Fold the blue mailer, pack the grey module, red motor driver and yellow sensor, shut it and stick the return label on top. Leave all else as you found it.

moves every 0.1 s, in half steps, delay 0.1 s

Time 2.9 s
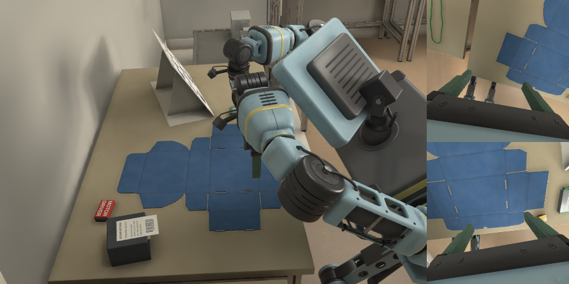C535 R511696567500600500489500599110e579648603 L516679476501600500490500599110e537638403

hold
B500499500
B499496499
B498492498
B496487496
B495483495
B495480494
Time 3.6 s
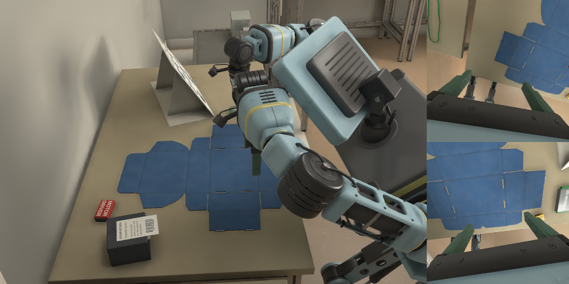C535 R512696571500600500490500599110e580648607 L516679480501600500490500600110e537638407

B494477494
B493473493
B492470492
B491468491
B491467491
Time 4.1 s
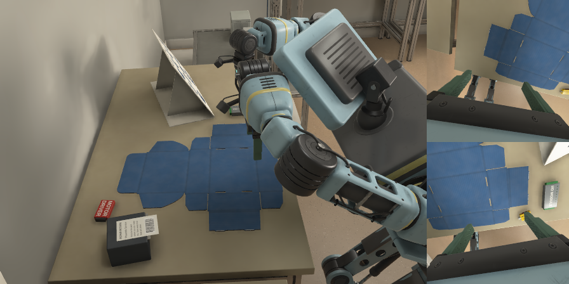C535 R517696588500600500493500600110e586648622 L519679497501600500493500600110e538638423

B491465490
B490464490
B490463490
B490462490
B490463489
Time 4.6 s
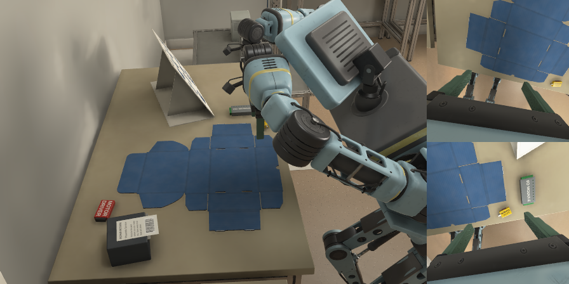C535 R525696612500600500496500600110e595648643 L524679521501600500497500600110e540638447

B490464489
B490465490
B491466491
B492468492
B492471492
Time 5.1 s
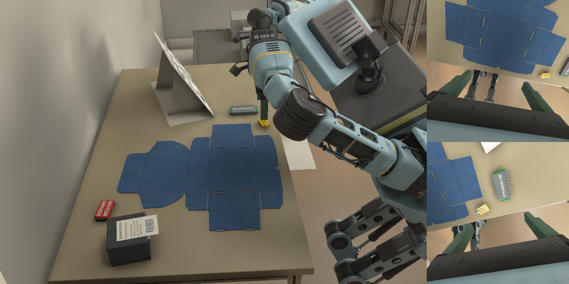C535 R534696636500600500500500600110e606648665 L529679545501600500501500600110e543638470

B493474492
B494476493
B495479495
B495484496
B496488496
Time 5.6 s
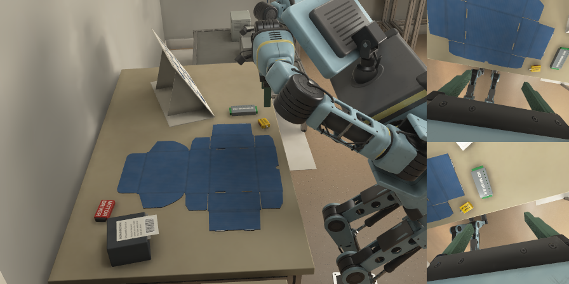C535 R541696653500600499503501600110e613648680 L534679562501600500503500600110e545638487

B498491497
hold
hold
hold
hold
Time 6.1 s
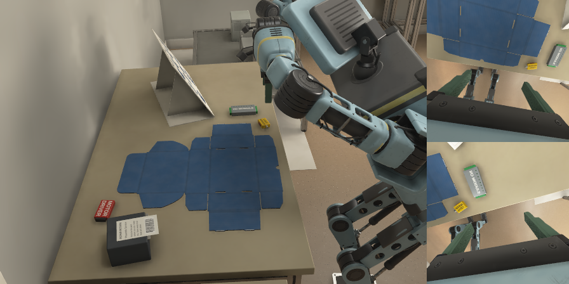C535 R543696658500600499504501600110e616648684 L535679567501600500504500600110e546638492

hold
hold
hold
hold
E508500
E532500
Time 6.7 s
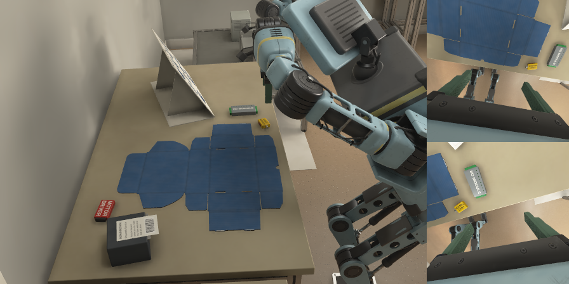C535 R543696657500600500504500600110e615648684 L535679567501600500504500600110e546638492

E565500
E595501
E613501
E614501
E596501
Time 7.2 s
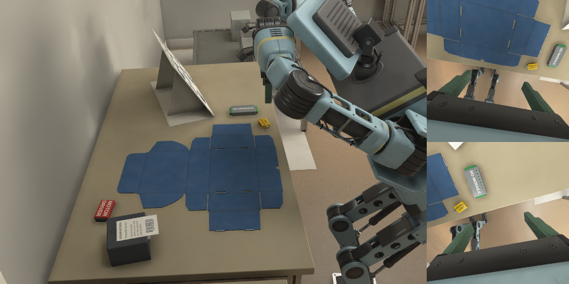C535 R543696657500600500504500600110e615648684 L535679567501600500504500600110e546638492

E563500
hold
hold
hold
hold
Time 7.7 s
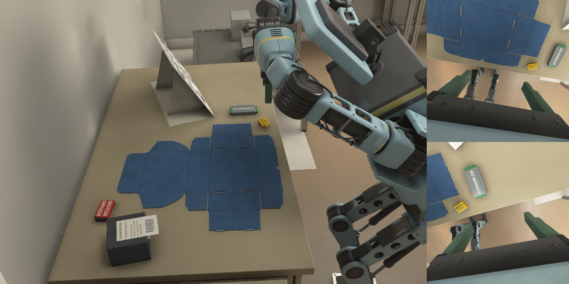C535 R543696657500600500504500600110e615648684 L535679567501600500504500600110e546638492

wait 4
R496502500500498502500
R492502500500494506500
R490504500500490508500
R486506501502486510500e504502502
R480506501503482514500e504500500
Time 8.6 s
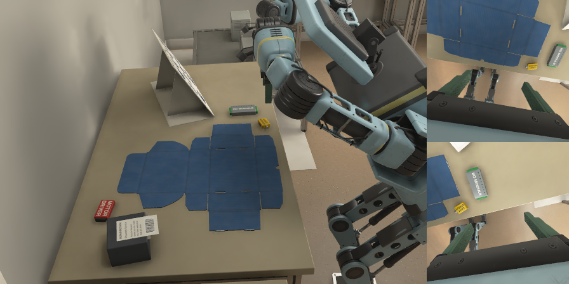C535 R542697657497600500499500600110e616649684 L535679567501600500504500600110e546638492

R476506499505478516500e506504502
R472508499505474518500e506510504
R468506497505472522500e506514506
R466504495507468526500e508514506
R462504493511462528500e508514506
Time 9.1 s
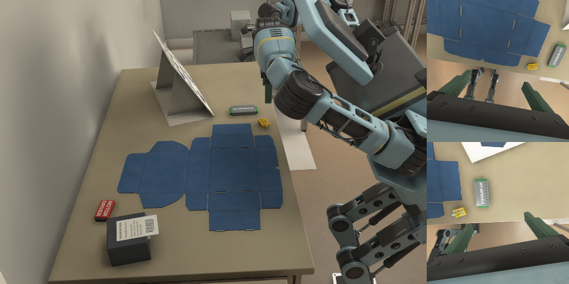C535 R535698657480598501478495597110e617651685 L535679567501600500504500600110e546638492

R458500490513460530500e506516506
R455496486513456532500e508516506
R455490482517452535500e510522508
R455486476521448537500e508522508
R455480468524446541500e506522506
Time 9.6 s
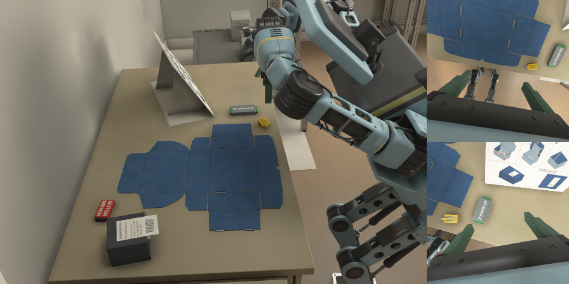C535 R523698654452588499446471579110e619655686 L535679567501600500504500600110e546638492

R456474462528444545500e508528508
R456466458532442549500e506528508
R458454454536442555500e508528508
R462444453538446561500e506530506
R466434455538452563500e502534506
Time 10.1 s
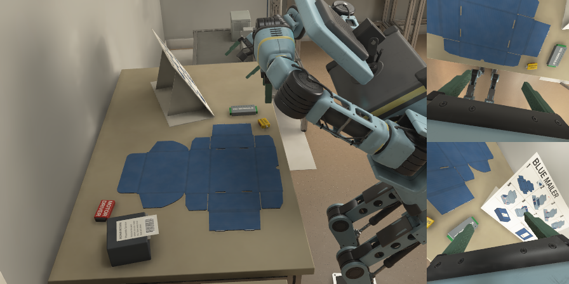C535 R511689643422561486438427530110e621661688 L535679567501600500504500600110e546638492

R470428459539458565500e500532506
R479426465537462567500e500530504
R489426464537464567500e502534506
R499432462537466565500
R508442456539466565500
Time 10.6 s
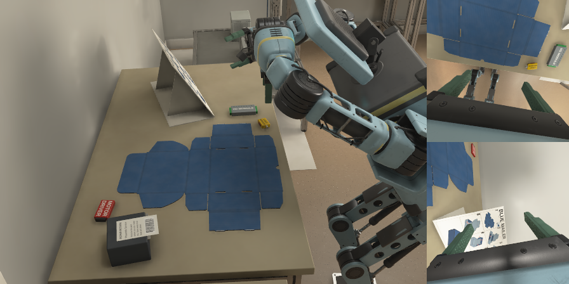C535 R504670632408515465492402480110e622669689 L535679567501600500504500600110e546638492

R522452449541466564500
R534466441544464562500
R543482432546462560500
R551500430548462558500
R557516430548460558500
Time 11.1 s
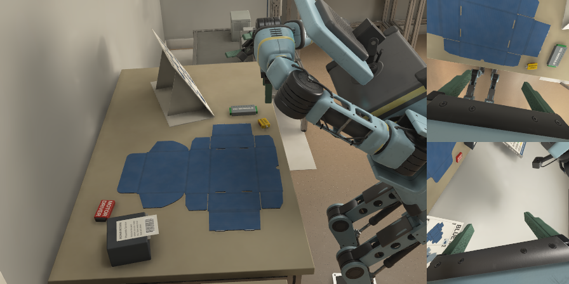C535 R511659616426484434557432453110e619677690 L535679567501600500504500600110e546638492

R561532432550458556500e478522499 Le500500502
R564546438552458556500e476514499
R570560437556454562500e470514497
R562570448554456558500e464518493
R554574460552458554500e464514493
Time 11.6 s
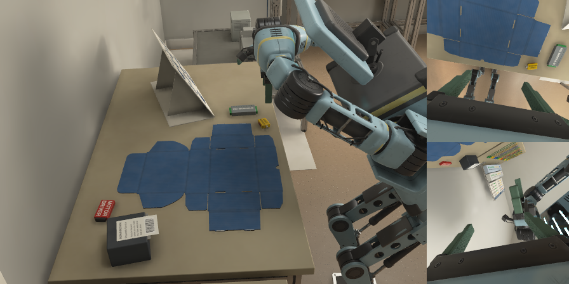C535 R528668598467494406594498467110e612683689 L535679567501600500504500600110e546638492

R549580470552458552500e462510491
R541582480552458552500e462510491
R532584491552458550500e462504491
R522582503552458544500e458498490
R515578515552458540500e460494490
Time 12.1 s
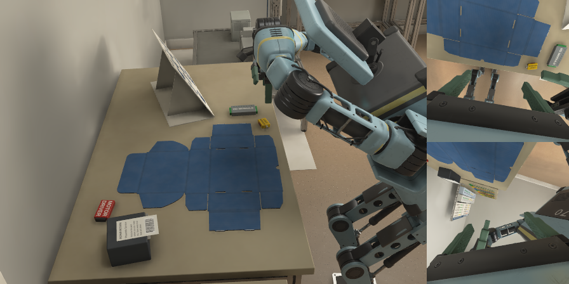C535 R541690591500534406584551518110e603686687 L535679567501600500504500600110e546638492

R507574526550460538500e464496489
R499568532549462536500e466488489
R493560538547466530500e465488487
R490548542545468526500e470490489
R486540547543470524500e476486491
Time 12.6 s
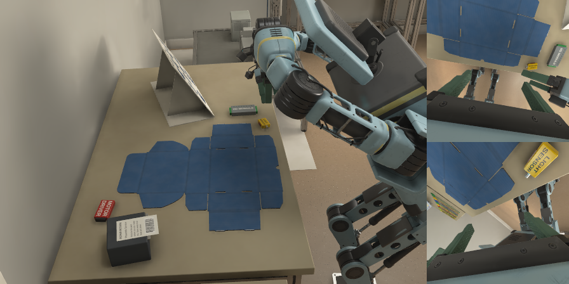C535 R542710598512575434548554570110e593684685 L535679567501600500504500600110e546639492

R482532547543474520500e474484489
R480524547541476518500e478484491
R480518545537478515500e480484491
R480512543535482513500
R481506539530484511500
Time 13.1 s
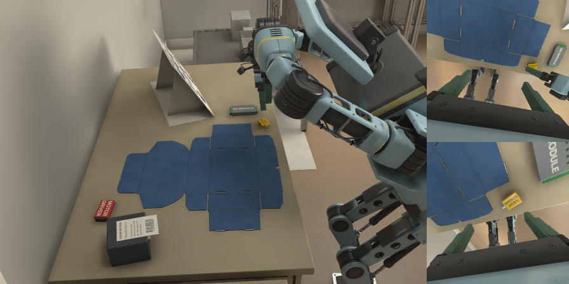C535 R537718611508595470518528594110e587680682 L535679567501600500504500600110e546638492

R483502535526486509500
R485500531522490507500e490484494
R489498524518492507500e494484496
R491496518514494505500
R493496514512494504500
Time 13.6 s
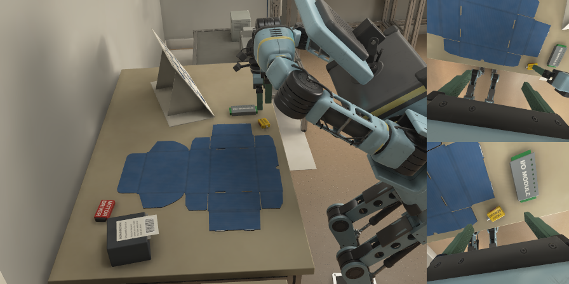C535 R533719620502600493506507600110e583677680 L535679567501600500504500600110e546638492

hold
R500500502
hold
hold
hold
R499508484500500500476 L473538479
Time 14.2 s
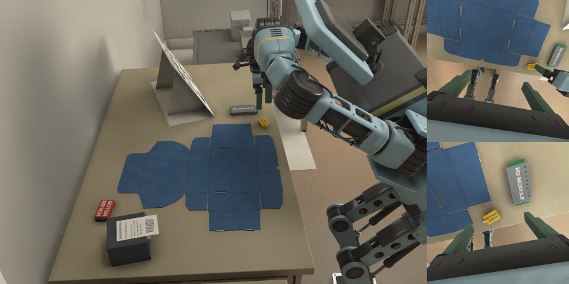C535 R532718622500600500502500600110e583676680 L535679567501600500504500600110e546638492

R499514470500500500460 L446576460
R497516462502500500462 L436592450
R497516462502500500460 L438588452500498500500e478546455
R499516464500500500467 L440588454e482544459
R501516466498500500460 L440588454e483548467
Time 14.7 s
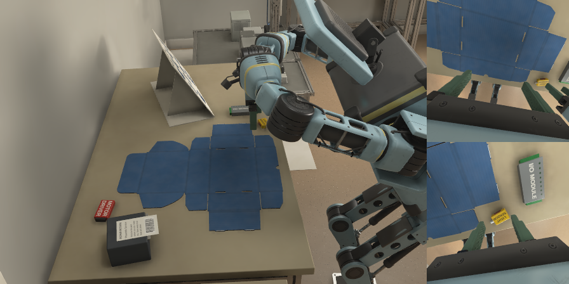C535 R532722614500600501502499600050e577677677 L521699556501600500503500600110e540649482

R499520466500500500471 L438588454e485552469
R497526468500500500472 L438588452e487550472
R499538470 L440590454e491548472
R501552476 L446590460
R499556486 L461588471500498502500
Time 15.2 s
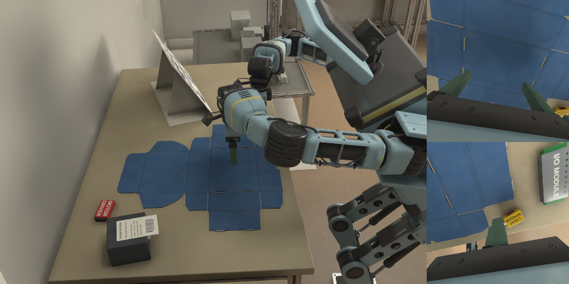C535 R531730605500600500502500600000e571680672 L504724543501600500503500600110e536663474

R500550496 L477582483
R500530500500500500500 L490566490
L496552496
L500534500
L500530500e498506506
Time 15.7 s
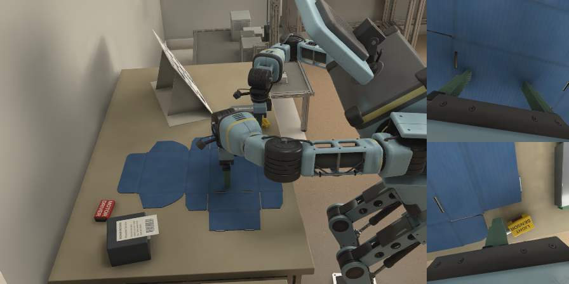C535 R532739604500600500502500600000e570684671 L499741540500600500502500600110e535674472

Le498508504
hold
hold
hold
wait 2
R494502500
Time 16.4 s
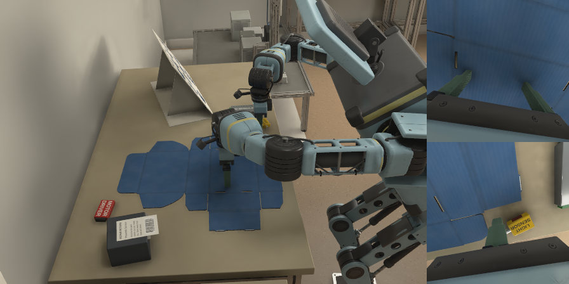C535 R532739604500600500502500600000e570684671 L499741540500600500502500600110e535674472

R492502500
hold
hold
hold
R496510496 L500532500
R498518492 L500534500
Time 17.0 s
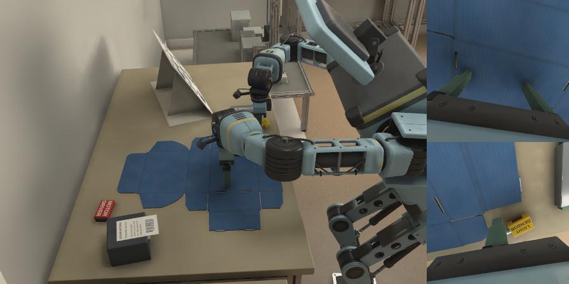C535 R531739604500600500502500600000e569685671 L499741540500600500502500600110e535674472

R498522494
R496518498 L500536500
R496510500e500498500
R496508500e500496500
Re500498500
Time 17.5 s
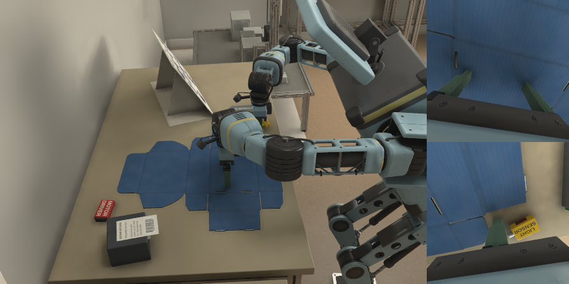C535 R532742602500600500502500600000e569686670 L499741540499600500502500600110e535674472

hold
R496508498
R496510492
R495510484
R495510468
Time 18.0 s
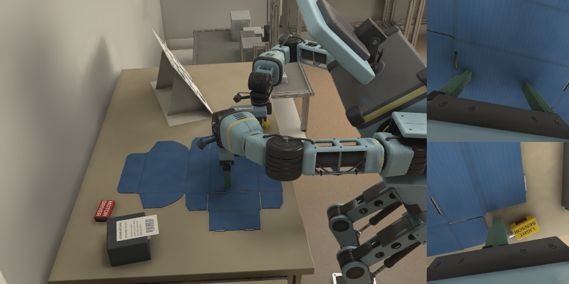C535 R532742602500600501502499600000e568685670 L499741540499600500502500600110e535674472

R494510460
R497506470
R497498484
R497482484
R497464480
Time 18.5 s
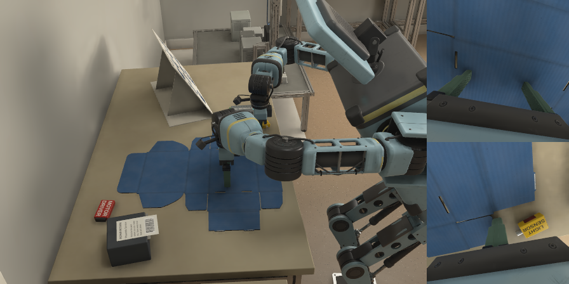C535 R531741598500600502503498600000e565685667 L499741540500600500503500600110e535674472

R495456472
R495456462494498500500
R496462442484498501500
R495472420474500501500
R494508508504500500500 L496504500500500500500
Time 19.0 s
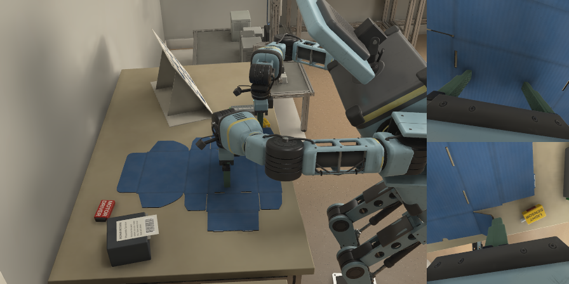C535 R531728591500600497502503600000e562681664 L499741540499600501503499600110e535674472

L496504500
hold
L502504500
hold
hold
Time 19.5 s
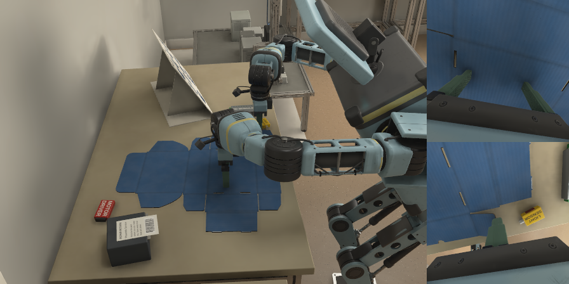C535 R531731593500600501502499600000e562681664 L499741539499600501503500600110e535674472

R501490468488500500500 L506522502500498498500
R503482434476500499500 L508536504
R499488420468500499500 L508540504
R495498418462500501500e494518492
R495516422460500502500
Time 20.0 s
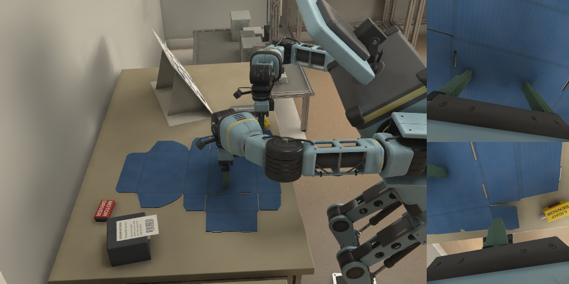C535 R531728579500598482502518598000e559683661 L499741539499600501503500600110e535674472

R495532426462500499500
R494546442472500501500
R495550462482500501500
R497534482
hold
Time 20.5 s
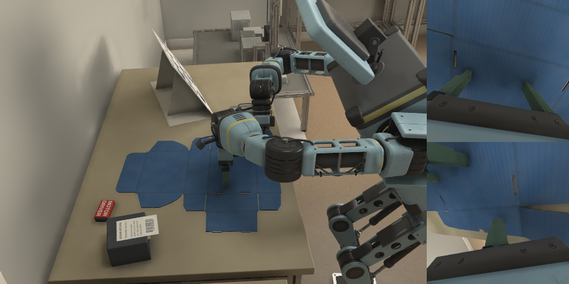C535 R531737564500591458502542591000e559694659 L499741539499600501503500600110e535674472

hold
R496502502
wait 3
R496504502
hold
R498502502
hold
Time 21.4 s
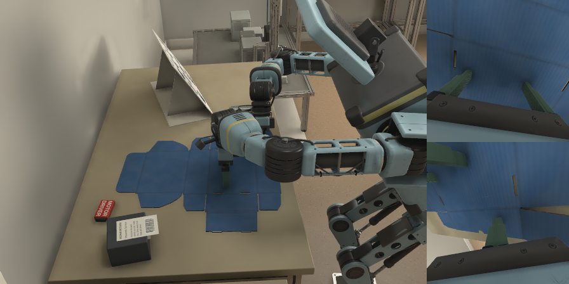C535 R531738564499591458502542591000e559695659 L499741539499600501503500600110e535674472

hold
R497476536512500500500
R499454574528500499500
R502470600538502499500e515446527
R503498618544502498500
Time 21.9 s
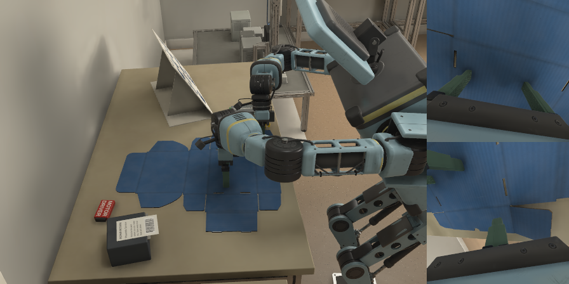C535 R531733572499594467502533594000e560690661 L499741539499600501503500600110e535674472

R501518624542502496500
R500530614536502497500
R501542574522502499500
R499550528508500500500
R496540498
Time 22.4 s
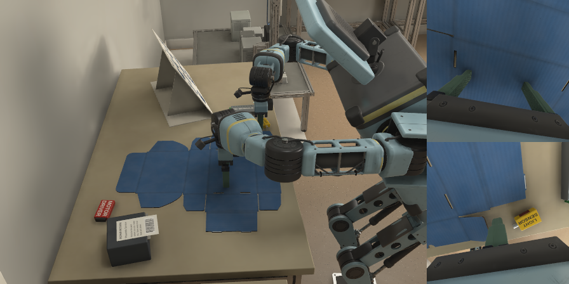C535 R532737600500600499505501600000e568685670 L499741539499600501503500600110e535674472

R495526484
R495512470
R496510454e469500469
R497506466
R497500478
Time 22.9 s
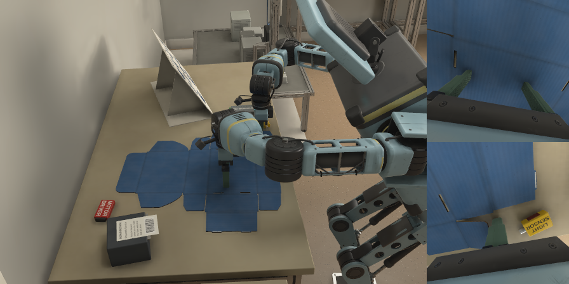C535 R532742596500600501505499600000e564687666 L499741539499600500503500600110e535674472

R497484482
R497470480
R495462476
R495460472
R494460458490500500500
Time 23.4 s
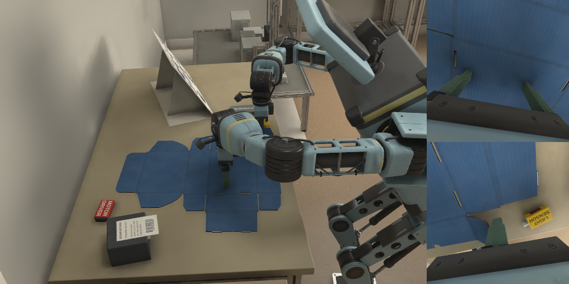C535 R532735592500600499504501600000e562684664 L499741539499600501503500600110e535674472

R494466442478500501500
R493480428470500501500
R493496420464500501500
R493516420462500501500e496532490
R493534426462500501500e502540496
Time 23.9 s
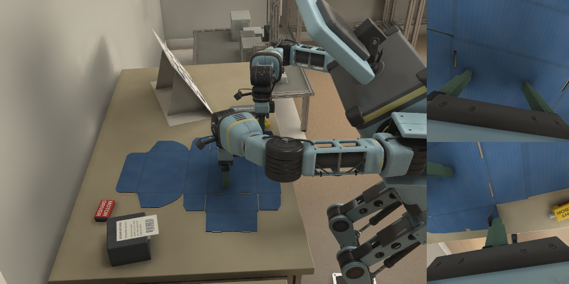C535 R531728575499598479504521598000e558685659 L499741539499600501503500600110e535674472

R494546444470500501500
R495550464482500501500
R495534484
R498512496
hold
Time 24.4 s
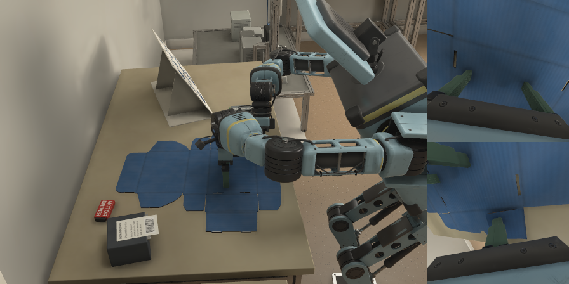C535 R531738562498591458504542590000e558695658 L499741539499600501503500600110e535674472

hold
R453478520504500498500
R412456543512500498500
R403462568520500499500
R413482587526500499500
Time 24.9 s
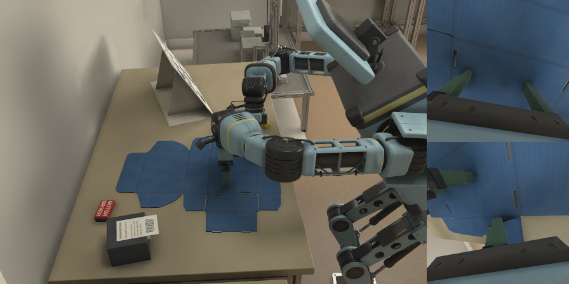C535 R521733566499592462504539592000e557691656 L499741539499600501503500600110e535674472

R418494597530500499500
R414500597532500499500
R405508586530500499500e475468467
R397514574530500499500e468474451
R394522566524500499500
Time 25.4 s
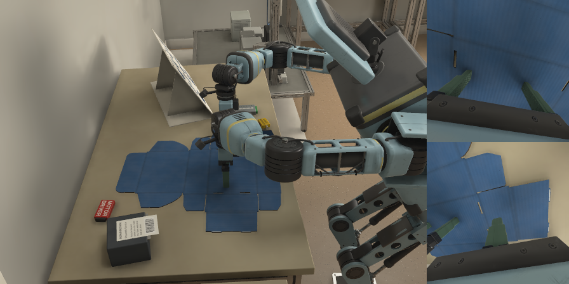C535 R498730590500599487504513599000e552683652 L499741539499600501503500600110e535674472

R400534560514500499500
R431546539508502502500
R469554515
R490544496502500502500
R495528486
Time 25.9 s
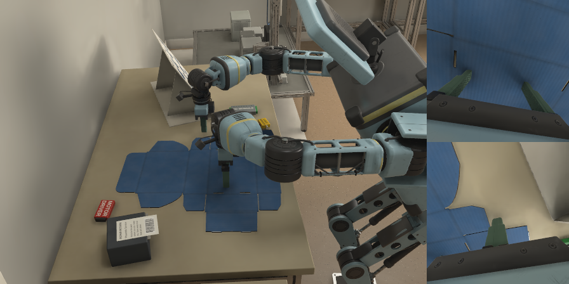C535 R478739602501600499505501600000e546684639 L499741539499600501503500600110e535674472

R495516474
R495508466
R495504472
R495498482
R497482482
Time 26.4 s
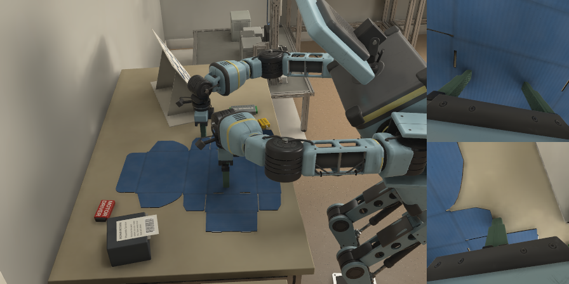C535 R478742599500600501505499600000e545685636 L499741539499600500503500600110e535674472

R497464478
R497456470
R496456460494498500500
R494462440486498501500
R493472422476498501500
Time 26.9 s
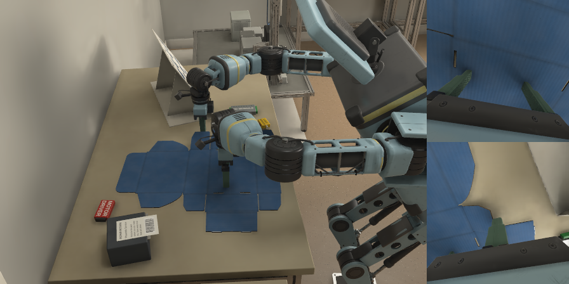C535 R478734597500600502505498600000e544681635 L499741539499600500503500600110e535674472

R494492406466498501500 L508540506500498496500
R492506408462500501500
R493514418460500501500
R493530424460500501500
R492546442470500501500
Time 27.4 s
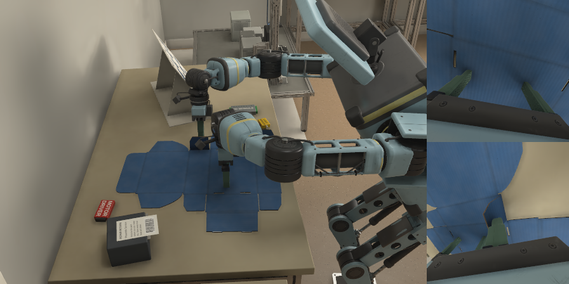C535 R477728575499597476504524597000e542684630 L499741539499600500503500600110e535674472

R495552462482500501500 L508540504
R495536480490500500500
R496514494
hold
hold
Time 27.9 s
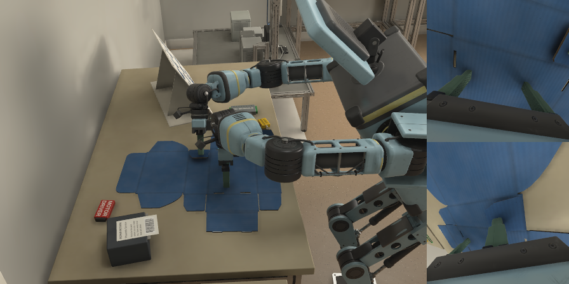C535 R476738564498590457504543590000e543692628 L499741539499600500503500600110e535674472

hold
R525490513512500500510
R549476526522500499520 L508536504
R557470532524500497500 L508514504
R557474528524498497532 L510484498500498496489
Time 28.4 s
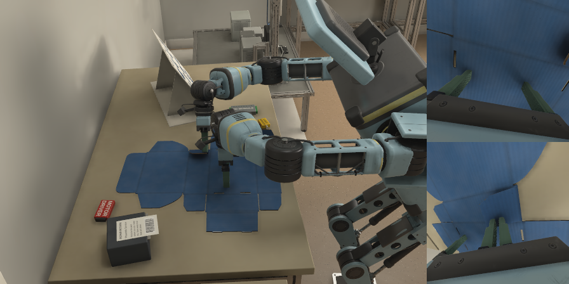C535 R482735567498594465504535593015e544690633 L499741539499600500503500600110e535674472

R547478516524498497500 L517450473e507462470
R538482501524500497538 L524424445500500502466e516448437
R531492479522500499500 L537444420e523466411
R524504459520500499535 L546476404500500498466e532482401
R518520437518500497500 L550492398
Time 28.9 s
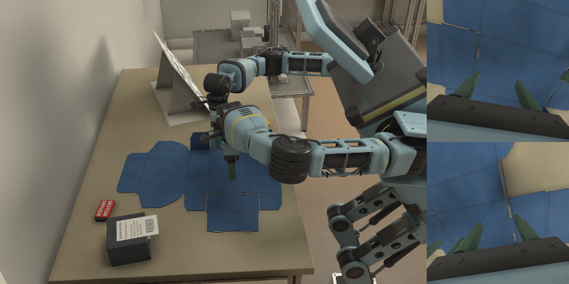C535 R494729569499599486504514599072e544683635 L505729529499600500503500600075e538666459

R513532429518500497524 L554498398500500498466
R510542448512500500500 L560508404
R505552474506500500500 L569524411498502498464
R502554492504500500500 L577534415e563516412
R500544498 L575536419e567514419
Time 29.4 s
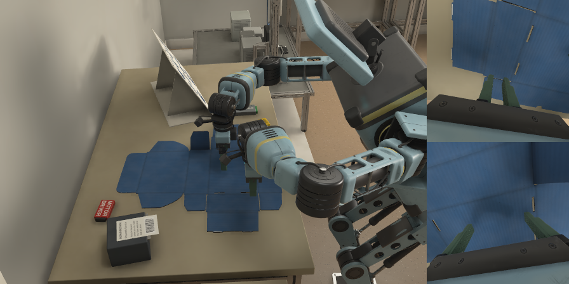C535 R497738555500600499504501600110e540685620 L520731502500600500503500600013e551667431

R500528500 L550524448
R500530500
R500532500
hold
hold
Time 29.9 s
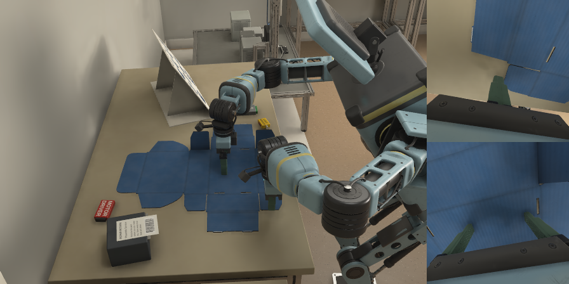C535 R497741555500600500504500600110e540686619 L531735491500600500504500600000e561670420

hold
hold
L494502500
L492504498
hold
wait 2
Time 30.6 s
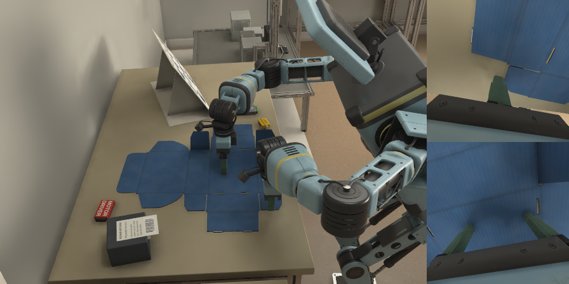C535 R497741555500600500504500600110e540686619 L531735491500600500504500600000e560670421

L500524496
L502544494
L502540504
L499524516
L497514532502500500500
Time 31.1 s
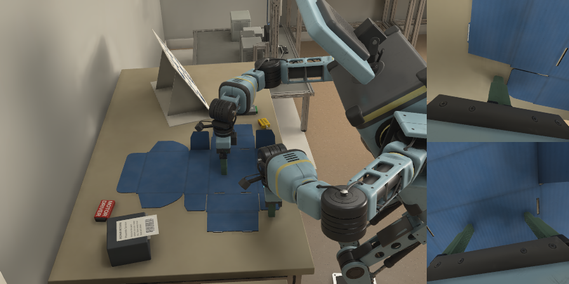C535 R497741555499600501504499600110e540686619 L531741490500600499503501600000e560673420

L500514546
L499510536
L499504524
L497486524
L495468526e494480508
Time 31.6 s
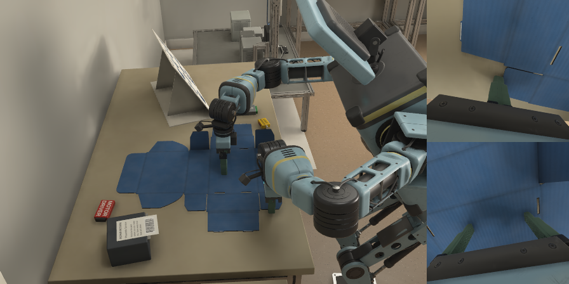C535 R497741555500600500503500600110e540686619 L532741494501600498503502600000e557672424

L493454528e496472508
L493454536
L494458556516500501500
L495468576528500501500
L495486588534502501500
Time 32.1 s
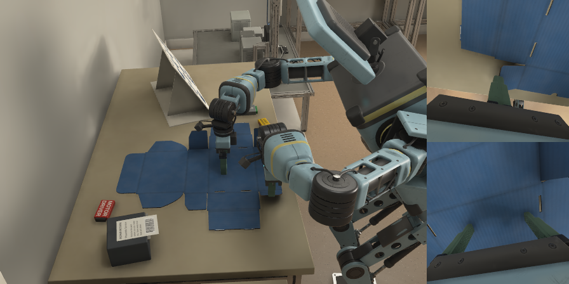C535 R497741555499600501503500600110e540686619 L532729503500600505503495600000e555667427

L499498584538500499500e490516510
L501514580540500498500
L499532574538500499500
L498546558530500499500
L499548538518500499500
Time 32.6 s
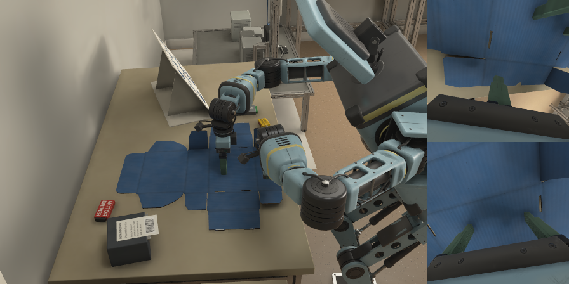C535 R497741555499600501503500600110e540686619 L532733525502593537503463593000e551674430

L499532518510500500500
hold
hold
hold
hold
L497476464486500501500
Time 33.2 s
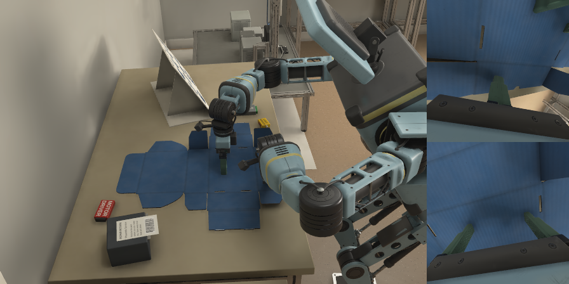C535 R497741555499600501503500600110e540686619 L533738529502591542503458590000e551679431

L497454426470498501500e517448479
L496468398460496500500e521446479
L495500382456498500500e523466475
L495522378458498500500e527488471
L498536388464498499500e527502471
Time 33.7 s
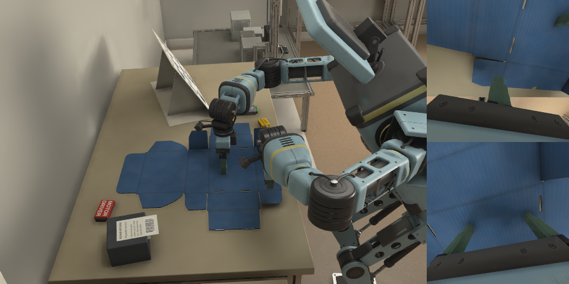C535 R497741555499600501503500600110e540686619 L532732512500598521502479598000e555670426

L497542430478498499500
L499544476
L498536504
L497524518
L497516534
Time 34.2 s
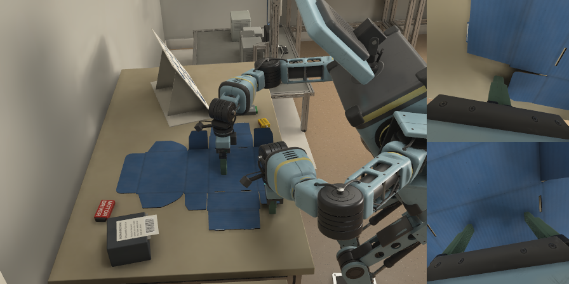C535 R497741555499600501503499600110e540686619 L532741493500600500500500600000e558673422

L498516550
L497512540
R496504502500500500500 L496502500500500500510
R496504502 L494502494500500500505
hold
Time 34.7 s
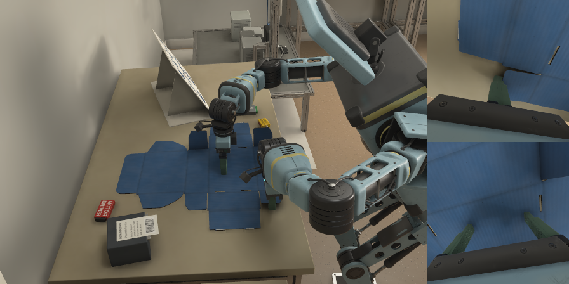C535 R497741555499600501503499600110e540686619 L532741497500600498500502600000e555672426

hold
hold
R504520496500502498500 L503508514504500500500
R508532494498502496500 L505512526506502500500
R508536492 L505510524
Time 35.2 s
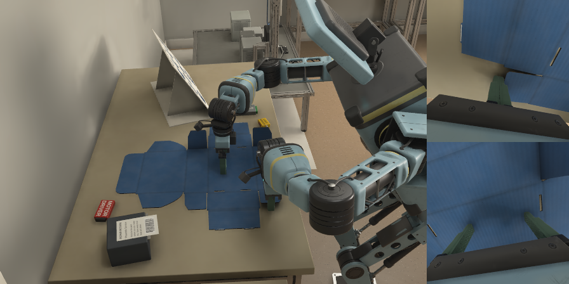C535 R496741555499600501503499600110e540686619 L532741497500600498500502600000e555673426

L503502520
L503486518
L499466518
L497458524
L497458532504502500500
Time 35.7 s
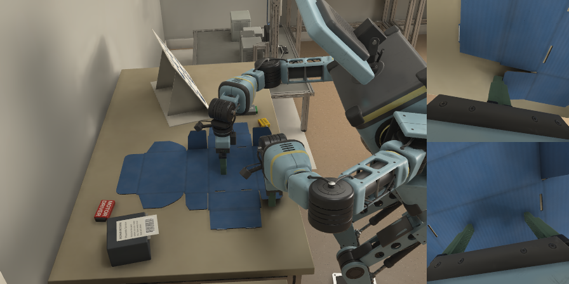C535 R497741555499600501503499600110e540686619 L533737499500600499500501600000e554671427

L498462548512500500500e489480518
L498468564522500499500e490488512
L499484578532502499500e488508512
L497498582538502501500e492520506
L497516580540500500500
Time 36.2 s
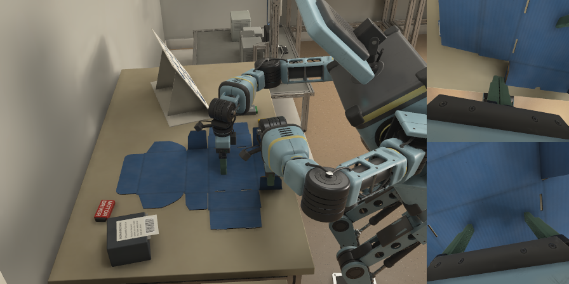C535 R497741555499600501503499600110e540686619 L533728514500599514501486599000e551668431

L497532574538500499500
L498546556528500499500
L497548536518500499500
L499532516
L498512504
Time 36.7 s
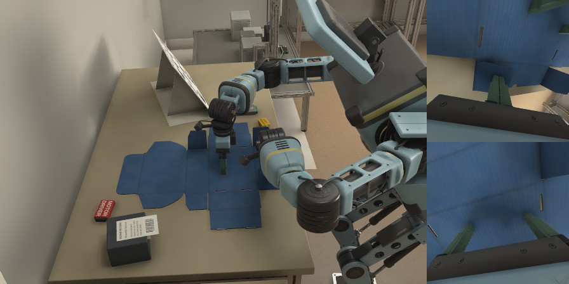C535 R497741555499600501503499600110e540686619 L533736531501591541500459591000e549679433

hold
hold
hold
hold
L498504498
L498504496
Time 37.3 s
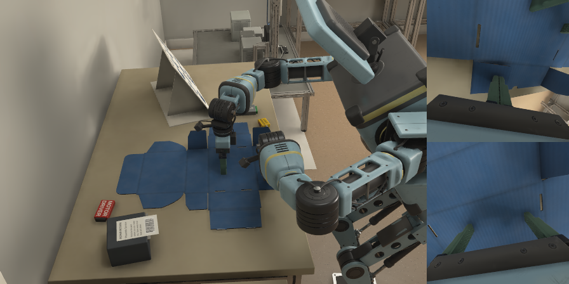C535 R497741555499600501503499600110e540686619 L533737531501591542500458591000e549680433

hold
hold
hold
L504462490481496519509
Re502520500 L509424478461490538532e483406535
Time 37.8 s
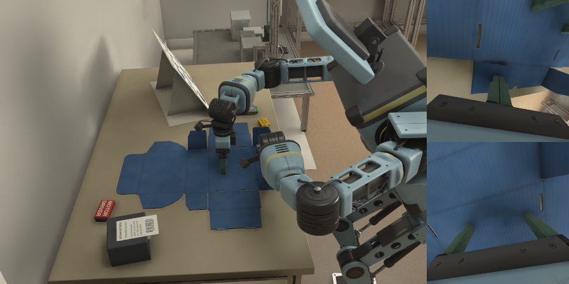C535 R497741555499600501503499600110e540686619 L533737531499591540500460592000e549680433

L517418465456488544500e488392541
L522438449457488540524
L512480446465490533500
L496520452473492525500
L485544471484496513500
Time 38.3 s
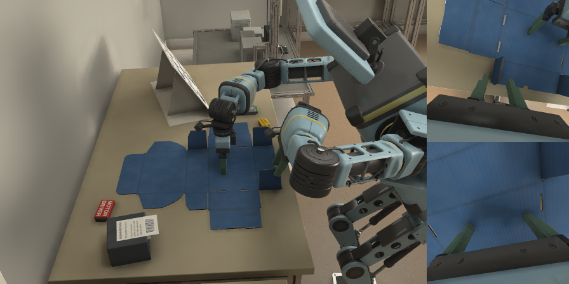C535 R497741555499600501503499600110e540686619 L538723520463593504500495600040e547659441

L480546489494500504496
L484530503
L492510510500500500496
L496502508500500500496
L498502502500500500496
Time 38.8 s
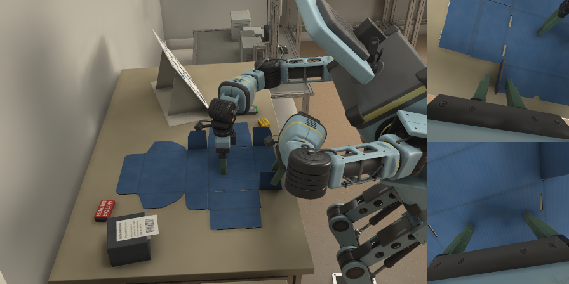C535 R497741555499600501503499600110e540686619 L535730519459591500499500600032e544663444

L498502498500500500496
L498502498500500498496
L496502500500500498496
L496502500500500500496
L498502498500500500496
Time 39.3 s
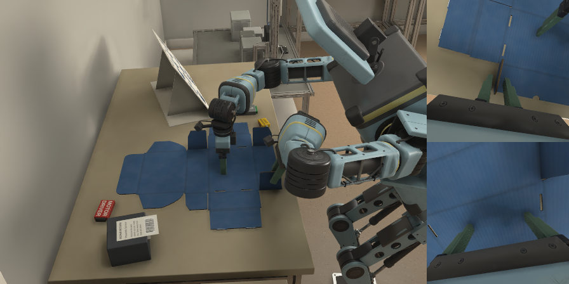C535 R497741555499600501503499600110e540686619 L535730519460591500499500600024e544663444

L498502498502500500496
L498500498502500500496
L496502498500500500496
L496502500500500500496
L496502500500500498496
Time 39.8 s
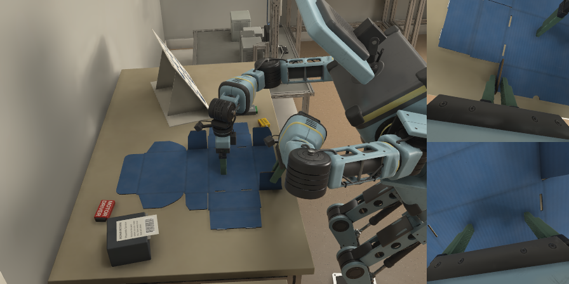C535 R497741555499600501503499600110e540686619 L535730519459591500499500600012e544663444

Le502490502
L498502498500500500497
hold
L498500498500500500497
hold
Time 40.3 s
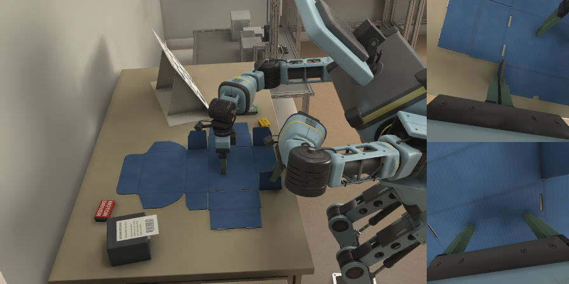C535 R497741555499600501503499600110e540687619 L535730519460591500499499600003e545662444

hold
L474490497499500482505
L448482498499500464500
L430486497501498462500
L422500499503496464505
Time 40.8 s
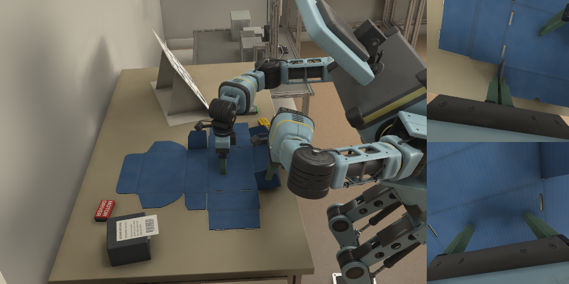C535 R496741555499600500504500600110e540687619 L531728518474597499500501600003e546662443

L424518499503496462500
L430536501502498460500
L436556498500498460500
L446566500501498462500e474546551
L470554499501498478500
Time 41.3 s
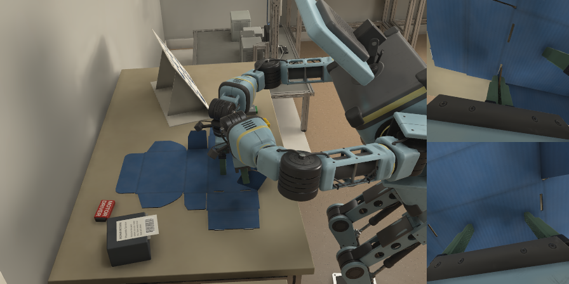C535 R496741555499600501504499600110e540687619 L513732518519598500499500600003e541669449

L490532500
L498518500500500500500
hold
hold
L500514500500498502527
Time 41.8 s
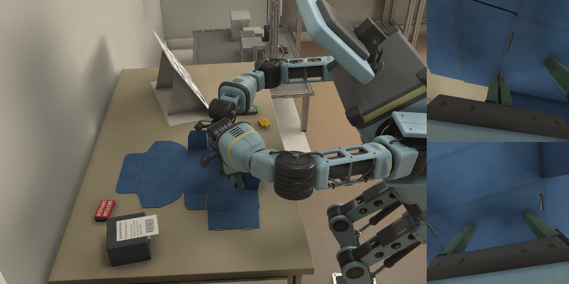C535 R496741555499600501504500600110e540686619 L510736518525597501499500600003e539673454

hold
hold
hold
L498502500
hold
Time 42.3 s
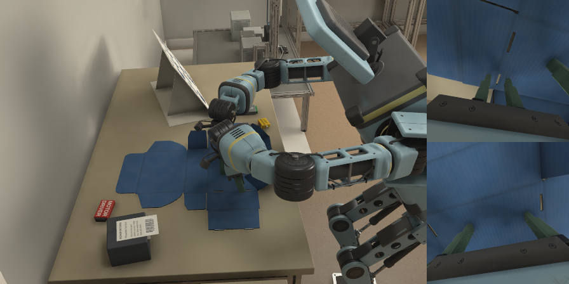C535 R496741555499600501504500600110e540686619 L511737518524597501499500600030e539673454

L490498496
L451482478500500506500
L412468455501500514483
L401472432499500520500
L407486416499500524473e511488472
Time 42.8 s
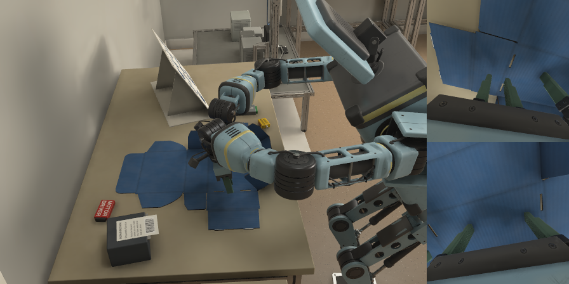C535 R496741555499600501504500600110e540686619 L501733514519598501499499600027e539672453

L409504413499500524500e511494474
L413520421499500520500
L438544448500500512500
L469562477500500506500
L488550500
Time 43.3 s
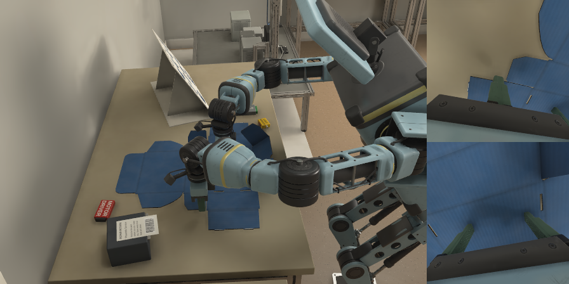C535 R496741555499600501504500600110e540686619 L478738493501600501498499600000e541673449

L495528516
L497512530
L497510538
L497506526
L499500520
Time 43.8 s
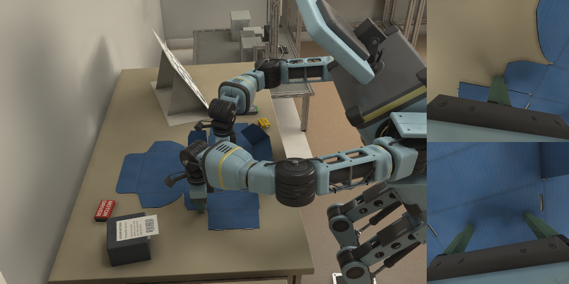C535 R496741555499600501504499600110e540686619 L477742497500600499498501600000e539677452

L499484522e498482508
L499464528e496476510
L499452536
R496502504500500500500 L500526492500500498500
hold
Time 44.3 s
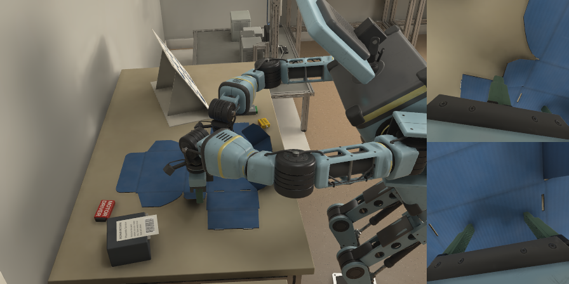C535 R497741555499600501504499600110e540686619 L477733500499600499499501600000e539671454

hold
hold
hold
hold
R504518498 L498488512
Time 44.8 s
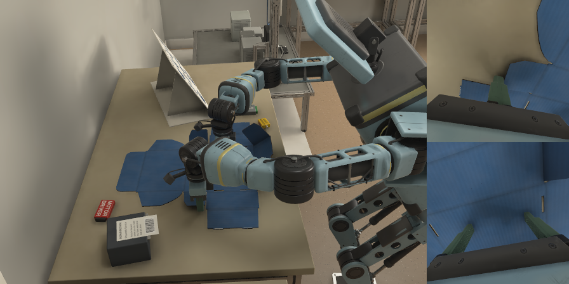C535 R496741555499600501504499600110e540686619 L477740498500600499498501600000e539675453

R508530496 L499474526502500502500
R508532496498500498500 L497462530
L497458536504502500500
R508534494 L498464556514502499500
L497474574526500501500
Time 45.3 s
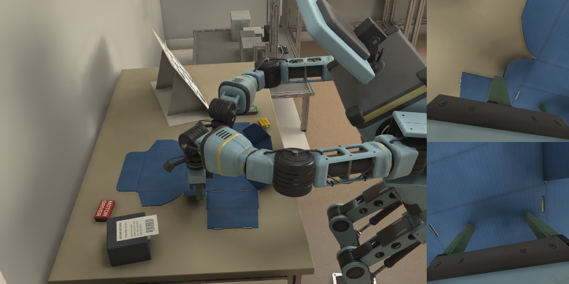C535 R496741555498600501504499600110e540686619 L477730503500600500498500600000e538671456

L495494590534500501500e495512514
L495508588538500501500e494518510
L495518582540500500500
L497534570538500501500
L496546554528500501500
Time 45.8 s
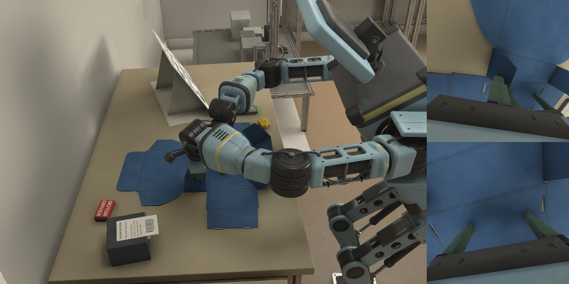C535 R496741555498600501504500600110e540686619 L477730525499595532499468595000e537675459

L495548534516500501500
L497532518
hold
hold
hold
L494464490480502499510
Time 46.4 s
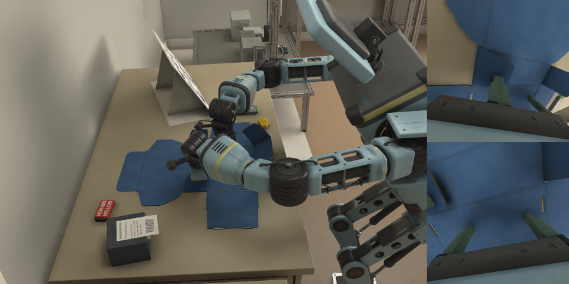C535 R496741555499600501504500600110e540686619 L477737532499591542499458591000e537683460

L487424480462504499532
L483414467456502500500
L482436449456502500522e498434550
L480480445464502499500
L482522451472502499500
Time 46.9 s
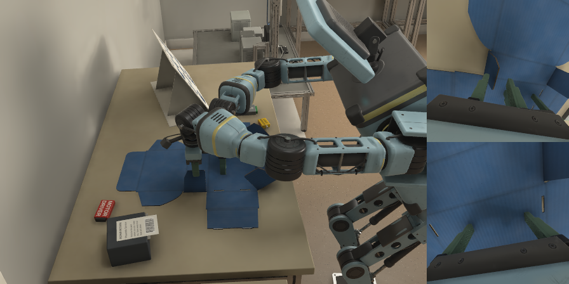C535 R496741555499600501504499600110e540686619 L474722525499599513501487599040e535669471

L489548470
L494550492496500500496
L498534504498500500500
L498512510498500500496
L496502508500500500500
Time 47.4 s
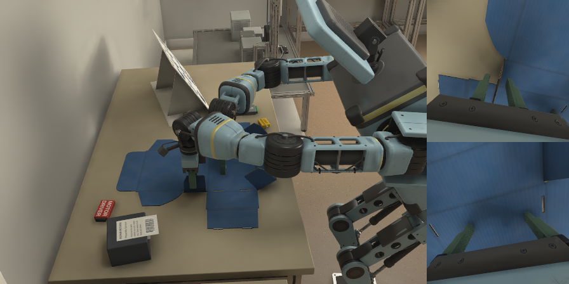C535 R496741555499600501504500600110e540686619 L472730519500600500502500600036e535672474

L498502502502500500496
L498502500
L498502500500500500496
hold
L498502498500500500496
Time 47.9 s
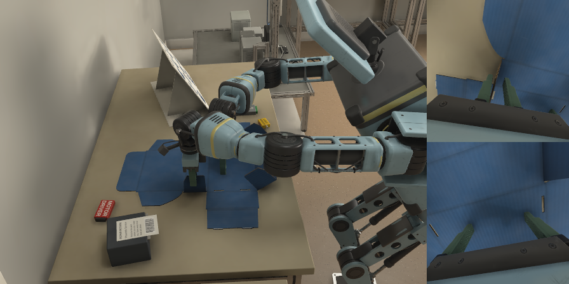C535 R496741555499600501504500600110e540686619 L472730520499600500502500600024e535672475

L496502498
L496502500500500500496
hold
L498502500500500498496
L498502498
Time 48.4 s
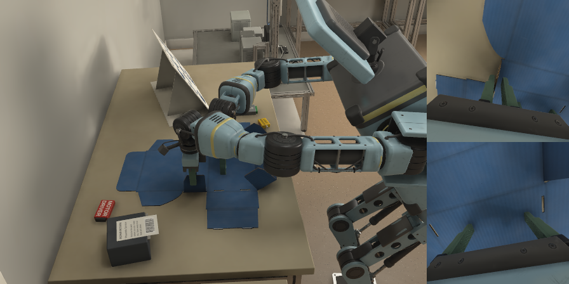C535 R496741555499600501504500600110e540686619 L472730520499600500502500600016e535672475

L498504498500500500497
hold
L498502500500500500497
hold
hold
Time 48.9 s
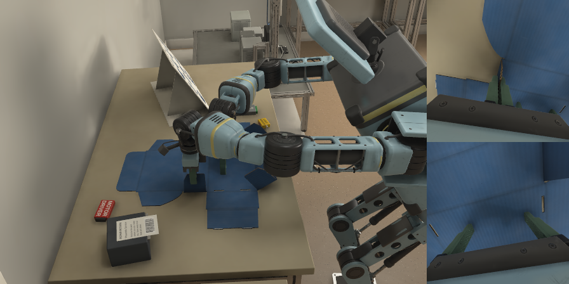C535 R496741555499600501504500600110e540686619 L472730520499600500502500600003e535672475

hold
R506534496 L512492498500500506497
R504534498 L530482497500500512500
R502534500 L542478498500500512500e514468437
R496534504 L548478502500500510505
L552484506500502506500
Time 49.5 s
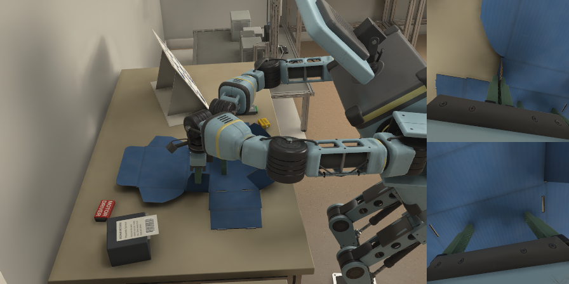C535 R497741554500600500502500600110e540686619 L477729519489599500501500600003e536669464

L552492506500506506500
L550502504502504506500
L552512506502504504500
L550520506500504502505e509498476
L546528506498504500500e505498486
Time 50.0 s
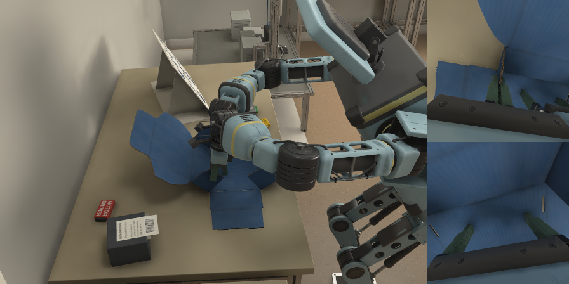C535 R497741554500600500501500600110e540686619 L489727519478597500501500600002e540665453

L540536504e504506488
L536542505e502514490
L526546503e498516496
L516546503500502492500
L506544502500502490500
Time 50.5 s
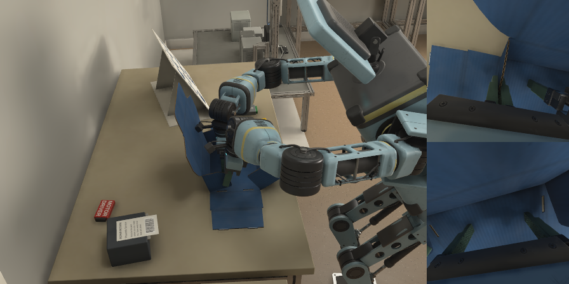C535 R497741554500600500501500600110e540686619 L498734519475597500501500600003e541666449

L500546502
L494546502500502492500
R496526506 L494546502
R500488506 L494534502500502494500
R506442508500502502484 L494528500
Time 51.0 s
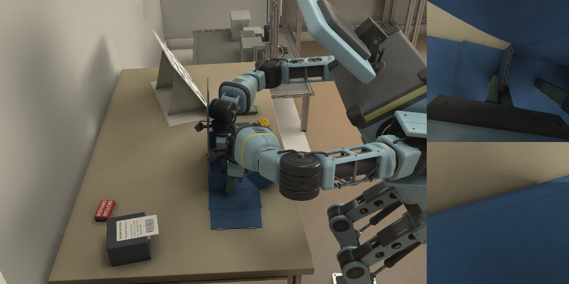C535 R497741554499600500503500600110e540686619 L499740519479598500501500600003e541670450

R515408517499502520500
R527408531499500536474
R536422545502500544500
R542434554502500548476
R547450566502500550500
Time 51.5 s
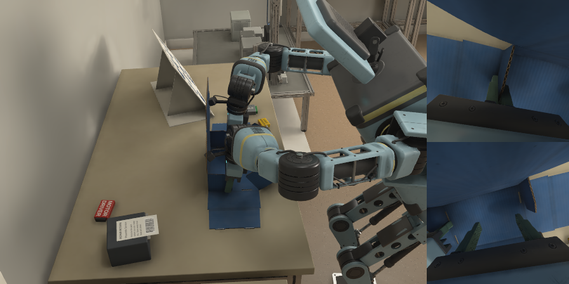C535 R503721562476597501504500600074e543675633 L499740519480598501501499600003e541670450

R551466578502498552500
R545484570504498544500
R534498553503500532500 L498528498
R517504529501500518500
R504504512
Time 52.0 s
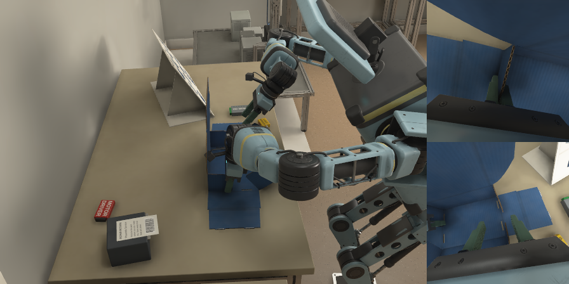C535 R516712579437578502503500600055e555672656 L499740519480598501501499600003e541670450

hold
hold
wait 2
R496502498
R496502496
hold
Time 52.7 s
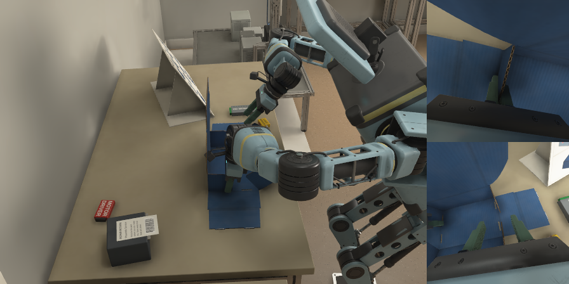C535 R517713581435576502503500600055e556673657 L499740519480598501501500600003e541670450

hold
R500540502
R504580502
R506594504500498498500
R502588504
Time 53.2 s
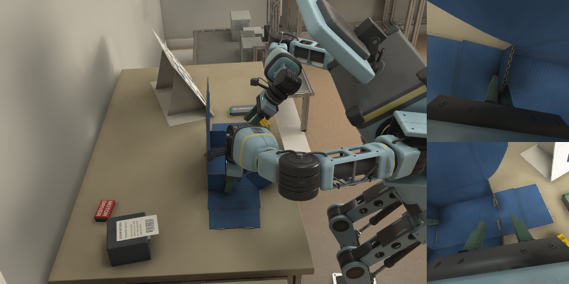C535 R518721581435576502503500600055e556678657 L499740519480598501501499600003e541670450

R488568502
R472542501
R460518500
R456502500
R450504502
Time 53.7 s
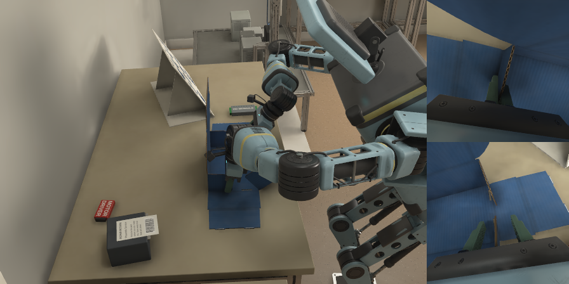C535 R514735581436577501502500600055e557686657 L499740519480598501501499600003e541670450

R448508502e494492492
R448514502
R450520502
R456526502
R466530499
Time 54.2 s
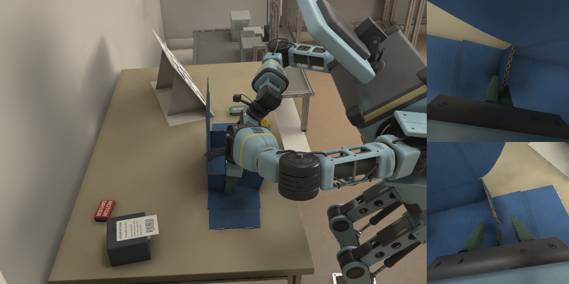C535 R502734581437577501502501600055e555684656 L499740519480598501501499600003e541670450

R480532497
R494530494502498502460
R500528494502500502460
R502526496502500504460
R502524498502500504466
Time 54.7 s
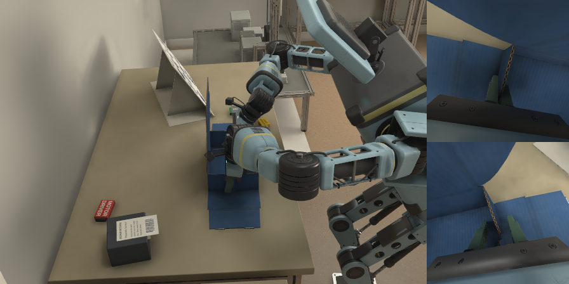C535 R497737581437578500501501600041e554685654 L499740519480598501501499600003e541670450

hold
hold
hold
hold
R500524504 L502520494498502498517
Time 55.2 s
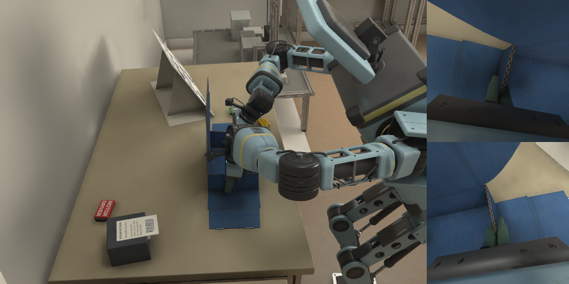C535 R497737580438579500500500600003e554685653 L499740519480598501502499600003e541670450

R498526504 L506510492498502498537
R498528502 L510502490
R496530502500504506500 L512494498500500498500
L516492497500500494500
L520494497500500488500
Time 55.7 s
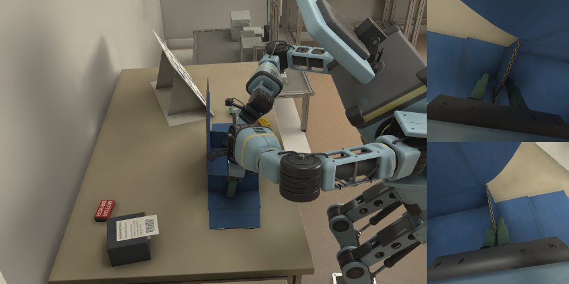C535 R497737579438578500500500600003e554685653 L501740518480598500502500600040e541669448

L513500514
L503502532e489494528
L500502540
L497492538
L501448518500500498500
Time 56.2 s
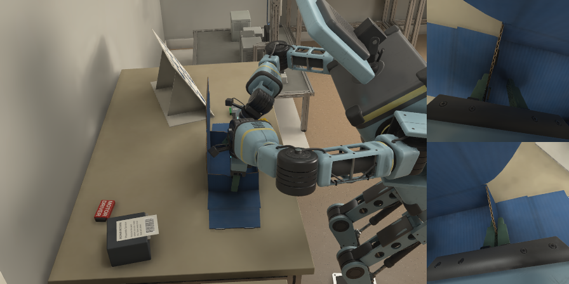C535 R497737579438578500500500600003e553685653 L504738524486599500502500600040e540668453

L506402492500500496495
L505392462502500494500e525444465
L504410436500500492488
L496450406500500490500
L492490384500500490488
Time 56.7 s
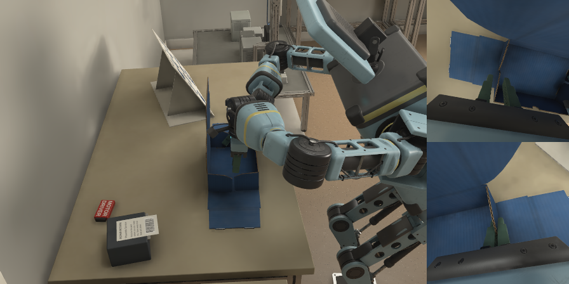C535 R497737579438578500500500600003e553685653 L506715515490599500502500600023e544658447

L489522378500500490500
L487542382500500490489e541528430
L486560390500498490500e538528443
L486574398498498492500
L489584416498500496500
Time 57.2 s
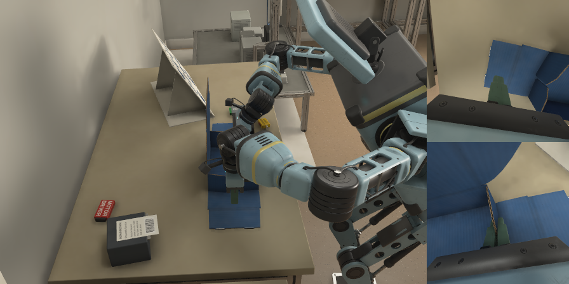C535 R497737579438578500500500600003e553685653 L503724483499600501501499600000e555664427

L490584436
L493562464
L496540490
L498526510
L497520520
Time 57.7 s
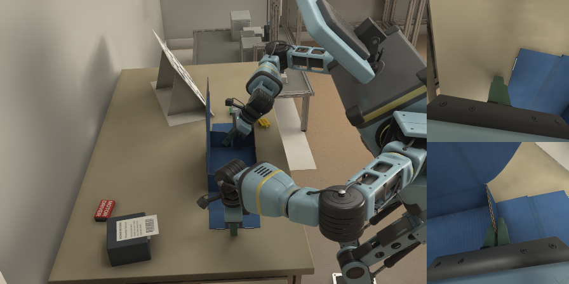C535 R497737579438578500500500600003e553685653 L502741472499600500502500600000e559673421

L497512532e485494517
L498510542
L497506536
L499498524
L499482526
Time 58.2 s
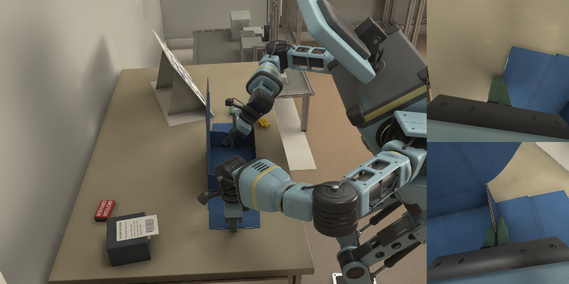C535 R497737579438578500500500600003e553685653 L502741476499600498501502600000e556672424

L499464530
L499452532
L499454536508502500500
L498460550522502499500
L498472560536502499500
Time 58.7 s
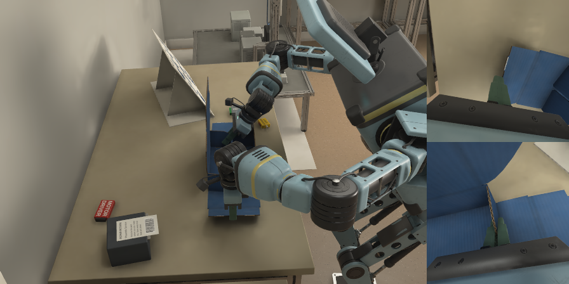C535 R497737580438579500501500600003e554685654 L502731480499600500501500600000e556669426

L500490562548502498500
L500506556550502498500e515528479
L497502528532500501500
L496500510
L496502504504500500500
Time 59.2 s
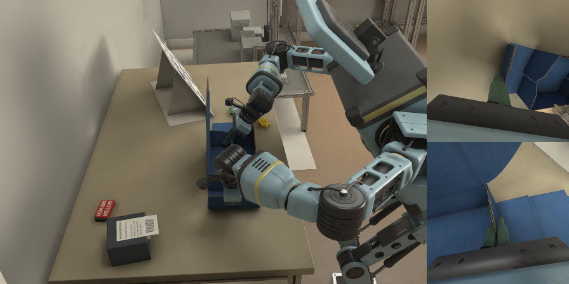C535 R497737580438579501501500600003e554685654 L502727491500595532502468595000e559673422

hold
hold
L498500512514500499500
L497500520528500499500
L498524510526500499500
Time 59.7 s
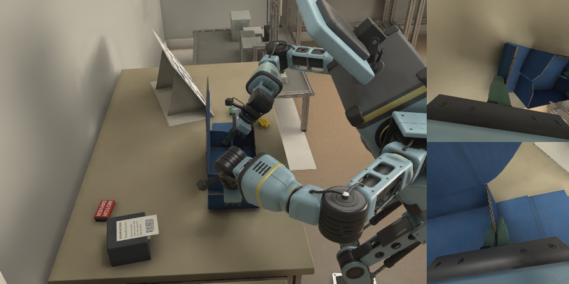C535 R497737580438579501501500600003e554685653 L502727493500592540502460592000e560674421

L496548498514500499500
L496562496492500498500
L496560498476500499500e481500519
L498536504e483492517
L498504510500500502510
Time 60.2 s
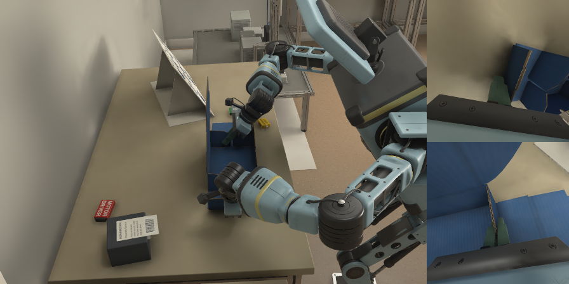C535 R497737580438579501501500600003e554685653 L502739493501592539502461592000e559679421

L499478516522498507506
L497458520541498514508
L497452530549496520500
L497454538547496524522
L498464546537494527500
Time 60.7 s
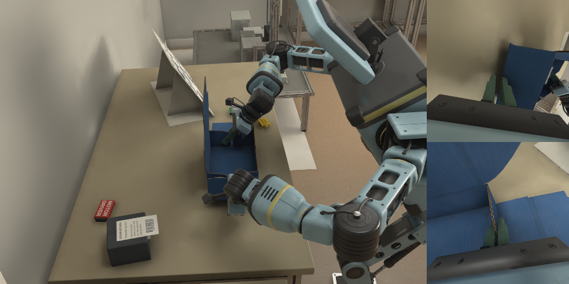C535 R497737580437577501501500600003e554685654 L502730498488577563506437577019e566682415

L498474544525492525500
L499488530513496516500
hold
hold
hold
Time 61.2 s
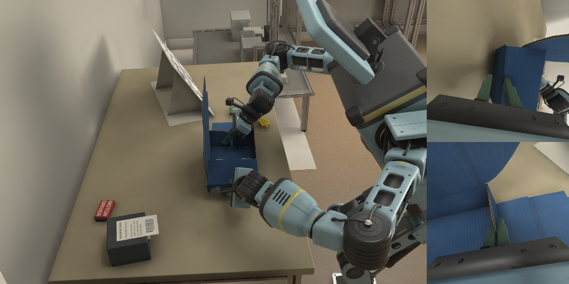C535 R497737580437577501501500600003e554685653 L502724505474562574513427567025e572684411

hold
L495500530498498508505
L494492558499494514521e475484517
L493492568496494510500
L494488564494498504531
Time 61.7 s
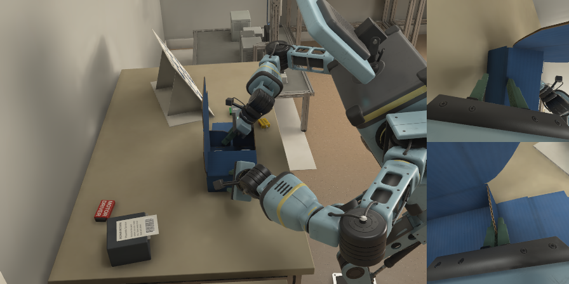C535 R497737580437577501501500600003e554685653 L502723512468561573516427567046e569683413

L494488558490500500500
L496492554486498499510
L495506538476496499500
L499518518466494497495
L498524506462492497500e464460543
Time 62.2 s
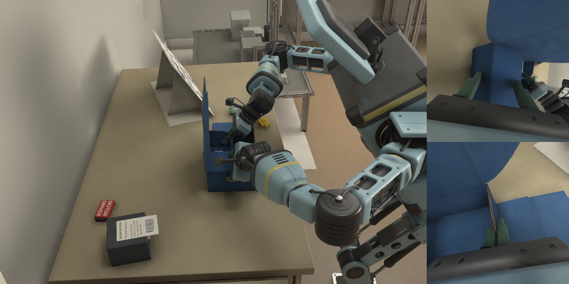C535 R497737580437577501501500600003e553685653 L501721525466571562514439578066e558678422

L498528502460492500491
L498532498458492500500
L500538498460492498486
L500540492462492497500
L502544496466494497492
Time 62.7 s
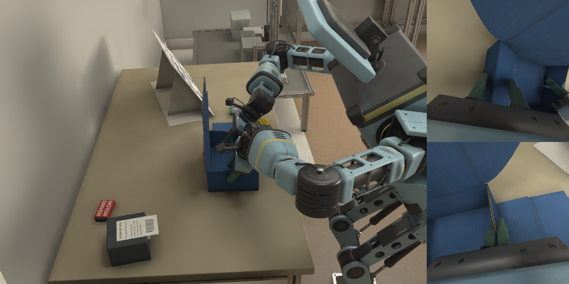C535 R497737580437577501501500600003e554685653 L501727524462588529507472596043e549669435

L498536494470494499500
L498528494478496499493
Re500516500 L498516490484496501494e491488522
L500514490486496503494
L499514486486496505500
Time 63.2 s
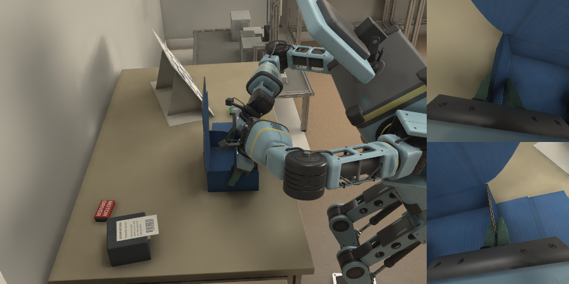C535 R497737580437577501501500600003e553685653 L502733522460592506503494600031e543666446

L497514484486498505491
L497512482486498505500
L497514480486496505500
L497522484488496500500
L498530488490498498500
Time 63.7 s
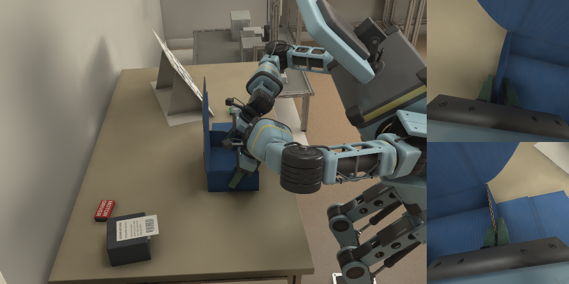C535 R497737580437577501501500600003e553685653 L502735520455589496500505600023e542664449

L496534490492498498500
L496532490494498498478
L496530490
hold
hold
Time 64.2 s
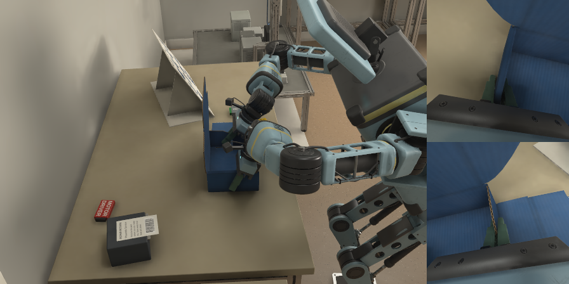C535 R497737580437578501501500600003e553685653 L502737519456589494500507600013e541666451

L496528492
hold
hold
R500530500
R500528500500500502533 L496528490486496501500
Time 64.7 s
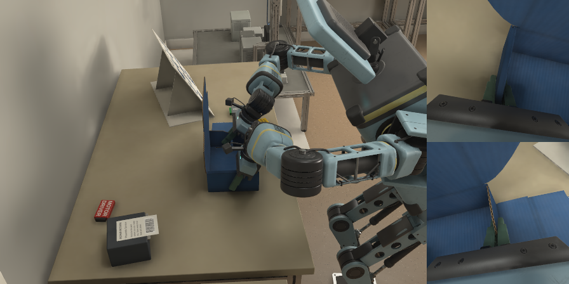C535 R497737580437578501501500600003e553685653 L502737520456590497501504600011e541666449

R500528498
R504520498
R522478499500502498500
R544430502500502490495
R547392516499500480500 L496528490
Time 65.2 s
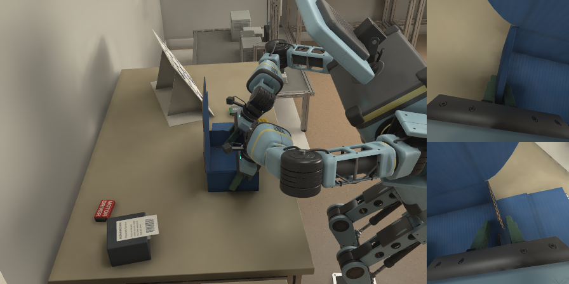C535 R500733579441581501501500600036e553683653 L502737520456590497501504600011e542666449

R541396532501500466489
R517434569500500460500
R490476604498500458490
R481514619498500456500
R480538617498500456491
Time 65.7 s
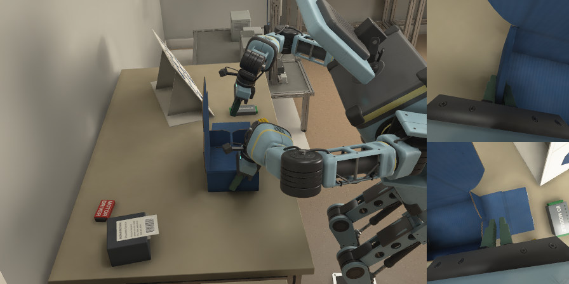C535 R505715598470595500502500600009e561672662 L502737520456590497501504600010e542666449

R482558611500500458500
R486572603501500464500
R491582586499500478500e513526514
R493584568e519524517
R493566538
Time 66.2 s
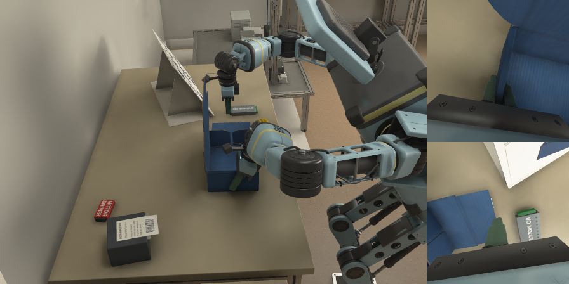C535 R503734625501600499502501600000e566679668 L502737520456590497501504600010e542667448

R496544510
R496530492502500500500
R495520482
R497512470
R498510460
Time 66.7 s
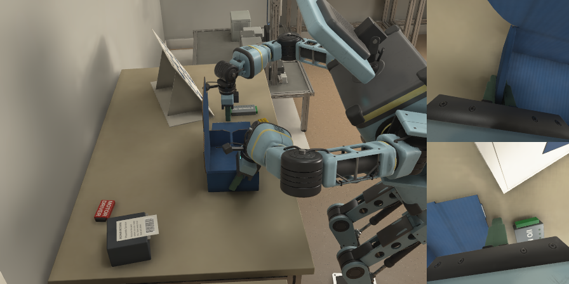C535 R502742626500600501502499600000e567682669 L502737520456590497501504600010e542666449

R497506470
R497500480
R497482478
R497464474
R497454468
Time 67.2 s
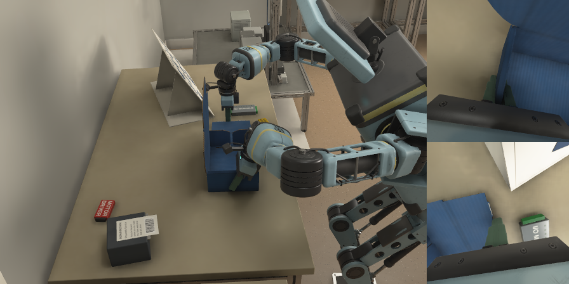C535 R502740623500600503502497600000e565682667 L502737519456590497502504600010e542666448

R499454464492498500500
R498460454478500501500
R498470444464500499500
R498488440454498500500
R496504446450498500500
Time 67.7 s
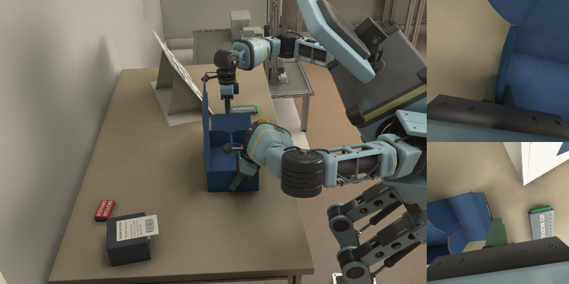C535 R502728613500599485501515599000e564679666 L502737519456590498502503600010e542666448

R495500462452500502500
R497500476460502502500
R498522488472502501500e517518513
R496548500486500501500
R496562504508500500500
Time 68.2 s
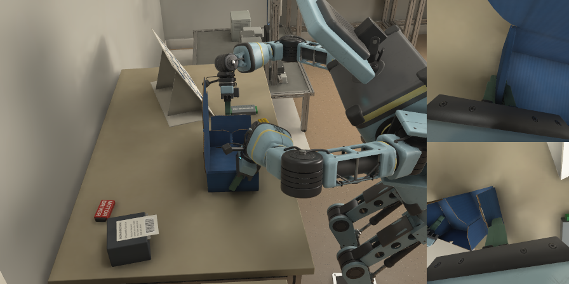C535 R502731606499588453502547588000e569686670 L502737519456590498502503600010e542666448

R498562504522500499500
R498536496516500499500
R498506490502500500510
R495476486480502507506
R497458480461502516506
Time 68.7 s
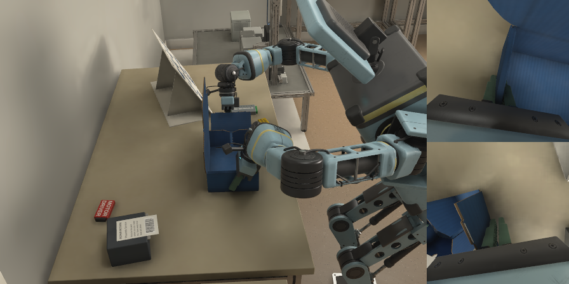C535 R502739605499591459501541591009e568688669 L502737519456590498502503600010e542666448

R497450472451504522500
R497452464453506526523
R494458456463506529500
R496472456477506527500
R497488472489504516500
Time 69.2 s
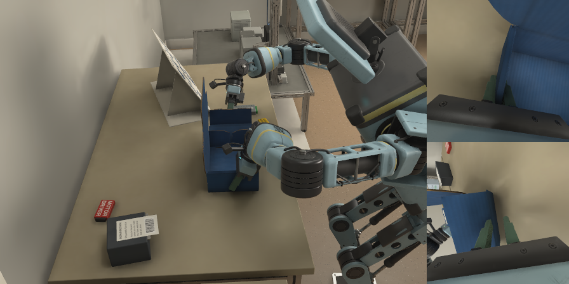C535 R501727597477567429492571570025e579692677 L502737519456590498502503600010e542666448

hold
hold
hold
R498506498500500498500
hold
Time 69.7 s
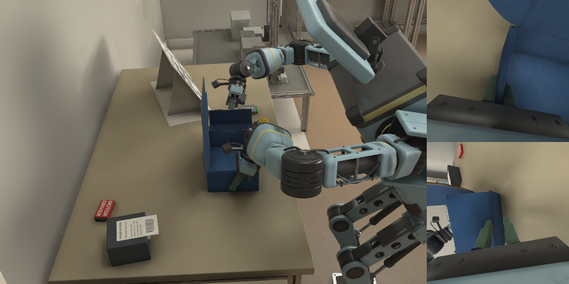C535 R501725595473563427489573567025e581693677 L502737519456590498502503600010e542666448

R497502486500500502506
R494494460500504510500e492496496
R492490440503506514522e478488489
R494488436504504508500
R494486442506502502528
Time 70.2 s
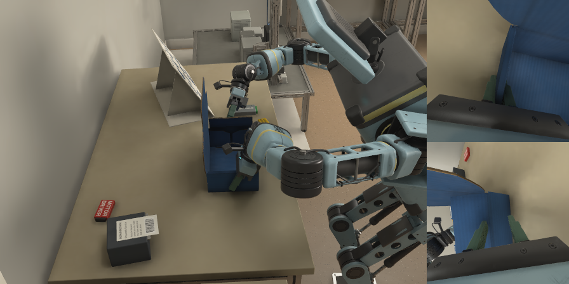C535 R501724588466561428487572568045e579692676 L502737519456590498502504600010e542667448

R492488446510500500500
R494498452516502497510
R497512472528504497500
R500522490536506497494
R500526498540508496500
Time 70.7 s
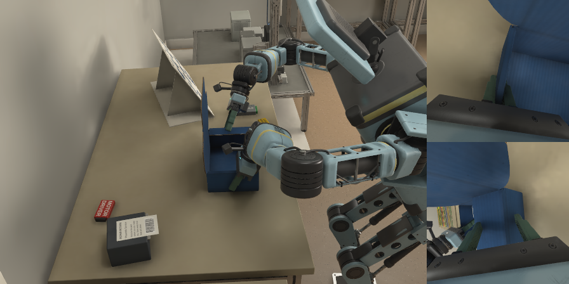C535 R500722575465573441489559580066e568688669 L502737519456590498502503600010e542667448

R500532502542508496491
R498534504542508496500
R500540506540508496486
R498540510538508499500
R500538508532506497490
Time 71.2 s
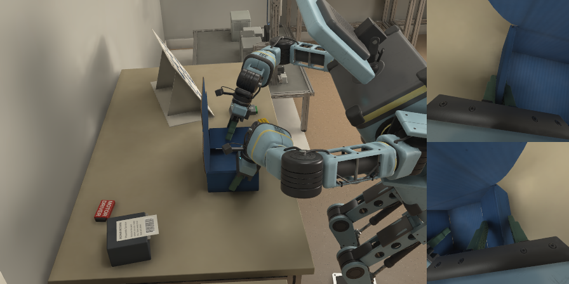C535 R501729576462589476497525597043e558682659 L502737519456590498502503600010e542667448

R498528510524504497493e481488475
R498524506518502499496
R498514512516504501496
R499510516514504503494
R499512516514504505494
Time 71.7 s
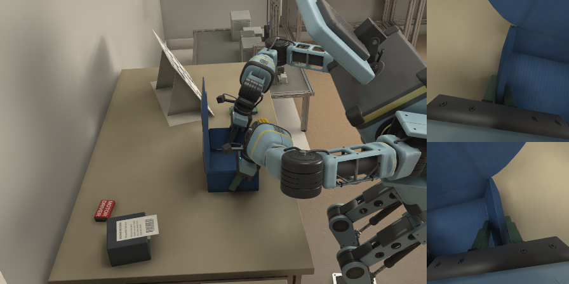C535 R501734578461592496501505600033e552679652 L502737519456590498502503600010e542667448

R497512518514504505490
R497512518514502503500
R497516518514502501500
R497526514510502500500
R498534512508502498500
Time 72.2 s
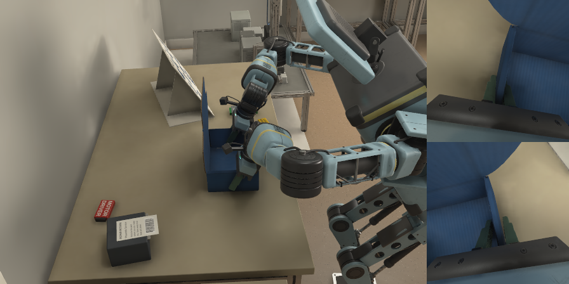C535 R501736580456590507502494600023e551679650 L502737520456590498502503600010e542667448

R498534510508502498500
R498532508506502498478
hold
hold
R496526506
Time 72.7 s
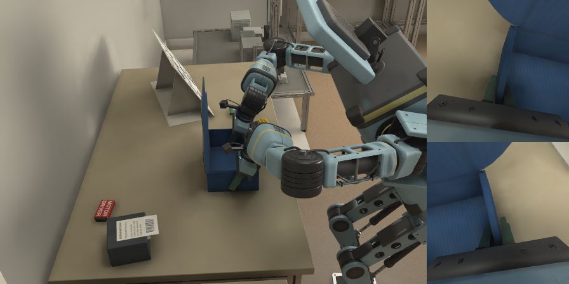C535 R501738581457590508503492600014e550680648 L502737520456590498502503600010e542667448

hold
hold
R496528512 L496530492484494501510
R497532514 L496534494
R497536516 L496536494
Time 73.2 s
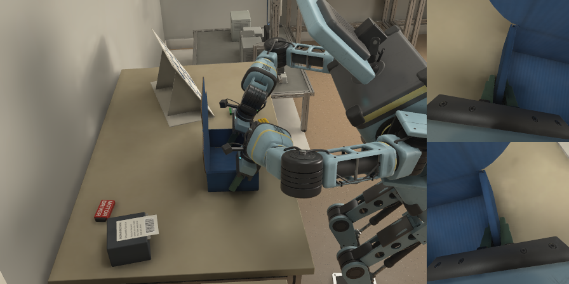C535 R501738580457590505501495600011e551680650 L502738520456590497502504600015e542667449

R497540516514506501500 L496536496e489504526
L496538496e491508524
R497542514514506501512
R497544514 L496538498
R497546514 L494542498
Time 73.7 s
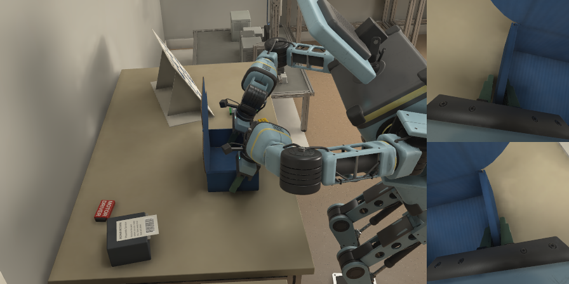C535 R501739581458590505502495600018e552681651 L502738519457590495501507600020e541666450

R496546510 L494548498
R494506502500500498500 L494504502500500498500
hold
hold
hold
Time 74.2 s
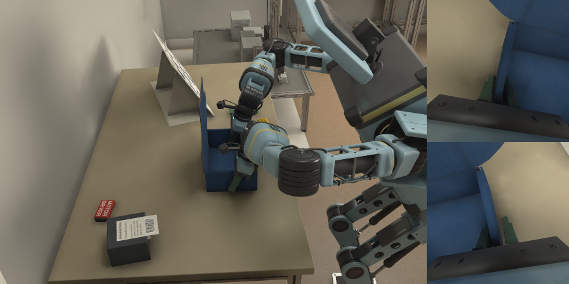C535 R501739581461592507502493600022e551680649 L502738520460592496502505600020e541666450

hold
R500508502500500504500
R500508502500500504490 L498508498498500504492
R502518504502500506500 L498520494496498506500
R502532506506502510500 L500536492492496508508
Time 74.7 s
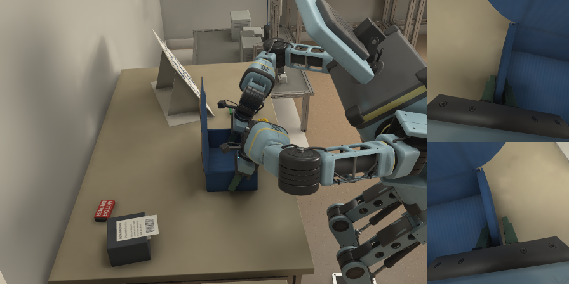C535 R501739581459591508503493600022e551680649 L502738520459591495502506600014e541666450

R504542506506502508510 L500546492490496508500
R504544506 L502546492492496504500
R504550506 L502550494
R504556506 L500556496
R494504500500500500490 L494502500500500500500
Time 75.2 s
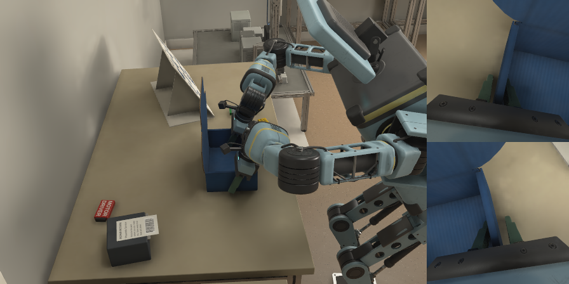C535 R501739582458590510504491600032e550680649 L502739519458590492500509600022e540667452

R494506500500500500500 L494504500500500500500
R488504502
hold
hold
hold
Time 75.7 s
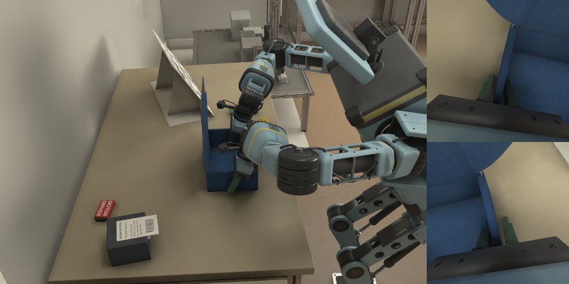C535 R500739582460591510504491600022e550680648 L501739519459591492500509600022e540667451

R504488502502500508504 L500488498498500506504
R506472504502500510500 L502472496496500510500
R504472504502500510500 L500474496
L500488498498500504500
R500500500500500500500
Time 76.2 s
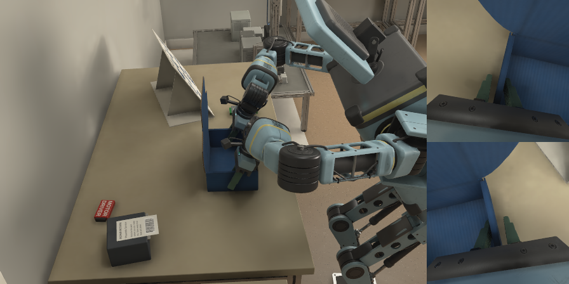C535 R501734582454588511504490599026e551678649 L501734519455589490500510599026e541665451

R498502500
L500502500
hold
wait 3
R504500500 L502500502
hold
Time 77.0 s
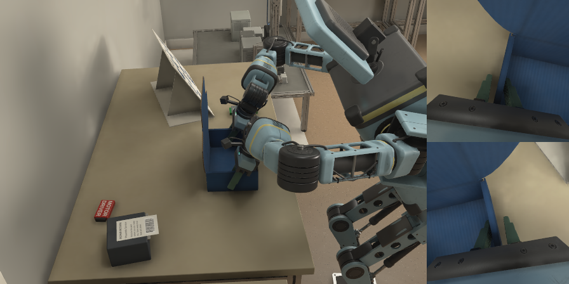C535 R501735582455588511504490599026e551678649 L501734519455589490500511599026e541665451

hold
hold
R516460495488498494504
R532418497478496489516
R531400521484496489500
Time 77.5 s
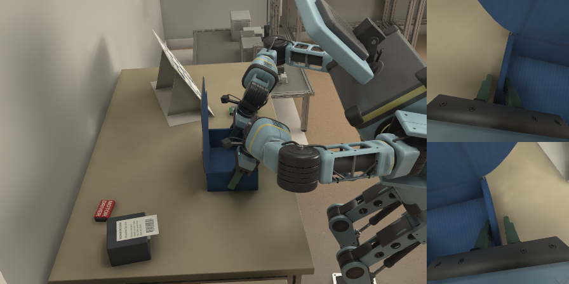C535 R503731582456590508504493600030e552677651 L501734519455589490500511599026e541665451

R522406553496498488516
R521440589500498488500
R527478619500498488518e577494583
R529498635499498486500e589504583 L500500502
R531500633501498486516e591512575
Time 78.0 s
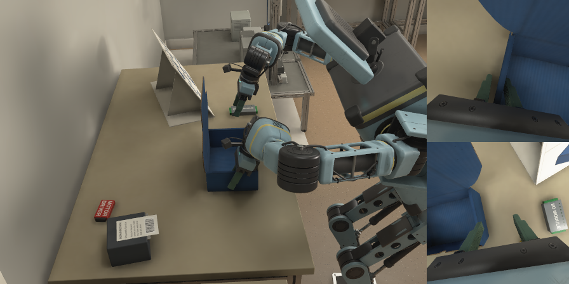C535 R510712600466594500501500600072e566670667 L501734519455589490500511599026e541665451

R531502631501498486500e588514561
R529506627501498486500e584512551
R526536615499498486500e571514537
R522568591500498488500e555524524
R510586552502498492500e533528515
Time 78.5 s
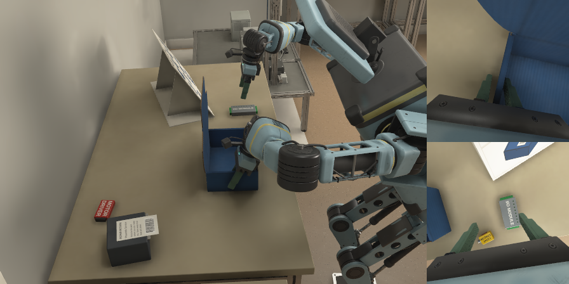C535 R518716635479598499499501600088e590673683 L501734519455589490500511599026e541665451

R503588518e508522504
R500564502 Le500492504
R500532500
R500512500
hold
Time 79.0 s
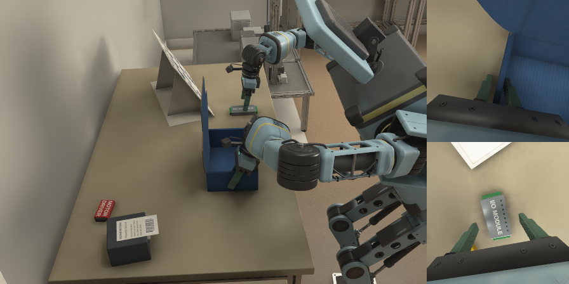C535 R519734642482598500497500600088e594678685 L501734519455589490499511599026e541664452

hold
hold
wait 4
R500522498
R500542496
R500534498
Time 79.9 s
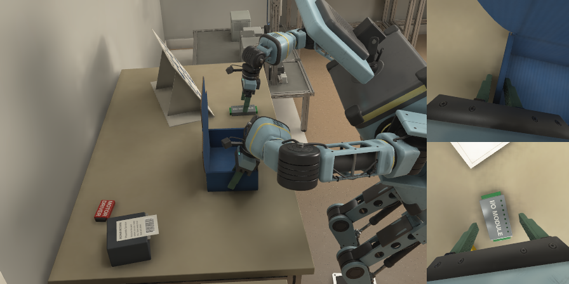C535 R519736642482598500498500600088e594679685 L501734519455589490500511599026e541664452

R500514500500500500460
R500504500500500500460
R500502500500500500460
R500500500500500500460
R500500500500500500460
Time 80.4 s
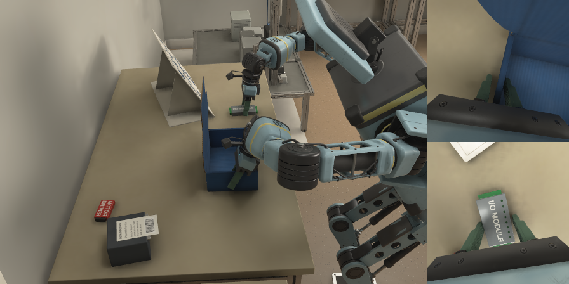C535 R519741642483598500498500600061e593680685 L501734519455589490500511599026e541664452

R500500500500500500490
R500500500500500500490
R500500500500500500490
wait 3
R500442500
R500384498
R499364484
R495378466500502500500
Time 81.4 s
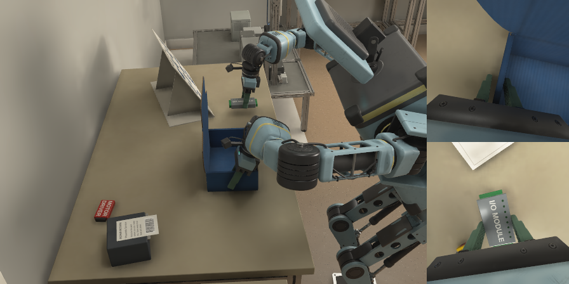C535 R519729642482598500498500600055e594677685 L501734519455589490500511599026e541664452

R483418427e441466470 Le500502500
R476460389e416472455
R473484371500502498500e406476442
R473494367e405480432
R473498367e409486423
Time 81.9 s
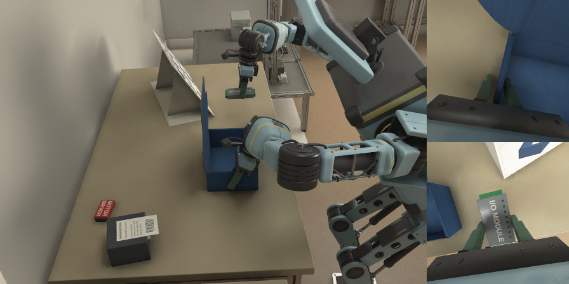C535 R515710619483599500499500600055e576669675 L501734519455589490499511599026e541664452

R475500367500502502500e415488415
R473500367e420484405
R473500369498502500500
R475510371498502500500
R477522383
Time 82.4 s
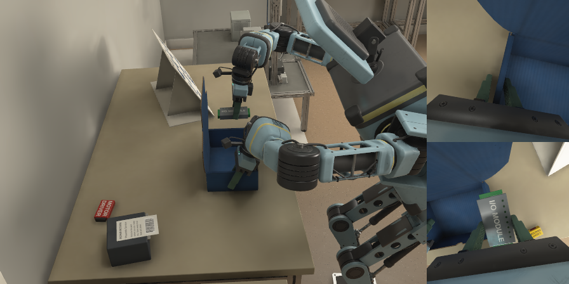C535 R507710582483599500501500600055e553665650 L501734519455589490500511599026e541664452

R485526431
R495522478
R498514502
hold
hold
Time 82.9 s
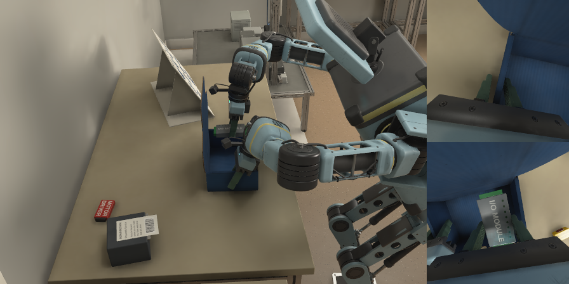C535 R504715566483598500502500600055e545668636 L501734519455589490500511599026e541664452

hold
R492536500
R486574501
R490592500
R496586500e498538500
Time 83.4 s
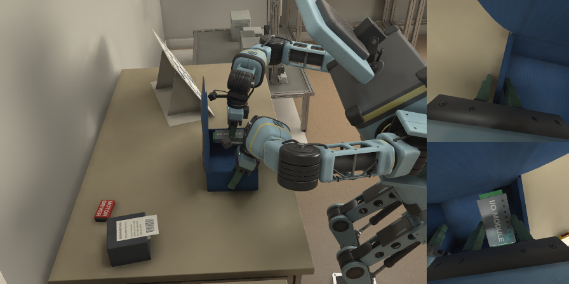C535 R503723566483599500502500600055e545672636 L501734519455589490500511599026e541664452

R500570500e500528502
R500548500500500500511
R500528500500500500500
hold
hold
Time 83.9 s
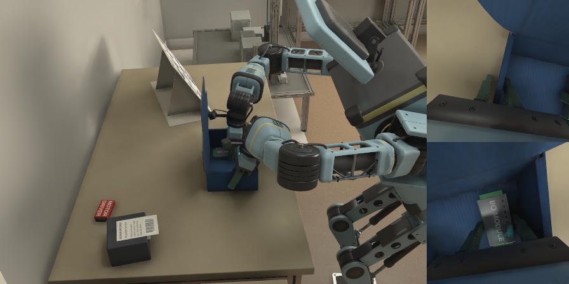C535 R502740566483599500502500600066e544680636 L501734519455589490500511599026e541664452

hold
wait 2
R500442500 L514454503514502491504
R502386504500504500500 L528408503523504483509
R517370519500522500500 L527390477515508485500e540456440
R534392543500544500500 L520402449506514490507e548458436
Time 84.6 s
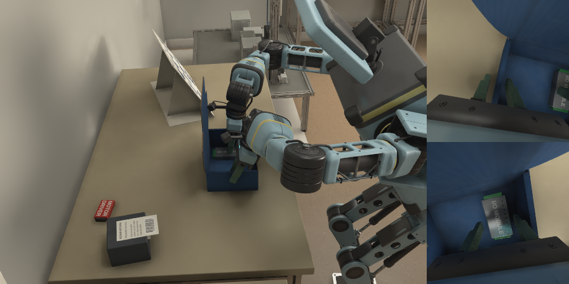C535 R502728566482598500503500600066e545674637 L504724519460592499501502600035e544661446

R553434572500562500500 L519440413500518494500e561486412
R570476597500572498500 L521476381500520494508e578514391
R578496609500576498500 L525496367500520494500e592528388
R580500611500576498500 L527502365498522494507e598536400
R580502611500576498500 L527502367498522494500e603536414
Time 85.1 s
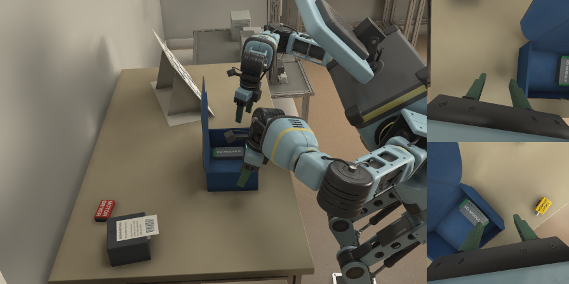C535 R517712587485598509557501582066e555665654 L510710494467594507518499598050e563659421

R578506607500576498500 L527500367498520494507
R566522592502570498500 L527502365498520494500
R549536568502560498500 L527502365498522494508
R527528537500536498500 L525502367496522494500
Re512496508 L525502367496522494505
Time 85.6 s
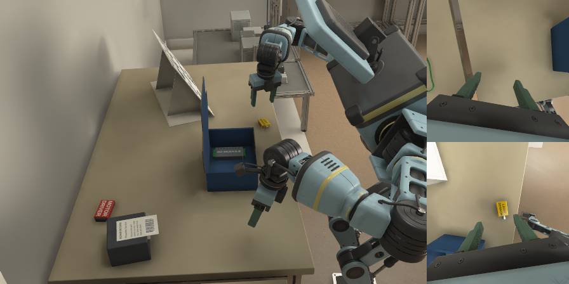C535 R536716613494598516596501529066e573669673 L517710457473596512538499592072e591670402

L525502367496522494500
L525500367496520494500
L527502367496520494500
L527502367496522496500
L525500367496522496500
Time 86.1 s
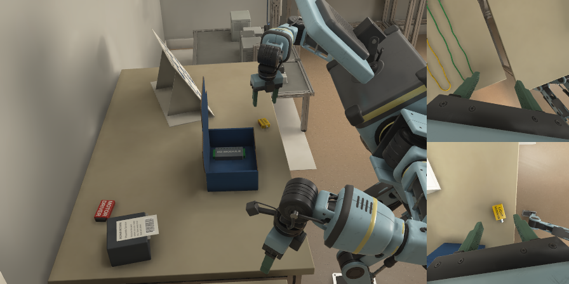C535 R537717614495599517597500525066e575668674 L524711424480597514554499584077e609677398

L525500367494522496500
L525502367494522496500
L523502371494520496500
L518502399494516496500
L511500434496510496500
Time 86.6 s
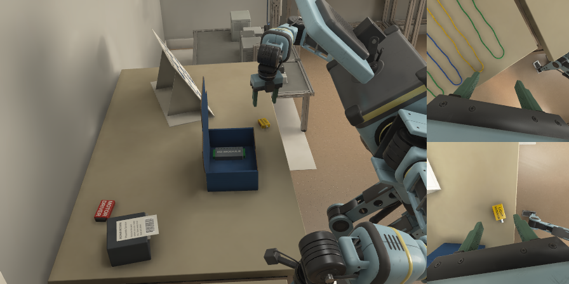C535 R537717615495599517597500525066e575668674 L532711384486598515572499569077e610677397

L505500468496506498500
L500500490
hold
hold
L498500500
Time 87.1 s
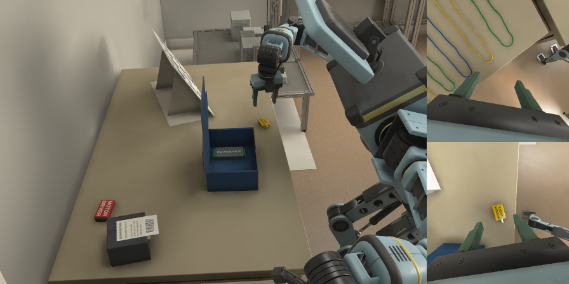C535 R537717615496599517597500525066e575668674 L534711375488598514576500565077e608677398

hold
B502501494
B504503484
R498502500 L498500500 B507505473
B510507462
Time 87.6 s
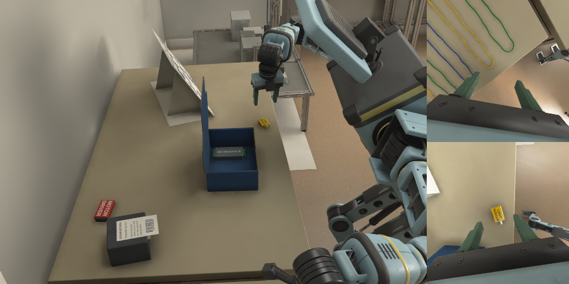C535 R538717617496599517598500522066e577668675 L527711377489598514578500563077e604677398

B512508452
B515510444
B517511437
B518512431
B519512426
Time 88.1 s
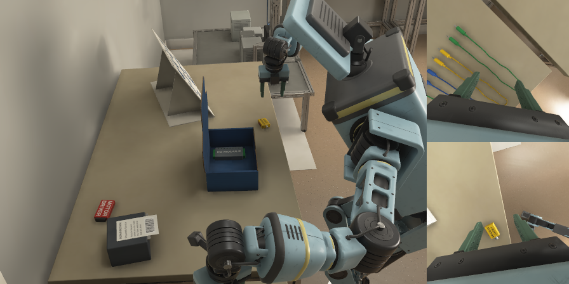C535 R548717632500599517600500501066e596668681 L487711400492598516589500545077e569677403

B520512424
B520513423
B520513424
B519512426
B518511431
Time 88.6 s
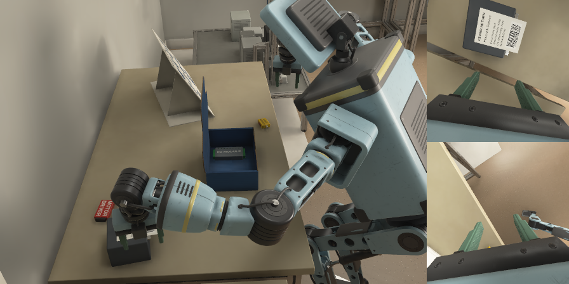C535 R564717648504599517597500475066e626668682 L444711440496598517598500520077e521677424

R501500502 B517511437
B515510444
B512508451
B510507461
B507505472
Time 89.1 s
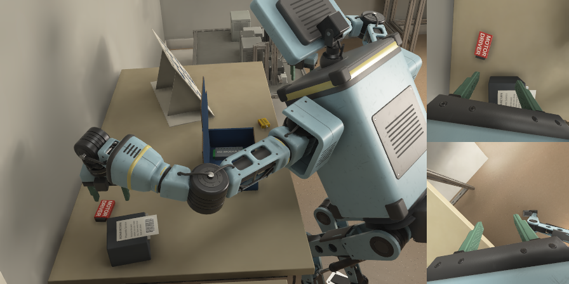C535 R582717658508599515588500452066e649668676 L415711486501598517600500496077e487677450

B504503484
B501501494
hold
hold
hold
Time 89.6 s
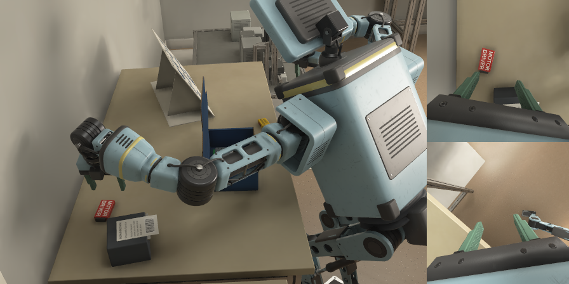C535 R585717659509599515585500448066e655668674 L411711494501598517600500492077e480677457

hold
L477532514
L455566526
L449582529500502500500
L457582523
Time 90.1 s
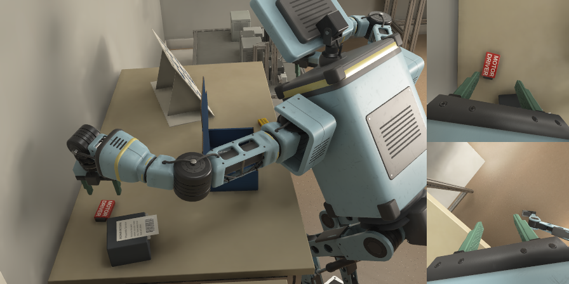C535 R585717660509599515585500448066e655668674 L405720498502598518600500491077e477676461

L475572513499502501500
L492556503
L500532500
hold
hold
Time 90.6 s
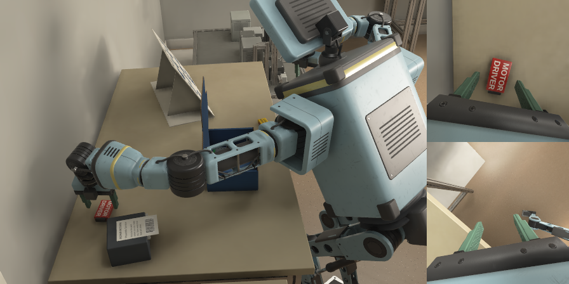C535 R585717660509599515585500448066e655668674 L401735501502599517599500490077e473678467

hold
hold
hold
L500498500
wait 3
L500522497500502500500
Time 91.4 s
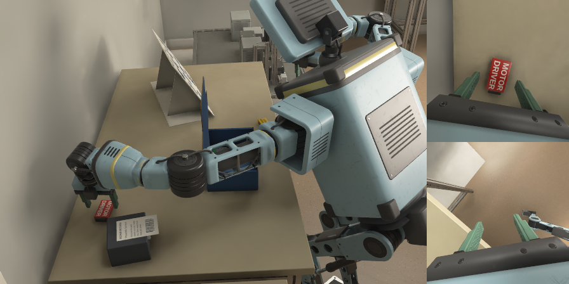C535 R585717660509599515585500448066e655668674 L401734501502599517600500490077e473678467

L500540497500504500460
L500530500500502500460
L500510500500500500460
L500502500500500500460
L500500500500500500490
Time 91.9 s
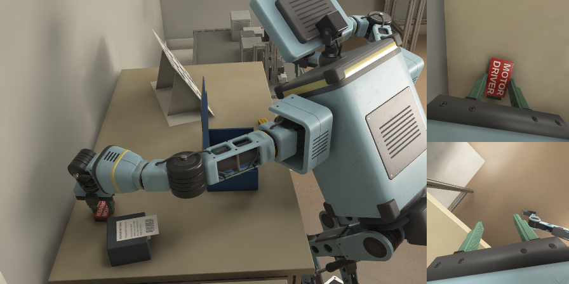C535 R585717660509599515585500448066e655668674 L401740501502599517599500488044e473680468

L500500500500500500490
L500500500500500500490
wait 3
L501450499
L506400497
L519384493
L532392491
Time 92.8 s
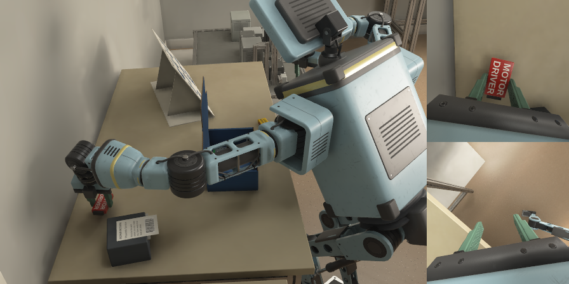C535 R585717660509599515585500448066e655668674 L401729500502598517599500489044e474678466

L532414488
L528440490
L515468495
hold
hold
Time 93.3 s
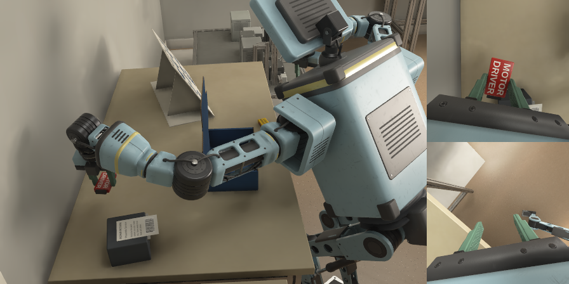C535 R585717660509599515585500448066e655668674 L408709498502599517599500489044e477675461

hold
B500500501
B498498506
B496496516
B493494527
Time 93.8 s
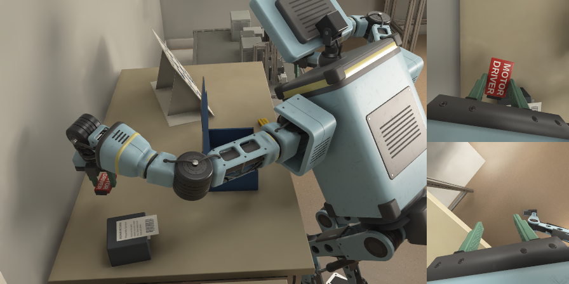C535 R584717659509599515586500449066e654668675 L409709495502599517599500490044e478675461

B491491538
B489488548
B487486556
B485484563
B483483570
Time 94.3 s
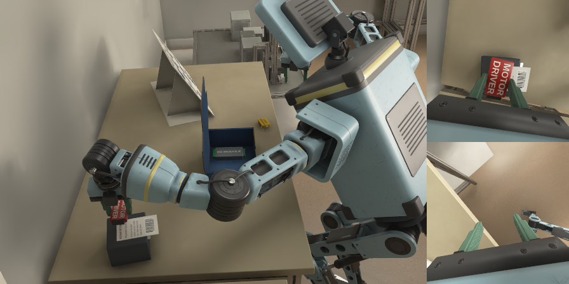C535 R572717654506599516594500465066e639668680 L428709462499599517600500507044e498675442

B483482574
B483481576
B482481577
B482481576
B483482574
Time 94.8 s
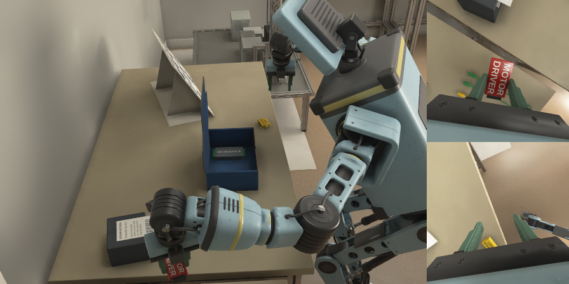C535 R554717640501599517600500493066e611668685 L471709415494599516594500535044e543675416

B484483570
B485484564
B487486556
B489488548
B491491538
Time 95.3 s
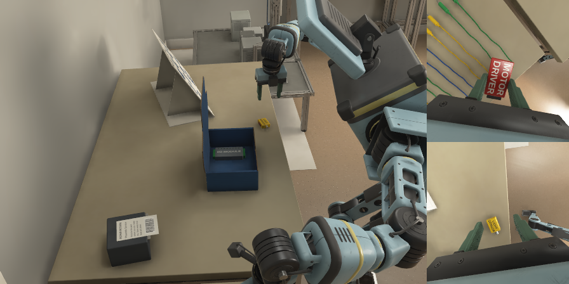C535 R542717624497599517598500518066e586668682 L517709386490598514582500557044e588675405

B493494528
B496496517
hold
hold
hold
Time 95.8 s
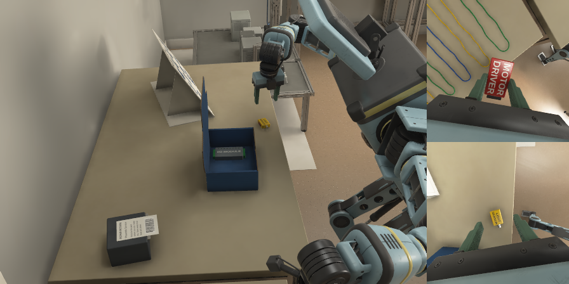C535 R539717619495599517597500525066e577668679 L532709379489598513577500563044e605675403

hold
hold
hold
hold
L490500556500492500500
L482500615500484500500
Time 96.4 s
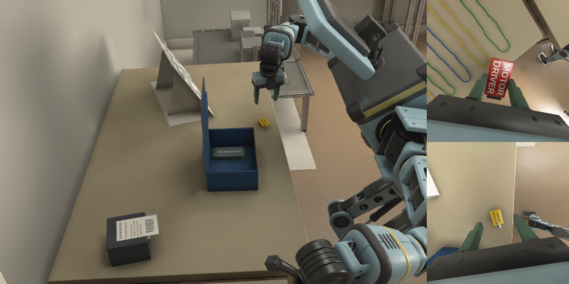C535 R539717619495599517597500525066e577668679 L531709379489599513578500563044e605675403

L481498637500480500500
L479498635502480500500
L479500635502480500500
L479500637502480500500
L479498637502482500500
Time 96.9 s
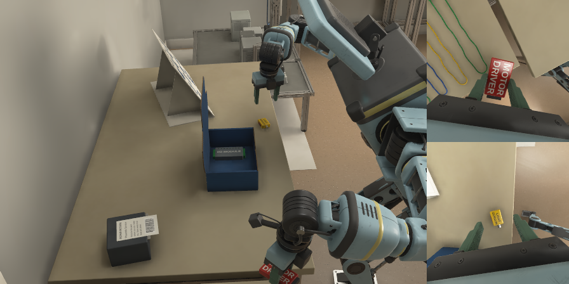C535 R539717619496599517597500525066e577668679 L526709414487599510565501576044e607676403

L479498635502482500500e448490512
Re502496500 L479500635502480500500e439486516
Re502498500 L477500635502480500500e429484523
L479500635500480500500e417486533
L479498635500482500500e411486539
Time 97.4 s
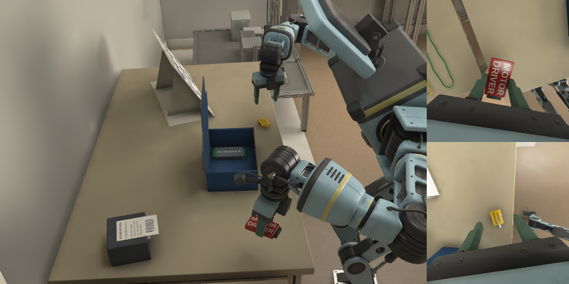C535 R539717619496599517597500525066e577668679 L520709451485599508550500586044e592674407

L479498635502482500500e406484551
L479498635502480502500e406478561
L479500633500480502500
R500506498 L479498633500480500500
R494530490500498500500 L479500633502480500500
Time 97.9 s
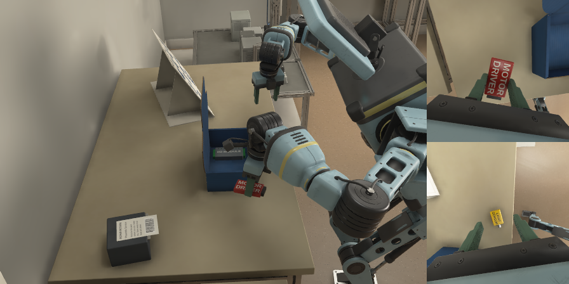C535 R539717619495598517597500525066e577668679 L515709488484599505533501594044e566669422

R489554482 L479500633502482502500e422484601
R491564482500498500500 L479500635500482502500e430480609
R494562488500496500500 L479498633500480500500e438482618
R498548494 L479500635500480500500e449488624
R500532498 L481506627500482502500e461494624
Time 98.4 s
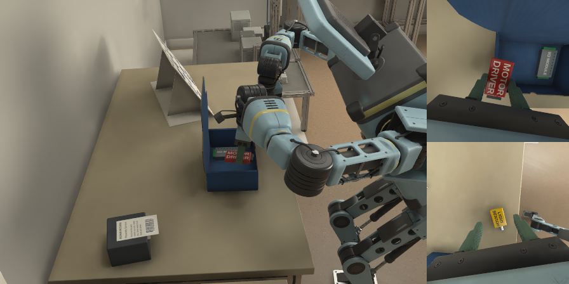C535 R537730616495598517596500527066e573673677 L509709525483599502515500599044e545664452

R500514500 L484522597502484502500e475502595
L488536562502488502500
R500498498 L493526528502494502500
L498510506
L500500500500500500500
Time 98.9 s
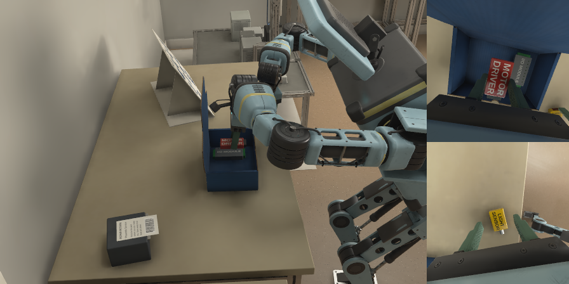C535 R537735615495598517596500527066e572675677 L505715548483598500502500600044e538665475

hold
hold
R502524498 L492538498
R502542496500500500460 L484576499
R500532498500500500460 L488592500
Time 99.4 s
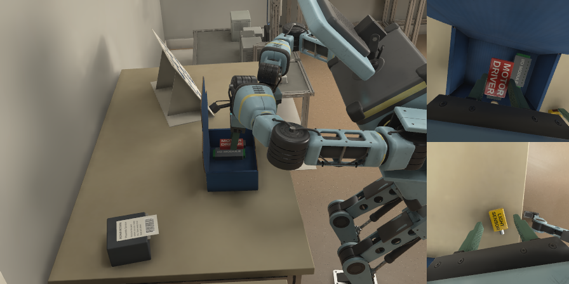C535 R537737615495598517596500527066e572676677 L505718548482598500502500600044e538667475

R500512500500500500460 L496586500
R500502500500500500460 L502570500e498534502
R500500500500500500464 L500548500500500500511e500518500
L500526500
hold
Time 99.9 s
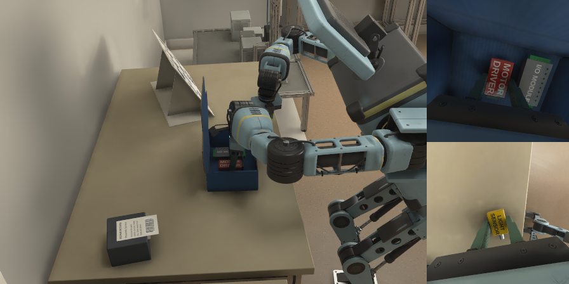C535 R537741615495598517596500527034e572678676 L503739549483598500502500600052e537678475

L500502500
hold
hold
hold
R500442500 L500440500
R500386496500496500500 L500384496500504502497
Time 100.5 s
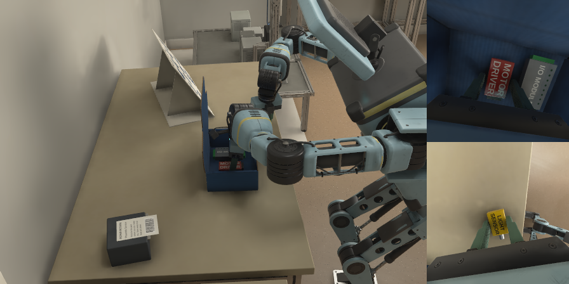C535 R537741615495598517596500527034e572678676 L503740548483599500502500600055e537678475

R493368478500484500500e487436484 L503366480502524504500e509432470
R484386455500472500500e469440463 L504380458502548506496e520438441
R467428417502460500500e442456436 L503406422502568510500
R454472390502452500500e423476411 L506436392504580512496
R452494380500450500500e426488405 L508454380506582510500
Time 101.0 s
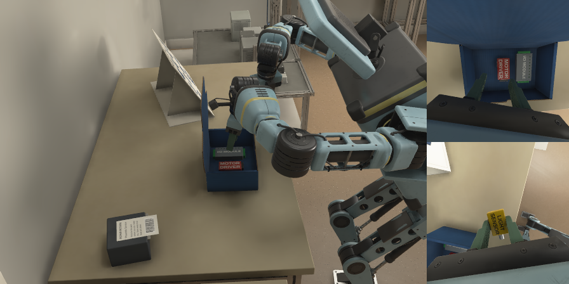C535 R533713605492598515589500546034e565664669 L504709539479597508535500594048e541664462

R452498382498452500500 L508456382508580510496
R454502388500454500500 L510462388510578508500
R454500390500454502500 L508460390510578506500
R456500392498454502500 L508464390510576504500
R458500395498456502500 L506462390510574502500
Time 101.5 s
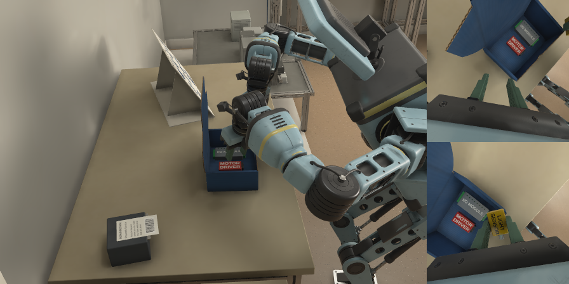C535 R521712573487598511559499580034e548663642 L506697507485594532590499544040e558669430

R458500397498458502500 L506466400510570502500
R454502390498454500500 L506480440508544502500
R450504384500452500500 L501494480
R456512400500456502500
R467520423498462504500 L500500502498500500500
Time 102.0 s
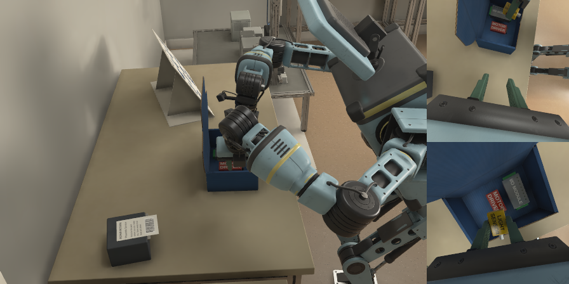C535 R509712542484599504520499598034e542665614 L507690486502590543600499498040e565672423

R481516461498478502500
hold
R498502502
hold
R500500500
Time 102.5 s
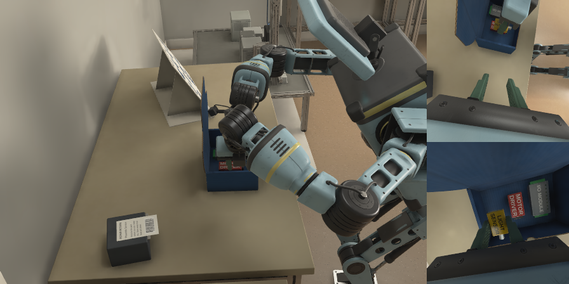C535 R504715532483599500502500600034e542667604 L507690487502591542600499498040e565672423

hold
L498500500
hold
hold
hold
R490538498
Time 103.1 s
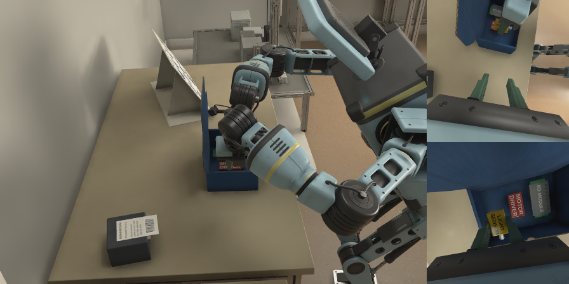C535 R504715532483599500502500600034e542667604 L507690487502591542600499498040e564672423

R482574499
R486590499
R494586500
R498572500
R500552500500500502512
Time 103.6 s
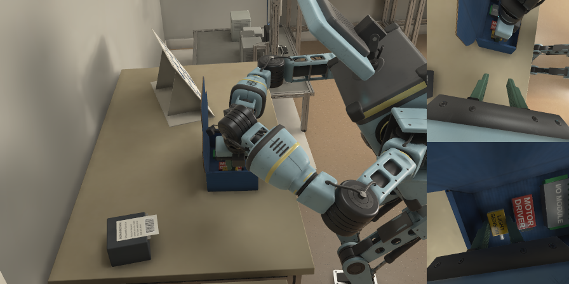C535 R502735532483599501502500600034e541676603 L507690487502591542600499498040e564672423

R500528500
hold
hold
R500500500
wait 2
R508452500e500464504
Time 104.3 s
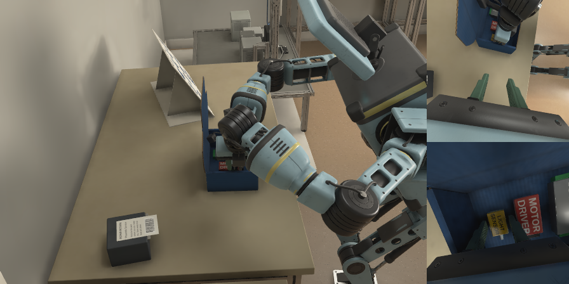C535 R502740532482598501502500600046e541680603 L507690487502591542600499498040e564672423

R514404499e502440510
R516384499
R518394503498502496500
R515414529483518485500
R510436558469536471497
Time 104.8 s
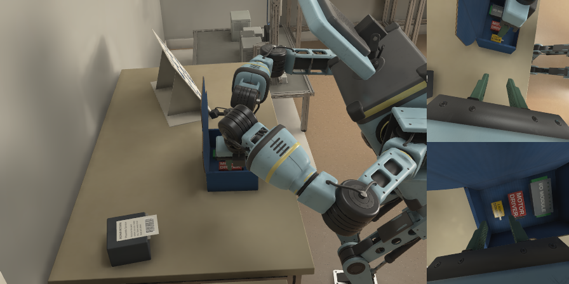C535 R506715532485599498505502600046e542667605 L507690486502591542600499498040e565672423

R507446574463544463500
R509448576461546461500
R509450576459548461500
R509450576459548462500 L496498504
R507452576459546461500 L477486525
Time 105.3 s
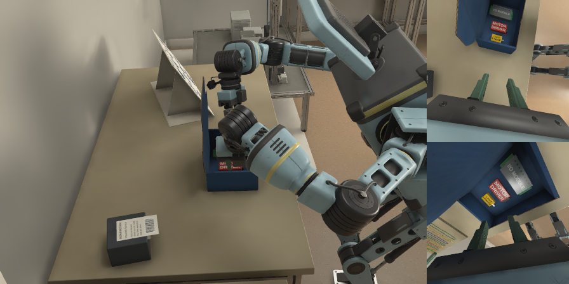C535 R508700552509593463551527582043e544670631 L507690487502591542600499498040e565672423

R505450576459546461500 L456476548500500502500
R499448574461548461500 L442472558500500504500
R489444570461548461497 L436476556
R476442563459546464500 L430488547500500504500
R464442557459546464500e536516551 L425502537e460482566
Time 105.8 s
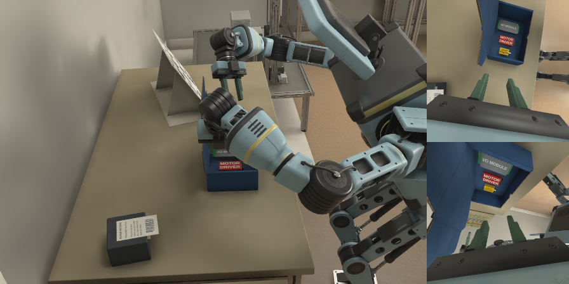C535 R508687571514569429586527543040e554679656 L495684498500591543600501498040e553668436

R454444550459546461500 L441506524
R444442544463544465500 L464504511498498502500
R429446531475528477500 L484504503
R418454511488512490500
R433486470
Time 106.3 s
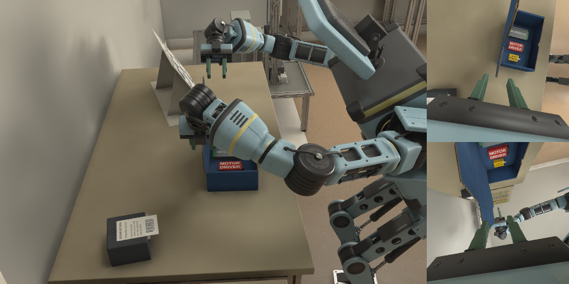C535 R493671584498539408600504500040e559681663 L482685505499591542600502498040e546665449

R460516437 L500502498
R482524439
R494518456502502502460
R501512478
R502506492500500500500
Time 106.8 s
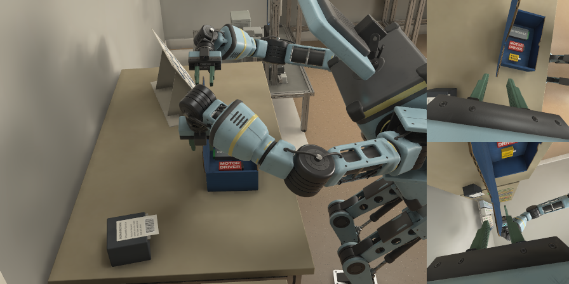C535 R483673572497538407600503498029e551680651 L482685504498591542600503498040e546665448

hold
hold
hold
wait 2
R516502501501500534500
R534504503502502566500e542528566
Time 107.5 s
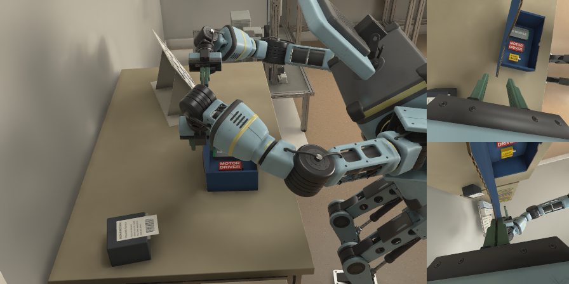C535 R483673572497538407600502498002e551680651 L482685504498591542600503498040e546665448

R542508504503502576500e551536570
R540512503503500578500e550540560
R536516501503500580500e548546548
R534516499503500580500e548548540
R532520499503498580500e545550532
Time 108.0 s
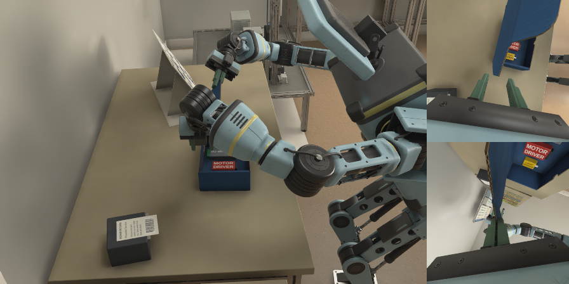C535 R492675572475531408581559498002e564691667 L482685504498591542600503498040e546665448

R528524499503498580500e543560522
R524526499501500578500e540566513
R522528499501500576500e538572503
R516524499502498568500
R510522500502498558500
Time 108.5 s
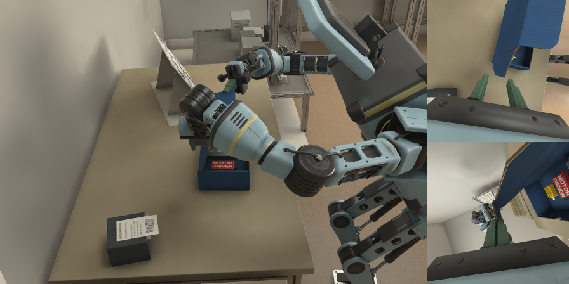C535 R501682572460505408512599500002e575706673 L482685504498591542600503498040e546665448

R508520500500500552500
R508518500500500544500
R504510500501500528500
R500500498500500506500
R494486498499500472500
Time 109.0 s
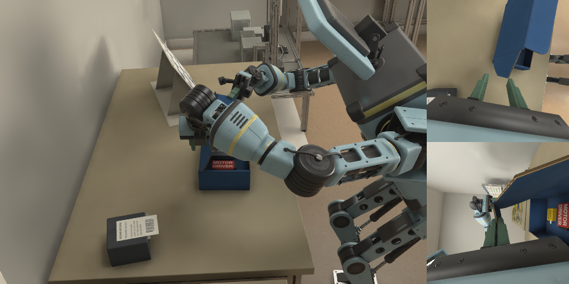C535 R503687572462489408470595501002e580723666 L482685504498591542600503498040e546665448

R486476499498500442510
R482472501497500430506
R482474503497500428516
R478474507499500428500e468422507
R478474513499500428532e468430497
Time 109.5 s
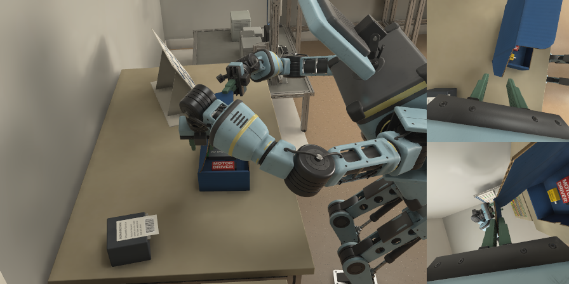C535 R500682572460504408513599499006e573705672 L482685504498591542600503498040e546665448

R487470528498500434500e482444501
R494470544500500444505
R494484554510506452500
R490500552524514453500
R484516547536520453500
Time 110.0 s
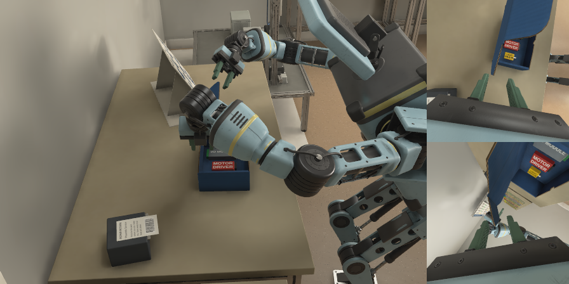C535 R496675581470530409571571500040e569689673 L482685504498591542600503498040e546665448

R477528539544522452500
R475532535548522452500
R475532537550522452500
R475532537550524450500
R479528535546522454500
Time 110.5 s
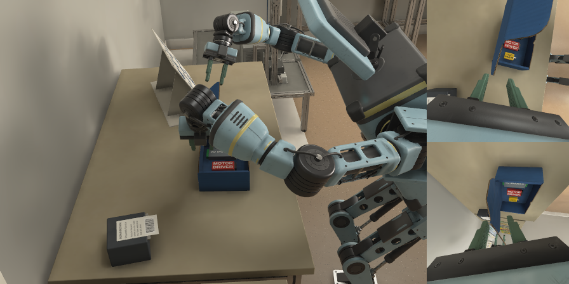C535 R490682593479575437595530504040e561672665 L482685504498591542600503498040e546665448

R487516521529514473500
R496506506512504492500
hold
hold
hold
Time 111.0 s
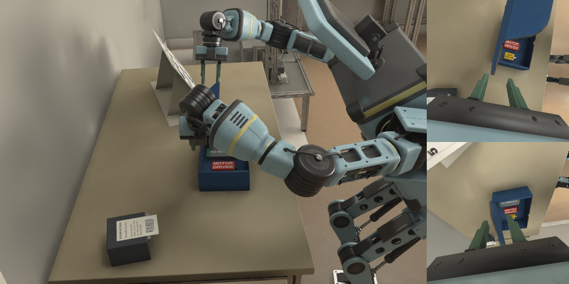C535 R487685598491590458600509498040e555664655 L482685504498591542600503498040e546665448

hold
R498502498
hold
hold
hold
R486522495500504504500 L488522512500504510500
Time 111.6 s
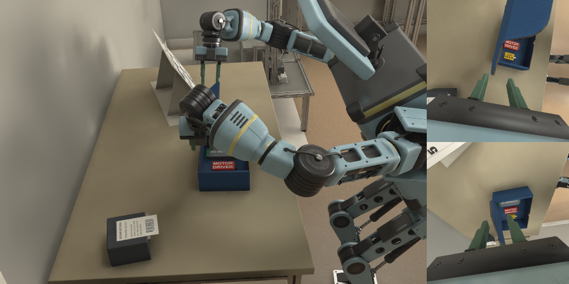C535 R487686597491590458600509498040e555664655 L482685504498591542600503498040e546665448

R472542487500508506500 L479544523501508520500
R473548483 L483548525501506514500
R485540483 L491538520
R496524490 L498522512
hold
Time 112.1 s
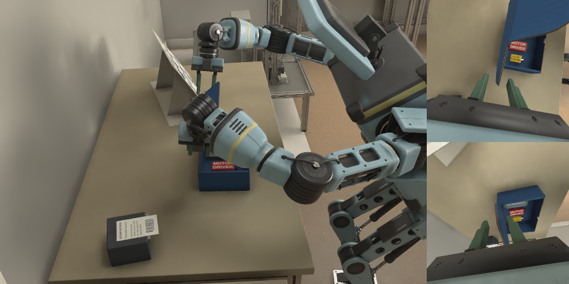C535 R482695594487590459599511495040e553668654 L479694509492590542599512495040e546670448

hold
R500500500498500502460 L500500500500500500460
hold
R500502500500500500500
R500500498 L500502500
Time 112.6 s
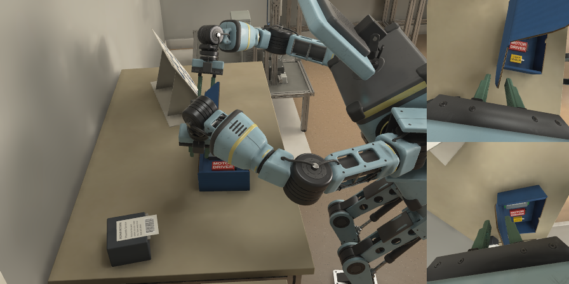C535 R482696594487590458599512494024e553669654 L479695509492590542599512495024e546671448

hold
L500502500
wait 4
R500498500
hold
hold
R514500497496532500500e523494533 L510502502502482500500
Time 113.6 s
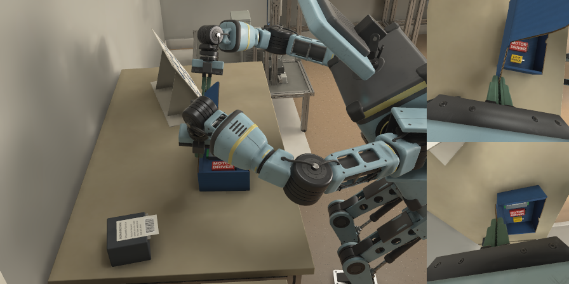C535 R482696593487590458599512495002e553669654 L479695509491590543599512495002e546671448

R530502495492564500500 L518504503504464500500
R536502489492574500500 L520504503506460500500
R531504483490574498500 L520504503506460498500
R525504479490574498500 L522504507506448498500e521492469
R523504477490574498500 L526504513508434498500
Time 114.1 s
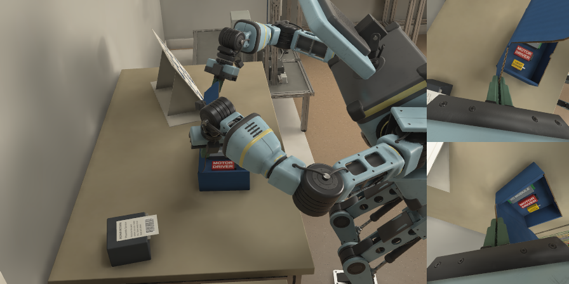C535 R489697591463587467579511439002e560668664 L483696510476588541595512529002e550672440

R521502473490576496500 L529504517508428498500
R517502469490578496500 L527504521508424498500
R511502470492574498500e472470453 L523504525510424500500
R507502472492566498500 L519504527510422500500
R509504476492556502500 L515504529510424500500e475480541
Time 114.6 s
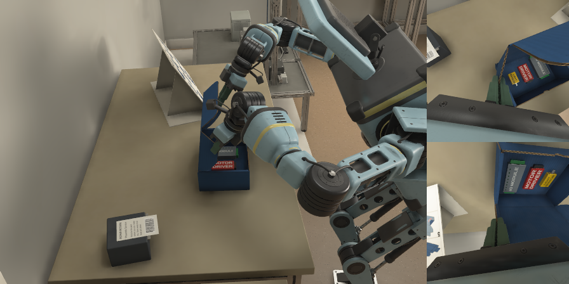C535 R494697583447584492521504402002e557662658 L491697516453585523553507584002e553669437

R513510481492544510500 L509502528510430500500e474480547
R520516489495530522500 L509504524508440504500e476488545
R524526497497516534500 L515508517508454510500e483490535
R528532501501506540500 L520514509507470520500e493500514
R526536501503502538500 L526522501503484528500
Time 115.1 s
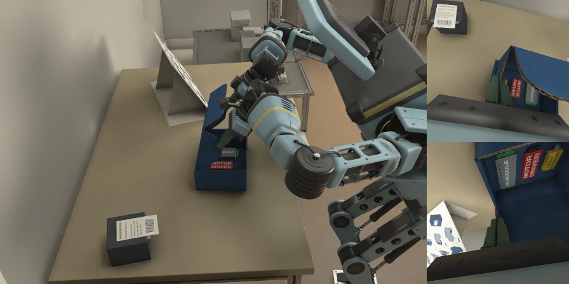C535 R499700579431572504492498400002e554661652 L494698523439579502503500600002e547666448

R522538501503500534500 L528528495503494532500
R518538505503500532500 L526530495503498534500
R514532505503500524524 L524528495501498532500
L520528495501500532500
R512512504502500494500 L514522497499502526500e500520496
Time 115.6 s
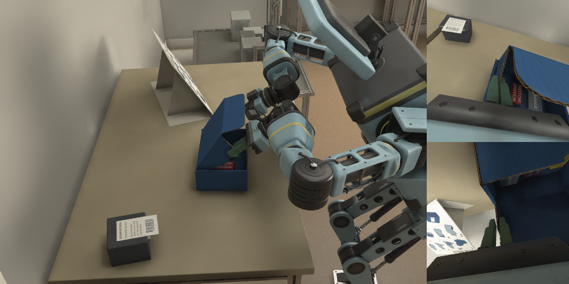C535 R504708579412548504494498400016e553669653 L502706523417556501499497600002e547672445

R532520501503496482500 L508512500
R546526504503496468500e506492510 L502502502500500502500
R552526508500498456500e511484514 L500500502e500500498
R545516522496504454500
R524502555497516466500
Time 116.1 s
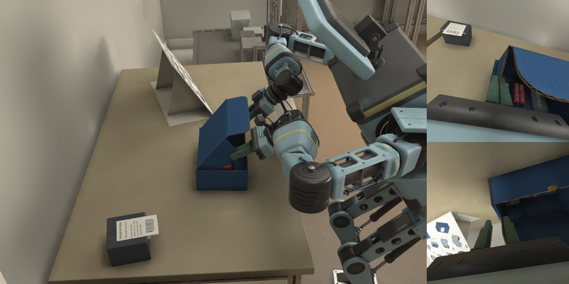C535 R514713581428569503496500400026e554667656 L503708522413549501500498600002e547675445

R499488580497522480500 L500500500500500502500
R475468587500516490500
R461448573508496494500e548470546
R456430548524464493500e539452527
R455418524536440491500e526448509
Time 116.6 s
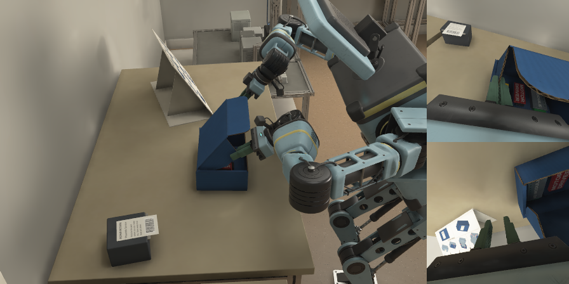C535 R510705600439579510491505401026e565664668 L503708522413549501500498600002e547675445

R454410502542430488500
R457408484544428490504
R470420449546424490500
R483438419548422490506
R494456398548422490500
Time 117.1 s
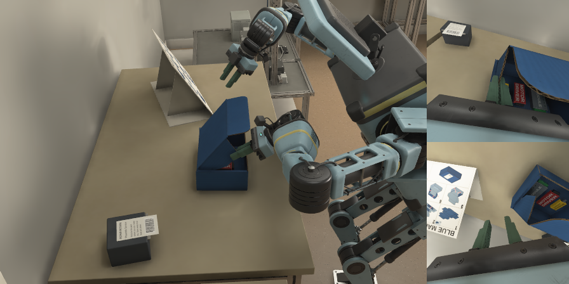C535 R500682594444583502555539427036e566651664 L503708523413549501500498600002e547675445

R502470392546424488507e461458407
R506478390544426488500e466462403
R510484388540434493504
R516494383524460495500
R520504385
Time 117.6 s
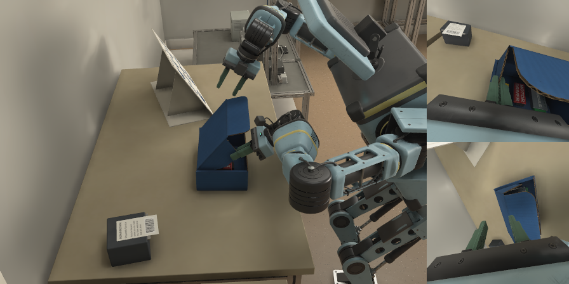C535 R501675564451587502587549495047e555640638 L503708522413549501500498600002e547675445

R520520395
R517534413
R510538450
R503532484
R500520500
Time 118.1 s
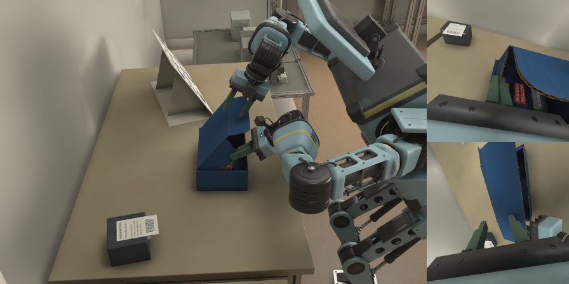C535 R505682542452588502588548497047e550640616 L503708522413549501500498600002e547675445

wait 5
L500496502
hold
hold
hold
L502498500500500502524
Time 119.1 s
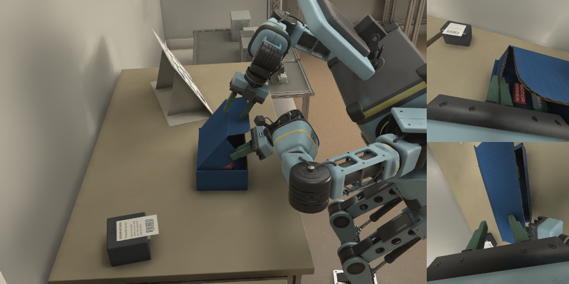C535 R505684542452588502588548497047e550642617 L503708523413549501500498600002e547675445

hold
hold
hold
L512508498500502494500
L532520495497506482500
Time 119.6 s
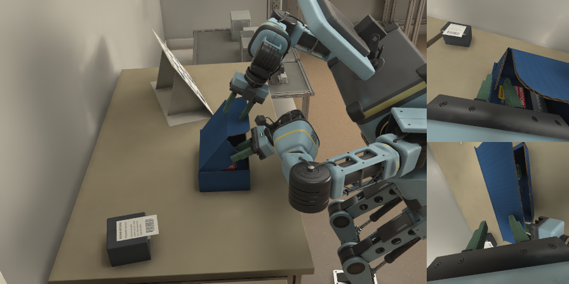C535 R505684542452588502588548497047e550642617 L503708523413549501500498600026e547675445

L546526492497506468500
L552526490496502456500
L539516473498494456500e513482479
L518502439501482468500
L491496412503480478500
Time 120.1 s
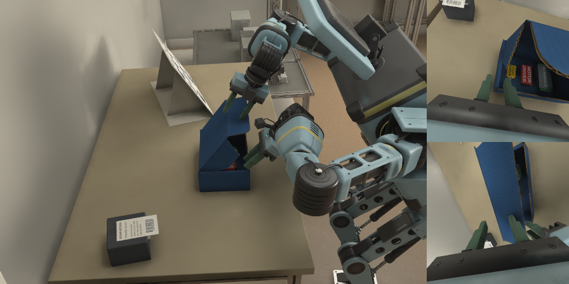C535 R505684542452588502588548497047e550641617 L514713517433574500500500600026e549673441

L466498405507488482500
L437506422519502479500
L406516453533514473500e546518450
L393520476541520472490e515518485
R500500500 L398518494539520475500
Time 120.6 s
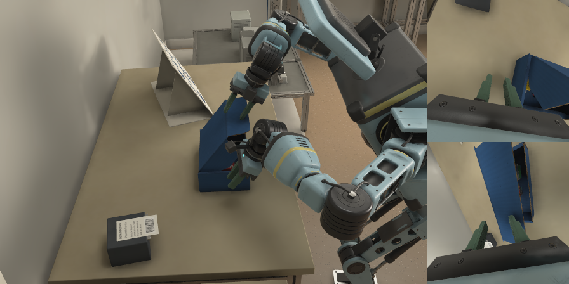C535 R505684542452588502587548497047e550641617 L498715498452586514497483598026e563675425

L406518505535518477485
L418518513531516479500
L429518517529516481500
L435518518525514481500
L443520538525514481493
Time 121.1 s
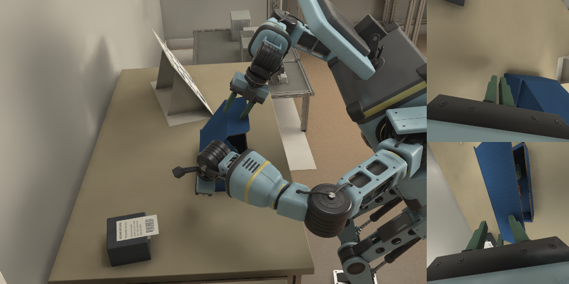C535 R505684542452588502588548497047e550641616 L475720500476585547505452588007e555682433

L461524577529516479500
L480526603525514483500e451518592
L498522606512506492500e472512565
L509514584e487510534
L516514549
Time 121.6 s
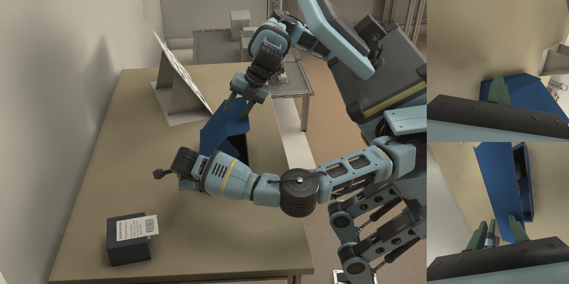C535 R505684542452588502588548497047e550641616 L468726523493576565506436576000e543688455

L515512521
L515510513
L512508512
hold
L502502500
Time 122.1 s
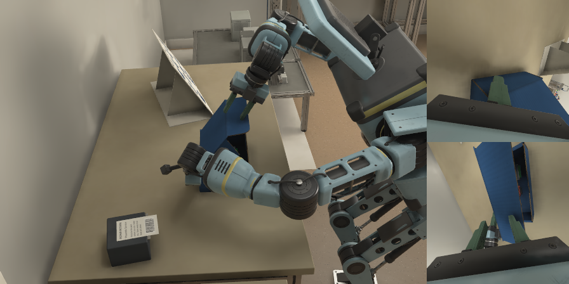C535 R505684542452588502588548497047e550641617 L472728529493576564506436577000e543690455

hold
L500500500
hold
R500502500
R510520500500496500500
R518540499500492500500
R520550499
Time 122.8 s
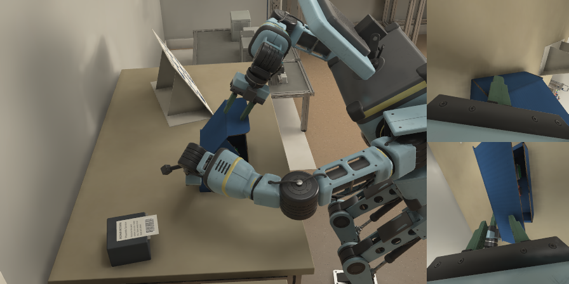C535 R506685542452588501588548498047e550642617 L472728529493576564506436577000e543690455

R518552501e496512508
R510554502
R502554502
R490552500
R482548501
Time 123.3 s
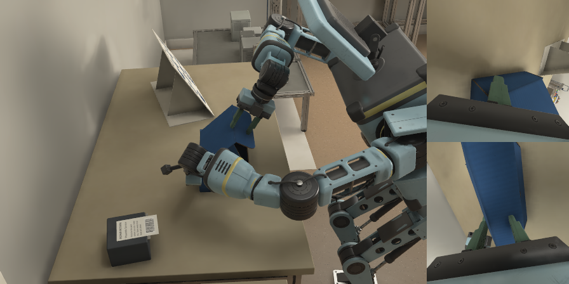C535 R510699542452588500588548500047e548647619 L472728529493576564506436577000e543690455

R474538501
R468530501
R474528501
R484532501
R494534500
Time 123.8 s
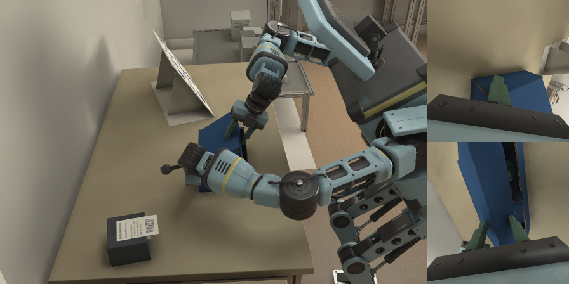C535 R505709542452588500588548500047e545653618 L472728528493576564506436577000e543690455

R504532500500500500516
R510526500500500494500
R514514501499500484525
R516506501499502480500
R518504499499502480500 L500498496
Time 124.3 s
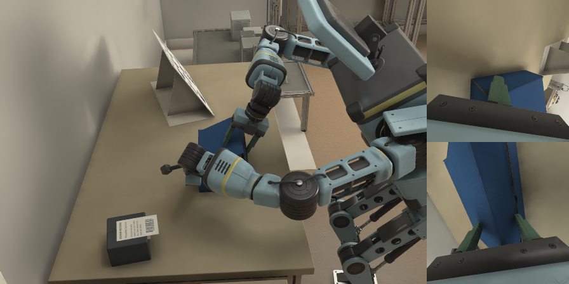C535 R507715542457590500590543501079e544656618 L472728529493576564506436577000e543690455

R518518499 L489474468486496505500
R514536499500500494500 L478446435472494507500
R510542500 L491434414464494507500e503430478
R506542500 L511440406462492505500e515432461
R504534500 L523444405464492505500e524442453
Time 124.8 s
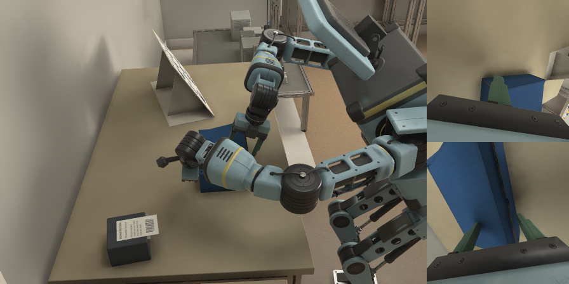C535 R511721542465594500594535500080e543660618 L470719517487586550506451587000e544681452

R502522500 L529448407464494507500e530450451
L529452417466494505500
R502500500 L525460431472494503500
R506472500 L515476459484498503500
R512438500 L503492486
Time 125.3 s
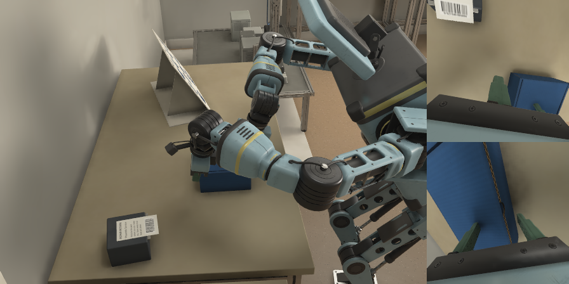C535 R512726542466594500594534500080e543662618 L477705493480596519501480598000e551668440

R516420499
R518424499e514452501
R512452500e510468500
hold
R498498500
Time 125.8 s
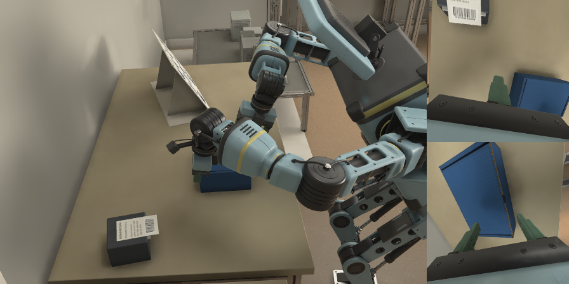C535 R515709542466594500594534500080e546652619 L477704491479596517502483598000e551667439

hold
R500500500 L498500498496502502511
L485508483473524515500
L469516463447548532519
L460518455435560538500e508490492
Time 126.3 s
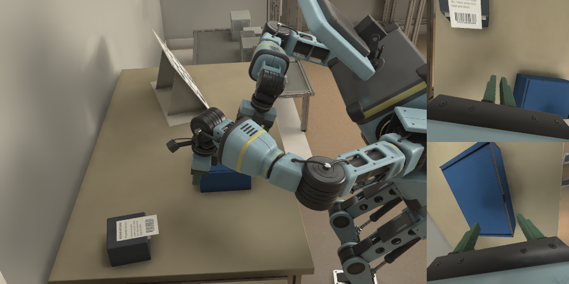C535 R515708542466594500594534500080e546652619 L476705489476596511510492599011e551667440

L458518452433562540508e513494481
L458518452431562541500e519502473
L460520453431562541500
L460522453433562540500
L462522455435560540500
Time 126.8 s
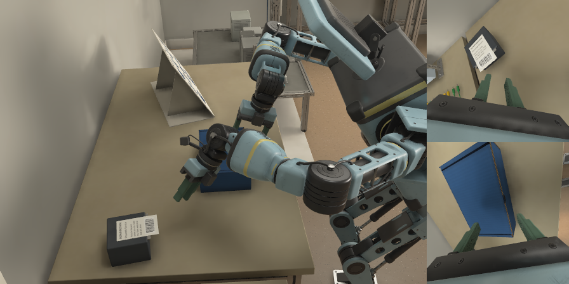C535 R515709542466594500594534500080e546652619 L465710478441579481549553569030e555667434

L473526469445550534500
L487528484461536525500
L496518496479520515500e513510485
hold
hold
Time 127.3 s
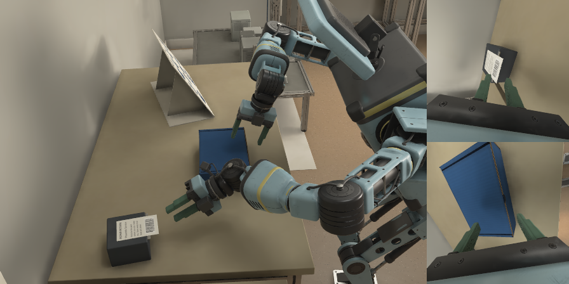C535 R515708542466594500594534500080e546652619 L458717470413547484546588510030e561673426

hold
hold
hold
L476512491
L453522484
L443528482
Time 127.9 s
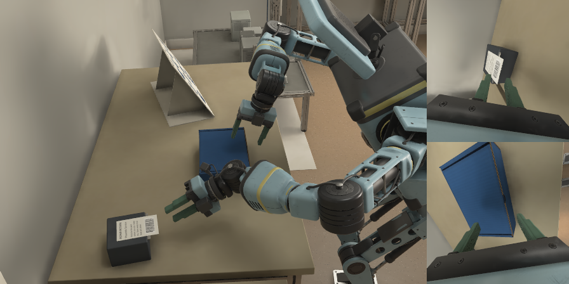C535 R515708542466594500594534500080e546652619 L456717469412545484544589508030e560674427

L447524486
L464518491
L480508497500500500484
L492496498
L498488498
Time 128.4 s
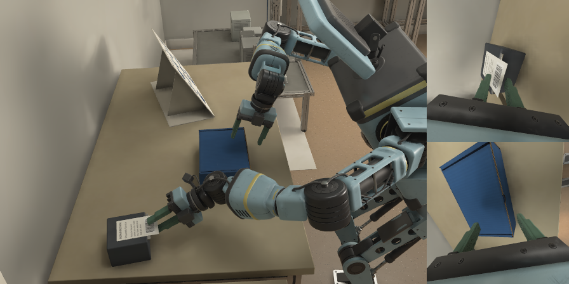C535 R515708542466594500594534500080e546652619 L445723466412546484545589508029e555677433

L500490500
hold
hold
L500500500500500500486
hold
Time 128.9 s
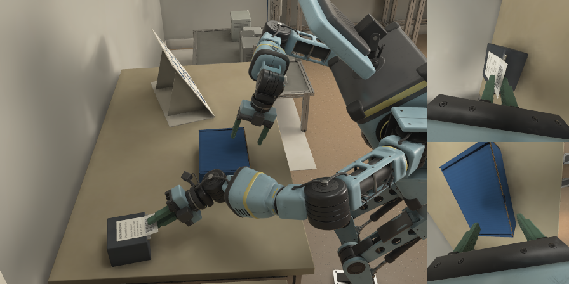C535 R515708542466594500594534500080e546652619 L444721466412545484545589508014e555677433

hold
hold
hold
hold
R479500523496498494476 L504482502500500492500
R458500546489496486460 L508460502501500484500e500460502
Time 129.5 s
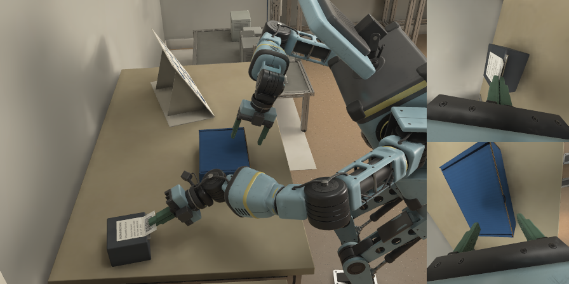C535 R515708542466594500594534500080e546652619 L444721466412545484544589508000e555677433

R452502558485496483460 L510444504503500484500e504450500
R454502556487496484460 L508444502503500486500
R452502552487496484460 L508446500502500488500
R448502554487496482465 L510446504502500490500
R438502568483496481500 L515448519500500500500
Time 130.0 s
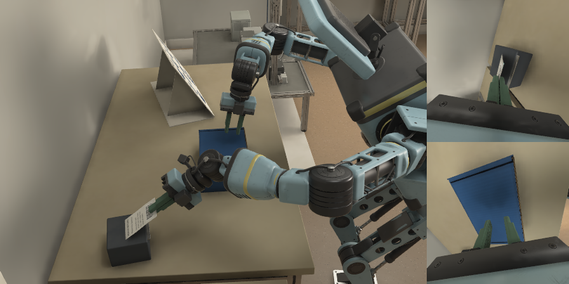C535 R503709556480597488598520500020e546659633 L446707466418556485555583510000e556666433

R431502579481494479500 L523454539498502508500
R437504572483496479500 L540474565498502508500e504486500
R452502554487496482500 L555494586500504504500e496482510
R475500529 L562502598500504504500
R492500508 L564500600500504504500
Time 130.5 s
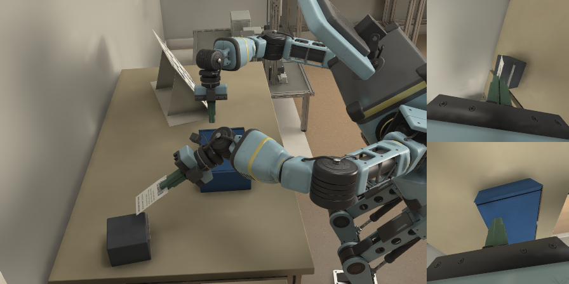C535 R487710574500596473600500503000e546667638 L456698480417554487553584509000e557661434

R498500500500500500500 L564500600500504502500
L562502600498504502500e475488539
L560504600498506504500e472488549
L562502600e470488555
L562500598500504502500e470486561
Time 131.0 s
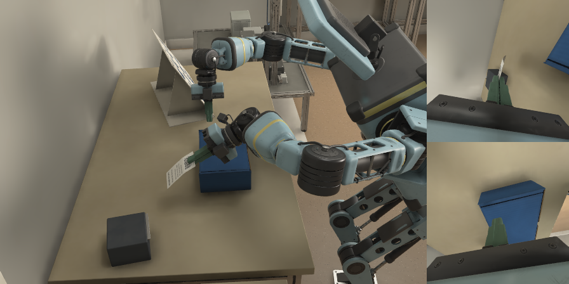C535 R485710575501596472600499503000e546668637 L473699508414550490550586506000e551659443

L562502600500506502500e471488569
L562504600500506504500e471492575
L562502598500504504500e473492581
L564500600500504502500e475496591
L562504598498504502500e480500597
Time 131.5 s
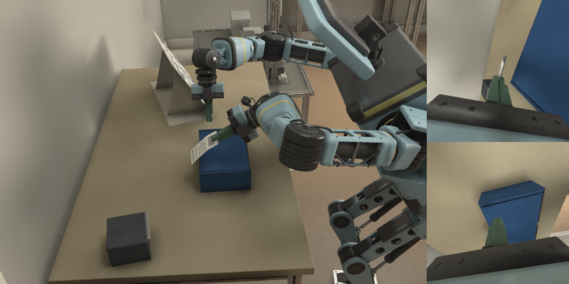C535 R485709575501596472600500503000e546667637 L491699535412548494547588504000e543656463

L557516590498504504500e483508593
L549526578500506504500e489514582
L528520547e496508552
L509508514
hold
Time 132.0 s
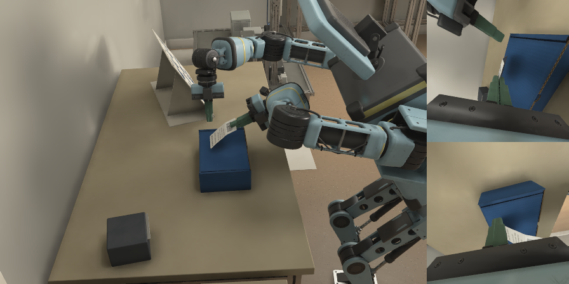C535 R485710575501596472600500503000e546667637 L505703556411545497545589501000e539657485

hold
L498518500
R502500496 L496534500
R503506470 L498540498
R504512442 L504542498
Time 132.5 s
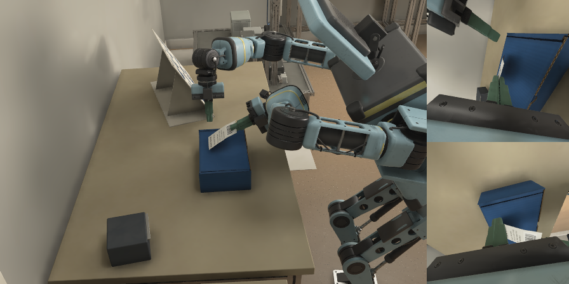C535 R486710575501596472600500503000e546667637 L504707556411545497545589501000e539659485

R505514428 L506544500
R507516432 L504542500
R506530446 L502526500
R503544460
R501548478
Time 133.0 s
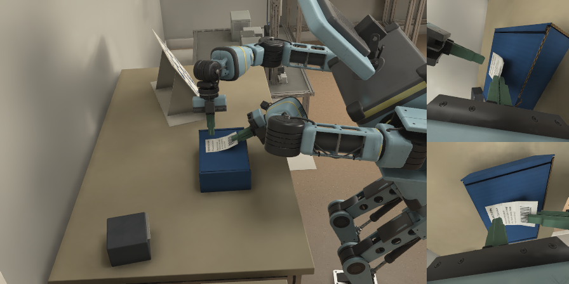C535 R487714558501596473600500503000e543669626 L505717556411545497545589501000e537666487

R500540492
R500522500
hold
hold
L502498500500500500513
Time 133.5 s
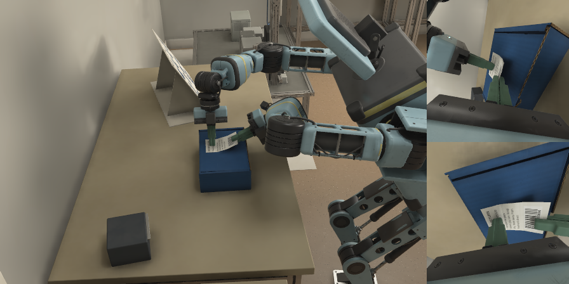C535 R487721555501596472600500503000e542673625 L505717556411545497545589501000e537666487

L510492500
L540478495e504478504
L565468484500500498500e508456502
L556470454499500486500e513446466
R502506500500500500510 L531478421501498474513e515456411
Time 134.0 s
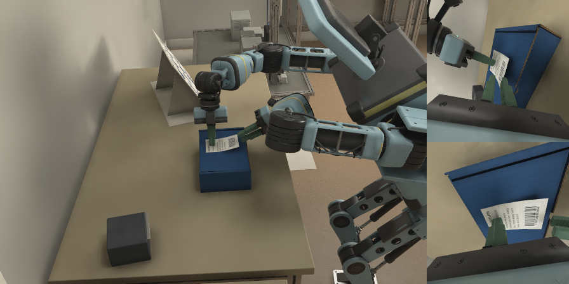C535 R487722555501596472600500503000e542673625 L513713555411546498546589501013e538661487

R508486502502500500508 L512482403501498464500e522474377
R518466501502500500514 L504484400500500458515e533486363
R538464501500500500500 L502484400502500456500e545492362
R554482502500500500522 L500484402502500456516
R550506502e509494536 L500486402502500454500
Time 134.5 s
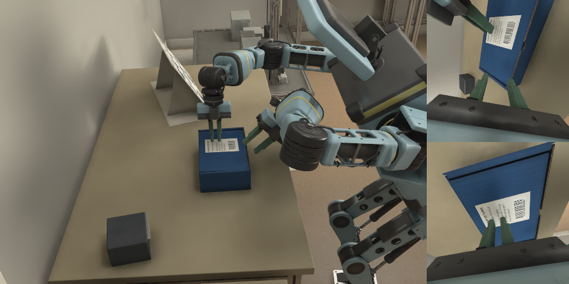C535 R492717555501596473600500503020e543670628 L518707530431572498572569502041e546654455

R538526503 L499486408502500458505
R520534501500500498500 L500490434501500470500
R506530500 L501496464499500482500
R502518502 L499498486
hold
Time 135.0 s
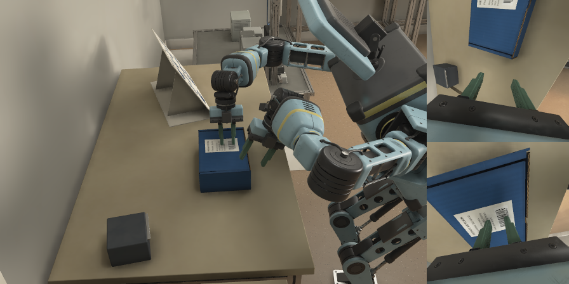C535 R501722556501596473600500503028e545672634 L518704510457590499590543502060e558656434

hold
L498500500
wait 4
L498502500
hold
hold
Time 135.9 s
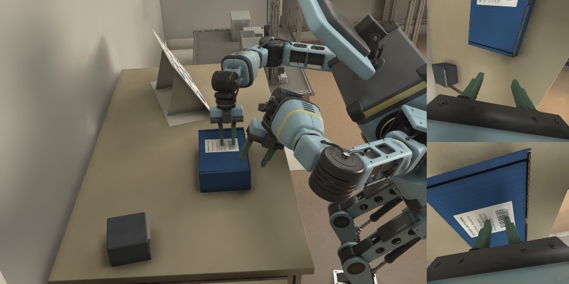C535 R501722556500596472600501503028e545672635 L518704509458591499591542502060e558656434

hold
R503464514
R505424532500500498510
R508420562
R513446592500500500515
R512458604
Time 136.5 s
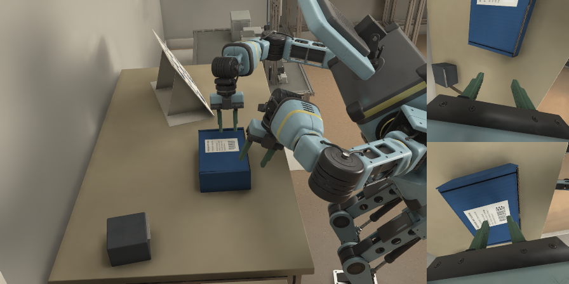C535 R502710563501596472600500503038e547667640 L518704509458591499591542502060e558656434

R512464604500500498509e541486573
R511468592e538486561
R511472576
R506486544
R501496514
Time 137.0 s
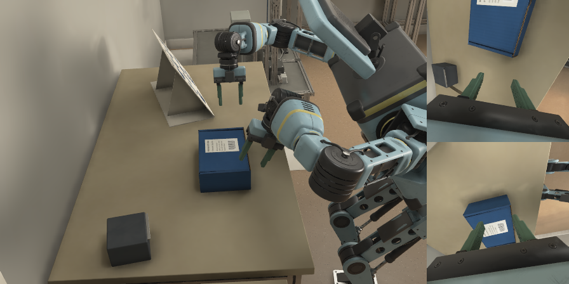C535 R505700589501596472600500503060e557664659 L518704509458591499591542502060e558656434

hold
R500500500
hold
hold
hold
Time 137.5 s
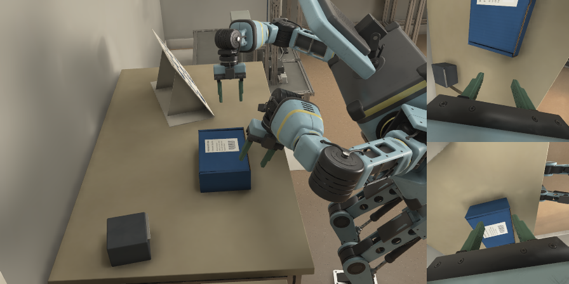C535 R505699591501596472600500503060e558664660 L518704509458591499591542502060e558656434

hold
hold
hold
hold
hold
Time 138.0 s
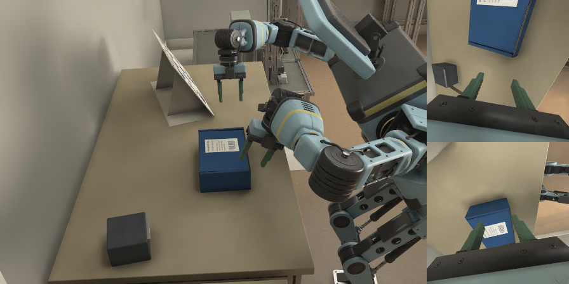C535 R505699591501596472600500503060e558664660 L518704509458591499591542502060e558656434

done
